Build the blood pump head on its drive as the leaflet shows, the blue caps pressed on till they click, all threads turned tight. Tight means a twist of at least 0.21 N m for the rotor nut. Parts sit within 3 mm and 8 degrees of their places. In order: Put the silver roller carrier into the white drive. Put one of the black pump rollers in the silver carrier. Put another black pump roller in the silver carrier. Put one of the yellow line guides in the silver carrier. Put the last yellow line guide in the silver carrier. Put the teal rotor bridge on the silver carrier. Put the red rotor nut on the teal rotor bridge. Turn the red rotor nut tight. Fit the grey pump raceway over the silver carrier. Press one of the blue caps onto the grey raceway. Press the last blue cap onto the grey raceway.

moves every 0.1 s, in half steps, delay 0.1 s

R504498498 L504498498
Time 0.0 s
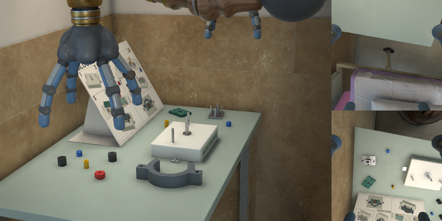C518 R556567662500600500418500443195t500390679i609500679m500609679r391500679e655531654 L460580502500600500582500557195t500610679i610500679m500390679r390500679e552515452

B504503500
B514510500
B526518500
B534524501
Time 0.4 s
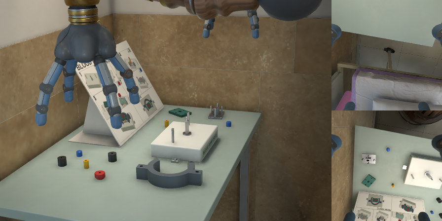C518 R553566663500600500418500443195t500390679i609500679m500609679r391500679e652531655 L457579502500600500582500557195t500610679i610500679m500390679r390500679e549515453

B534524501
B527519500
R506498499 L506496499 B515510500
hold
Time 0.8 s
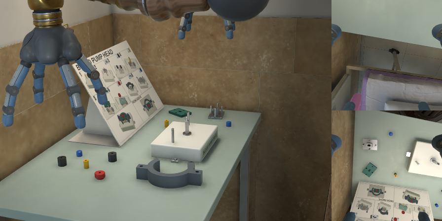C518 R535568669501600500418501443195t500390679i609500679m500609679r391500679e636530661 L439581509501600500582499557195t500610679i610500679m500390679r390500679e533515458

hold
hold
hold
hold
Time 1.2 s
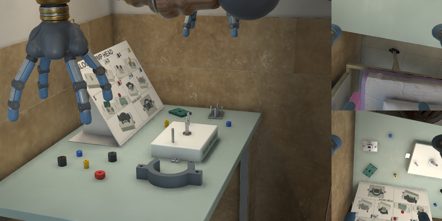C518 R539566668499600500418500443195t500390679i609500679m500609679r391500679e636531660 L443578507499600500582500557195t500610679i610500679m500390679r390500679e534515458

hold
hold
hold
hold
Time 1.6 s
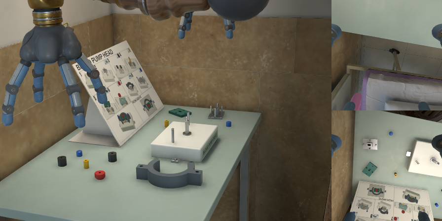C518 R535567670501600500418501443195t500390679i609500679m500609679r391500679e634530661 L439580509501600500582499557195t500610679i610500679m500390679r390500679e532515459

R524502494501502502500 L518496512501508502500t500499500i499500500m500501500r501500500
R534514492500504500500 L524506529500520500500t500493500i493500500m500507500r507500500
R556530488500508500500 L533516555500534500500t500488500i488500500m500512500r512500500
R575538487500510500500e563540455 L542520575500546500500t500489500i488500500m500512500r512500500
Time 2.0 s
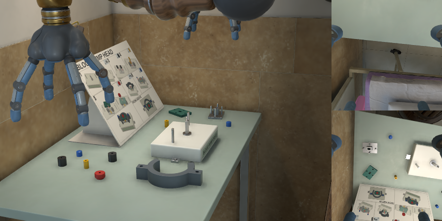C518 R541569668500600500417500445195t500390679i609500679m500609679r391500679e638533659 L444581513500600500587500548191t500605679i605500679m500395679r395500679e533515459

R578536483500510500500e567534459 L545520577500548500500t500492500i489500500m500511500r511500500
R574528485499508498500e562524466 L543516568500544500500t500495500i489500500m500511500r511500500
R572524484499508498500e555520467 L542512560502538499500t500495500i489500500m500511500r511500500
R562520486501506497500e549518467 L536510552502534499500t500494500i489500500m500511500r511500500
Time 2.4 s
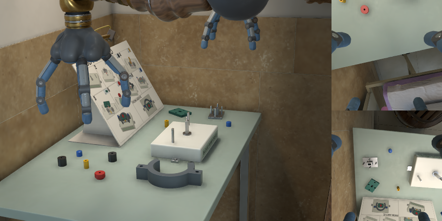C518 R557577665500600500413500451195t500390679i609500679m500609679r391500679e652541649 L452585529500600500599500516165t500594679i591500679m500409679r409500679e531515460

R553518487501506497500e541514469 L531510545502530499500t500493500i489500500m500511500r511500500
R552518488499506498500e538512468 L528510544500528500500t500492500i489500500m500511500r511500500
R551518491499506498500e539512470 L528510544500528500500t500491500i488500500m500512500r512500500
R548518490499506498500e541506484 L529508546500526500500t500491500i488500500m500512500r512500500
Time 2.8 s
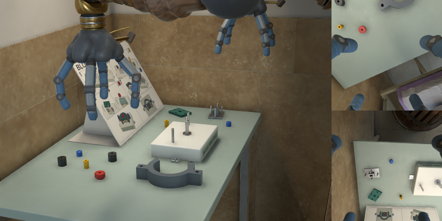C518 R568581662500600500411500455195t500390679i609500679m500609679r391500679e663545640 L459588539500600500600500493143t500585679i577500679m500423679r423500679e528514461

R548516490499506498500e549496507 L528508544502526499500t500491500i488500500m500512500r512500500
R549518492499506498500e556488523 L529508542502526499500t500491500i488500500m500512500r512500500
R551520491500506500500e563482534 L531508545500528500500t500491500i488500500m500512500r512500500
R564530487500508500500e582470547 L540512561500538500500t500490500i488500500m500512500r512500500
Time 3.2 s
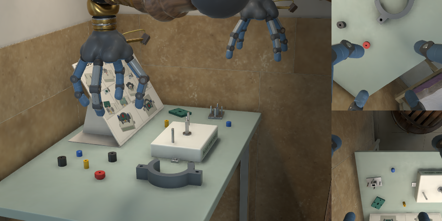C518 R578585660500600500409500459195t500390679i609500679m500609679r391500679e674544639 L464590549500600500596500473118t500574679i563500679m500437679r437500679e524514463

R580540482499510498500e597466536 L547516578500550500500t500488500i488500500m500512500r512500500
R588550481497510499500e598470514 L554518588500554500500t500488500i489500500m500511500r511500500
R503498501500500500500 L499496492500494500500t500488500i494500500m500506500r506500500
Lt500487500i496500500m500504500r504500500
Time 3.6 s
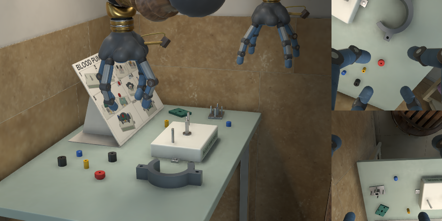C518 R586589658500600501407500463195t500390679i609500679m500609679r391500679e687540646 L473594564500600499582499443090t500560679i550500679m500450679r451500679e514514469

Lt500498499i496500499m500504499r503500499
Lt500498499i494500499m500506499r506500499
Lt500499499
Lt500495499i494500498m500506498r506500498
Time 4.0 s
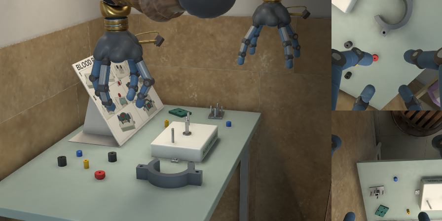C518 R586589658500600501407500463195t500390679i609500679m500609679r391500679e688540646 L470592558500600500589500455078t500553678i545500678m500455678r455500678e518515466

R502500499 L502498499t500500501i503500501m500497501r497500501
R506500499 Lt500497501i505500501
R516498502 Lt500498500i499500500m500501500r501500500
R533496505501500502500 Lt500496500i503500500m500497500r498500500
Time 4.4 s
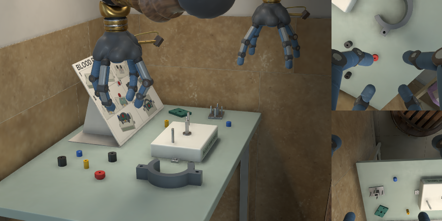C518 R586589657500600501407500462195t500390679i609500679m500609679r391500679e688540646 L469592558501600500589499455076t500550679i546500679m500455679r455500679e518515467

R552498510 Li502500500m500498500r498500500
R506500499
hold
hold
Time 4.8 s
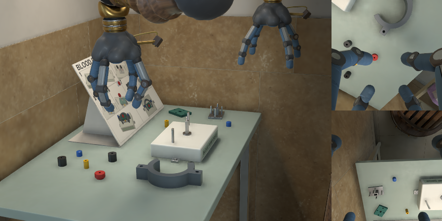C518 R586589656499600501407500462195t500390679i609500679m500609679r391500679e690539646 L469592557501600500589499455074t500547679i547500679m500453679r453500679e518515466

hold
hold
R507500501e492506491
Re489510481
Re486514473
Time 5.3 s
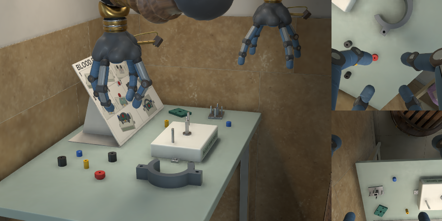C518 R587589657499600501407500463195t500390679i609500679m500609679r391500679e690539645 L469592558501600500589499455074t500547679i547500679m500453679r453500679e518515467

Re486514473
hold
hold
hold
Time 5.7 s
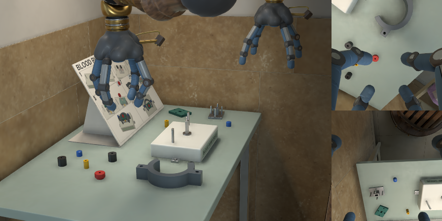C518 R587589657499600501407500463195t500390679i609500679m500609679r391500679e688542641 L470592558500600499589499455074t500547679i547500679m500453679r453500679e518515467

hold
E498500
E483499
E456498
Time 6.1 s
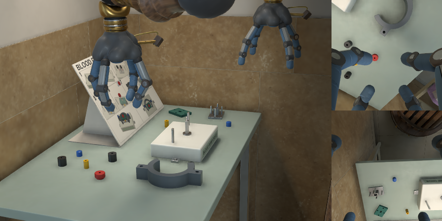C518 R587589657499600501407500463195t500390679i609500679m500609679r391500679e688542641 L469592558500600500589499455074t500547679i547500679m500453679r453500679e518515466

E423497
E392495
E368494
E352493
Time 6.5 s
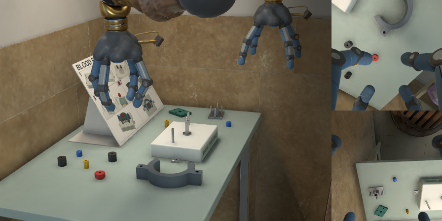C518 R587589657499600501407500463195t500390679i609500679m500609679r391500679e688542641 L469592558500600500589499455074t500547679i547500679m500453679r453500679e518515466

E348493
E354494
E371495
E397496
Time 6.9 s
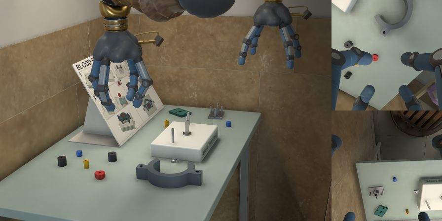C518 R587589657499600501407500463195t500390679i609500679m500609679r391500679e688542641 L469592558500600500589499455074t500547679i547500679m500453679r453500679e518515466

E431497
hold
hold
hold
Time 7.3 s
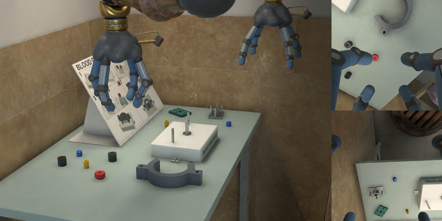C518 R587589657499600501407500463195t500390679i609500679m500609679r391500679e688542641 L469592558500600500589499455074t500547679i547500679m500453679r453500679e518515466

hold
hold
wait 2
E507500
E527501
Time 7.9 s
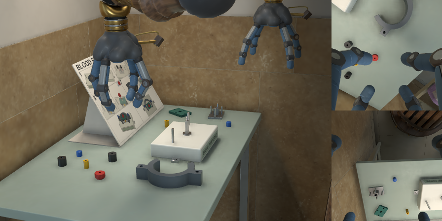C518 R587589657499600501407500463195t500390679i609500679m500609679r391500679e688542641 L469592558500600500589499455074t500547679i547500679m500453679r453500679e518515466

E557502
E589504
E618505
E640506
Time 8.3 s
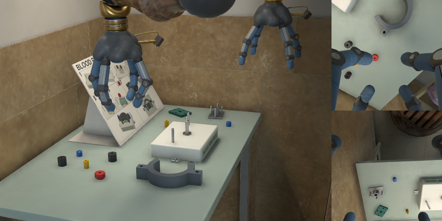C518 R587589657499600501407500463195t500390679i609500679m500609679r391500679e688542641 L469592558500600500589499455074t500547679i547500679m500453679r453500679e518515466

E651507
E651507
E640506
E620505
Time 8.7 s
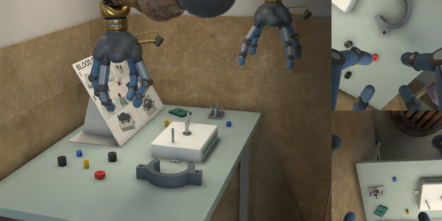C518 R587589657499600501407500463195t500390679i609500679m500609679r391500679e688542641 L469592558500600500589499455074t500547679i547500679m500453679r453500679e518515466

E590504
E555503
hold
hold
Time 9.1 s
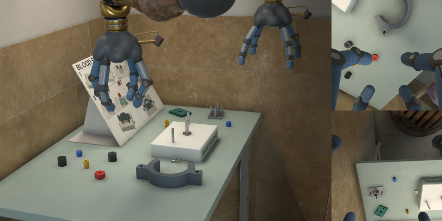C518 R587589657499600501407500463195t500390679i609500679m500609679r391500679e688542641 L469592558500600500589499455074t500547679i547500679m500453679r453500679e518515466

hold
hold
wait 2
R493504505500504500500t500502500i498500500m500498500r502500500
R482512514500508500500t500508500i492500500m500492500r508500500
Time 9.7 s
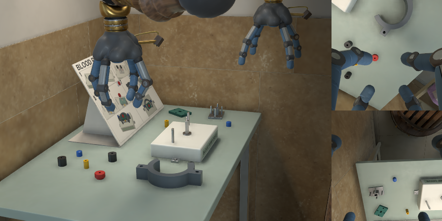C518 R587589657499600501407500463195t500390679i609500679m500609679r391500679e688542641 L469592558500600500589499455074t500547679i547500679m500453679r453500679e518515466

R466524528500516500500t500512500i488500500m500488500r512500500
R453532538500522500500t500511500i489500500m500489500r511500500
R450536540501524502500t500508500i489500500m500489500r511500500e430522461
R450536540501522502500t500505500i489500500m500489500r511500500
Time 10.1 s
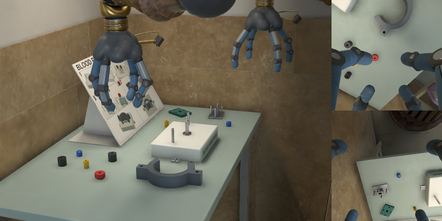C518 R579594662500600501404500473176t500402679i598500679m500598679r402500679e678545637 L469592558500600500589499455074t500547679i547500679m500453679r453500679e518515466

R457532536501520502500t500505500i489500500m500489500r511500500e434512464
R466528528503518501500t500506500i489500500m500489500r511500500e454504490
R470526526503516501500t500507500i489500500m500489500r511500500e476492530
R466528532503518501500t500508500i489500500m500489500r511500500e483482566
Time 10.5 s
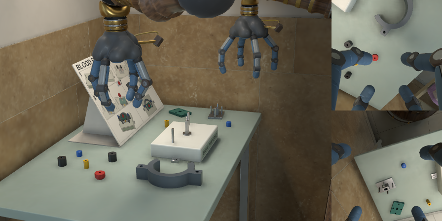C518 R570601669500600499401500487159t500408679i587500679m500587679r413500679e665547631 L469592558500600500589499455074t500547679i547500679m500453679r453500679e518514466

R456530539502520504500t500509500i489500500m500489500r511500500e478472584
R448532545502522504500t500509500i489500500m500489500r511500500e466470576
R444530547501524502500t500509500i488500500m500488500r512500500e451470563
R441526545501526502500t500509500i488500500m500488500r512500500
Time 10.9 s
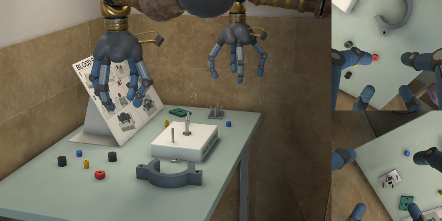C518 R560609678501600500400501503133t500420679i572500679m500572679r428500679e659542646 L470592558500600500589500455074t500547679i547500679m500453679r453500679e518515466

R443518545500524504500t500509500i488500500m500488500r512500500
R453510538500520504500t500510500i488500500m500488500r512500500
R468502527502514504500t500512500i487500500m500487500r513500500
R483498516502510504500t500512500i494500500m500494500r506500500
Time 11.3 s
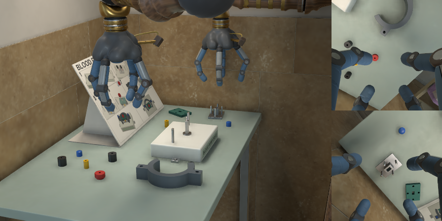C518 R548613687501600499402501520107t500431679i558500679m500558679r442500679e647536656 L469592558500600500589499455074t500547679i547500679m500453679r453500679e518514466

Rt500512500i494500500m500494500r506500500
Rt500513500i496500500m500496500r504500500
R502498499t500505499i491500498m500491498r509500498
Rt500502500i498500500m500498500r502500500
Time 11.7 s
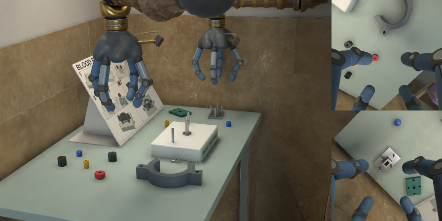C518 R545613689500600500403500525083t500447679i549500679m500549679r451500679e645535658 L469592558500600500589499455074t500547679i547500679m500453679r453500679e518514466

R502502499t500502500i498500500m500498500r502500500 L503502501
R502512499t500512497i487500496m500487496r513500496e496508506 L503512501e497514503
R502528499t500501500i501500500m500501500r499500500e496526506 L504526498e497530503
R504542500t500500501e495538504 L504540498e497542503
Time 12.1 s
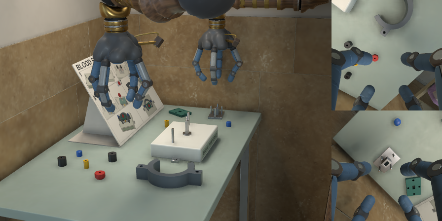C518 R545614689500600500403500525076t500450679i546500679m500546679r454500679e645536658 L469593558500600500589499455074t500547679i547500679m500453679r453500679e518515466

R504550498t500497501i508500502m500508502r492500502e495540502 L502550499e500546504
R504546498e495538502 L503548501e498544505
R504540498e495538502 L504540500e497542503
R504538498e495538502 L504534498e496540502
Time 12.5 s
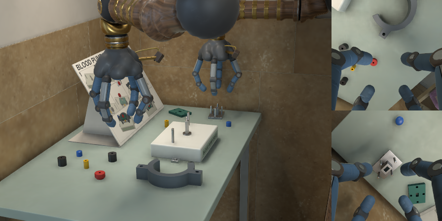C518 R545625689500600500403500525074t500453679i546500679m500546679r454500679e645544658 L469604558501600500589499455074t500547679i547500679m500453679r453500679e519525467

R504538498e495538502 L504534498e496542502
R503528501e495538504 L503528501e495540502
R503514501e497526503 L503514501e495528502
hold
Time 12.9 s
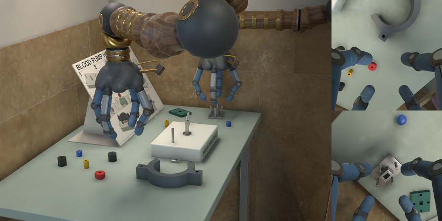C518 R545633689500600500403500525074t500453678i547500679m500547679r453500679e645553658 L469612558500600500589499455074t500547679i547500679m500453679r453500679e519533466

hold
R504498498
hold
hold
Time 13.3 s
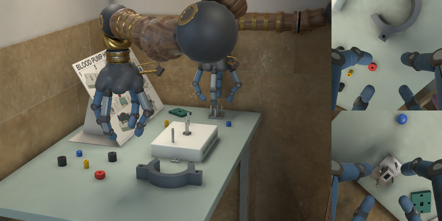C518 R545633689500600500403500525074t500453678i547500679m500547679r453500679e645555658 L469612558500600500589499455074t500547679i547500679m500453679r453500679e518534466

R502506499
R503516497
R505526496
R504536498
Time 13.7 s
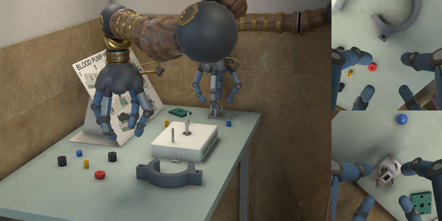C518 R545635689500600500403500525074t500453678i547500679m500547679r453500679e645555658 L469612558500600500589499455074t500547679i547500679m500453679r453500679e518535466

R503536501
R503532501
R504522500
R504514498
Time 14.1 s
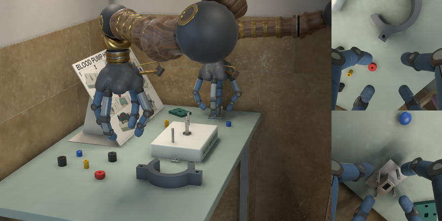C518 R545643689500600500403500525074t500453678i547500679m500547679r453500679e643555657 L469612558500600500589499455074t500547679i547500679m500453679r453500679e518535466

hold
hold
hold
hold
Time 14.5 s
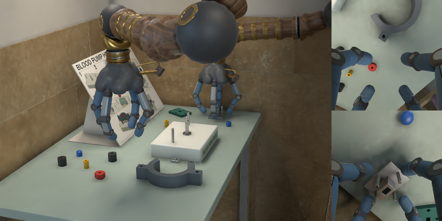C518 R545645689500600500403500525074t500453678i547500679m500547679r453500679e643555656 L469612558500600500589499455074t500547679i547500679m500453679r453500679e518535466

hold
hold
R504498500
R506498499
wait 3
Rt500504500i496500500m500496500r504500500
R502500499t500509500i490500500m500490500r510500500
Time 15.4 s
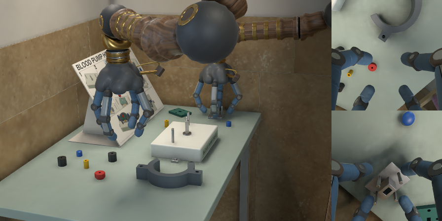C518 R546645689500600500403500525074t500453678i547500679m500547679r453500679e644556656 L469612558500600500589499455074t500547679i547500679m500453679r453500679e518535466

Rt500511500i488500500m500488500r512500500
Rt500511500i488500500m500488500r512500500
Rt500511500i501500499m500489500r499500499
Rt500503498i489500495m500493496r511500495
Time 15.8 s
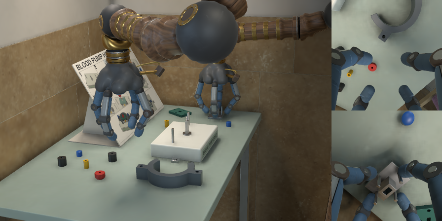C518 R546645689500600500403500525052t500464679i540500680m500536679r459500680e644555656 L469612558500600500589499455074t500547679i547500679m500453679r453500679e518535466

Rt500509494i476500489m500483490r524500489
R502498499t500516489i463501481m500471482r537501481
R499488492t500519489i460501479m500470482r540501479
R494474481t500517490i461502479r539502479
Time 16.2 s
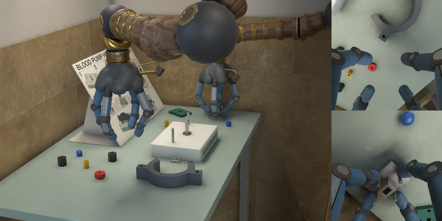C518 R546645689500600500403500525041t500470676i539498679m500530676r461498679e644555656 L469612558500600500589499455074t500547679i547500679m500453679r453500679e518535466

R481462458500502500500t500516491
R470452437
R462448423500502500500e476498495
R461450421500504500500e472496497
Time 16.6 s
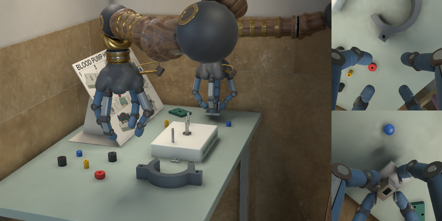C518 R541638680500600500403500526040t500471675i539498678m500530676r461498678e642556654 L469612558500600500589499455074t500547679i547500679m500453679r453500679e518535466

R461452421500504500500e467496495
R460454419498504501500e464494494
R460456419498504501500
R460458419
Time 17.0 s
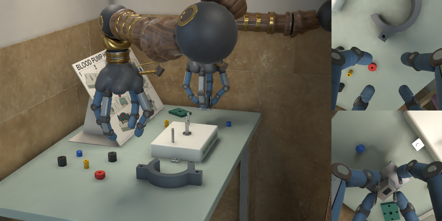C518 R533629665500600501404500528040t500471675i539498678m500530676r461498678e636556652 L469612558500600500589499455074t500547679i547500679m500453679r453500679e518535466

R459458417500502500500
R458462416500504500500
R458468416498504501500i461503479r539503479
R460472415498504501500
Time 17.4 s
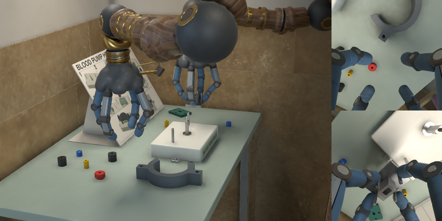C518 R522619645500600501405500531040t500471675i539498678m500530676r461498678e627554650 L469612558500600500589499455074t500547679i547500679m500453679r453500679e518535466

R460480419e447480488
R466490428500502500500
R476496450501502502500
R488502468499502503500
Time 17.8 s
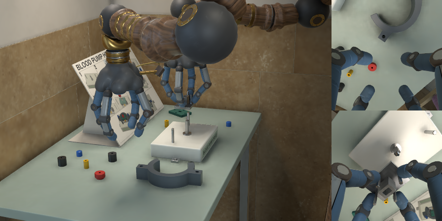C518 R513615628501600501406500533040t500471675i539499678m500530676r461499678e616550647 L469612558500600500589499455074t500547679i547500679m500453679r453500679e518535466

R496502486
Rt500515492i461503478m500472484r540503478
hold
hold
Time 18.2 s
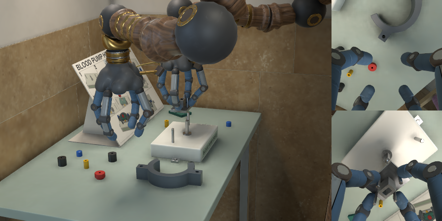C518 R511615623500600500406500534040t500471675i539499678m500530676r461499678e614550645 L469612558500600500589499455074t500547679i547500679m500453679r453500679e518535466

R506500493
R509502485
R514502476
R516502471
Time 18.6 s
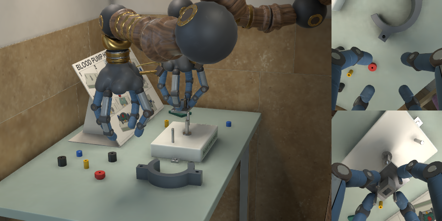C518 R512616622500600500406500534040t500471675i539499678m500530676r461499678e614551644 L469612558500600500589499455074t500547679i547500679m500453679r453500679e518535466

R517504473
R513506479
R510508487
R507508495
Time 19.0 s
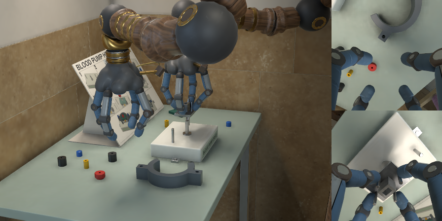C518 R514617617500600500406500534040t500471675i539499678m500530676r461499678e616553642 L469612558500600500589499455074t500547679i547500679m500453679r453500679e518535466

R504516498
R503522501t500514493i460504478r540504477
R503520501
R503516501
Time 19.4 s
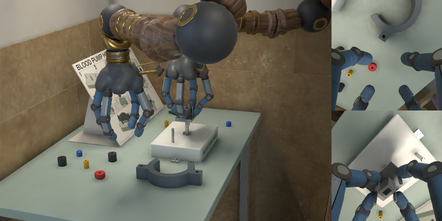C518 R515621616500600500406500534040t500471675i539499678m500530676r461499678e617553641 L469612558500600500589499455074t500547679i547500679m500453679r453500679e518535466

R504518498
R504524498
R502526499
R502526499
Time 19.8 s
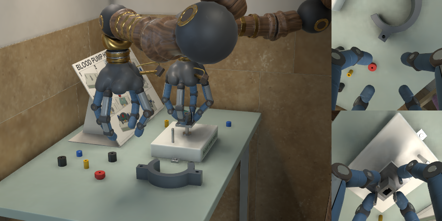C518 R515626616500600500406500534040t500471675i539499678m500530676r461499678e617554640 L469612558500600500589499455074t500547679i547500679m500453679r453500679e518535466

R503526501e493496503
R503524501
R503516501
R502508499
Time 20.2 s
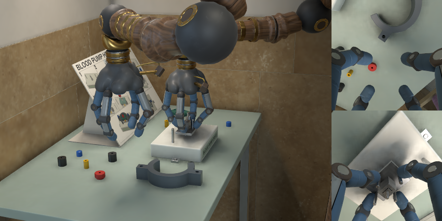C518 R515632616500600500406500534040t500471675i539499678m500530676r461499678e617554639 L469612558500600500589499455074t500547679i547500679m500453679r453500679e518535466

hold
hold
Lt500503501i505500502m500496501r494500502
Lt500518505i523500505m500482505r477500504
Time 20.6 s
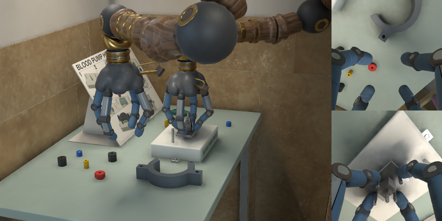C518 R515633616500600500406500534040t500471675i539499678m500530676r461499678e617554639 L469612558500600500589499455074t500547679i547500679m500453679r453500679e518535466

Rt500513493i460504477r541504477 Lt500537505i555500501m500460505r444500502
Lt500549501i583500484m500447500r418500484
Lt500543495m500454495r433500481
Lt500527495i540500482
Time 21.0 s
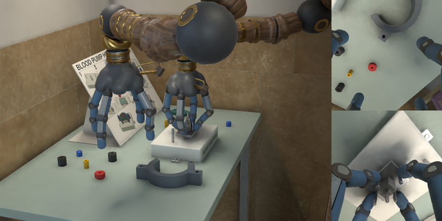C518 R515633616500600500406500534040t500471675i539499678m500530676r461499678e617554639 L469612558500600500589499455162t500591684i613500677m500409684r387500678e518535466

Li516500489r483500489
Lt500505499i512500491r488500491
Lr490500492
Li506500495r494500495
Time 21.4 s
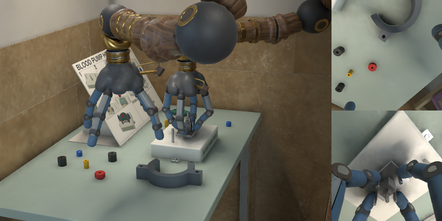C518 R515633616500600500406500534040t500471675i539499678m500530676r461499678e617554639 L469612558500600500589499455195t500610679i642500661m500391679r358500661e518535466

Rt500506497i478503490m500485493r522503490 L498500501t500491500m500506500
Rt500501500i499500500m500499500r501500500 L490504507t500487500m500511500
R502498499t500499500i501500500m500501500r499500500 L479510516500498500500m500512500
Rt500499500i501500500m500501500r499500500 L465518524t500492500m500511500
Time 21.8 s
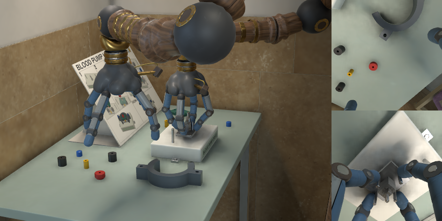C518 R515633616500600500406500534042t500470676i540499679m500532677r459499679e616554639 L467613559501600500589499455181t500600679i646500658m500399679r354500658e518535467

R504492498t500498500i501500500m500502500r499500500 L455522531500496500500t500495500m500511500
R504478494t500498500i502500500m500502500r499500500 L449522533501496502500t500495500m500511500
R513458494t500488501i509501500m500513501r492501500 L449522533501496502500t500495500m500511500e463506545
R531438502t500486502i509501500m500514501r489502500 L451522533t500493500m500511500e460504544
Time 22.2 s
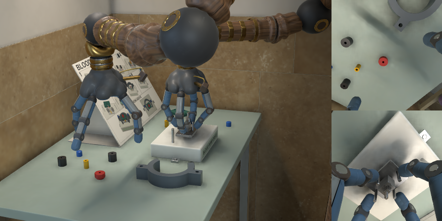C518 R515630615500600500406500534047t500467676i542499679m500534677r457498679e617554639 L457618566501600499591499458161t500592679i646500657m500412679r354500658e511538476

R552438519t500487502i506501500m500512501r492502500 L451522533501496502500t500492500m500512500e462504547
R569456542i501501500r498501500 L451522533t500492500m500512500
R575476561t500497501r502500500 L449522533502496504500t500492500m500512500
R574492570t500498501 L449524533500496504500t500492500m500512500
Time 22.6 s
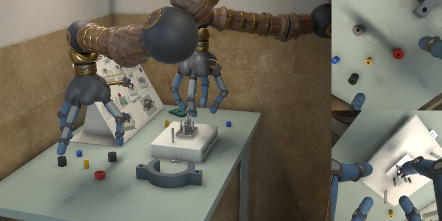C518 R526619621498600500406499534075t500453678i549500679m500547678r449500679e627558640 L445624573502600500592498460138t500583679i646500657m500426679r354500658e503539486

R572500573m500501500e562520497 L449524533499496503500t500492500m500512500
R571508576r501500500 L448524531501496502500t500492500m500512500
R569514577 L446524532t500492500m500512500
R568516575 L448524531502496504500t500490500m500512500
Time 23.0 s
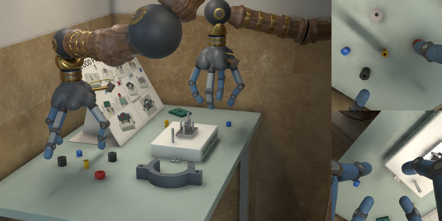C518 R540619638498600500406499534077t500451679i549500679m500548678r451500679e643564637 L434630580502600499593498463114t500573679i646500657m500440679r354500658e495539498

R568520575 L452522530t500489500m500512500
R567522578e537508479 L456522528501498502500t500488500m500513500
R565526578 L465518524501498502500t500487500m500513500
R562530577501500497500 L479510516t500487500m500513500
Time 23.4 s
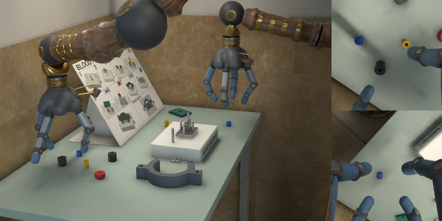C518 R554623654499600500406499534078t500451679i549500679m500548678r451500679e654567629 L423636587502600499594498465086t500559679i646500657m500454679r354500658e488536510

R558530573 L489504505t500487500m500513500
R552528569 Lt500487500m500506500
R542524556 L502496499501498502500t500487499m500506499
R527516536e511498519 Lt500487499
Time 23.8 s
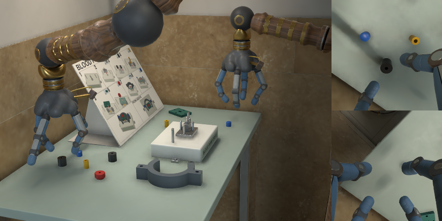C518 R565630670499600499406500534078t500451679i549500679m500548678r451500679e659569624 L420637588501600500594499466057t500543679i646500657m500467679r354500657e486536514

R515508520 Lt500497499m500506498
L502498499t500491496i496500504m500518493r505500504
Lt500497500i501500500m500501500r499500500
Lt500498501r499500499
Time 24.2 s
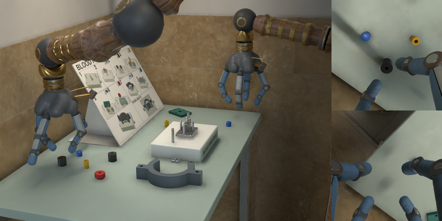C518 R567632674500600500406500534078t500451679i549500679m500548678r451500679e660569626 L420637589501600500594499466035t500532677i645500659m500478676r356500659e486536513

Lt500500503i501500499
Lt500498499m500503499r499500500
Lt500489495i497500502m500517492r506500505
L506496499t500499500i503500497m500498501r501500500
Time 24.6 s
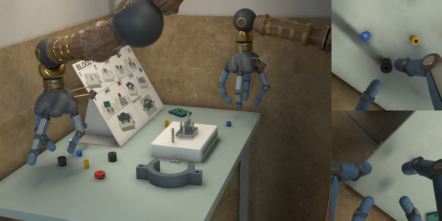C518 R567632674500600500406500534078t500451679i549500679m500548678r451500679e660569625 L420637588501600500594499466037t500530678i644500660m500474677r353500657e486536513

Lr499500499
Li503500497r492500493
Li505500496
Lr496500496
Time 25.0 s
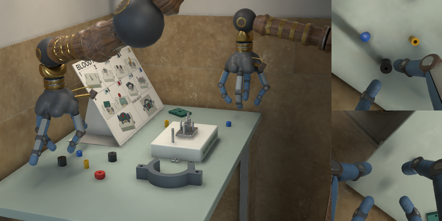C518 R567632674500600500406500534078t500451679i549500679m500548678r451500679e660569625 L421637588501600500594499466039t500530679i641500662m500471679r356500659e486536513

Li503500497r500500499
L500504500i504500496
L500512500
L500520500r499500500
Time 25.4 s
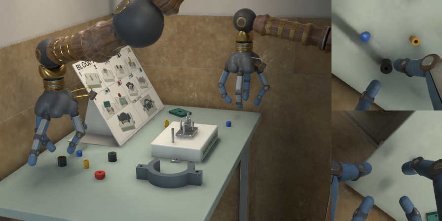C518 R567632674500600500406500534078t500451679i549500679m500548678r451500679e660569625 L421637588501600500594499466040t500530679i642500661m500470679r355500658e486536513

L502524499
L502524499
L504522498
L504514498
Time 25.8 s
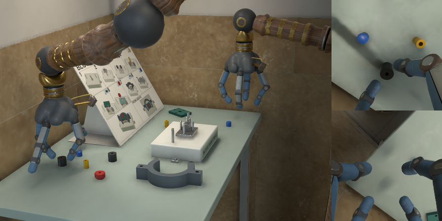C518 R567632674500600500406500534078t500451679i549500679m500548678r451500679e660569625 L420643588501600500594499466040t500530679i642500661m500470679r354500657e487537516

L504508498
L502502499
hold
hold
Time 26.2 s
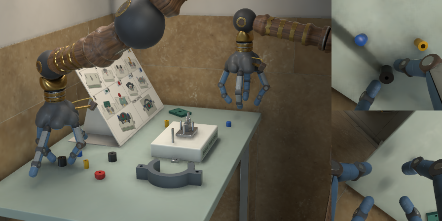C518 R567632674500600500406500534078t500451679i549500679m500548678r451500679e660569625 L420646588501600500594499466040t500530679i642500661m500470679r354500658e487537517

L503498501t500498500i504500497m500502500
Lt500493500m500507500
L504498498t500488500m500512500
L504498498t500497499i501500499m500505498r501500501
Lt500499500m500502500r500500499
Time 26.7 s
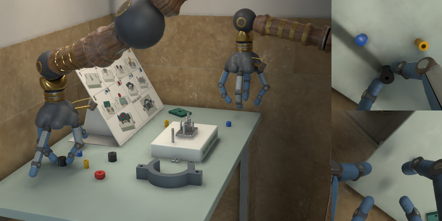C518 R567632674500600500406500534078t500451679i549500679m500548678r451500679e660569625 L420646588501600500594499466024t500522679i646500658m500478679r354500658e487537517

L504496498t500498499m500503499
L507486495t500493498i497500503m500508497r501500501
L518472490t500490496i493500506m500513494r504500503
L542458486t500491496i493500506m500514493r506500505
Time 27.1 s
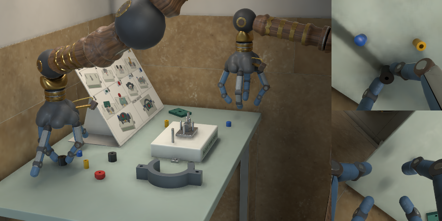C518 R567632674500600500406500534078t500451679i549500679m500548678r451500679e660569625 L421644588501600500594499466021t500520678i645500659m500480678r358500661e487538516

L569452483i492500506r509500507
L585448489i492500506r508500506
L592450501i492500506m501512494r507500505
R504500500 L593454514i492500505r506500504
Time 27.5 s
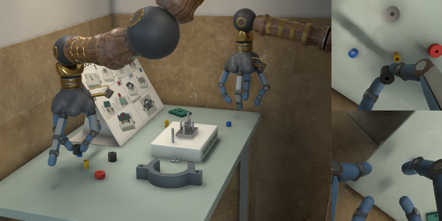C518 R567632673500600500406500534078t500451679i549500679m500548678r451500679e660569625 L435634585500600500594500466020t500520678i635500667m499481678r367500668e494540504

L593458522i492500505r506500504
L594462529
L594464531i493500504m502512494r504500502
L593464533e517512504
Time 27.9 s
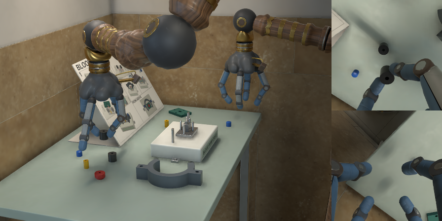C518 R567632674500600500406500534078t500451679i549500679m500548678r451500679e660569626 L455625590500600500594500466020t500520678i626500672m499481678r373500672e502544498

L593466538e514512511
L594470540i496500502r504500502e513516519
L593474542
L591478543t500491495i497500501r505500502
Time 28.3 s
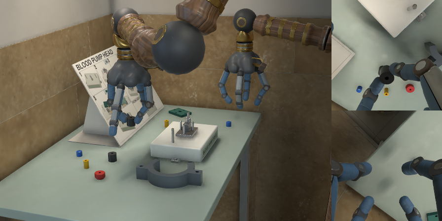C518 R567632674500600500406500534078t500451679i549500679m500548678r451500679e660568626 L475618598500600500594500466020t500520678i621500675m500481678r376500674e507547499

L590480546
L591482547i497500501r504500502e513520540
L592486549i497500501r504500502e513520545
L590494550500502500500e519524548
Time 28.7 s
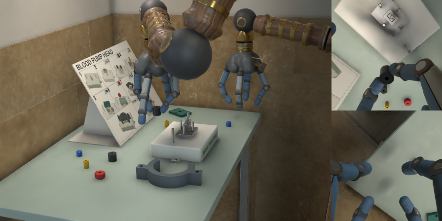C518 R567632674500600500406500534078t500451679i549500679m500548678r451500679e660569626 L494614609500600500594500466020t500520678i617500676m500480678r381500676e511552505

L588500551e523526551
L583508549e524524550
L571514543e525520546
L550514530e519514533
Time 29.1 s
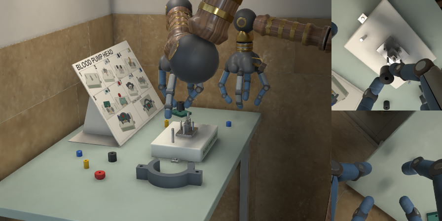C518 R567632674500600500406500534078t500451679i549500679m500548678r451500679e660569626 L512615620500600499594500466020t500520678i616500677m500480678r384500677e515558516

L531512517
L514506507
hold
hold
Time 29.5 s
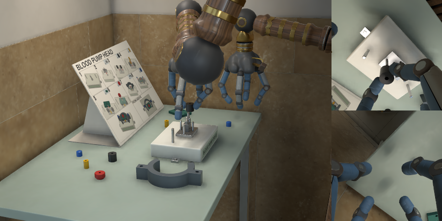C518 R568632674500600500406500534078t500451679i549500679m500548678r451500679e660569626 L517618623500600499594500466020t500520678i616500677m500480678r384500677e518560520

hold
hold
L502500499
hold
L501500497
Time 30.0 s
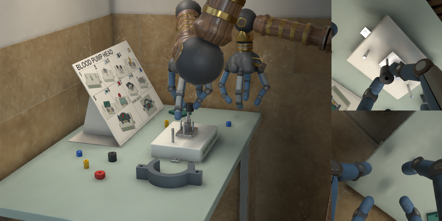C518 R567632674500600500406500534078t500451679i549500679m500548678r451500679e660569626 L517618623500600500594500465020t500520678i616500677m500480678r384500677e518560520

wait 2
L502498499
hold
L502506499
L503514497
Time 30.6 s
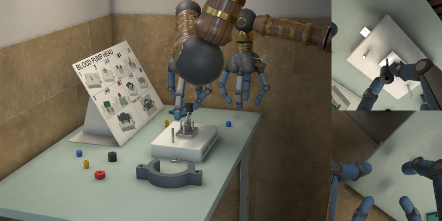C518 R567632674500600500406500534078t500451679i549500679m500548678r451500679e660569626 L517618623500600500594500465020t500520678i616500677m500480678r384500677e518560520

L503518497
L503520497
L504518498
L502516499
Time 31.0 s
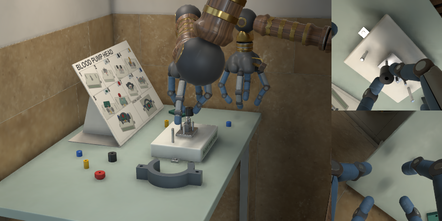C518 R567632674500600500406500534078t500451679i549500679m500548678r451500679e660569626 L517622623500600500594500465020t500520678i616500677m500480678r384500677e519560519

L502520499e497500503
L502526499e501500502
L502530499e521508502
L504528498e537516504
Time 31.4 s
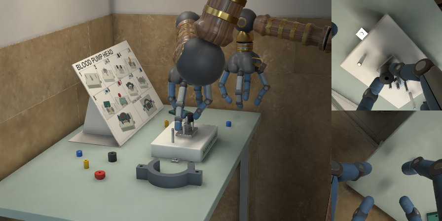C518 R567632674500600500406500534078t500451679i549500679m500548678r451500679e660569626 L517627623500600499594500465020t500520678i616500677m500480678r384500677e519560519

L504518498e528512505
L502508499
hold
L502500499
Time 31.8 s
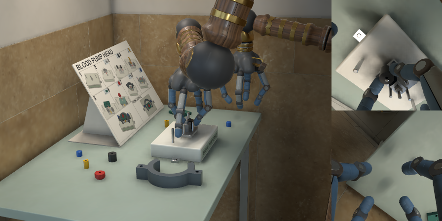C518 R568632674500600500406500534078t500451679i549500679m500548678r451500679e660568626 L517631623500600500594500465020t500520678i616500677m500480678r384500677e524562519

hold
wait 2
Lt500496498m500506497
L502498499t500499500m500501500
Lt500501500m500499500
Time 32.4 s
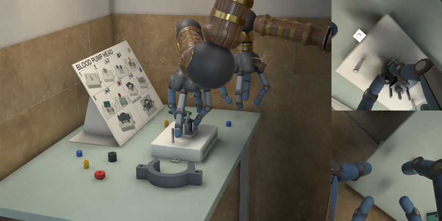C518 R568632674500600500406500534078t500451679i549500679m500548678r451500679e660568626 L517632623500600500594500465020t500520678i616500677m500480678r384500677e524562519

L502494499t500502500m500498500
L501482497t500502499m500498499
L498466496t500503499m500497499
L482446488t500507500i513500494m500493500r488500493e486496498
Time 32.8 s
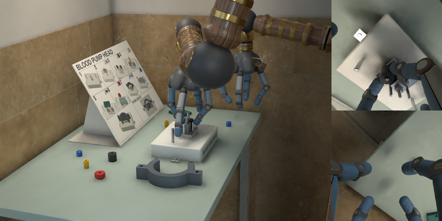C518 R567632674500600500406500534078t500451679i549500679m500548678r451500679e660568626 L517630623500600500594500465024t500522678i616500677m500478679r384500677e524562519

L460432478500502500500i520500489m500493501r483500491e474490492
L436440469500504500500t500505501i523500486r483500490e469484483
L421458460500506500500r484500489e468480477
L413478455i511500491r487500490e466476471
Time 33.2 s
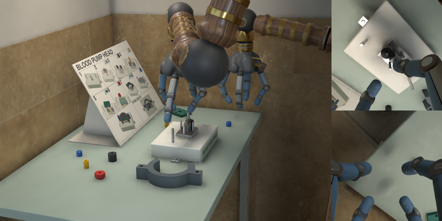C518 R568632674500600500406500534078t500451679i549500679m500548678r451500679e660569626 L509618619500600500593500464038t500529678i633500668m500472679r369500669e520560516

L410492454500504500500i507500494r489500491e466476471
L410506454500506500500e468476472
L413516455498506501500e471476473
L413526457498504501500i501500499r498500499e472478477
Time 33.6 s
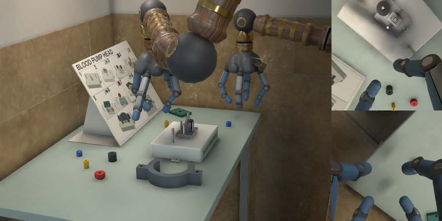C518 R567632674500600500406500534078t500451679i549500679m500548678r451500679e660569626 L489616609501600500592499460039t500530679i645500659m500471679r356500659e513555508

L417536460500504500500i501500499e476480480
L421544458501504502500
L427550462501506502500
L435554467501506502500
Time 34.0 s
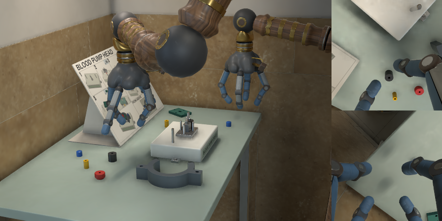C518 R567632674500600500406500534078t500451679i549500679m500548678r451500679e660569626 L470624600501600499590499457039t500530679i646500658m500471679r354500657e508550504

L449554474501504502500
L468542481501502502500
L484526489501502502500
L496510495
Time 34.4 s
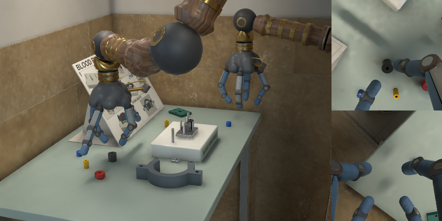C518 R567632674500600500406500534078t500451679i549500679m500548678r451500679e660569625 L458635595501600499589499454039t500530679i646500658m500471679r354500658e506549504

L501502497
hold
hold
L503506501
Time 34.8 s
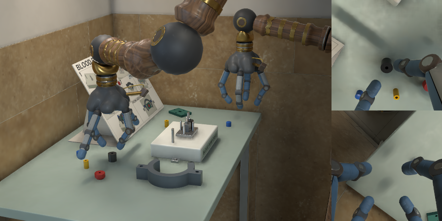C518 R567632674500600500406500534078t500451679i549500679m500548678r451500679e660569625 L457637594501600500588499453039t500530679i646500658m500471679r354500658e506549504

L503516501
L504522500
L504524498
L504524498
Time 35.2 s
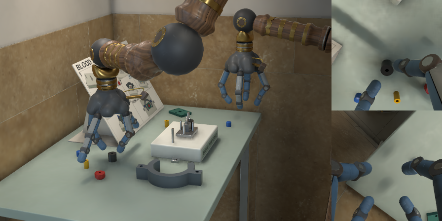C518 R567632674500600500406500534078t500451679i549500679m500548678r451500679e660569626 L457640594501600500589499453039t500530679i646500658m500471679r354500658e506549505

L503520501
L503514501
L502506499
hold
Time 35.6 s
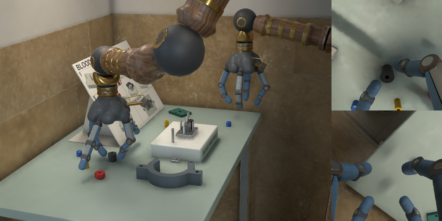C518 R567632674500600500406500534078t500451679i549500679m500548678r451500679e660569626 L457645594501600500588499453039t500530679i646500658m500471679r354500658e507550506

hold
L504498498
hold
hold
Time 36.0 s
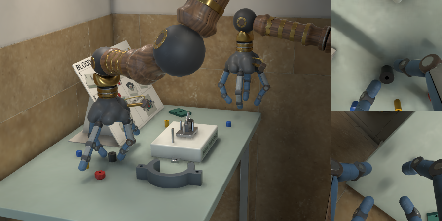C518 R567632674500600500406500534078t500451679i549500679m500548678r451500679e660569626 L457646594501600500588499453039t500530679i646500658m500471679r354500658e507551506

hold
L502500499t500494500m500506500
Lt500489500m500511500
Lt500497499i499500501m500504498r501500501
Lt500494497i495500504m500509496r504500503
Lt500496500i500500499m500504500r500500499
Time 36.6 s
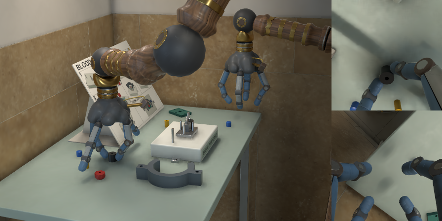C518 R567632674500600500406500534078t500451679i549500679m500548678r451500679e660569626 L457646594501600500588499453024t500522679i646500658m500478679r354500658e507551506

L504496500t500498500i501500500m500502500r500500499
L507486501t500496498i498500502m500506497r503500502
L514474502t500493495i494500505m500512492r505500504
L536460508500498500500i492500506m500511494r507500506e504500489
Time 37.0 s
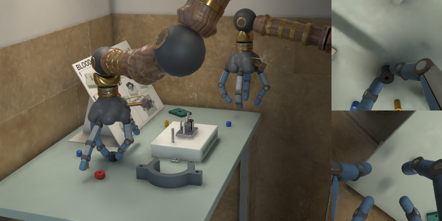C518 R567632674500600500406500534078t500451679i549500679m500548678r451500679e660569626 L457645594501600500589499453022t500521679i645500658m500479679r356500658e507551506

L561452515500496500500i492500506r508500506e512504488
L574448520500494500500i492500506r508500506
L581450521500494500500i492500505r508500505
L581454521497494499500t500493497i492500505r508500505
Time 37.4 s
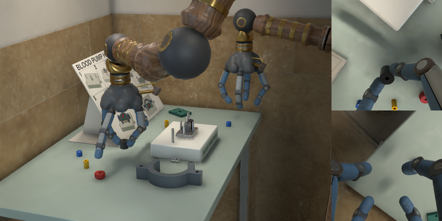C518 R567632674500600500406500534078t500451679i549500679m500548678r451500679e660569626 L468635597500600500590500456019t500520677i635500666m500481677r365500666e511552503

L581456521497494499500i492500505r508500505e519512505
L581458521499494498500i492500505m501510495r507500504e518512507
L586462521499494498500i491500505r507500504e522514510
L588464522499494498500i491500504r507500504e524516514
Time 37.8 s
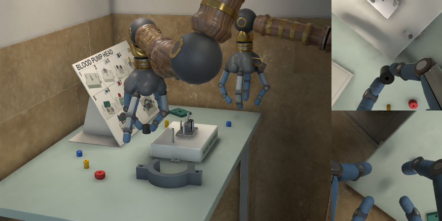C518 R567632674500600500406500534078t500451679i549500679m500548678r451500679e660568626 L486626602500600500592500460019t500520678i625500672m500481677r374500671e516554502

L587468523500494500500e522516516
L581476521500494500500i496500502m500510495r506500503e521516519
L574482520499496498500e520514520
L554488513499496498500
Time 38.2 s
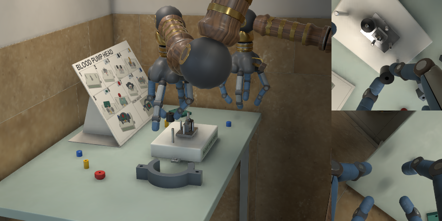C518 R567632674500600500406500534078t500451679i549500679m500548678r451500679e660569626 L504619607500600500594500465019t500520678i617500676m500481677r381500675e521558504

L534494509
L519498503
hold
hold
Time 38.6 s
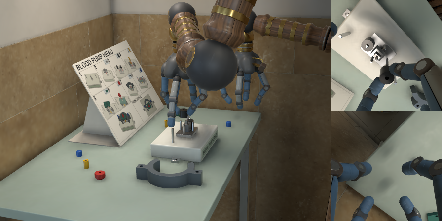C518 R567632674500600500406500534078t500451679i549500679m500548678r451500679e660568626 L512618609500600500594500466019t500520678i616500677m500481677r383500676e524559506

hold
L502508499
L504516498
L504520498
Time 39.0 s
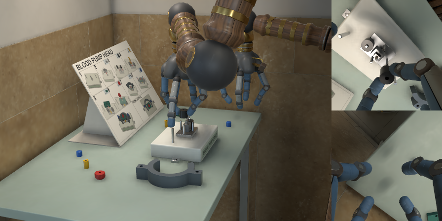C518 R567632674500600500406500534078t500451679i549500679m500548678r451500679e660568626 L512618609501600500594499466019t500520678i616500677m500481677r383500676e524559506

L502522499
L502520499
L502516499e496500500
L502520499e496498500
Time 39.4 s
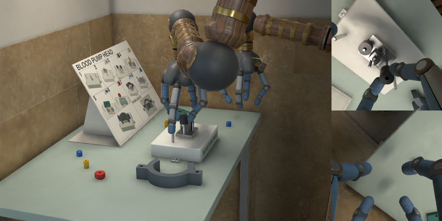C518 R567632674500600500406500534078t500451679i549500679m500548678r451500679e660568626 L512623609501600500594499466019t500520678i616500677m500481677r384500676e525559506

L504526498
L504530498
L504528498
L502518499
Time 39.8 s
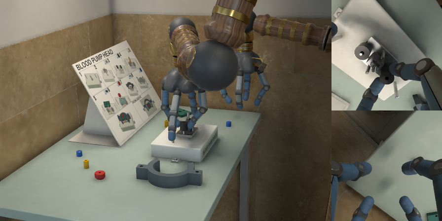C518 R567632674500600500406500534078t500451679i549500679m500548678r451500679e660568626 L512629609501600500594499466019t500520678i616500677m500481677r384500676e525559506

L502508499
L502502499
hold
hold
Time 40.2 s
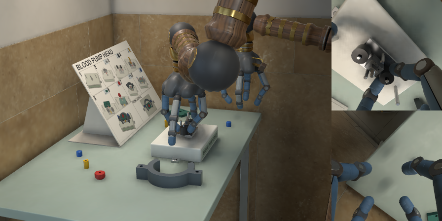C518 R567632674500600500406500534078t500451679i549500679m500548678r451500679e660568626 L512632609501600500594499466020t500520678i616500677m500480677r384500676e525559506

Lt500497498m500505497
L502498499t500499500m500501500
Lt500501500m500499500
L502496499t500502500m500498500
L501486497t500502500m500498500
L496472491t500503500m500497500e491496495
L478458470500498500500t500503500i502500499r498500499e483488477
L458452453500494500500t500503500i515500492m500497500r486500493e481480462
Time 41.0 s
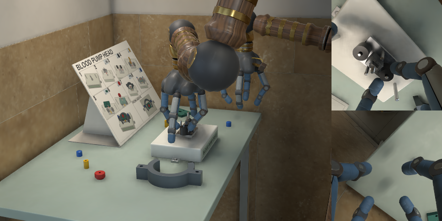C518 R567632674500600500406500534078t500451679i549500679m500548678r451500679e660568626 L511629608500600500594499466025t500523678i616500677m500478677r384500676e524559505

L440460443500492500500t500503501i520500489m500497501r480500488e484478459
L429470442500492500500i520500488m500497501r483500490e488478462
L421482445500492500500i516500489r485500490e488482468
L419494450498492501500t500501500i511500491m500498501r490500493e487484475
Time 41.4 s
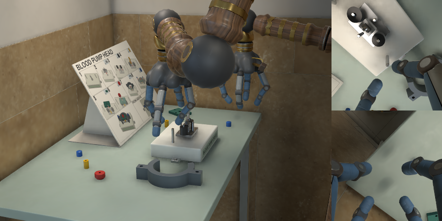C518 R567632674500600500406500534078t500451679i549500679m500548678r451500679e660569626 L499620597500600500596500471032t500526679i634500667m500475678r367500667e521554495

L417504456498492501500i507500494r492500494e488486483
L414508459500492500500i503500497e486486489
L413516462500492500500i505500496r496500496e484488494
L413522466501492502500r497500497e481492502
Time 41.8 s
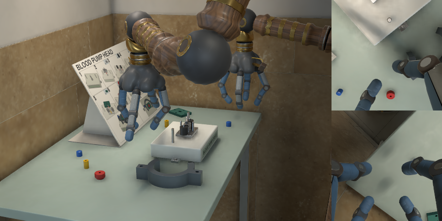C518 R567632674500600500406500534078t500451679i549500679m500548678r451500679e660568626 L482620588501600500597499476034t500527679i642500661m500473679r357500661e518551490

L413526471499492503500r497500497e477492508
L413528475499490503500i501500499r496500496e473492514
L414532483501490502500
L415536490501492502500
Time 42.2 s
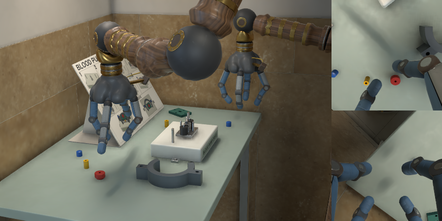C518 R567632674500600500406500534078t500451679i549500679m500548678r451500679e660568626 L460627580501600499599499483035t500527679i646500657m500473679r357500660e513549492

L421536500499492503500
L434534509500494504500r497500497
L456524515502496504500
L476514515502496504500
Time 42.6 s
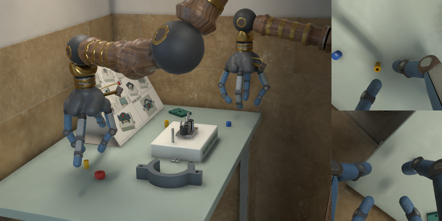C518 R567632674500600500406500534078t500451679i549500679m500548678r451500679e660568626 L443635580502600499599498489035t500527679i646500657m500473679r357500660e506547500

L493504510
Lr497500497
hold
hold
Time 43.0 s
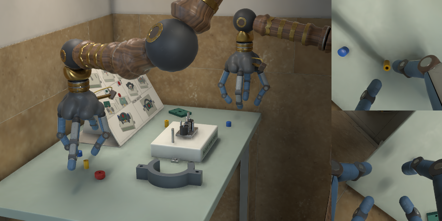C518 R567632674500600500406500534078t500451679i549500679m500548678r451500679e660569625 L439637582501600500600499491035t500527679i646500657m500473679r358500661e504547503

L502508499t500498500m500503500r496500496
L502516499t500497499i499500501m500505498r496500496
L502522499t500489495i495500504m500516492r498500499
L502524499t500498499i499500500m500503498r495500496
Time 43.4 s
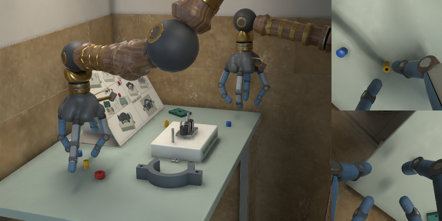C518 R567632674500600500406500534078t500451679i549500679m500548678r451500679e660568626 L439639582500600500600500491031t500526678i646500657m500475679r359500662e504547503

L504522500t500493497i497500503m500511495r498500498
L504518500t500505503i503500497m500492504r496500497
L502512499t500499500i500500501m500501500r501500500
L502506499t500505503i501500499m500491505r498500498
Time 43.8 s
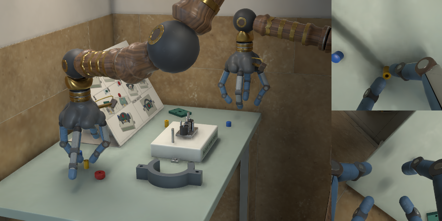C518 R567632674500600500406500534078t500451679i549500679m500548678r451500679e660569625 L439645582500600500600500491016t500519676i645500659m500484674r356500659e504548505

Li504500497m500495503r498500498
Li503500497r497500497
Li501500499r495500496
hold
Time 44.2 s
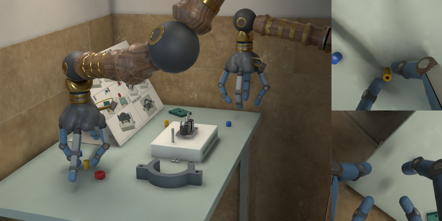C518 R567632674500600500406500534078t500451679i549500679m500548678r451500679e660569625 L439646582500600500600500491028t500524679i646500658m500477679r357500661e504548505

Lt500497500m500503500r496500496
Lt500492500m500508500
L504500498t500495500m500504500r498500498
Lt500496498i500500499m500507497r498500498
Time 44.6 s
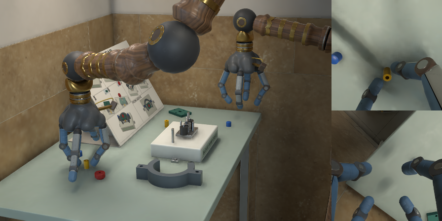C518 R567632674500600500406500534078t500451679i549500679m500548678r451500679e660568625 L439646582500600500600500491023t500521679i644500659m500478679r357500661e504548505

Lt500498500i502500498m500503500r496500496
Lt500496500m500504500
L503496501t500497501
L508486499500498500500t500499500m500501500
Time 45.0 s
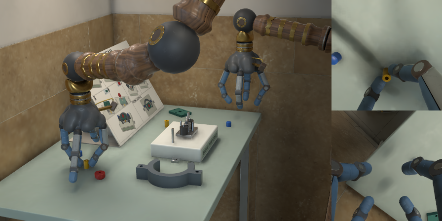C518 R567632674500600500406500534078t500451679i549500679m500548678r451500679e660568625 L439646582500600500600500491013t500516679i642500661m500484679r358500662e505548505

L519476498500494500500t500497498i502500498m500506497r497500497
L544466500500486500500t500494495i498500502m500511493r501500501
L571460502500476500500t500492495i493500505m500513492r505500504
L585458504500468500500i492500507r507500505
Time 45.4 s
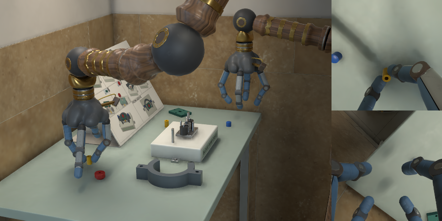C518 R567632674500600500406500534078t500451679i549500679m500548678r451500679e660569625 L442643582500600500600500494011t500515678i642500661m500485679r359500662e508550503

L589460509498464501500t500492496i492500506m500511494r508500506e562530492
L589462513497462499500i492500505r508500505e559528500
L588464516499462498500i492500505r508500505e560528507
L589466520499462498500i493500505e561526510
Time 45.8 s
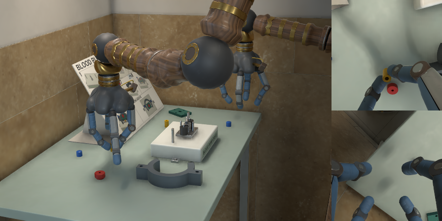C518 R568632674500600500406500534078t500451679i549500679m500548678r451500679e660569626 L462633584499600500597501522009t500515678i632500669m500486678r368500669e523557499

L590466521499462498500i492500505r506500504e556524513
L591466523499462498500i494500503r506500503e550520515
L589468524497462499500i500500499m501511494e544518516
L589470529497462499500i500500499r502500501e539516520
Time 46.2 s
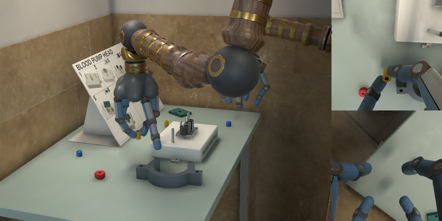C518 R567632674500600500406500534078t500451679i549500679m500548678r451500679e660569626 L478627588499600500589500546009t500515678i624500674m500486678r375500673e536561500

L589472533499462498500i497500501r503500501e536514521
L587474538499462498500i494500503r504500502e531514526
L584478542499462498500i493500503m500511494r503500501e527514532
L583482549499462498500r503500501e527516541
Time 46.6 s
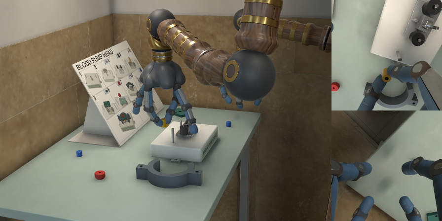C518 R567632674500600500406500534078t500451679i549500679m500548678r451500679e660568626 L496620594499600500572500570009t500515678i621500674m500486678r380500675e544564503

L577486556499462498500e525516548
L564492557499464498500
L553500555500468500500
L535502544500476500500
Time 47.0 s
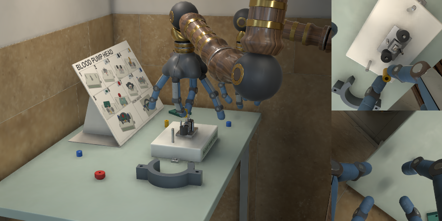C518 R568632674500600500406500534078t500451679i549500679m500548678r451500679e660568626 L513617606500600500549500587009t500515678i616500677m500486678r384500677e550567512

L519502529500486500500
L508502514500494500500
hold
L501498497502500499500
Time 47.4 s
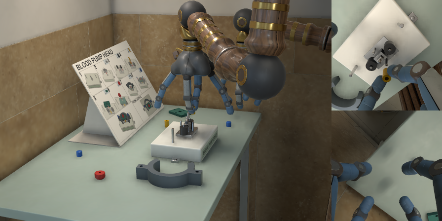C518 R568632674500600500406500534078t500451679i549500679m500548678r451500679e660568626 L519618614500600499534501594009t500515678i616500677m500486678r384500677e553569519

hold
hold
L502508499
L501516497
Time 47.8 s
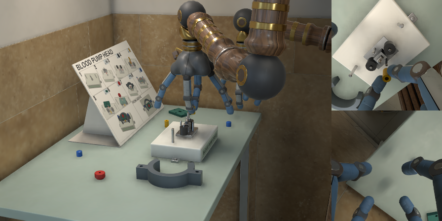C518 R568632674500600500406500534078t500451679i549500679m500548678r451500679e660568626 L519618614500600500534500594009t500515678i616500677m500486678r384500677e553569518

L501522497
L503524497
L503520497
L501518497
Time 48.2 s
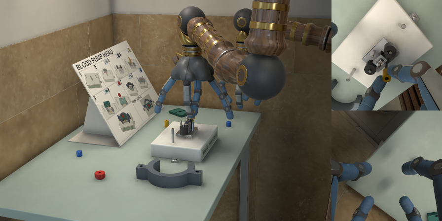C518 R568632674500600500406500534078t500451679i549500679m500548678r451500679e660568626 L519622614500600500534500594009t500515678i616500677m500486678r384500677e552569517

L502520499
L502526499
L502530499e493500499
L502528499
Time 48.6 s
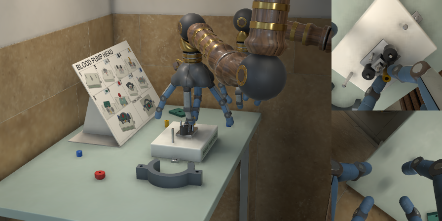C518 R568632674500600500406500534078t500451679i549500679m500548678r451500679e660568626 L519626614500600500534500594009t500515678i616500677m500486678r384500677e553568516

L502518499
L502510499
hold
hold
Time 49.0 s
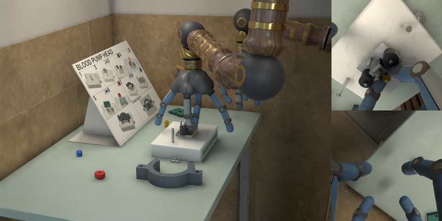C518 R567632674500600500406500534078t500451679i549500679m500548678r451500679e660569626 L519632614500600500534500594009t500514678i616500677m500486678r384500677e552568516

Lt500494497m501508496r501500500
L501498497t500498499m500503499r501500500
Lt500501500m500499500r499500500
L502496499t500501500r499500500
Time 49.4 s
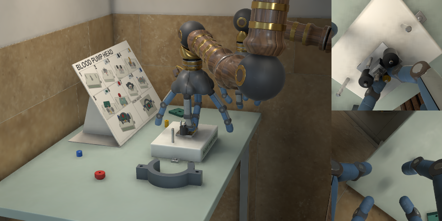C518 R568632674500600500406500534078t500451679i549500679m500548678r451500679e660569626 L519632614500600500534500594010t500515678i616500677m500486678r385500677e552568515

L502486499t500502499m500498499
L500472500t500502499m500498499
L500452504500508500500t500502500
L497434512500520500500i506500497m500498500r495500497
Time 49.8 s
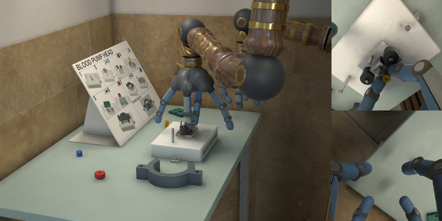C518 R568632674500600500406500534078t500451679i549500679m500548678r451500679e660569626 L519629614500600500534500594014t500517677i616500677m500484677r383500677e552568516

L491432528500538500500t500501501i518500491m500498501r483500491
L485442541498556501500t500501501i520500489m500498501r483500490
L478468555498566501500t500501501i519500488m500498501r484500490
L474496566500568500500i513500490r486500489
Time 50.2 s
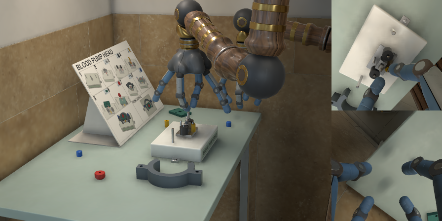C518 R568632674500600500406500534078t500451679i549500679m500548678r451500679e660569626 L517615620500600500558500581018t500519678i630500670m500482678r370500670e554570526

L475520568500568500500t500501500i510500492r488500491
L476532565501570502500
L475540561501570502500i504500497r496500497
L476544559501570502500r499500499e528488584
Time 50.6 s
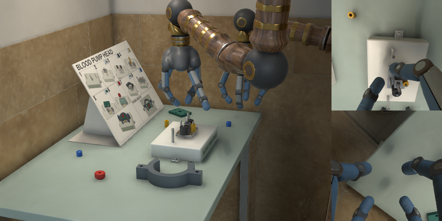C518 R568632674500600500406500534078t500451679i549500679m500548678r451500679e660569626 L511618634501600500591499541020t500520679i644500659m500481678r355500659e561570546

L476546559501570502500
L476548559502570504500
L474546560503570503500r498500498
L476542559503570501500i502500498
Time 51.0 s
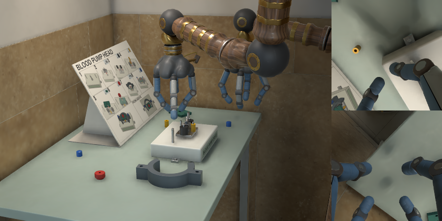C518 R568632674500600500406500534078t500451679i549500679m500548678r451500679e660569625 L506627646502600499600498495020t500520679i645500659m500480678r356500659e565567564

L475534557501566502500
L477528552502560504500
L484516538503544503500
L490506522503528501500
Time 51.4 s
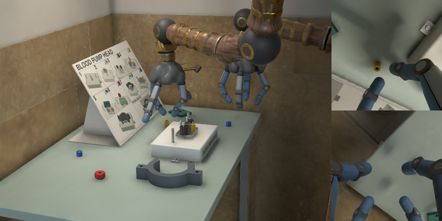C518 R568632674500600500406500534078t500451679i549500679m500548678r451500679e660569625 L501636659501600498585498447020t500520679i644500659m500480678r356500660e562562578

L496500511
L498500501501504502500
hold
hold
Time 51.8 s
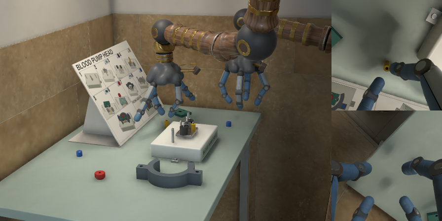C518 R568632674500600500406500534078t500451679i549500679m500548678r451500679e660569625 L499637664501600499574499432020t500520679i644500659m500480678r356500660e561561581

L501508497500498500500t500503500m500496500
L501518497t500504500
L501522497
L501524497m500498501
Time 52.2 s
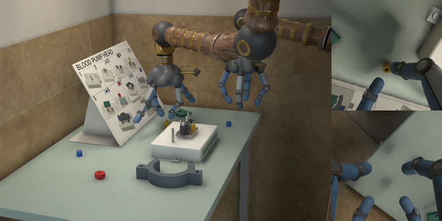C518 R568632674500600500406500534078t500451679i549500679m500548678r451500679e660569625 L499639663500600499574499432025t500522679i644500659m500478678r356500660e561561581

L501522497
L501518497
L501512497
L501508497
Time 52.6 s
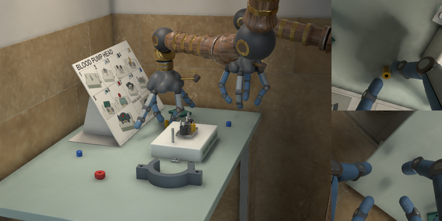C518 R568632674500600500406500534078t500451679i549500679m500548678r451500679e660569625 L498644663500600499574499432029t500524679i644500659m500476679r356500660e560561581

hold
hold
hold
Lt500495500i502500498m500506500r498500498
L502500499t500489500m500511500
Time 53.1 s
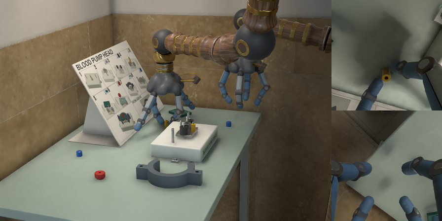C518 R568632674500600500406500534078t500451679i549500679m500548678r451500679e660569625 L498646663500600499574499432029t500524679i644500659m500476679r356500660e560561581

Lt500498499m500505498
Lt500494497i499500500m500510495r501500500
Lt500497500i503500497m500504499r497500497
L501496497t500498500i503500497m500503500
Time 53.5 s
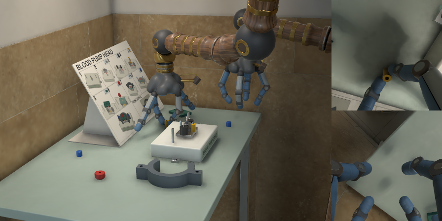C518 R568632674500600500406500534078t500451679i549500679m500548678r451500679e660569625 L499646663500600499574499432014t500518678i642500661m500485677r358500661e560561581

L500484496502502499500t500496498i502500498m500507497r497500498
L501470488500508500500t500493495i497500502m500513492r503500502
L509450470500524500500i494500505r507500505
L513434451500540500500t500492496i494500504m501511494r508500506
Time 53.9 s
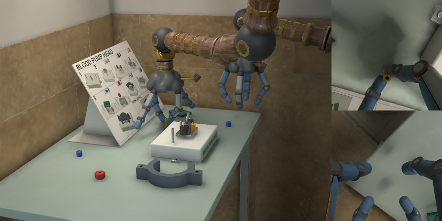C518 R568632674500600500406500534078t500451679i549500679m500548678r451500679e660569625 L499644663500600500573500431010t500516678i640500663m500486678r358500661e561561579

L516434432500552500500i496500503r508500506
L520440421499558498500i496500502r508500505
L520448417499560498500i494500504m500511494r508500505
L521454414499560498500t500493496i496500503r508500505
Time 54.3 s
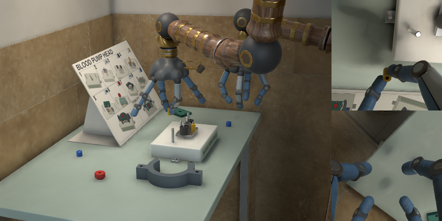C518 R568632674500600500406500534078t500451679i549500679m500548678r451500679e660569625 L502629650500600500542500409009t500515678i632500669m500487677r369500669e561567563

L521462410497560499500i494500503r508500505
L523466409497560499500i497500501
L523474413499558498500
L520482421498554496500i496500502r501500500
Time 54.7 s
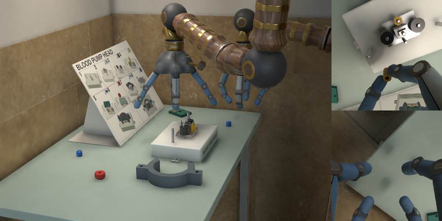C518 R568632674500600500406500534078t500451679i549500679m500548678r451500679e660569626 L507620631499600500498500400009t500515678i624500673m500487677r378500675e560570543

L515490441497540497500i494500503
L510496463497524499500e489498465
L505500482499512498500i496500502r502500501
Li496500501r504500501
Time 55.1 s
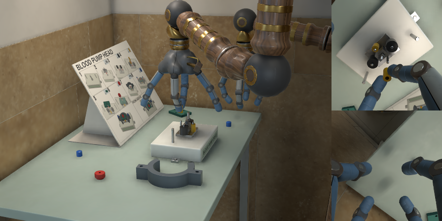C518 R568632674500600500406500534078t500451679i549500679m500548678r451500679e660569626 L510617618500600500468500405009t500515678i620500675m500487677r379500675e558571529

hold
hold
L504506498i499500500r501500501
L503514497
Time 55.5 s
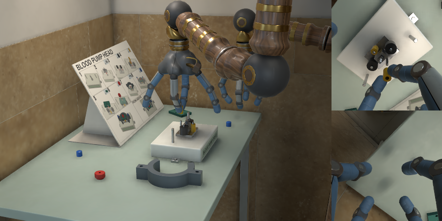C518 R568632674500600500406500534078t500451679i549500679m500548678r451500679e660569626 L510618618501600500466500406009t500515678i616500677m500487677r384500676e557570528

L501520497
L502520499
L502518499
L501516497
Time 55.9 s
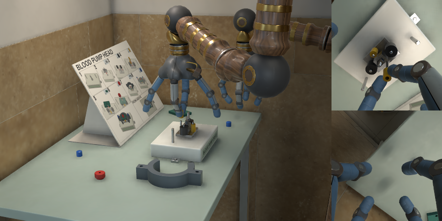C518 R568632674500600500406500534078t500451679i549500679m500548678r451500679e660569626 L510622618501600499466500406009t500515678i615500677m500487677r384500677e557570527

L501522497501500502500
L502526499
L504530498
L504528498
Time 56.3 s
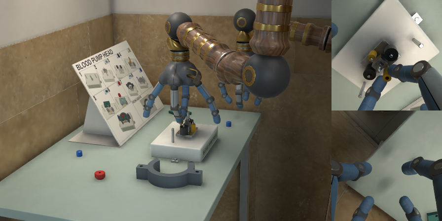C518 R568632674500600500406500534078t500451679i549500679m500548678r451500679e660569626 L510627618500600500466500406009t500515678i615500677m499487677r384500677e557570526

L502518499
L501510497
hold
hold
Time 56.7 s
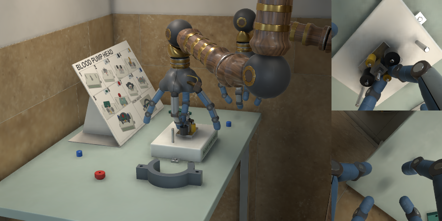C518 R568632674500600500406500534078t500451679i549500679m500548678r451500679e660569626 L510631618500600500466500406009t500515678i615500677m499487677r384500677e557570525

L502498499
hold
Lt500495497m501509495
Lt500498499m500503498
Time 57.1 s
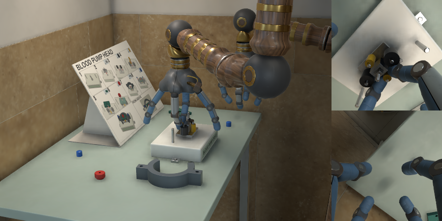C518 R568632674500600500406500534078t500451679i549500679m500548678r451500679e660569626 L510631617500600500466500406009t500515678i615500677m499487677r384500677e557570525

L502496499t500501500m500499500
Lt500501500
L502494499t500502500m500498500
L502484499m500498500
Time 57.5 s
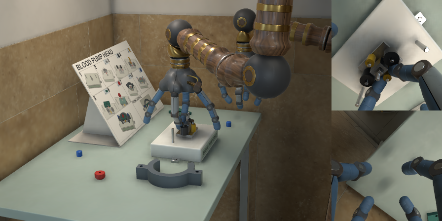C518 R568632674500600500406500534078t500451679i549500679m500548678r451500679e660569626 L510631618500600500466500406012t500517678i615500677m499485678r384500677e557570525

L501468502t500502500i504500498m500497500r496500498
L502448519500502500500t500501500i510500495r490500495
L501434543500506500500i516500492m501497501r483500490
L503446571498512501500t500501501i521500488r479500487
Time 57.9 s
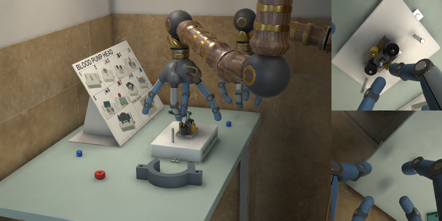C518 R568632674500600500406500534078t500451679i549500679m500548678r451500679e660569626 L510623621500600500465500406017t500519678i621500674m499483678r378500674e558570528

L504464588498516501500m501498501r484500489
L505482590500518500500i513500491r487500490
L502492580500518500500i509500493
L502496558501512502500i506500495r495500495
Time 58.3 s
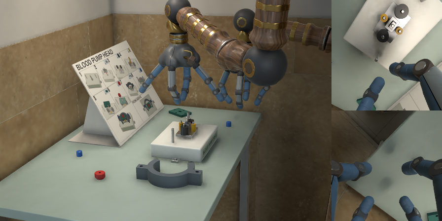C518 R568632674500600500406500534078t500451679i549500679m500548678r451500679e660569626 L510616639501600499454500411020t500520679i641500662m500481679r358500661e561570549

L502496534501508502500m500499500r497500497
L503498512i501500499
Li502500498
hold
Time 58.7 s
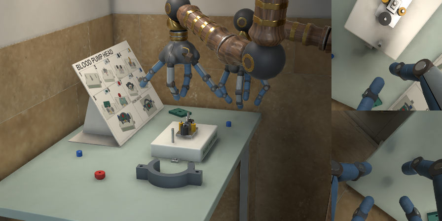C518 R568632674500600500406500534078t500451679i549500679m500548678r451500679e660569625 L510616646500600499449499414020t500520679i644500659m500480679r355500658e562568558

hold
Lt500501500
Lt500513505i498500502m500487505r504500504
Lt500542509i486500510m500458509r516500512
Lt500570505i474500516m500429505r528500518
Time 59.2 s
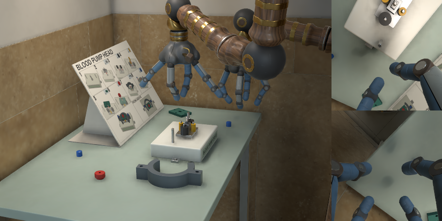C518 R568632674500600500406500534078t500451679i549500679m500548678r451500679e660569626 L510616646500600499449500414025t500523680i643500660m500478680r355500658e562568558

Lt500564498i472500515m500428497r531500517
Lt500546492i482500508m500446491
Lt500526492i490500503m500472492r511500505
hold
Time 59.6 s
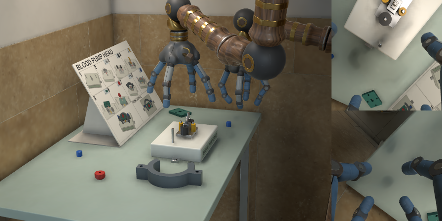C518 R568632674500600500406500534078t500451679i549500679m500548678r451500679e660569625 L511616646500600499450500414175t500597683i614500678m500402683r386500677e562568558

hold
hold
L501504513500502500500t500493500i496500500m500502500r503500500
L502512530500506500500t500486500i491500500m500508500r509500500
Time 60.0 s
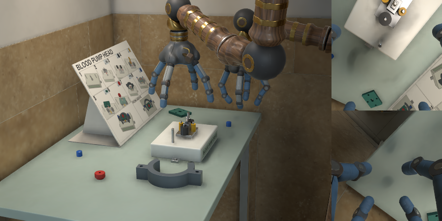C518 R568632674500600500406500534078t500451679i549500679m500548678r451500679e660569625 L510616646500600499450500414195t500610679i610500679m500391679r390500679e562568558

L502522554500510500500i488500500m500512500r512500500
L502528574500514500500t500491500i488500500m500511500r511500500
L502530584501516502500t500495500i488500500m500511500r511500500
L502532589503516501500t500496500i488500500m500511500r511500500e504470583
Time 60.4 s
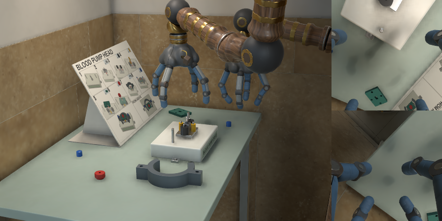C518 R568632674500600500406500534078t500451679i549500679m500548678r451500679e660569626 L511621657501600499443500418174t500596679i597500679m500402679r402500679e562565569

L502534589503516501500t500496500i488500500m500511500r511500500
L504532588503516501500t500494500i488500500m500511500r511500500
L500532585501516502500t500493500i488500500m500511500r511500500
L500534585503516501500t500492500i488500500m500511500r511500500
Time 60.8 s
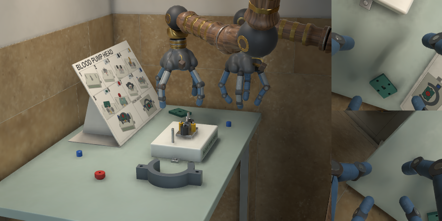C518 R568632674500600500406500534078t500451679i549500679m500548678r451500679e660569625 L511628676501600499434500425156t500590679i583500679m500415679r415500679e562558586

L502534580503516501500t500492500i488500500m500511500r511500500
L502530569503514503500t500491500i488500500m500511500r511500500
L500522550503510503500t500491500i488500500m500512500r512500500
L501514528503506501500t500491500i488500500m500512500r512500500
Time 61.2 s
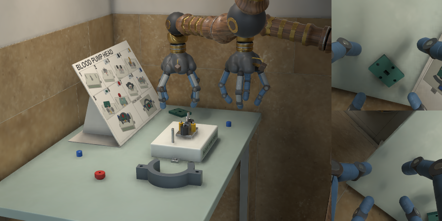C518 R568632674500600500406500534078t500451679i549500679m500548678r451500679e660569625 L511635692501600498426499433135t500581679i571500679m500426679r426500679e557547603

L500504511t500491500i488500500m500512500r512500500
L500498500t500489500i495500500m500511500r511500500
Lt500488500i495500500m500506500r506500500
Lt500488500m500504500r505500500
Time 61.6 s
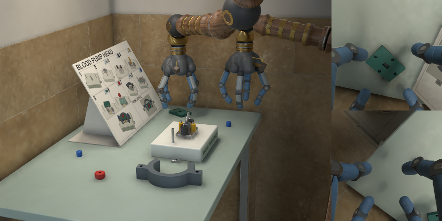C518 R568632674500600500406500534078t500451679i549500679m500548678r451500679e660569625 L511638698500600499423500436107t500568679i556500679m500442679r442500679e555544606

Lt500499500m500503500
Lt500494498i488500497m500513497r513500497
Lt500497500i499500500m500501500r501500500
L498498496t500495500i502500500m500498500r498500500
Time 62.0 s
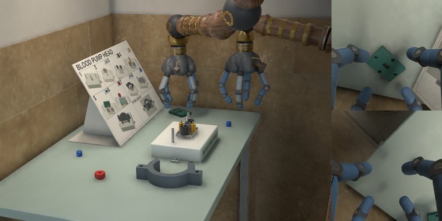C518 R568632674500600500406500534078t500451679i549500679m500548678r451500679e660569625 L511638698500600499424500436092t500560679i552500678m500448679r448500679e555544606

Lt500500501i503500501m500497501r497500501
Lt500498500i503500500m500497500r497500500
hold
Li502500500
L501502497
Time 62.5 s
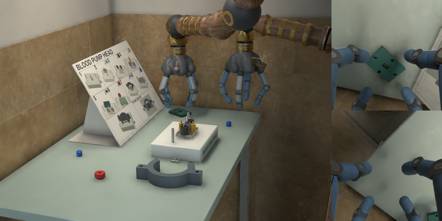C518 R568632674500600500406500534078t500451679i549500679m500548678r451500679e660569625 L511638698500600499424500436088t500554679i553500678m500447679r447500679e555544606

L504510498500502500500
L505520498
L505526496
L502528495
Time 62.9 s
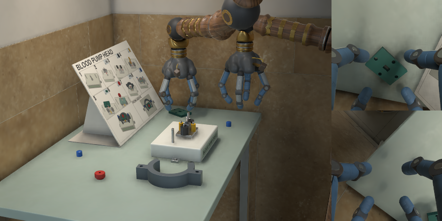C518 R568632674500600500406500534078t500451679i549500679m500548678r451500679e660569625 L512642698500600499423500436088t500554679i554500678m500446679r446500679e554544607

L500526496
L501520497
L501510497
L501504497
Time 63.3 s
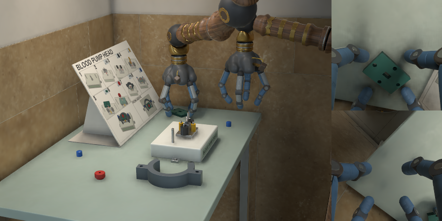C518 R568632674500600500406500534078t500451679i549500679m500548678r451500679e660569625 L512647698500600499423500436088t500554679i554500678m500447679r447500678e552542608

hold
hold
Lt500498501i498500501m500502501r501499501
Lt500492500i493500500m500507500r507500500
Lt500488500i489500500m500511500r511500500
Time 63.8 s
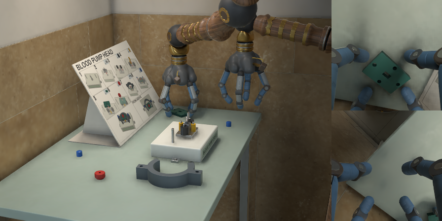C518 R568632674500600500406500534078t500451679i549500679m500548678r451500679e660569625 L512647698500600500423500436087t500554679i554500678m500447678r447500678e552542608

Lt500487500i488500500m500512500r512500500
Lt500488500i488500500m500511500r511500500
Lt500488500i501500500m500511500r499500500
Lt500494500m500512500
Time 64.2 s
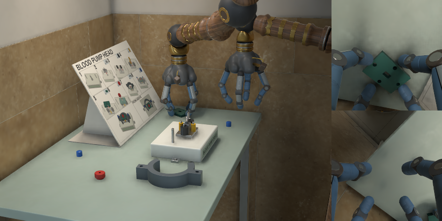C518 R568632674500600500406500534078t500451679i549500679m500548678r451500679e660569625 L512647698500600500423500436061t500539679i545500680m500458679r456500679e552542608

Lm500505500
Lt500501500
L500504496t500495498i494500499m500503498r505500499
Lt500493497i490500497m500506497r509500498
Lr508500498
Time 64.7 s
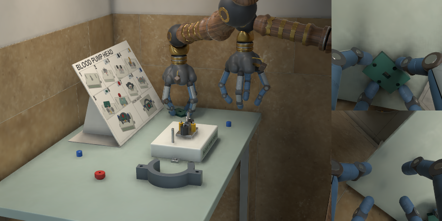C518 R568632674500600500406500534078t500451679i549500679m500548678r451500679e660569625 L512647698500600499423500436049t500534679i547500679m500466679r454500679e552542608

L501500493i492501498m499507497
L502488490500502500500t500495498i493501498
L504474483500506500500
L503458466500512500500
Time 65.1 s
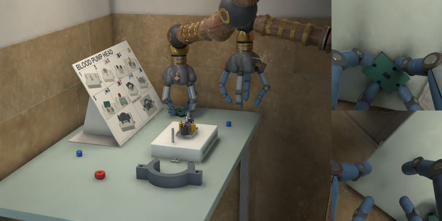C518 R568632674500600500406500534078t500451679i549500679m500548678r451500679e660569625 L511647698500600499423500436047t500533678i545499679m500466678r456500678e553543607

L504450444499518498500e529542448
L503446427499526498500e528546435
L505448417500532500500
L504454411500534500500
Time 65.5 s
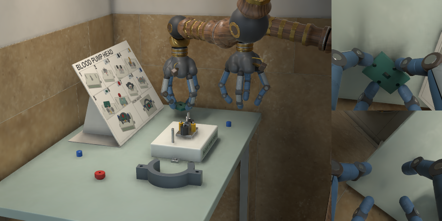C518 R568632674500600500406500534078t500451679i549500679m500548678r451500679e660569625 L512638690500600500416500445047t500533678i545500679m500466678r455500678e559553595

L503458407497534499500
L505460406497534499500
L506462405497534499500
L506466404497534499500
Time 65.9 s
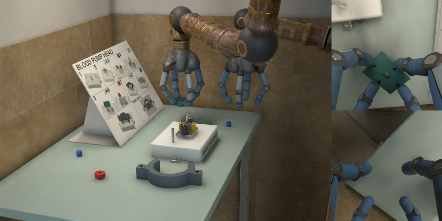C518 R568632674500600500406500534078t500451679i549500679m500548678r451500679e660569625 L513627668499600501404500471047t500533678i545500679m500466678r455500678e561563575

L505468402499534498500
L505472402499534498500
L504476400497534499500
L504480400497534499500
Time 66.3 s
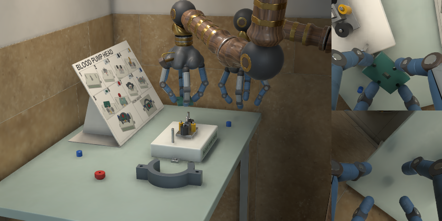C518 R568632674500600500406500534078t500451679i549500679m500548678r451500679e660569625 L514620648500600501400500496047t500533678i545500679m500466678r455500678e561569555

L506482399497534499500
L506490405497534499500m501506498r507501498
L505496412499532498500
L505502432499524498500
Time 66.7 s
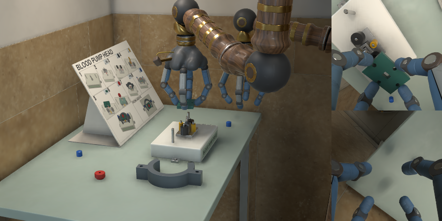C518 R568632674500600500406500534078t500451679i549500679m500548678r451500679e660569626 L515616627499600500402499522047t500533678i545500679m500466678r456500678e560571536

L502506455497516499500
L501504478497508499500
hold
hold
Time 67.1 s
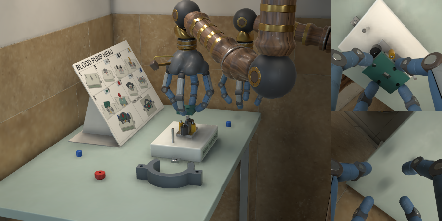C518 R568632674500600500406500534078t500451679i549500679m500548678r451500679e660569626 L515617617500600500406500535048t500533678i545500679m501466678r456500678e560570526

hold
L504498498
hold
hold
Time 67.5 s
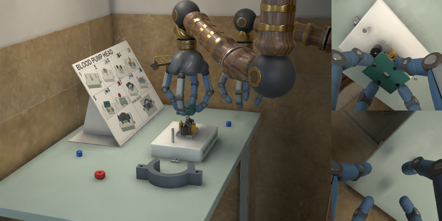C518 R568632674500600500406500534078t500451679i549500679m500548678r451500679e660569626 L516617617500600499406501535048t500533678i545500679m501466678r456500678e560570526

L504500498
hold
hold
L498504496
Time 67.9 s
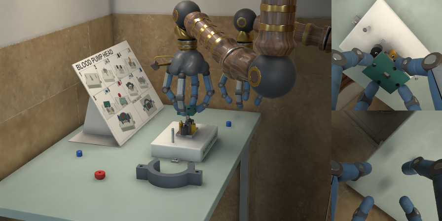C518 R568632674500600500406500534078t500451679i549500679m500548678r451500679e660569626 L516617617500600499406501535048t500533678i545500679m501466678r456500678e560570526

L496508495
L496510495500498500500
L497514497
L499520498
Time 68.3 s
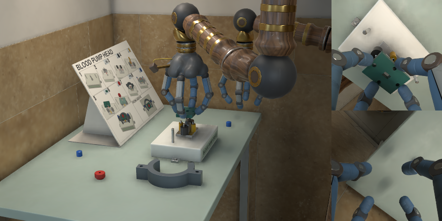C518 R568632674500600500406500534078t500451679i549500679m500548678r451500679e660569626 L515620616501600499406501534048t500533678i545500679m501466678r456500678e561570525

L502524499
L504522498
L502516499
L502510499e494498496
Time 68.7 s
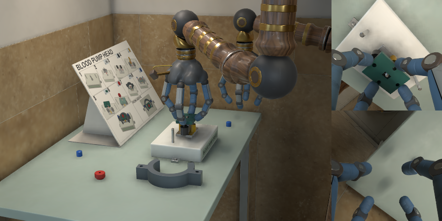C518 R568632674500600500406500534078t500451679i549500679m500548678r451500679e660569626 L515625616501600499406501534048t500533678i545500679m501466678r456500678e561570524

L502510499
L501508497
L503506497t500495499i492501498m499506498r507501498
hold
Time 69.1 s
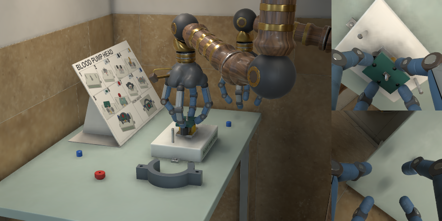C518 R568632674500600500406500534078t500451679i549500679m500548678r451500679e660568626 L515627616500600499406501534048t500533679i545500679m501466678r456500678e560570523

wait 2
Lt500496498i494501498m500504498r505501498
L502500499t500499500i498500500m500501500r502500500
Lt500501500i501500500m500499500r499500500
L501498497t500501500i501500500m500499500r499500500
L500488496500498500500t500502500i502500500m500498500r498500500
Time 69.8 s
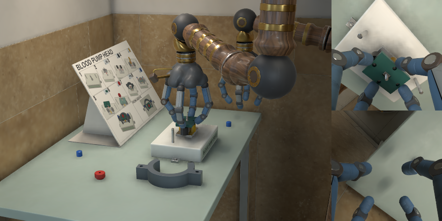C518 R568632674500600500406500534078t500451679i549500679m500548678r451500679e660568626 L515627616500600499406500534049t500534679i546500679m500466678r455500679e560570523

L494476492500492500500t500503500i502500500m500497500r497500500
L475470478500476500500t500507500i506500500m500492500r494500500
L454470461500458500500t500514499i511500500m500486500r489500500
L441480451500444500500t500514499i510500500m500486500r490500500
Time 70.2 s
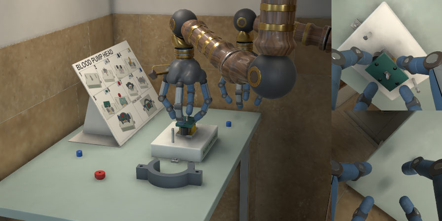C518 R568632674500600500406500534078t500451679i549500679m500548678r451500679e660568626 L512623614500600500403500526056t500538679i548500679m500462678r452500679e560570523

L435492448500434500500i506500500r494500500
L435502446500432500500i501500500r499500500
L435508446498432501500i497500500r503500500
L437512447498432501500i496500500r504500500
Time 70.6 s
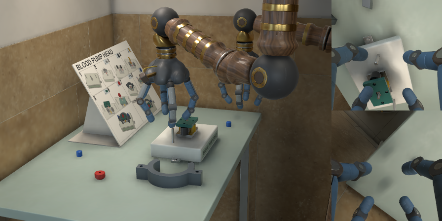C518 R568632674500600500406500534078t500451679i549500679m500548678r451500679e660568626 L498621603501600500402501479084t500552679i557500679m500449678r443500679e561570522

L438514449499432503500i495500500r505500500
L438516449499432503500
L438518449499434503500
L438520449498434501500
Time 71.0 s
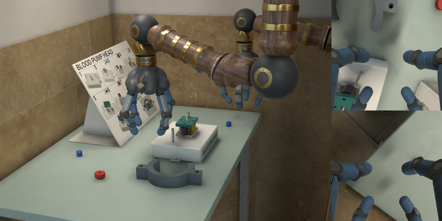C518 R568632674500600500406500534078t500451679i549500679m500548678r451500679e660568626 L484624592501600500426500433084t500552679i553500679m500448679r448500679e561570524

L438522449499432503500
L438522449499432503500
L440522448499432503500
L441522450499434503500
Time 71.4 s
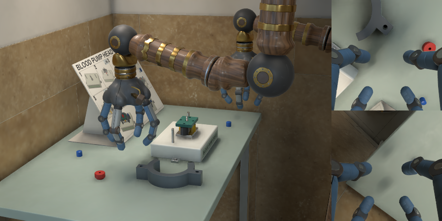C518 R567632674500600500406500534078t500451679i549500679m500548678r451500679e660568626 L470629580501600500469500405084t500552679i552500679m500448679r448500679e560570530

L441524450499434503500
L445524454501436502500
L452520460499442503500
L466514471498456501500
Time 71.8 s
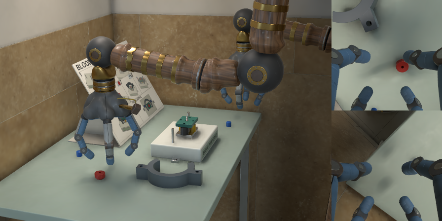C518 R567632674500600500406500534078t500451679i549500679m500548678r451500679e660568626 L457635570501600500519500402084t500552679i552500679m500448679r448500679e555570538

L479508483499472503500
L494502492499488503500
L501498497
hold
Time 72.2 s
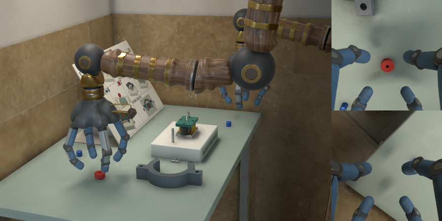C518 R567632674500600500406500534078t500451679i549500679m500548678r451500679e660568626 L451637565501600500542500409084t500552679i552500679m500448679r448500679e552570541

hold
hold
hold
L503496501
hold
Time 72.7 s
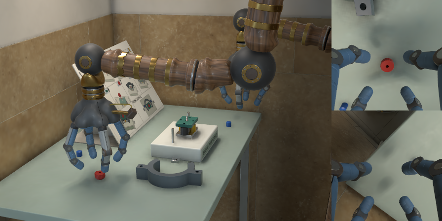C518 R567632674500600500406500534078t500451679i549500679m500548678r451500679e660568626 L451637565500600500542499409084t500552679i552500679m500448679r448500679e552570541

hold
hold
L502506499t500495500i494500500m500505500r505500500
L502516499t500490500i489500500m500510500r511500500
L501520497500498500500t500489500i488500500m500511500r512500500
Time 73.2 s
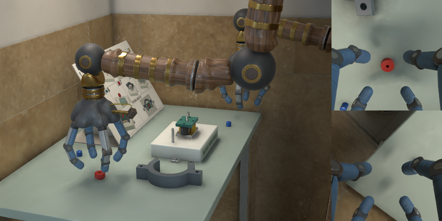C518 R567632674500600500406500534078t500451679i549500679m500548678r451500679e660568626 L451638565500600500541499409083t500551678i551500679m500449678r449500679e552570541

L503518497t500489500i488500500m500511500r512500500
L503518497t500498500i498500499m500501500r501500500
L504520498t500493498i489500496m500511497r511500497
L504518500t500499500i497500500m500502500r502500500
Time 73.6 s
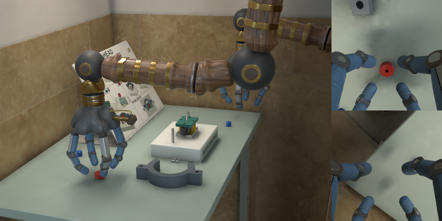C518 R567632674500600500406500534078t500451679i549500679m500548678r451500679e660568626 L451643565501600500542499409059t500539679i538500679m500460679r462500679e552570541

L502514499t500497501m500503501r504500501
L502510499t500498502i500500502m500501502
L502506499t500497499i495500498m500505498r505500498
Lt500486494i479500491m500521491r521500491
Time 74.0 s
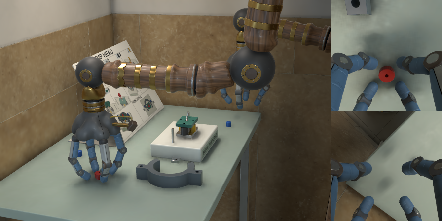C518 R567632674500600500406500534078t500451679i549500679m500548678r451500679e660568626 L451646565501600500542499409053t500536679i535500679m500464679r465500679e552570542

Lt500499500i500500501m500501500r500499500
Li505500503
Li511500505r489500505
Lt500500501i500500501m500499502r499500502
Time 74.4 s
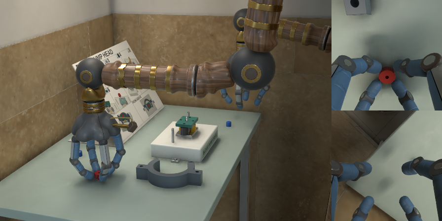C518 R567632674500600500406500534078t500451679i549500679m500548678r451500679e660568626 L451647565501600500542499409041t500531678i529500678m500471677r471500677e552570541

Lt500492500i491500500m500507500r508500500
L502500499t500488500i487500500m500512500r513500500
Lt500495499i498500499m500503499r503500499
Lt500493496i489500494m500512495r512500494
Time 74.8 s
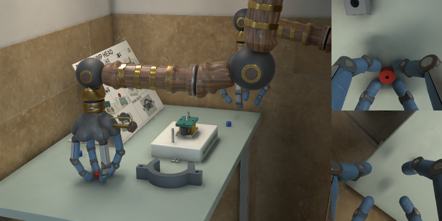C518 R567632674500600500406500534078t500451679i549500679m500548678r451500679e660568626 L451647565500600500542499409038t500529679i528500679m500471679r471500679e552570542

L504498500t500484491i476500486m500524487r524500486
L504496500t500476486i465500478m500535478r536500478
L508486503500496500500t500476486i465500477m500534478r535500477
L515474509500488500500r535500477
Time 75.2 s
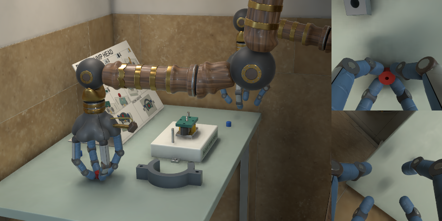C518 R567632674500600500406500534078t500451679i549500679m500548678r451500679e660568626 L451647565500600500542499409023t500522677i521500677m500479677r478500677e552570541

L532466523500466500500
L551462537500446500500
L558462542500436500500
L557466540500432500500
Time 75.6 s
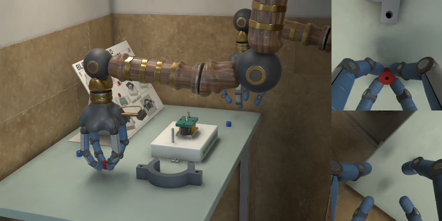C518 R567632674500600500406500534078t500451679i549500679m500548678r451500679e660568626 L457640570500600499563499422022t500521677i521500677m500479677r479500677e556570536

L554468539500430500500
L558470542502426499500e520502487
L559470544502426499500e522502495
L561470543502424499500
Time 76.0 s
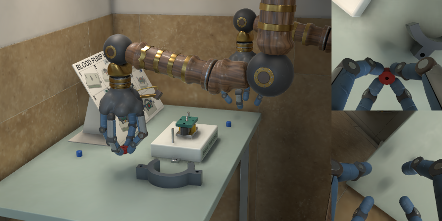C518 R567632674500600500406500534078t500451679i549500679m500548678r451500679e660568626 L469633579499600499593500464022t500521677i521500677m500479677r479500677e561571530

L560470546502424499500
L561472543501424497500
L561472543499424498500
L559474544500426500500
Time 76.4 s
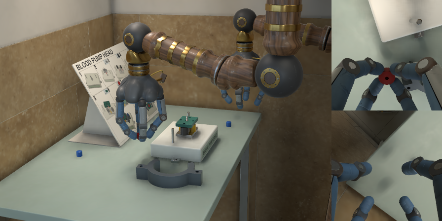C518 R568632674500600500406500534078t500451679i549500679m500548678r451500679e660569626 L482627589500600500598500521022t500521677i521500677m500479677r479500677e565571527

L559476544502426499500
L561478543502424499500
L561478545500424500500
L561480545500426500500
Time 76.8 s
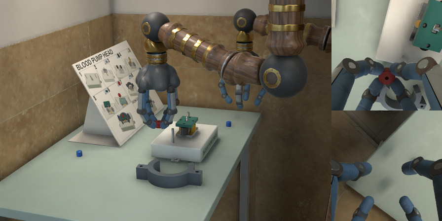C518 R568632674500600500406500534078t500451679i549500679m500548678r451500679e660569626 L495622599500600500571501570022t500521677i521500677m500479677r479500677e568571526

L561480545502426499500
L561484545501424497500
L561488543501424497500
L551492537500432500500
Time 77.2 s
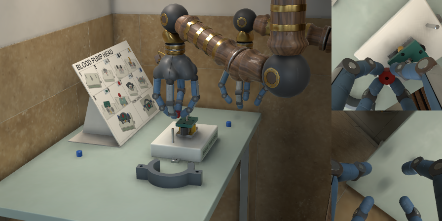C518 R568632674500600500406500534078t500451679i549500679m500548678r451500679e660569626 L508618609500600499522501598022t500521677i521500677m500479677r479500677e569571528

L537494525500452500500
L522496514500472500500
L509498505502488499500
hold
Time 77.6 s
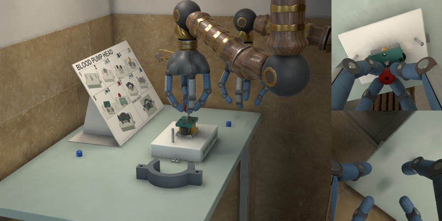C518 R568632674500600500406500534078t500451679i549500679m500548678r451500679e660569626 L516617615500600499484501599022t500521677i521500677m500479677r479500677e569571529

L501500497
hold
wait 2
L501500497
hold
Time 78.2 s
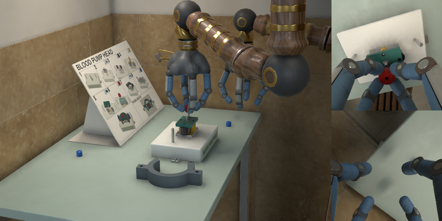C518 R568632674500600500406500534078t500451679i549500679m500548678r451500679e660569626 L516617615500600500483500599022t500521677i521500677m500479677r479500677e569571529

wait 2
L496502502
L493508503
L495512502
L498512501
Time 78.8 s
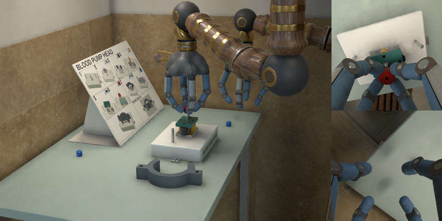C518 R568632674500600500406500534078t500451679i549500679m500548678r451500679e660569626 L515618616500600500483500599022t500521677i521500677m500479677r479500677e569571529

L499512498
L501512497
L502512499
L502510499
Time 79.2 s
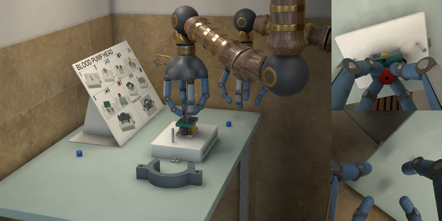C518 R568632674500600500406500534078t500451679i549500679m500548678r451500679e660569626 L515621616500600500483500599022t500521677i521500677m500479677r479500677e569571529

L502508499
L501506497
hold
hold
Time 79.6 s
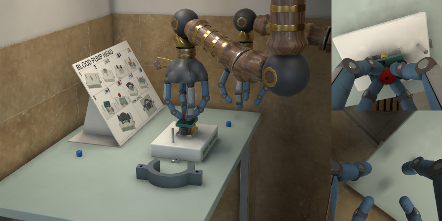C518 R568632674500600500406500534078t500451679i549500679m500548678r451500679e660569626 L515624616500600500483500599022t500521677i521500677m500479677r479500677e569571529

hold
L502500499500522500500
L502500499500546500500
L501498497500570500500
L501500497500586500500
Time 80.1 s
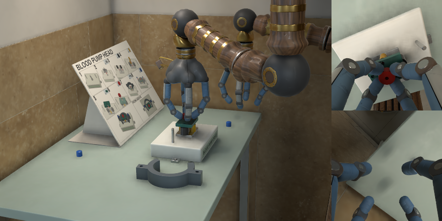C518 R568632674500600500406500534078t500451679i549500679m500548678r451500679e660569626 L515624616500600500500500600022t500521677i521500677m500479677r479500677e569571529

L502500499500594500500
L501498497500594500500r535499475
L501498497500594500500
L501500497500596500500
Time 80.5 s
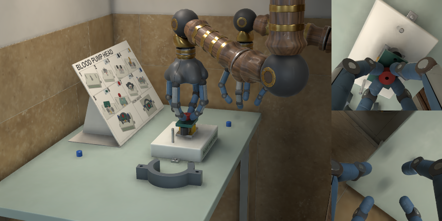C518 R568632674500600500406500534078t500451679i549500679m500548678r451500679e660569626 L515624616500600500556500583022t500521677i521500677m500479677r479500677e568571528

L501500497500596500500
L501498497500594500500
L501498497500594500500
L501498497500594500500
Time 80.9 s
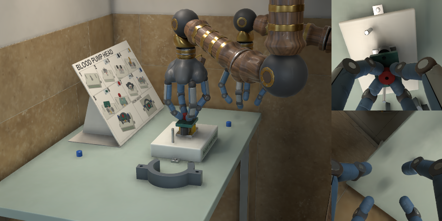C518 R568632674500600500406500534078t500451679i549500679m500548678r451500679e660569626 L515624616500600500599500517022t500521677i521500677m500479677r479500677e567571528

L501498497500594500500
L501498497500594500500
L501498497500594500500
L501498497500596500500
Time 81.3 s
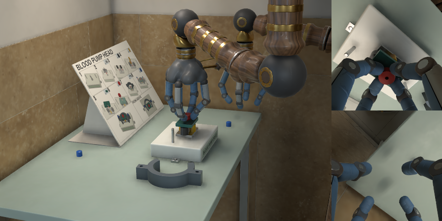C518 R568632674500600500406500534078t500451679i549500679m500548678r451500679e660569626 L515624616500600500586500448022t500521677i521500677m500479677r479500677e567571527

L501498497500596500500
L501498497500594500500
L501498497500594500500
L501498497500594500500
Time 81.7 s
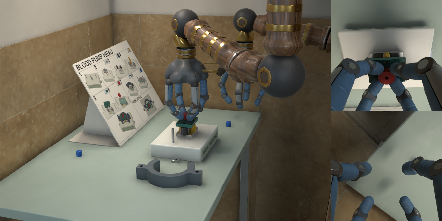C518 R568632674500600500406500534078t500451679i549500679m500548678r451500679e660569626 L515624616500600500530500405022t500521677i521500677m501479677r479500677e566571527

L501498497500594500500
L501498497500594500500e487500499
L501498497500596500500
L501498497500596500500
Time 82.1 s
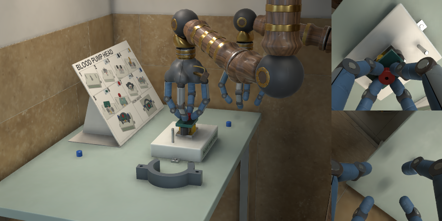C518 R568632674500600500406500534078t500451679i549500679m500548678r451500679e660569626 L515624616501600500461500408022t500521677i521500677m500479677r479500677e564571526

L501498497500594500500t500478487i466501477m500534477r535500476
L501498497500594500500
L502498499501594502500
L501498497501594502500
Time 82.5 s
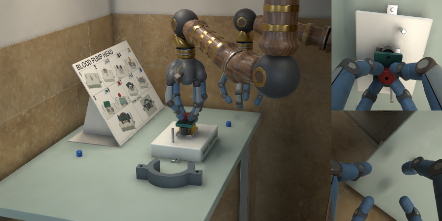C518 R568632674500600500406500534078t500451679i549500679m500548678r451500679e660569626 L515624616501600500410501457022t500521677i521500677m500479677r479500677e563571525

L501498497500596500500
L501498497500596500500
L501498497500594500500
L502498499500590500500
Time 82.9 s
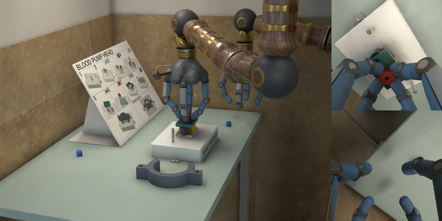C518 R568632674500600500406500534078t500451679i549500679m500548678r451500679e660569626 L515624616500600500404500527022t500521677i520500677m500479677r479500677e562570524

L501498497500578500500
L501498497500560500500
L501498497500532500500
hold
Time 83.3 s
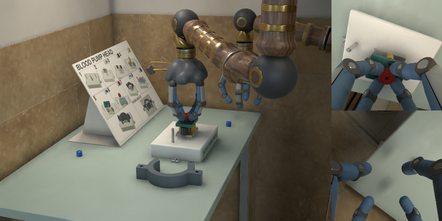C518 R568632674500600500406500534078t500451679i549500679m500548678r451500679e660569626 L515624616500600500435500576022t500521677i521500677m500479677r479500677e561570524

hold
L502498499500496500500t500484491i475501485m501525485r526499484
L502496499500492500500t500495497i492500496m500508496r508500496
L501496497500482500500t500501500i501500500m500499500r499500500
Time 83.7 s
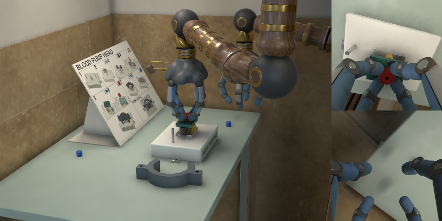C518 R568632674500600500406500534078t500451679i549500679m500548678r451500679e660569626 L515624616500600500437500578022t500521677i521500677m500479677r479500677e561570524

L501498497500466500500t500501500r499500500
L502498499500438500500t500501500i501500500m500499500r499500500
L502498499500414500500t500502499i502499499m500498499r499500499
L502498499500404500500t500503499i503499499m499497499r498501499
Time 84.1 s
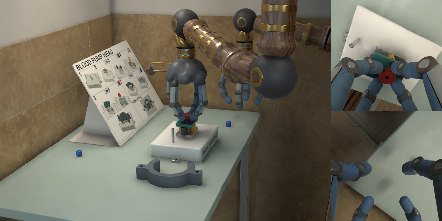C518 R568632674500600500406500534078t500451679i549500679m500548678r451500679e660569626 L515623616500600500418500558027t500524678i523501678m501477678r476500678e561570524

L501498497500400500500r498501499
L502498499498402501500t500501500
L502498499498404501500t500501501i502500501m500498501r498500501
L502498499500404500500
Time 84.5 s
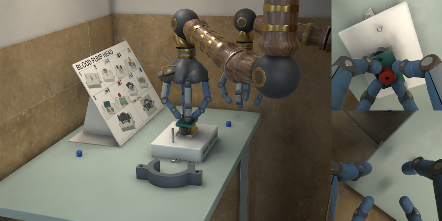C518 R568632674500600500406500534078t500451679i549500679m500548678r451500679e660569626 L515623616500600500401500488033t500526677i526500677m500474677r474500677e563570525

L502498499500406500500t500502501i502500501m500498501r498500501
L502498499500406500500i502500501m500498501r498500501
L502498499500406500500i502500501m500498501
L501500497500406500500t500501501i502500501
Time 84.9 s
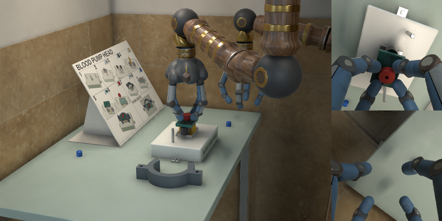C518 R568632674500600500406500534078t500451679i549500679m500548678r451500679e660569626 L515623616500600500433500425036t500528678i527500678m500473678r472500678e564571526

L501500497500406500500
L501498497500406500500
L502498499500406500500
L502498499498406501500
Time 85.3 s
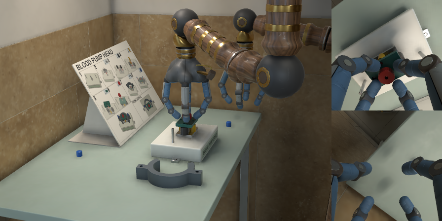C518 R568632674500600500406500534078t500451679i549500679m500548678r451500679e660569626 L515623616500600500499500400038t500529679i529500679m500471678r472500679e565571526

L502498499498406501500
L502498499500406500500
L501498497500406500500
L502498499500406500500
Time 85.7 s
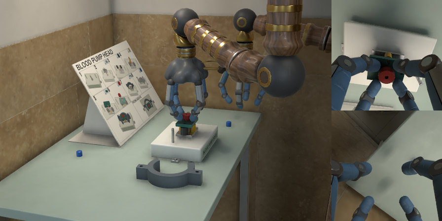C518 R568632674500600500406500534078t500451679i549500679m500548678r451500679e660569626 L515623616500600499565499424038t500529679i529500679m500471678r472500679e566571527

L502498499501406502500
L501500497501406502500
L501498497500406500500
L502498499500406500500
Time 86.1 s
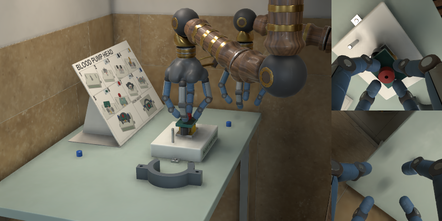C518 R568632674500600500406500534078t500451679i549500679m500548678r451500679e660569626 L515623616500600499597500476038t500529679i529500679m500471678r472500679e567571528

L502498499500406500500
L502500499500406500500
L501498497501406502500
L502498499501406502500e496500500
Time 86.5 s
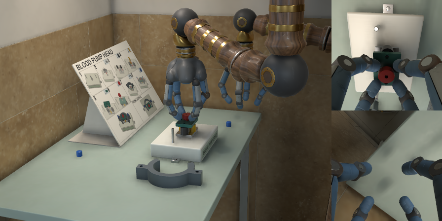C518 R568632674500600500406500534078t500451679i549500679m500548678r451500679e660569626 L515623616501600499584500553038t500529679i529500679m500471678r472500679e568571529

L502498499500406500500
L502498499500406500500
L499498498500406500500
L502498499500408500500
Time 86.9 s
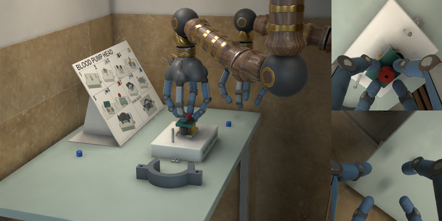C518 R568632674500600500406500534078t500451679i549500679m500548678r451500679e660569626 L515623616500600499529500596038t500529679i529500679m500471678r472500679e568571529

L502498499500420500500
L502498499501438502500
L501500497501466502500
L503500497500490500500
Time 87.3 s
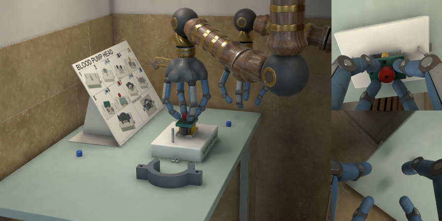C518 R568632674500600500406500534078t500451679i549500679m500548678r451500679e660569626 L514623616500600500470500595038t500529679i529500679m500471678r472500679e569571529

hold
hold
L500498500500504500500t500497500i498500500m500502500r502500500
L500498500500508500500t500494500i496500500m500504500r505500500
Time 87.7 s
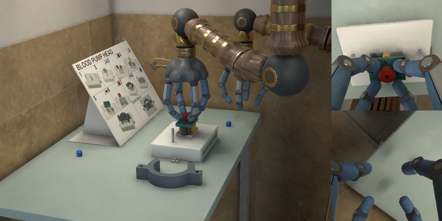C518 R568632674500600500406500534078t500451679i549500679m500548678r451500679e660569626 L515623616500600500466500594038t500529679i529500679m500471678r472500679e569571529

L502498499500522500500i495500500
L502500499500538500500t500494500i495500500m500504500r505500500
L501500497500562500500t500496500i495500500m500504500r505500500
L501498497500584500500t500500499i495500500m500504500
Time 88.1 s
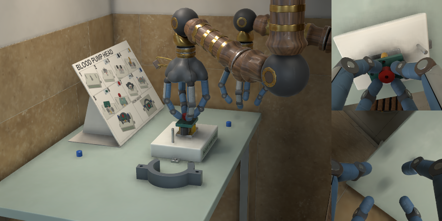C518 R568632674500600500406500534078t500451679i549500679m500548678r451500679e660569626 L515623616500600500487500599028t500523680i524500679m500475679r476501679e569571529

L503498497500592500500t500493497i493500497m500507497r508499496
L503500497500594500500t500483491i480500488m501519489r521498487
L501500497500594500500t500476487i470501480m501529481r531498480
L501498497500594500500t500479488i472502482m501527483r528498482
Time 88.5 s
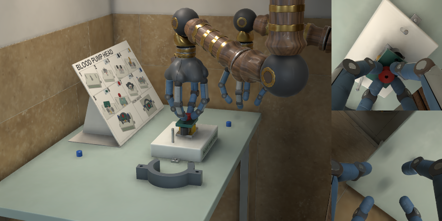C518 R568632674500600500406500534078t500451679i549500679m500548678r451500679e660569626 L515623616500600499546500589024t500522679i522499679m499478678r478501679e568571528

L501498497500594500500r527498483
L501498497500594500500i474503483m502526484
L501498497500594500500t500481489i474503484r526498484
L499498498500594500500
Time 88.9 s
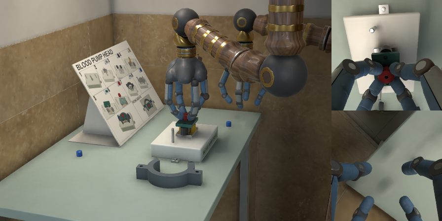C518 R568632674500600500406500534078t500451679i549500679m500548678r451500679e660569626 L515623616500600500596500529023t500520679i521498678m499478678r479501678e567571528

L499498498500594500500m502525485r526497484
L499498498500594500500i474504484
L499498498500594500500
L501498497500594500500
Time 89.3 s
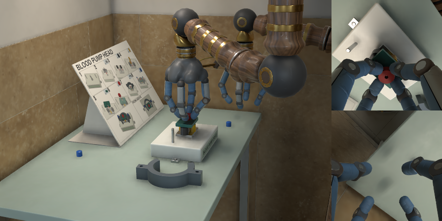C518 R568632674500600500406500534078t500451679i549500679m500548678r451500679e660569626 L515623616500600500594500467023t500521679i521499678m499478678r479501678e567571527

L501498497500596500500
L500498500500598500500
L502498499500598500500
L502498499500598500500
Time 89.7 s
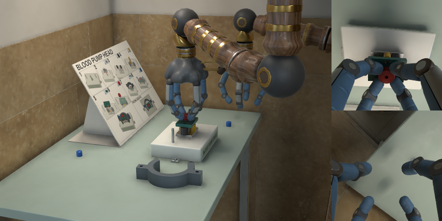C518 R568632674500600500406500534078t500451679i549500679m500548678r451500679e660569626 L515623616500600499540499409023t500521679i521499678m499478678r479501678e566571527

L502498499500598500500
L502498499500598500500
L502498499500598500500
L502498499502598499500
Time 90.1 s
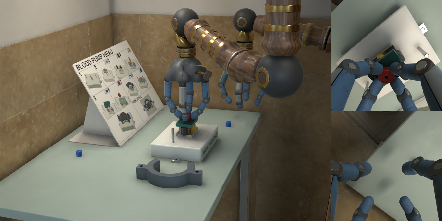C518 R568632674500600500406500534078t500451679i549500679m500548678r451500679e660569626 L515623616500600499468499405023t500520679i521499678m499478678r479501678e565571526

L502498499502598499500i474505484r526497484
L502498499500598500500e488498499
L502498499500598500500
L504498498500598500500
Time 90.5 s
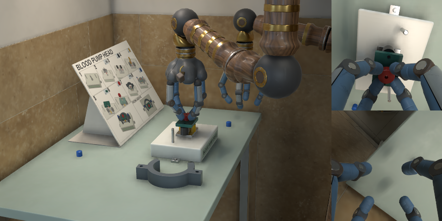C518 R568632674500600500406500534078t500451679i549500679m500548678r451500679e660569626 L514623616500600500412500452023t500521679i521499678m499478678r479501678e563570526

L503498497500598500500
L503498497500598500500
L503498497500598500500
L503498497500598500500
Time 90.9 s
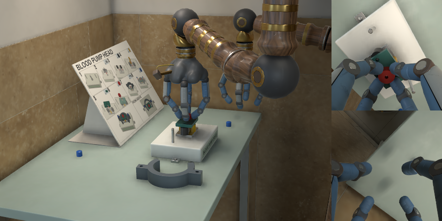C518 R568632674500600500406500534078t500451679i549500679m500548678r451500679e660568626 L514623616500600500403500524023t500521679i521499678m499478678r479501678e562570525

L503498497500590500500
L501498497499574498500
L501498497499548498500
L501498497500520500500
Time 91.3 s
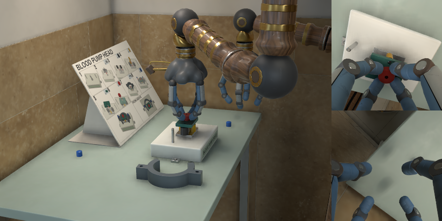C518 R568632674500600500406500534078t500451679i549500679m500548678r451500679e660568626 L515623616501600500434501576023t500521679i521499678m499478678r479501678e561570524

hold
hold
L501498497500498500500t500486492i480504489m502519489r520498489
L501496497500494500500t500495498i493501497m501507497r507499497
L503496497500480500500t500501500i501500500m500499500r499500500
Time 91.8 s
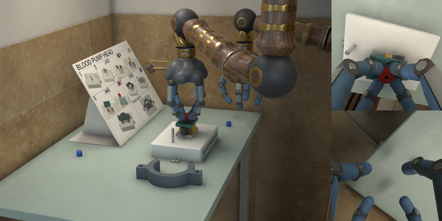C518 R568632674500600500406500534078t500451679i549500679m500548678r451500679e660568626 L515623616500600500438500578023t500521679i521499678m499478678r479501678e561570524

L501498497498464501500t500501500r499500500
L501498497498438501500t500501499i501500499m499498499r498500499
L501498497500414500500t500502499i502500499m500498499
L502498499500404500500t500506499i506500500m500494500r495500499
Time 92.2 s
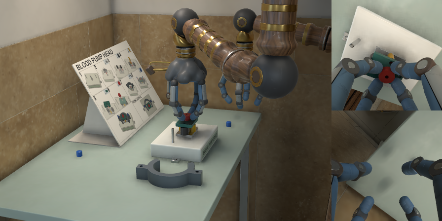C518 R568632674500600500406500534078t500451679i549500679m500548678r451500679e660568626 L514623616500600499418501558028t500524679i523500679m500476678r476500679e561570525

L502500499500404500500t500506500m500495501r494500500
L502500499500406500500t500504500i504500501m500497501
L502498499500406500500r498500501
L502498499500406500500
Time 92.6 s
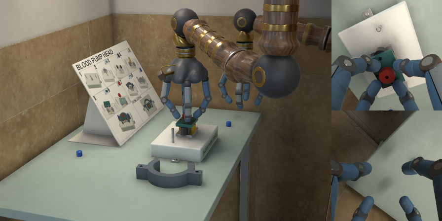C518 R568632674500600500406500534078t500451679i549500679m500548678r451500679e660568626 L515623616501600500401500489039t500529679i529500679m500471678r471500678e563570525

L502498499498406501500
L502498499498406501500
L502498499500406500500
L501500497500406500500
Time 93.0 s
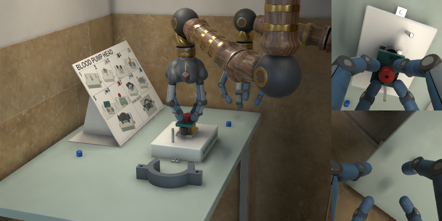C518 R568632674500600500406500534078t500451679i549500679m500548678r451500679e660568626 L515623616500600499432500427039t500529679i529500679m500471679r470500679e564570526

L501500497500406500500
L502498499500406500500
L502498499500406500500
L502500499500406500500
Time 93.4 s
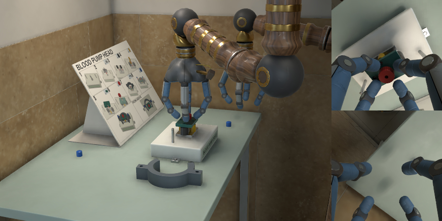C518 R568632674500600500406500534078t500451679i549500679m500548678r451500679e660568626 L515623616501600500497500400039t500529679i529500679m500471679r470500679e565570527

L502500499500406500500
L502498499500406500500
L499498498498406501500
L502498499498406501500
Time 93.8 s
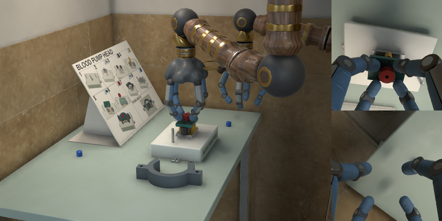C518 R568632674500600500406500534078t500451679i549500679m500548678r451500679e660568626 L515623616501600500563499422039t500529679i529500679m500471679r470500679e566570527

L502498499501406502500
L501498497501406502500
L501500497500406500500
L502500499500406500500
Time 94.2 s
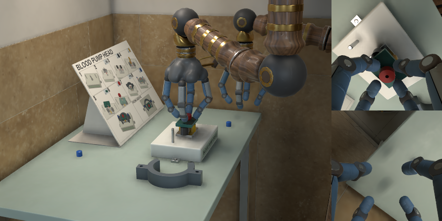C518 R568632674500600500406500534078t500451679i549500679m500548678r451500679e660568626 L514623616500600499599500483039t500529679i529500679m500471679r470500679e567570528

L502498499500406500500
L502498499500406500500
L502498499501406502500
L502498499501406502500e496500500
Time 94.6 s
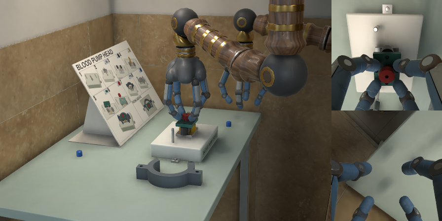C518 R568632674500600500406500534078t500451679i549500679m500548678r451500679e660568626 L515623616501600499586500552039t500529679i529500679m500471679r470500679e568571529

L501498497500404500500
L502500499500406500500
L499500498500406500500
L502498499501408502500
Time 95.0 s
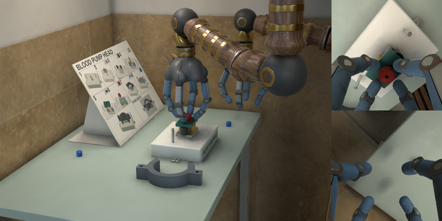C518 R568632674500600500406500534078t500451679i549500679m500548678r451500679e660568626 L514623616501600499530500595039t500529679i529500679m500471679r470500679e568571529

L502498499501420502500
L502498499500436500500
L501500497500462500500
hold
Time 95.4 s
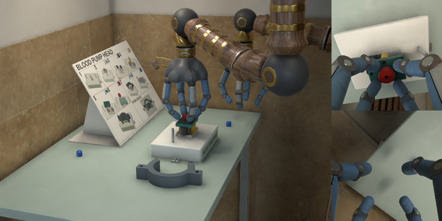C518 R568632674500600500406500534078t500451679i549500679m500548678r451500679e660568626 L514623616500600500476500597039t500529679i529500679m500471679r470500679e569571529

hold
L502498499
Lt500498500i498500500m500502500r502500500
L502498499500502500500t500493500i495500500m500505500r505500500
L502498499500506500500t500496500i495500500
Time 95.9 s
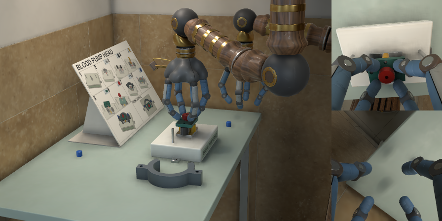C518 R568632674500600500406500534078t500451679i549500679m500548678r451500679e660568626 L514623616500600500465500594038t500529679i529500679m500471679r471500679e569571529

L502498499500520500500t500496500i494500500m500505500r505500500
L501498497500538500500t500496500i494500500m500505500r506500500
L501500497500562500500t500498501i498500500m501501500r503500500
L501500497500582500500t500495497i491500495m501510495r509499495
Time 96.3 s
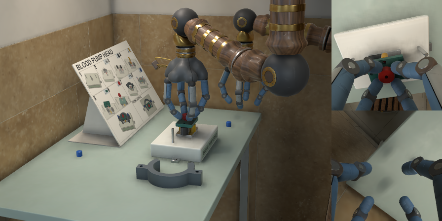C518 R568632674500600500406500534078t500451679i549500679m500548678r451500679e660568626 L514623616500600500481500598028t500523679i523500679m499476679r476501679e569571529

L502500499500590500500t500486491i477501486m501523486r523499486
L502500499500594500500t500479486i469501479m501531479r531499479
L501498497500594500500t500479486i468501478m500532478r532499478
L501496497502594499500t500478486i467501477m501533478r533499477
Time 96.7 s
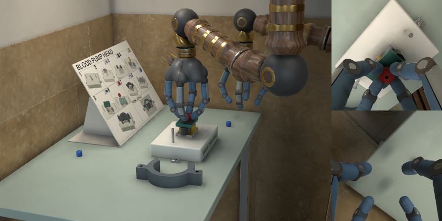C518 R568632674500600500406500534078t500451679i549500679m500548678r451500679e660568626 L515623616500600499536501593023t500521678i521499678m499478678r478501678e568571529

L501496497502594499500i467501477m501533478r534498477
L501496497500594500500t500478486
L501496497500594500500
L501496497500594500500
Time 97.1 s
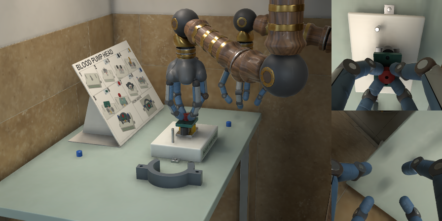C518 R568632674500600500406500534078t500451679i549500679m500548678r451500679e660568626 L515623616500600500588500547022t500521677i521499678m499479677r479501678e568571528

L501496497500594500500
L499496498500594500500
L499496498500594500500
L501496497500594500500
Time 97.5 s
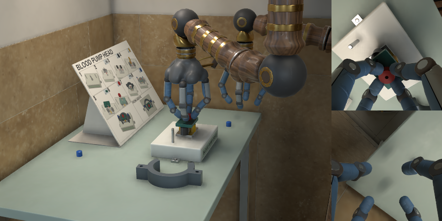C518 R568632674500600500406500534078t500451679i549500679m500548678r451500679e660568626 L515623616500600500595500469022t500521677i521500678m500479677r479501678e567570527

L501496497500594500500
L499496498500596500500
L501496497500598500500
L501496497500598500500
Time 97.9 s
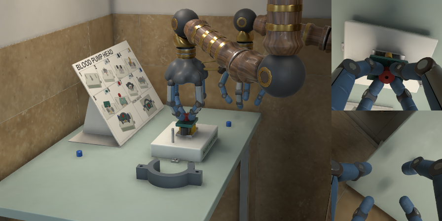C518 R568632674500600500406500534078t500451679i549500679m500548678r451500679e660568626 L515623616500600500559500419022t500521677i521500678m500479677r479501678e566570527

L502496499500598500500
L502496499500598500500
L502496499500598500500
L501496497500598500500
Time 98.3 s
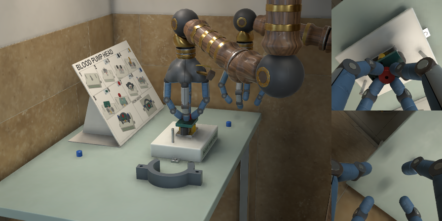C518 R568632674500600500406500534078t500451679i549500679m500548678r451500679e660568626 L515623616500600500479500402022t500521677i521500678m500479677r479501678e565570526

L501496497500600500500i466502477m499533478
L501496497500600500500
L502496499500598500500e488500499
L501496497500598500500
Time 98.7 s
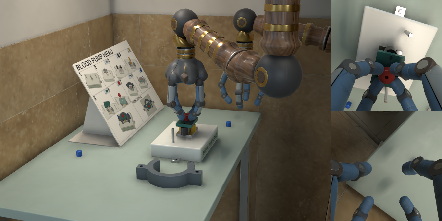C518 R568632674500600500406500534078t500451679i549500679m500548678r451500679e660568626 L515623616501600500418500443022t500521677i521500678m499479677r479501678e564570526

L501496497500598500500
L501496497500598500500
L502496499500598500500
L501496497502598499500
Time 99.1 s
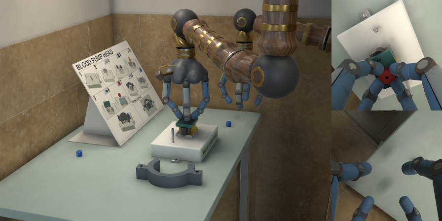C518 R568632674500600500406500534078t500451679i549500679m500548678r451500679e660568626 L515623616501600499401501513022t500521677i520500678m499479677r479501678e562570525

L503496497502590499500
L503496497500574500500
L503496497500552500500
L503496497500524500500
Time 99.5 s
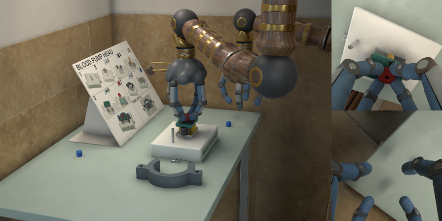C518 R567632674500600500406500534078t500451679i549500679m500548678r451500679e660568626 L514623616501600499430501571022t500521677i520500678m499479677r479501678e561570524

hold
hold
L503496497500496500500t500481488i473502482m500527483r528498482
L503496497500492500500t500493496i489501494m500511494r511499494
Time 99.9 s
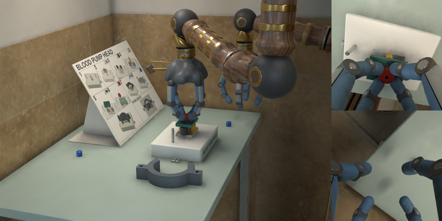C518 R568632674500600500406500534078t500451679i549500679m500548678r451500679e660568626 L514623616501600500438501579022t500521677i520500678m499479677r479501678e561570524

L503496497500480500500t500501500i500499500m500499500r499500500
L501496497500464500500t500501500i501499500
L502496499498438501500t500501500i501499500m499498500r499500500
L502498499498414501500t500501499i502500499m499498499r499500499
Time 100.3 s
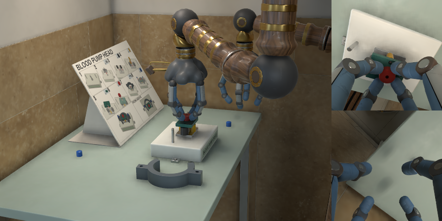C518 R568632674500600500406500534078t500451679i549500679m500548678r451500679e660568626 L515623616501600500430501572026t500523678i522500678m500478678r477501678e561570524

L502498499500404500500t500503499i503500499m499497499r498500499
L502498499501404502500i503500499m500497500r497501499
L502498499500404500500
L502500499500406500500t500501501i503500501m501498501r497500501
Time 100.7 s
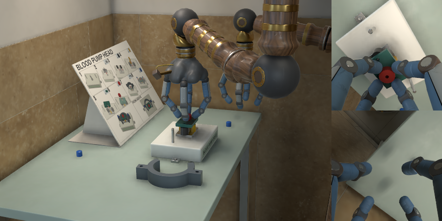C518 R568632674500600500406500534078t500451679i549500679m500548678r451500679e660568626 L515623616500600500400500507032t500526677i525500677m499475677r474501678e562570525

L502500499500406500500t500502501i503500501m501498501r498499501
L502498499498406501500t500502501m501498501
L501498497498406501500t500502501i502500501m500498501r499499501
L502498499500406500500
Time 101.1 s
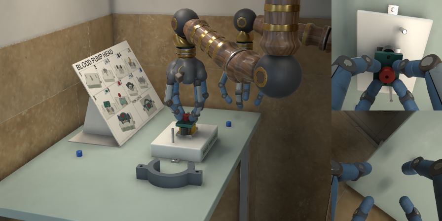C518 R568632674500600500406500534078t500451679i549500679m500548678r451500679e660568626 L515623616500600500415500447035t500528678i528500678m500473678r472501678e564570526

L502500499500406500500
L502498499500406500500m500499500
L501498497500406500500
L501498497500406500500
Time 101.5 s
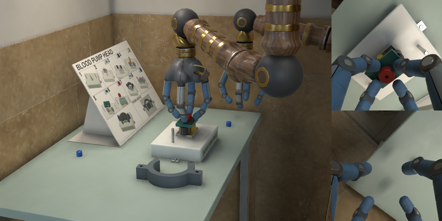C518 R568632674500600500406500534078t500451679i549500679m500548678r451500679e660568626 L515623616500600499479500402038t500529679i529500679m500471679r471500679e565570527

L502500499500406500500
L502500499500406500500
L502498499500406500500
L502498499500404500500
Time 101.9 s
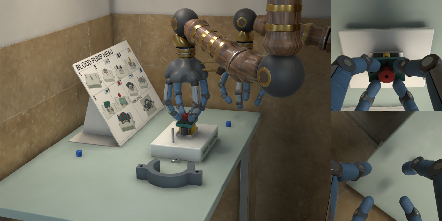C518 R568632674500600500406500534078t500451679i549500679m500548678r451500679e660568626 L515623616501600500548499412039t500529679i529500679m500471679r471500679e566570527

L502498499500406500500
L501500497498406501500
L501498497498406501500
L502498499501406502500
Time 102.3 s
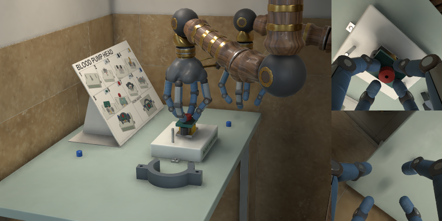C518 R568632674500600500406500534078t500451679i549500679m500548678r451500679e660568626 L515623616501600499594499466039t500529679i529500679m500471679r471500679e567571528

L502498499501406502500
L501500497500406500500
L502500499500406500500
L502498499500406500500
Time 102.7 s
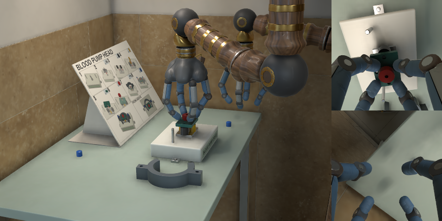C518 R568632674500600500406500534078t500451679i549500679m500548678r451500679e660568626 L515623616500600499593500536039t500529679i529500679m500471679r471500679e568571528

L502498499501406502500
L502498499501406502500e496500500
L502498499500406500500
L502498499500406500500
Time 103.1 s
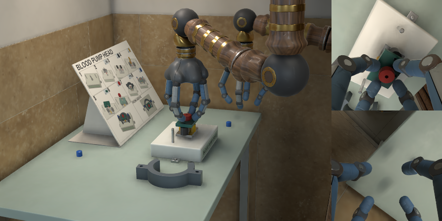C518 R568632674500600500406500534078t500451679i549500679m500548678r451500679e660568626 L515623616500600500554500584039t500529679i529500679m500471679r471500679e568571529

L501500497500406500500
L501500497500418500500
L502498499500436500500
L502498499501464502500
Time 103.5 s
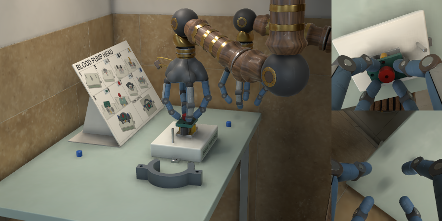C518 R568632674500600500406500534078t500451679i549500679m500548678r451500679e660568626 L515623616501600500481500598039t500529679i529500679m500471679r471500679e569571529

L502498499501488502500
hold
hold
L501500497500504500500t500495500i495500500m500504500r506500500
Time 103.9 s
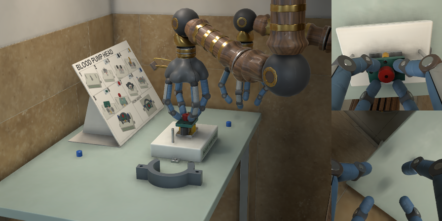C518 R568632674500600500406500534078t500451679i549500679m500548678r451500679e660568626 L515623616500600500465500594039t500529679i529500679m500471679r471500679e569571529

L501500497500508500500
L502498499500522500500t500495500i495500500m500505500r506500500
L502498499500540500500t500495500i495500500m500505500r506500499
L502498499500564500500t500495500i495500500m500505500
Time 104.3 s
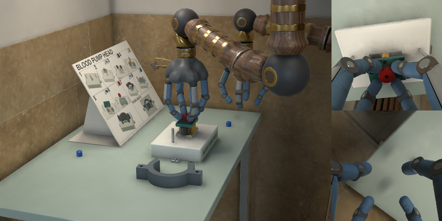C518 R568632674500600500406500534078t500451679i549500679m500548678r451500679e660568626 L515623616500600500473500596031t500524679i525500679m500474679r476500679e569571529

L501500497500582500500t500499500i499500499m500502500r502500499
L501500497500592500500t500490494i484501491m501515492r516499491
L501500497500594500500t500482488i473501482m501527483r528499482
L501500497500594500500t500480487i469501480m501530480r531499480
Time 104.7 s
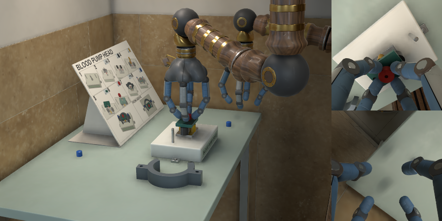C518 R568632674500600500406500534078t500451679i549500679m500548678r451500679e660568626 L515623616500600500530500596026t500522679i523499679m499477679r478501679e568571528

L502498499500594500500t500478486i467501478m502532478r533498478
L502496499500594500500t500477485i465501476m503534476r536497475
L500496500500594500500m503535476
L500496500500594500500
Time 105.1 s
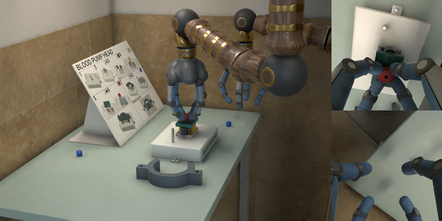C518 R568632674500600500406500534078t500451679i549500679m500548678r451500679e660568626 L515623616500600499580500560023t500521677i522499678m498478678r479502678e568571528

L500496500500594500500
L500496500501594497500
L500496500501594497500
L502496499500594500500i464501476m504535476r535496476
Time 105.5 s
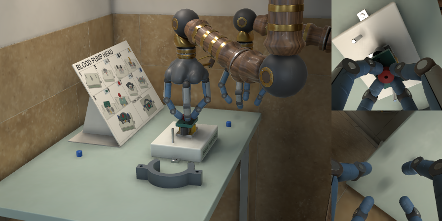C518 R568632674500600500406500534078t500451679i549500679m500548678r451500679e660568626 L515623616500600500599499485023t500520677i522500678m498478678r480502678e567571528

L502496499501594502500
L503496501500594500500
L503496501500594500500
L503496501500596500500
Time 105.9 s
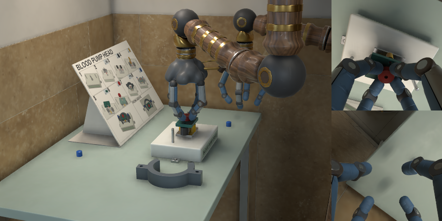C518 R568632674500600500406500534078t500451679i549500679m500548678r451500679e660568626 L515623616500600500565500424023t500520677i522500678m498478678r480502678e566570527

L503496501500596500500
L503496501499594498500m504535476r535495476
L504496500499594498500
L504498500500598500500
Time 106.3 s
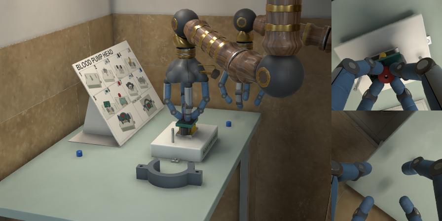C518 R567632674500600500406500534078t500451679i549500679m500548678r451500679e660568626 L514623616500600499499499400023t500520677i522500678m499478678r480501678e565570527

L504498498502598499500
L504496498500598500500
L504496498500598500500
L504498498500598500500e488500497
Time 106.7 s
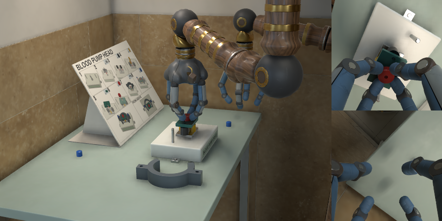C518 R567632674500600500406500534078t500451679i549500679m500548678r451500679e660568626 L514623616500600500432500427023t500520677i522500678m499478678r480501678e564570526

L505498498500598500500
L505496498500600500500
L504498498500600500500m505535476r535495476
L503498497500598500500
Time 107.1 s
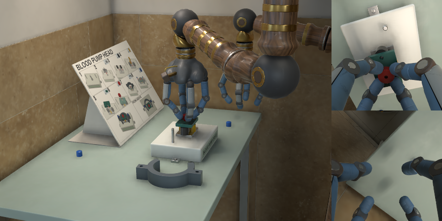C518 R567632674500600500406500534078t500451679i549500679m500548678r451500679e660569626 L514624616500600500400500493023t500520677i522500678m499478678r480501678e562570525

L505496496500598500500
L503498497500592500500
L503498497500576500500
L502498495500554500500
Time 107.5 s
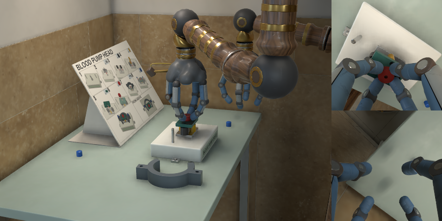C518 R568632674500600500406500534078t500451679i549500679m500548678r451500679e660569626 L515624616500600500421500561023t500520677i522500678m500478678r480500678e561570525

L502498495500526500500
hold
L500498496500500500500
hold
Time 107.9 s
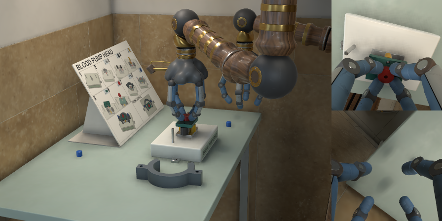C518 R568632674500600500406500534078t500451679i549500679m500548678r451500679e660569626 L515624616500600500439500579023t500520677i522501678m500478678r480500678e561570524

hold
L502496495500496500500t500486492i477500486m503523486r522497487
L502496495500492500500t500498499i496500498m500504498r504499498
L500496496500480500500t500501500i501500500m500499500r499500500
L500496496500464500500t500501500i501500500m500499500r499500500
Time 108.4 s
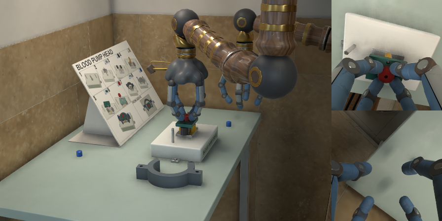C518 R568632674500600500406500534078t500451679i549500679m500548678r451500679e660569626 L515623616500600500437500578024t500522678i523501678m500478678r479501678e561570524

L501498497500438500500t500501499i501500499m500498499r499500499
L501498497498416501500t500501499i502499499m500498499r499500499
L502500499498406501500t500503499i504499500m500496500r497500499
L502500499500404500500
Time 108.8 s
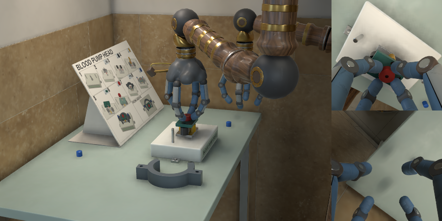C518 R568632674500600500406500534078t500451679i549500679m500548678r451500679e660568626 L515623616500600500410500544029t500524678i525501678m500476677r476500678e562570525

L502498499500404500500r498501500
L501498497500406500500t500502501r497500501
L501498497500406500500i501500500m500499501r497500501
L502500499500406500500t500502502m500499501
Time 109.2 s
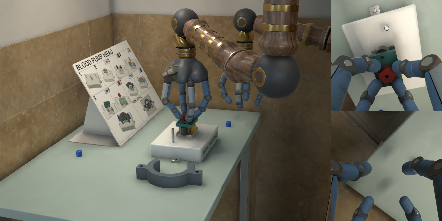C518 R568632674500600500406500534078t500451679i549500679m500548678r451500679e660568626 L515623616500600500404500474035t500527677i528500678m500472678r474500678e563570525

L502500499500406500500m500499501
L502500499498406501500m500499500
L501498497498404501500
L502498499500404500500
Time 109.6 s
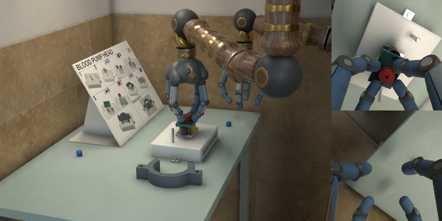C518 R568632674500600500406500534078t500451679i549500679m500548678r451500679e660568626 L515623616500600500445500417038t500529679i529500678m500471679r472500679e564570526

L502498499500406500500r499500500
L502500499500406500500
L501500497500406500500
L501498497500406500500
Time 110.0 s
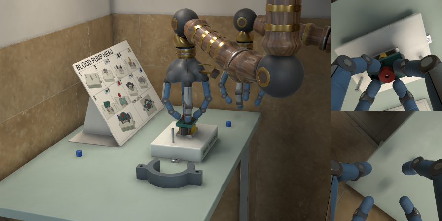C518 R568632674500600500406500534078t500451679i549500679m500548678r451500679e660568626 L515623616500600499514499401038t500529679i529500678m500471679r471500679e565571527

L502498499500406500500
L502498499500406500500
L502500499500406500500
L501500497501406502500
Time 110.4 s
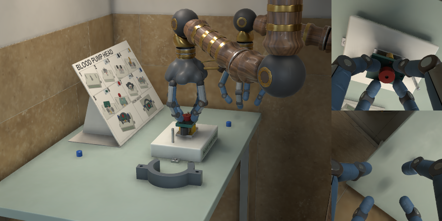C518 R568632674500600500406500534078t500451679i549500679m500548678r451500679e660568626 L515623616501600500569499428038t500529679i529500678m500471679r471500679e566571527

L501498497499406503500
L502498499500404500500
L502500499500404500500
L501500497500406500500
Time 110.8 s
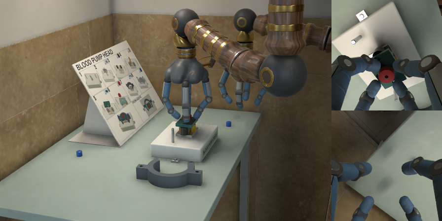C518 R568632674500600500406500534078t500451679i549500679m500548678r451500679e660568626 L515623616500600500600500500038t500529679i529500678m500471679r471500679e567571528

L502498499500406500500
L502498499500406500500
L502498499501406502500
L501498497501406502500
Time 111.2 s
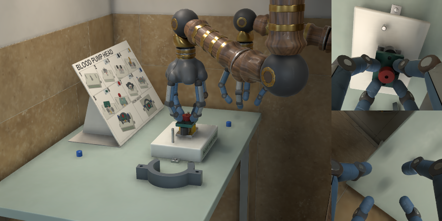C518 R568632674500600500406500534078t500451679i549500679m500548678r451500679e660568626 L515623616501600499581500559038t500529679i529500678m500471679r471500679e568571529

L501500497500406500500
L501500497500408500500e495500502
L502498499500422500500
L502498499500442500500
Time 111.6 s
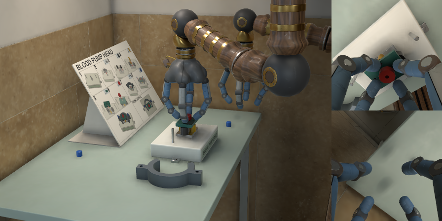C518 R568632674500600500406500534078t500451679i549500679m500548678r451500679e660568626 L515624616500600500514500599038t500529679i529500678m500471679r471500679e569571529

L502498499500468500500
hold
hold
Lt500498499
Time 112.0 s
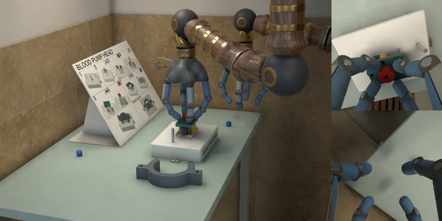C518 R568632674500600500406500534078t500451679i549500679m500548678r451500679e660568626 L515623616501600500486501599038t500529679i529500678m500471679r471500679e569571529

L501500497500504500500t500494499i495500500m500505500r506500500
L501500497500508500500i491500500r510500500
L502500499500522500500i496500500m500505500r505500500
L502498499500538500500t500501500i495500500m500505500r505500500
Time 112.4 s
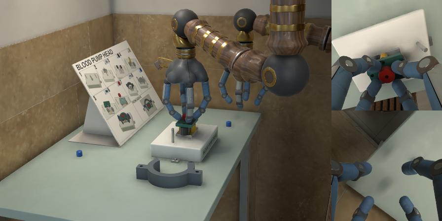C518 R568632674500600500406500534078t500451679i549500679m500548678r451500679e660568626 L515624616501600499489501599031t500524679i525500679m500474679r475500679e569571529

L502498499500564500500i501500500m500505500r501500500
L502498499500584500500t500491496i486500493m500513493r514500493
L502498499502592499500t500481490i473500484m500525484r528499483
L502498499502594499500t500474484i462501474m501535474r537499473
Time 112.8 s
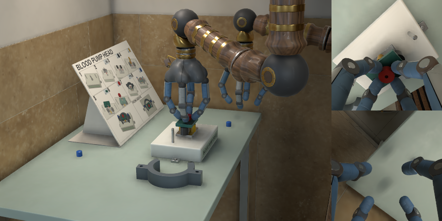C518 R568632674500600500406500534078t500451679i549500679m500548678r451500679e660568626 L515624616500600499534501594026t500524678i524499679m499478679r478501679e568571529

L502498499500594500500t500476485
L502496499500594500500m501534476r535499475
L502496499500596500500
L502496499502596499500
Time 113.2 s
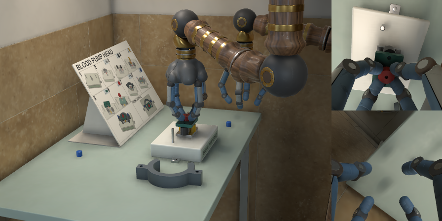C518 R567632674500600500406500534078t500451679i549500679m500548678r451500679e660568626 L515624616500600499582500557022t500521677i522499678m499479678r480501678e568571528

L502496499502594499500
L502496499500594500500
L502496499500594500500
L504496498500594500500
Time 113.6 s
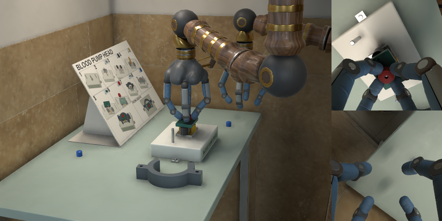C518 R567632674500600500406500534078t500451679i549500679m500548678r451500679e660568626 L515624616500600500598500480022t500521677i522499678m499479678r480501678e567571527

L504496498500594500500
L504496498500594500500
L504496498500594500500
L504496498500594500500
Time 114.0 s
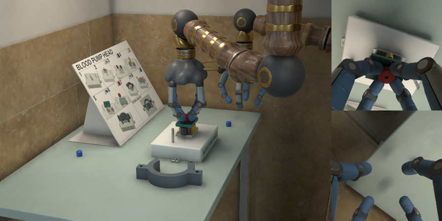C518 R567632674500600500406500534078t500451679i549500679m500548678r451500679e660568626 L514624616500600500561500421022t500521677i522499678m499479678r480500678e566571527

L504496498500594500500
L503496497500596500500
L503496497500596500500
L503496497500594500500i464500475m501533477
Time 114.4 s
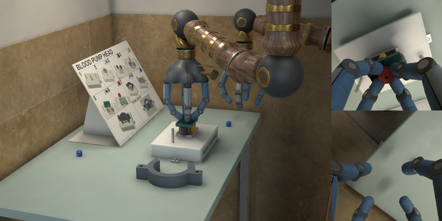C518 R567632674500600500406500534078t500451679i549500679m500548678r451500679e660569626 L514624616500600500494500400022t500521677i522499678m499479678r480500678e565570526

L503496497500594500500
L503496497500594500500
L503496497500594500500
L503496497500596500500
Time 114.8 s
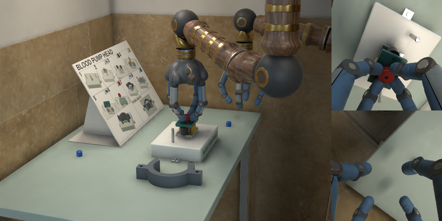C518 R568632674500600500406500534078t500451679i549500679m500548678r451500679e660569626 L514624616500600500430500429022t500521677i521498678m499479678r480501678e564570526

L503496497500598500500e486500498
L503496497500600500500
L503494497500600500500i465505475m506533477r535494475
L502494495500598500500i466509476m510532478r535490476
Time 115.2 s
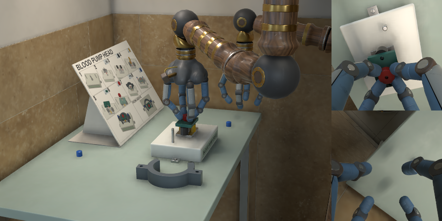C518 R568632674500600500406500534078t500451679i549500679m500548678r451500679e660569626 L515624616500600500400500494022t500521677i520493677m494480677r480506678e562570524

L503494497500598500500i466511476m512532478r535488475
L503494497500592500500
L502494495500578500500i466513476m514532478r535486475
L502494495500554500500i466515476m515532478
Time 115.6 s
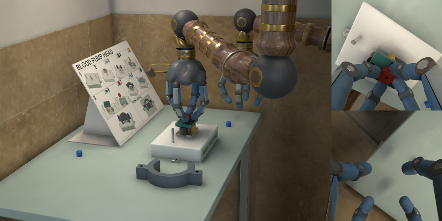C518 R568632674500600500406500534078t500451679i549500679m500548678r451500679e660569626 L515624616500600500421500561021t500521677i520492677m492480677r480507677e561570524

L502494495500526500500t499477485i466517475m516532477r535484475
Lt499477485m517532477r535482475
Lt499477485i467518475
Lt499477485i467519475m518532478r535481475
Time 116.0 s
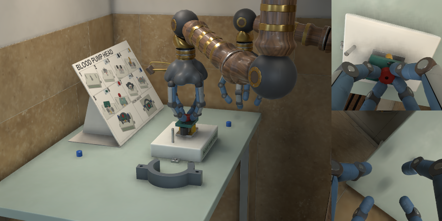C518 R567632674500600500406500534078t500451679i549500679m500548678r451500679e660569625 L514624616500600500438500578021t500521677i519492677m492480677r480507678e560570523

Lt499487492i479506487m510519489r522493487
L503494497t500499499i498500499m500502499r502499499
L503494497t500501500i500499500m498499500r500501500
L503494497t500501500i501499500m499498500r499499500
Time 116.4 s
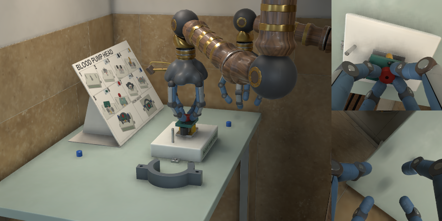C518 R568632674500600500406500534078t500451679i549500679m500548678r451500679e660569625 L514624616500600500438500578023t500522677i520493677m493479677r479507678e560570523

L503490497t500501499i501500499r499499499
L502478495498498501500t500501499i502500499m500498499r498499499
L498470481498486501500t500508499i510503500m503491500r491497499
L488468453500464500500t500515501i516505502m505485502r484495501
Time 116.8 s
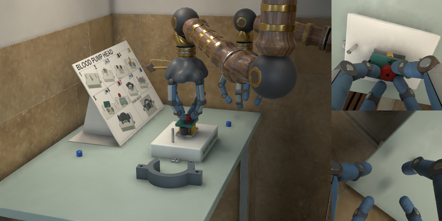C518 R568632674500600500406500534078t500451679i549500679m500548678r451500679e660569626 L515622615500600500438500579028t500525678i521492677m492478677r477507678e560570524

L481474427500440500500t500519502i520506502m506481502r481495501
L480482415500418500500t500519501i521504501m505480501r480496501
L480492410500406500500t500518500i520503500m503480500r481498500
L478502411500402500500t500518500i520501500m502480500r481498500
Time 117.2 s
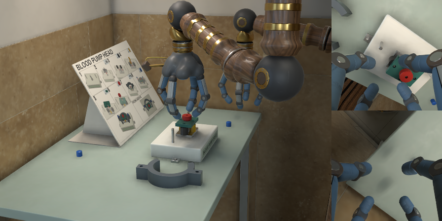C518 R568632674500600500406500534078t500451679i549500679m500548678r451500679e660569626 L512616604500600500415500553060t500541679i538498679m497462679r461502678e563569514

L480510415499402498500t500518500i519501500m501480500r481499500
L481518417497402499500t500518500i519500500m501480500r481499500
L481526417498402501500t500518500i519500500m500481500r481500500
L481536421498400501500t500518500i519500500m500481500r481500500
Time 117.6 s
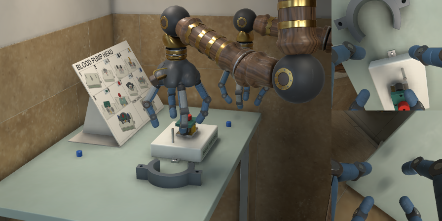C518 R568632674500600500406500534078t500451679i549500679m500548678r451500679e660569626 L506618583501600500404501473112t500567679i564500679m500436679r435500679e571566504

L485546430498404501500t500511500i514500500
L488552442498408501500m500492500
L491548456500422500500
L495534474501446502500
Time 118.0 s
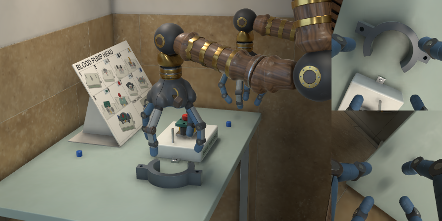C518 R568632674500600500406500534078t500451679i549500679m500548678r451500679e660568626 L502628568501600500447500415146t500583679i583500679m500418679r418500679e581564501

L499518487499470503500
L502506495
hold
hold
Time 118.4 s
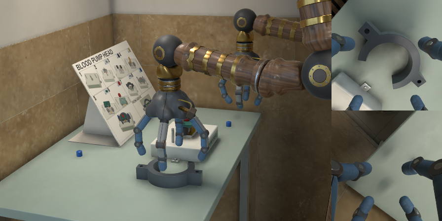C518 R568632674500600500406500534078t500451679i549500679m500548678r451500679e660568626 L501633564500600500472500404147t500583679i584500679m500417679r417500679e584564501

hold
L501508497
L499516498
L501524497
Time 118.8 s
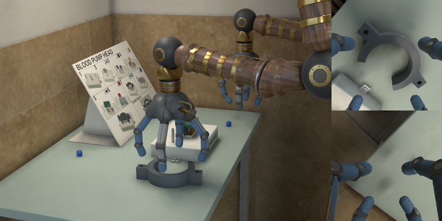C518 R568632674500600500406500534078t500451679i549500679m500548678r451500679e660568626 L501635564500600499471499404147t500583679i584500679m500416679r417500679e584564501

L502528499
L502528499
L502522499
L502514499
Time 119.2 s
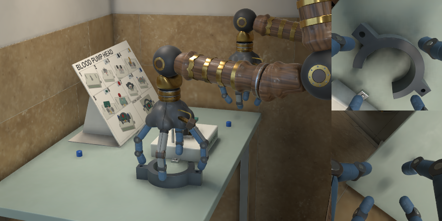C518 R568632674500600500406500534078t500451679i549500679m500548678r451500679e660568626 L501640564500600499471499404147t500583679i584500679m500416679r417500679e584564501

L502508499
L502504499
hold
hold
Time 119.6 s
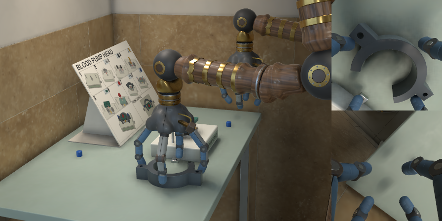C518 R568632674500600500406500534078t500451679i549500679m500548678r451500679e660568626 L501643564500600499471500404147t500583679i584500679m500416679r417500679e584564502

L502498499
Lt500494500i497500500m500503500r503500500
Lt500488500i492500500m500508500r509500500
L501500497t500486500i488500500m500512500r512500500
Lt500503500i488500500m500512500r512500500
L501500497t500501500i494501500m500506500r506500500
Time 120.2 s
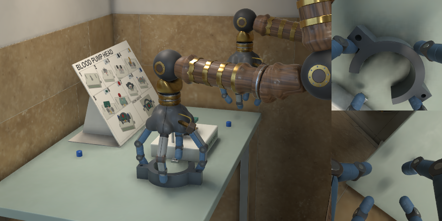C518 R568632674500600500406500534078t500451679i549500679m500548678r451500679e660568626 L501643564500600499471500404129t500574679i576499679m500425679r425499679e584564501

Lt500489499i481501498m500519498r521501498
Lt500475497i464501494m500532494r536501493
Lt500474496i459501491m500535492r541501491
Lt500478496m500522494
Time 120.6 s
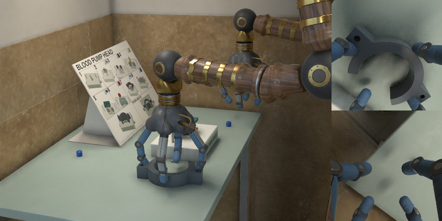C518 R568632674500600500406500534078t500451679i549500679m500548678r451500679e660568626 L501643563500600500471500404100t500570679i573496679m500450676r428496679e584564501

Lt500488499i469507495m500501501r532507495
L502494499t500497500i478509498m500483506r522509498
L503482501500504500500t500502500i487509499m500475506r513508499
L504464505500510500500t500503500i492507500m500477504r509506500
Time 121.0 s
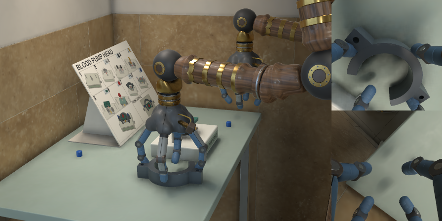C518 R568632674500600500406500534078t500451679i549500679m500548678r451500679e660568626 L501642563500600500471500404097t500570679i573496679m500453676r428496679e584564501

L506436515500528500500t500503500i495504500m500483502r506504500
L509414526500546500500t500496500i487502499m500497500r513502499
L514408542500560500500t500485499i473501496m500516497r526501496
L519414557499568498500t500475496i460500491m500530492r539501491
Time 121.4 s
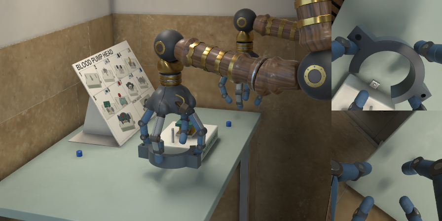C518 R568632674500600500406500534078t500451679i549500679m500548678r451500679e660568626 L502628568500600500448500415119t500574679i574500679m500436679r427500679e582564500

L522426571499570498500t500476496i460502491m500526493r540502491
L525440583500570500500t500483497i465505493m500510497r535505493
L527454591500570500500t500493499i474509496m500491503r526508496
L528466595500570500500t500500501i484509499m500479506r516508499
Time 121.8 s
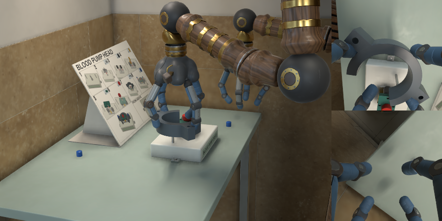C518 R567632674500600500406500534078t500451679i549500679m500548678r451500679e660568626 L507613584500600500411500454086t500567678i573494678m500462672r428494679e572567505

L530480598500570500500t500503501i490508500m500476506r511507500
L532492597500568500500t500503500i494505500m500480503r506505500
L531504591502564499500t500499500i490503500m500491501r510503500
L526510580502560499500t500489499i478501497m500509498r522502497
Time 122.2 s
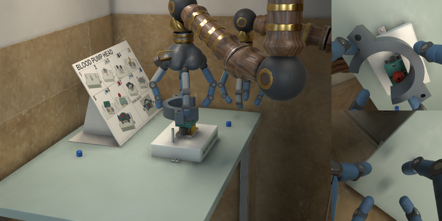C518 R567632674500600500406500534078t500451679i549500679m500548678r451500679e660569626 L513610605500600499400500505119t500575679i574500679m500436679r427500679e564570518

L518512556502544499500t500477497i464501493m500526494r536501493
L512510532502528499500t500475496i460501491m500528493r540501491
L506504513t500480497i461504492m500517495r539504491
L503500501501502502500t500490499i471508496m500498502r530507495
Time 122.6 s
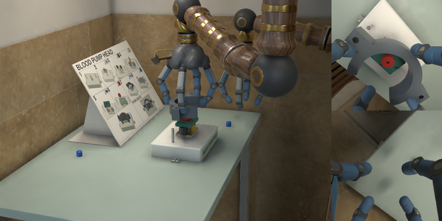C518 R568632674500600500406500534078t500451679i549500679m500548678r451500679e660569626 L516613617501600499406501534088t500567679i573494679m500460673r428494679e562571527

L501498497501500502500t500498500i481509498m500482505r520508498
Lt500502500i488509499m500476506r512507499
L500498500t500504500i494506500m500476504r506506500
L491502500m500485502
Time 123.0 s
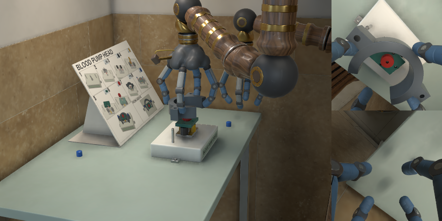C518 R568632674500600500406500534078t500451679i549500679m500548678r451500679e660569626 L516613617500600499406501534110t500573679i574499679m500443678r428498679e562571528

L483506496t500494500i485502499m500501500r514502499
L485508496t500483498i471501495m500520495r528501495
L492512497t500475496i460501492m500531492r539501491
L499518498i459502491r540502491
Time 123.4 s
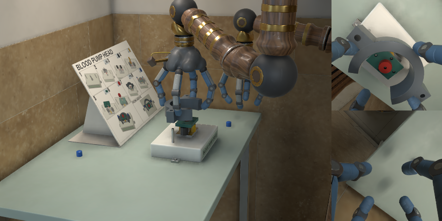C518 R568632674500600500406500534078t500451679i549500679m500548678r451500679e660569626 L513615616500600499406501534106t500571679i573498679m500446677r428498679e562571528

L502522499t500485498i466506494m500507499r534506494
L502518499t500494500i476508497m500488504r524508497
L501516497t500500501i485508499m500478506r515508498
L502520499t500502500i490507499m500477504r510507499
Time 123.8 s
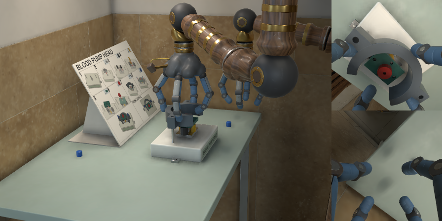C518 R568632674500600500406500534078t500451679i549500679m500548678r451500679e660569626 L513620616500600499406501534095t500569679i573496679m500455675r428496679e562571527

L502526499t500503500i494505500m500481502r506505500
L501536497t500501500i492505500m500490501r507504500
L501538497t500493499i480504498m500505499r517503499
L499536498t500482497i465504494m500523495r531502495
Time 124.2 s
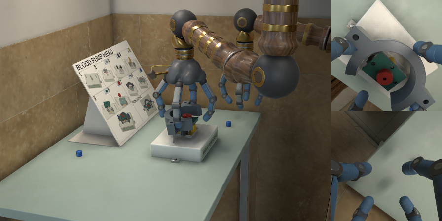C518 R568632674500600500406500534078t500451679i549500679m500548678r451500679e660568626 L514625616500600500406500534119t500573679i575498679m500434679r428499678e562570526

L499536498t500477496i458504491m500530492r539502492
L501534497500502500500t500480497i461503493m500521495r537502493
L503534497t500488499i469505497m500501501r528504497
Lt500496500i480506499m500483505r518504499
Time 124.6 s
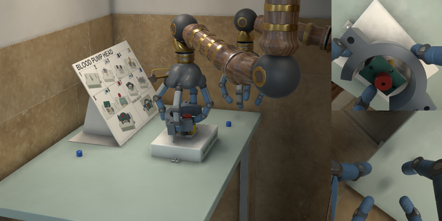C518 R568632673500600500406500534078t500451679i549500679m500548678r451500679e660568626 L513627617499600501406499534087t500568678i574494677m500461673r429496677e562570525

Lt500501501i486506501m500477506r511504501
L502530495t500504501i491506501m500478504r506504501
Lt500505501i496505501m500484502r500503501
L502500499t500505500i501506501m500488500r492502501
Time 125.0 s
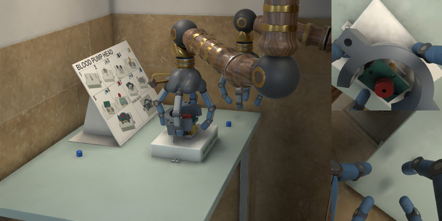C518 R568632674500600500406500534078t500451679i549500679m500548678r451500679e660569626 L513631616499600499406500534114t500571679i572494678m500438679r434498678e562571525

L502488499t500501500i495505501m500498500r500502500
L500478500t500491499i484505499m500511498r513501498
L500470500t500480498i468504495m500528495r529501495
L500464500t500476496i462504491m500532492r536500491
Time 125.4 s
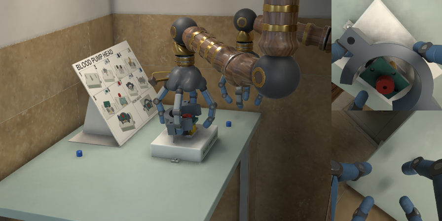C518 R568632674500600500406500534078t500451679i549500679m500548678r451500679e660569626 L514629616500600500406500534115t500572679i572496679m500437678r431499679e562571525

L501454502t500480497i466504493m500519496r532501493
L503444501t500488498i474505495m500498501r524503495
L503432501t500496499i484506498m500483505r514504498
L505426502t500500499i491506499m500478505r511504498
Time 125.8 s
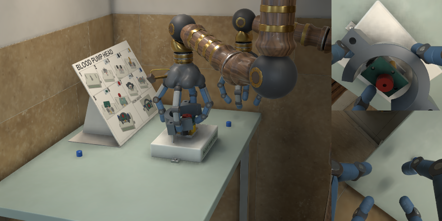C518 R567632674500600500406500534078t500451679i549500679m500548678r451500679e660569625 L513626616501600497406502535093t500569679i571494679m500457675r427496681e562571526

L513436501t500503500i492506499m500480503r509504498
L520458500t500500501i490502499m500490501r508502499
L515478500t500498500i503501500m500493500r498501500
L511488500t500497500i503500500
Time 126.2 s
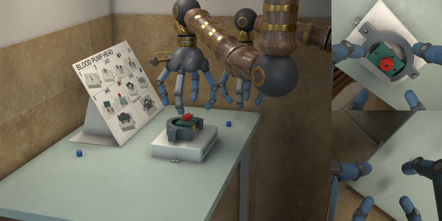C518 R568632673500600500406500534078t500451679i549500679m500548678r451500679e660568625 L516614616500600500406500535115t500571679i565500679m500436679r436500679e562570527

L505494498
L503496497
hold
hold
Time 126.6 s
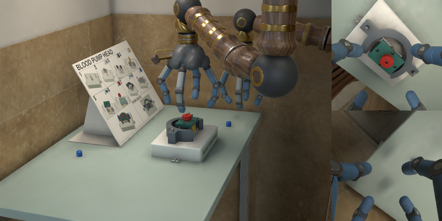C518 R567632674500600500406500534078t500451679i549500679m500548678r451500679e660569626 L516613617500600500406500535116t500568679i567500679m500433679r432500679e562571527

hold
L489504494500498500500t500496500i496500500m500504500r505500500
L470508487500494500500t500490500i490500500m500510500r510500500
L446516476500490500500t500488500i488500500m500512500r512500500
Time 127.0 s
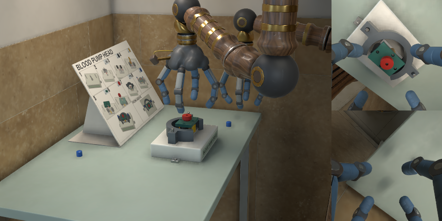C518 R568632674500600500406500534078t500451679i549500679m500548678r451500679e660569626 L514613616500600500406500534112t500566679i566500679m500434679r434500679e562571527

L425524468500486500500t500488500i488500500m500512500r512500500
L416530463500484500500t500488500i488500500m500512500r512500500
L412530464501484502500t500488500i488500500m500512500r512500500
L412532464501484502500t500488500i488500500m500512500r512500500
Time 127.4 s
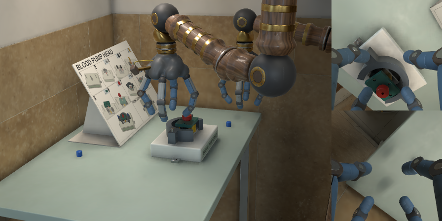C518 R568632674500600500406500534078t500451679i549500679m500548678r451500679e660569626 L498619609501600500403501523082t500550679i551500679m500449679r449500679e561571529

L411532467501484502500t500488500i488500500m500512500r513500500
L411532467499484503500t500488500i488500500m500512500r513500500
L408530470499484503500t500488500i488500500m500512500r513500500
L409530477499484503500t500492500i488500500m500512500r512500500
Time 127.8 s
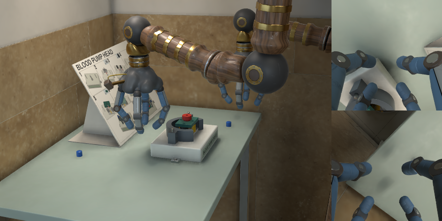C518 R568632674500600500406500534078t500451679i549500679m500548678r451500679e660569626 L478627602501600500401501512053t500535679i537500679m500463679r463500679e559571536

L407528482500484504500t500494500i494500500m500505500r506500500
L405526487500484504500t500496500i495500500m500505500r504500500
L404524494501484502500t500493497i491500496m500508496r509500496
L404520505501484502500t500499500i498500500m500503500r502500500
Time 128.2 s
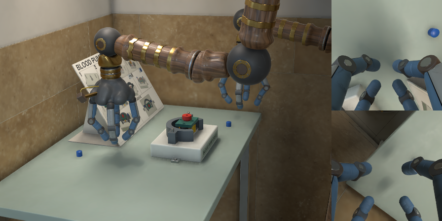C518 R567632674500600500406500534078t500451679i549500679m500548678r451500679e660569626 L460633599501600500400501501038t500528679i529500679m500471679r472500679e551569550

L405516513500484504500
L411510522498484505500r497500501
L422504526499486503500
L446498522499490503500e452468550
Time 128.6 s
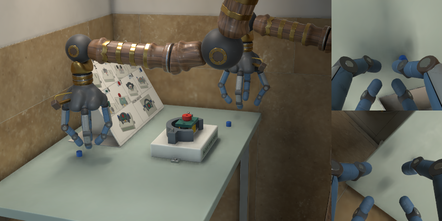C518 R567632674500600500406500534078t500451679i549500679m500548678r451500679e660569625 L439637601501600500401501489033t500526679i526500679m500474679r474500679e537562566

L470496516500492504500
L489494509
hold
L502496499
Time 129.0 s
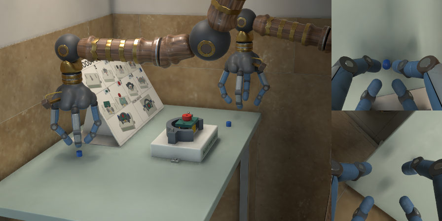C518 R567632674500600500406500534078t500451679i549500679m500548678r451500679e660569625 L430637605501600500401501483034t500527679i527500679m500474679r474500679e530558573

hold
hold
hold
L504506498
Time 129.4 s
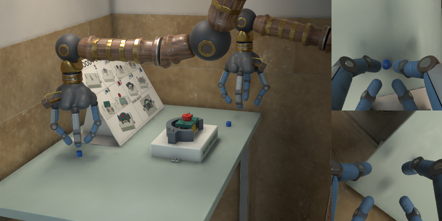C518 R567632674500600500406500534078t500451679i549500679m500548678r451500679e660569625 L430637605500600500401500483034t500527679i527500679m500474679r474500679e530558573

L504516498
L504524498
L503526501
L503524501
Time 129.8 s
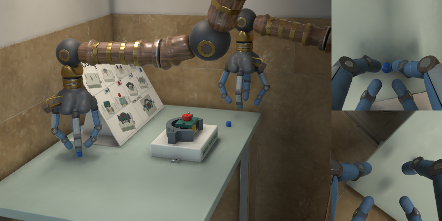C518 R567632674500600500406500534078t500451679i549500679m500548678r451500679e660569625 L430642605500600500401500483034t500527679i527500679m500474679r474500679e529558573

L503520501
L504514498
L504508498
hold
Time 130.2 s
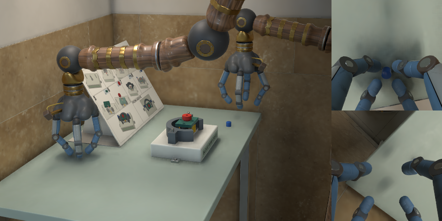C518 R567632674500600500406500534078t500451679i549500679m500548678r451500679e660569625 L430646605500600500401500483034t500527679i527500679m500474679r474500679e529558573

L502498499
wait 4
L504496498
hold
L502496499
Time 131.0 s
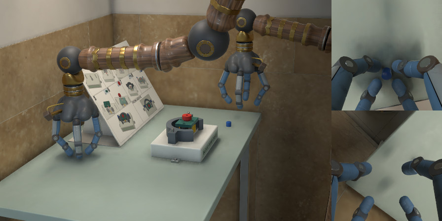C518 R567632674500600500406500534078t500451679i549500679m500548678r451500679e660569625 L430646605500600500401500483034t500527679i527500679m500474679r474500679e529558573

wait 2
Lt500497500i497500500m500503500r502500500
L504500500t500491500i491500500m500509500r508500500
Lt500487500i487500500m500512500r511500500
Lt500491500i488500500m500511500r512500500
L502496499t500494499i493500499r506500499
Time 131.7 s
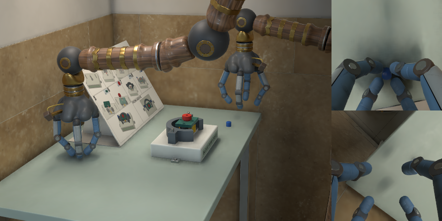C518 R567632674500600500406500534078t500451679i549500679m500548678r451500679e660569625 L431647605500600500401500483019t500519679i520500680m500480680r479500679e529558573

L502494499t500497499i497500498m500504498r501500499
L507488497t500489494i484500490m500516490r513500492
L519476494t500482489i473500483m501527482r524500485
L547466488t500480487i472500482m501528481r526499483
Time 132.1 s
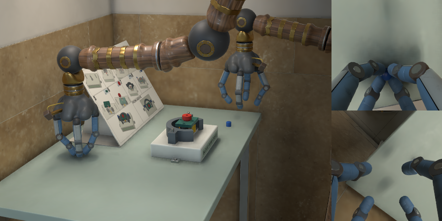C518 R567632674500600500406500534078t500451679i549500679m500548678r451500679e660569625 L431645605500600500401500483013t500516680i517500680m499483680r483500679e529558572

L574458485t500481488m501528482
L588458481t500480488i472500481m501530480r526500483
L593458483t500480487i470500480m501532479r527500482
L594462485t500479487i469500479m501532478r528500481
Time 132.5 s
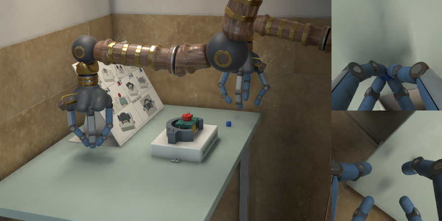C518 R567632674500600500406500534078t500451679i549500679m500548678r451500679e660569625 L442638602499600500401499483011t500514679i516500679m499483680r484500678e542565563

L594464485i470499479
L595466487
L595468489
L596468490
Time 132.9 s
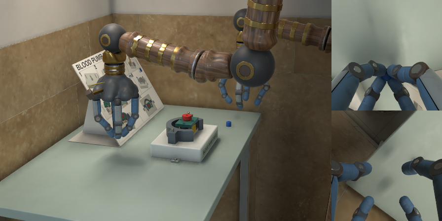C518 R567632674500600500406500534078t500451679i549500679m500548678r451500679e660569626 L464629599499600500401499483011t500514679i515500679m499484679r485500678e554570545

L597468492
L598470494
L598474499
L592476501e511494445
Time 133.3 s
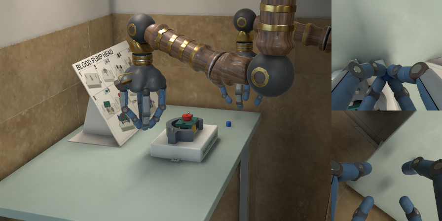C518 R568632674500600500406500534078t500451679i549500679m500548678r451500679e660569626 L485622597499600500401499483011t500514679i515500679m499484679r485500678e561571528

L581480506e505494456
L560488507
L538496507
L518498505i470499480m502532478
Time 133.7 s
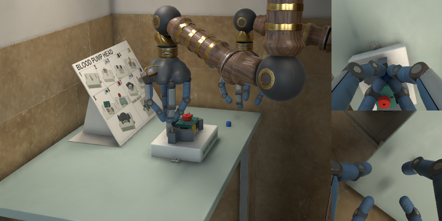C518 R568632674500600500406500534078t500451679i549500679m500548678r451500679e660568626 L500618598499600500401499483011t500514679i515500679m499484679r485500678e564569516

hold
hold
L502498499
L502500499
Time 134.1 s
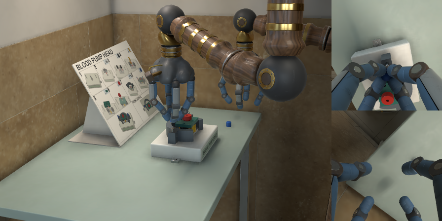C518 R568632674500600500406500534078t500451679i549500679m500548678r451500679e660568626 L503618599500600500401500483011t500514679i515500679m499484679r485500678e564569516

L500506500
L498514501
L500518500
L501520497
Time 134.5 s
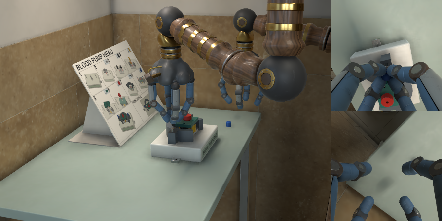C518 R568632674500600500406500534078t500451679i549500679m500548678r451500679e660569626 L503620599500600500401500483011t500514679i515500679m499484679r485500678e564569517

L501520497
L502516499m503532478r527500482
L502512499
L502508499
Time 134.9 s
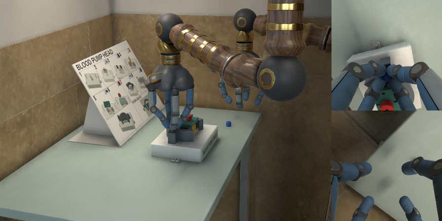C518 R568632674500600500406500534078t500451679i549500679m500548678r451500679e660569626 L503624599500600500401500483011t500514679i515500679m499484679r485500678e564569516

L502504499
hold
hold
hold
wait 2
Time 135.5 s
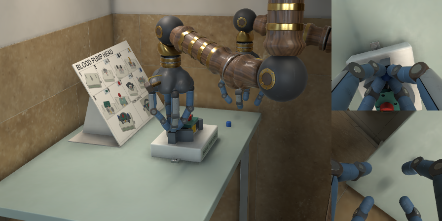C518 R568632674500600500406500534078t500451679i549500679m500548678r451500679e660568626 L503626599500600500401500483011t500514679i515500679m500484679r485500678e564569516

L501500497
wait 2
Li470498480m503533477
hold
L502504499
L502516499
L502522499
L502530499
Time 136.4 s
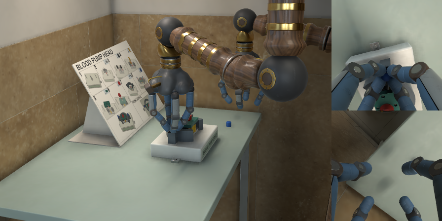C518 R568632674500600500406500534078t500451679i549500679m500548678r451500679e660568626 L503626599500600500401500483011t500514679i515500679m500484679r485500678e564569515

L499534498t500478486i469500478m500532478r529500480
L499534498t500477485i467500477m500533477r530500479
L499526498m500534477
L499514498t500476484i465500475m500535475r532500477
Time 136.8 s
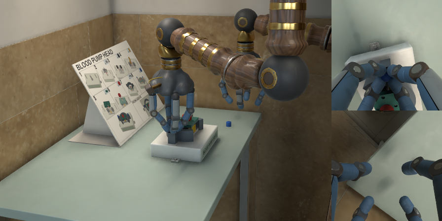C518 R568632673500600500406500534078t500451679i549500679m500548678r451500679e660568626 L503627599500600501401500483011t500514679i515500678m500484678r485500677e564569516

L501504497t500475483i464499474m500536474r533500476
L501496497
L501492497
hold
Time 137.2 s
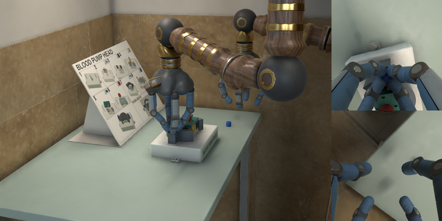C518 R567632674500600500406500534078t500451679i549500679m500548678r451500679e660569626 L503627599500600500401500483011t500514678i515501678m499484679r485500677e564569516

hold
hold
hold
R494502492t500506500i495500500m500495500r506500500 Lt500487493i481500489m500520489r518500490
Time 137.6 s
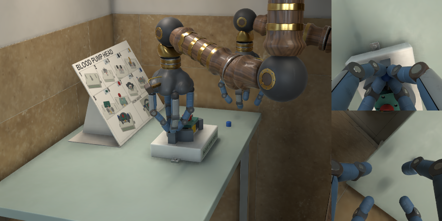C518 R568632674500600500406500534078t500451679i549500679m500548678r451500679e660569626 L503627599500600500401500483011t500514679i515501679m499484679r485500678e564569515

R484508483t500512500i489500500m500490500r511500500 L502496499t500501500i499500500m500501500r501500500
R469514470t500513500i488500500m500489500r512500500 Li501500500m500499500r499500500
R459518461t500513500i488500500m500489500r512500500 L499494498t500501499i501500499m500499499r499500499
R455520457t500512500i488500500m500489500r512500500 L498484495t500501499i501500499m500499499r499500499
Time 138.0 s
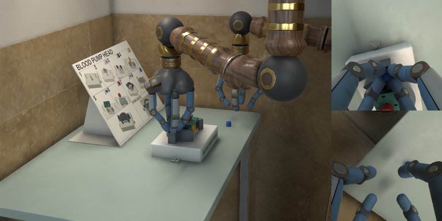C518 R562634669500600500406500534056t500463679i539500679m500539679r461500679e659568628 L503626599500600500401500483016t500516679i517501680m499481680r482500679e564569515

R457516462t500506500i490500500m500489500r507500500 L494472487t500502499i502500499m500499499r498500499
R470508472t500504500i494500500m500495500r506500500 L479464463t500508500i507500500m500494499r493500500
R483502481i496500500m500495500r504500500 L463462442m501494499
R493498490t500506498i494500497m500495498r507500497 L457472432i505499501m501496500r495500501
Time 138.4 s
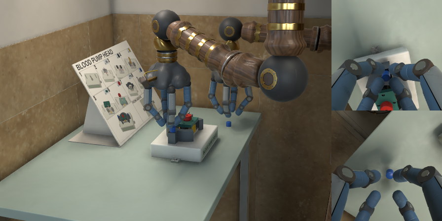C518 R554637662501600500406500534038t500472679i528500679m500529679r471500679e654566633 L499620594500600500401500483023t500521678i521501678m499478679r479500678e564569515

Rt500501500i499500500m500498500r502500500 L458484433
R502498499 L469498450
L483506472i501500500
Rt500499500 L495506489
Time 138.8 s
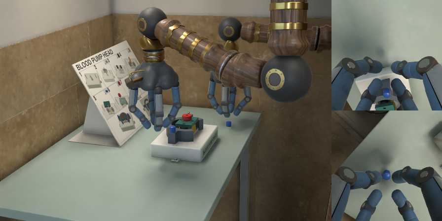C518 R553637661500600500406500534033t500474679i526500679m500527679r473500679e654566633 L491618582500600501401500483029t500524678i524500679m500475679r475500679e565568511

hold
hold
hold
R504508498
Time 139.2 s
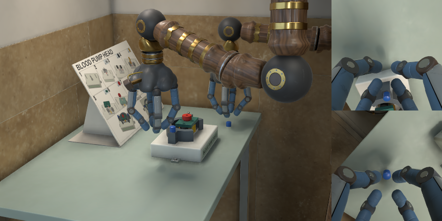C518 R553637661500600500406500534034t500473679i527500679m500527679r473500679e654566633 L490618581500600500401500483029t500524678i525500679m500475679r475500679e565568511

R504518498
R504524498
R502528499
R502526499
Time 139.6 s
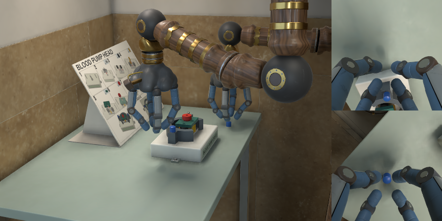C518 R553641661500600500406500534034t500473679i527500679m500527679r473500679e654566633 L490618581500600500401500483029t500524678i525500679m500475679r475500679e565568511

R504522498e500498509
R502514499
R503508501
hold
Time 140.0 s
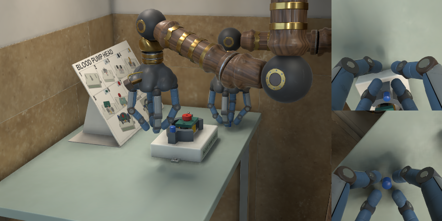C518 R553646661500600500406500534034t500473679i527500679m500527679r473500679e654566634 L490618581500600500401500483029t500524678i525500679m500475679r475500679e565568511

hold
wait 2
R502500499t500503500i497500500m500497500r504500500
R502502499t500508500i491500500m500492500r509500500
Rt500512500i487500500m500488500r513500500
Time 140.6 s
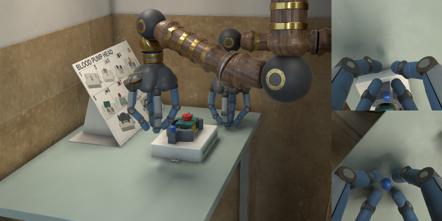C518 R553646661500600500406500534031t500475679i526500679m500526679r475500679e654566634 L490618581500600500401500483029t500524678i525500679m500475679r475500679e565568511

Rt500511500i488500500m500488500r507500500
Rt500506500i493500499m500494500r507500499
R504496498t500505497i492500495m500493496r509500495
R500486496t500513491i479500487m500480487r523500487
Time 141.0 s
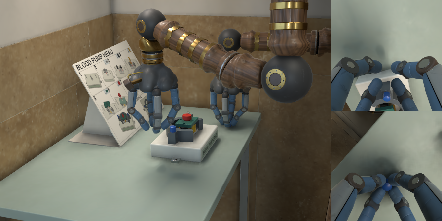C518 R553646661500600500406500534014t500484680i517500681m500518681r482500680e654566634 L490618581500600500401500483029t500524678i525500679m500475679r475500679e565568511

R492474492t500519487i471500480m500472480r530500480
R477458482i473500482m500473482r528500481
R458446468t500521486i468500477m500469478r533500477
R446442462t500523485i465500475m500466476r535500475
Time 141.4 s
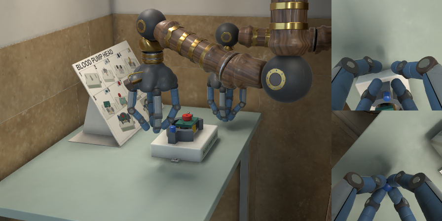C518 R549639658500600500406500534011t500485678i515500679m500516679r485500679e652566635 L490618581500600500401500483029t500524678i525500679m500475679r475500679e565568511

R442444458t500524484i464500473m500465474r536500473
R439446457
R439448455
R437454456e436470533
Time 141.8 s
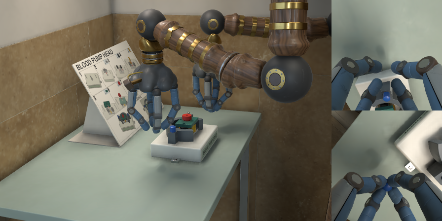C518 R536628649500600500406500534011t500486678i515500679m500516678r485500679e642561643 L490619581500600500401500483029t500524678i525500679m500475679r475500679e565568511

R436458454e433468527
R439466457e434470518
R446474461e440472509
R460484469e456480504
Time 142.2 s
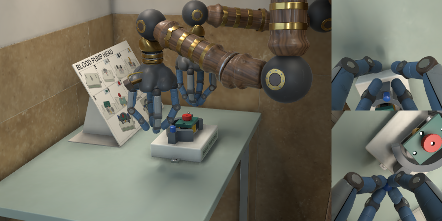C518 R522620640501600500406500534011t500486678i515500679m500516678r485500679e627555648 L490619581500600500401500483029t500524678i525500679m500475679r475500679e565568511

R477492482
R492498492
hold
hold
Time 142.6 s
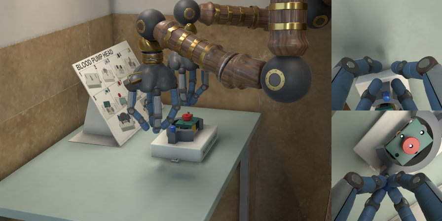C518 R517618636500600500406500534011t500486678i515500679m500516678r485500679e620552649 L490618581500600500401500483029t500524678i525500679m500475679r475500679e565568511

hold
R502498499
R502502499
R502510499
R504518500
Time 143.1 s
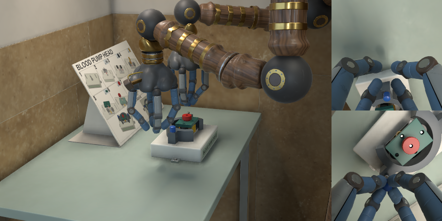C518 R517619636500600500406500534011t500486678i515500679m500516678r485500679e620552648 L490618581500600500401500483029t500524678i525500679m500475679r475500679e565568511

R504522500
R504520500
R504516498
R504514498
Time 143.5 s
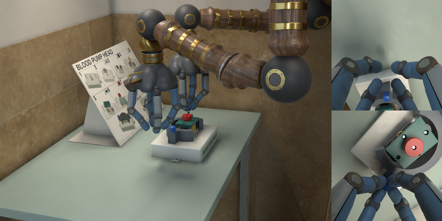C518 R517623636500600500406500534011t500486678i515500679m500516678r485500679e621552647 L490618581500600500401500483029t500524678i525500679m500475679r475500679e565568511

R502510499
R502506499
hold
hold
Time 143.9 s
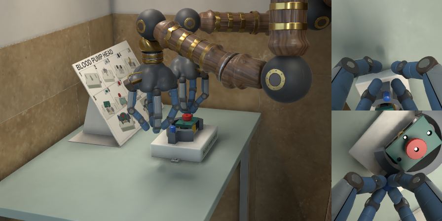C518 R517626636500600500406500534011t500486678i515500679m500516678r485500679e621553647 L490618581500600500401500483029t500524678i525500679m500475679r475500679e565568511

L502498499
hold
R502504499
R502514499
R502522499
R504530498
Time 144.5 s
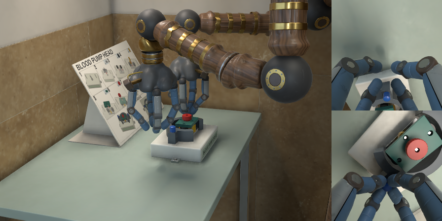C518 R517627636500600500406500534011t500485678i515500679m500516678r485500679e621553647 L490618581500600500401500483029t500524678i525500679m500475679r475500679e565568511

R504534498t500525483i463500473m500465474r537500472
R502532499
R502526499
R504514498
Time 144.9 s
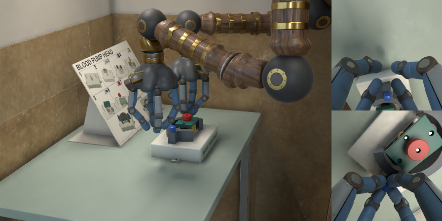C518 R517627636499600500406499534010t500485678i515499678m500515678r485500678e620553647 L491618581500600500401500483029t500524678i525500679m500475679r475500679e565568511

R504504498
R504496498
R504492498
hold
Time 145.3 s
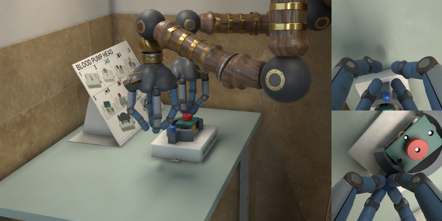C518 R517627636500600500406500534011t500485678i515499679m500515678r485500678e621553646 L490619581500600500401500483029t500524678i525500679m500475679r475500679e565569511

hold
hold
hold
Rt500513492i480500488m500480488r520500488
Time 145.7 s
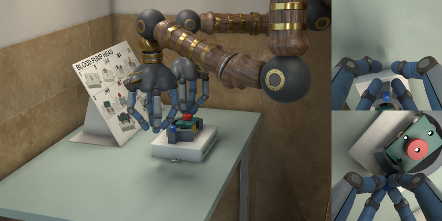C518 R517627636500600500406500534011t500485678i515500679m500516678r485500679e621553646 L490618581500600500401500483029t500524678i525500679m500475679r475500679e565569511

R502496499t500499500i499500500m500499500r501500500
Ri501500500m500501500r499500500
R504496498t500499500i501500500m500501500r499500500
R509488500t500499499i501500499m500502499r499500499
R517478504t500498499i502500499m500502499r499500499e510500509
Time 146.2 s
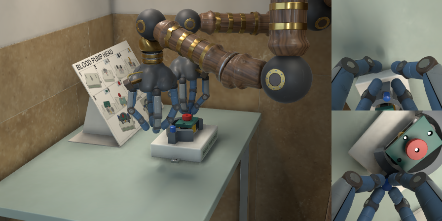C518 R517626636500600500406500534016t500483679i518500680m500519679r482500680e621553646 L490618581500600500401500483029t500524678i525500679m500475679r475500679e565568511

R539472509t500492500i509500499m500508499r492500499e532510508
R560470513t500486501i514500500m500514500r486500500
R574474515t500483500i518500500m500518500r482500500
R577478516t500485501i516500501m500515501r484500501
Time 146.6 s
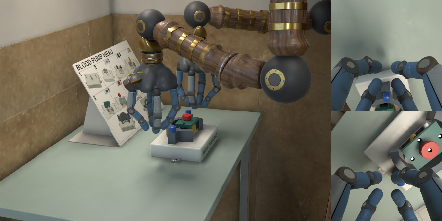C518 R526620638499600500406499534036t500472679i527500678m500528678r474500678e629556647 L490618581500600500401500483029t500524678i525500679m500475679r475500679e565568511

R574486515t500491500
R566492515
R549496511r498500500
R533498505
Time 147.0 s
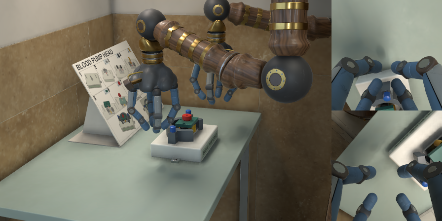C518 R539617641499600500406499534059t500461679i539500679m500539679r461500679e643563640 L490618581500600500401500483029t500524678i525500679m500475679r475500679e565568511

R517500504e507500501
Re500496509
hold
R504500498
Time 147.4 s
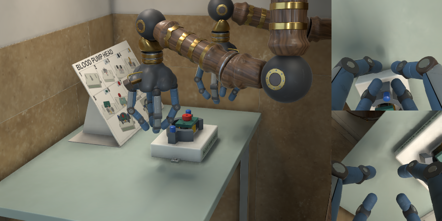C518 R543617642500600500406500534059t500461679i540500679m500540679r460500679e646564638 L490618581500600500401500483029t500524678i525500679m500475679r475500679e565568511

hold
hold
hold
hold
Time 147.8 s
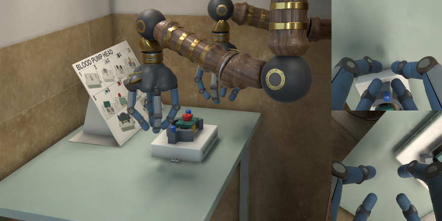C518 R543617642500600500406500534059t500461679i540500679m500540679r460500679e646564638 L490618581500600500401500483029t500524678i525500679m500475679r475500679e565568511

hold
hold
hold
hold
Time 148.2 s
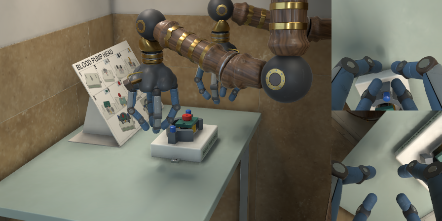C518 R543617642500600500406500534059t500461679i540500679m500540679r460500679e646564638 L490618581500600500401500483029t500524678i525500679m500475679r475500679e565568511

done
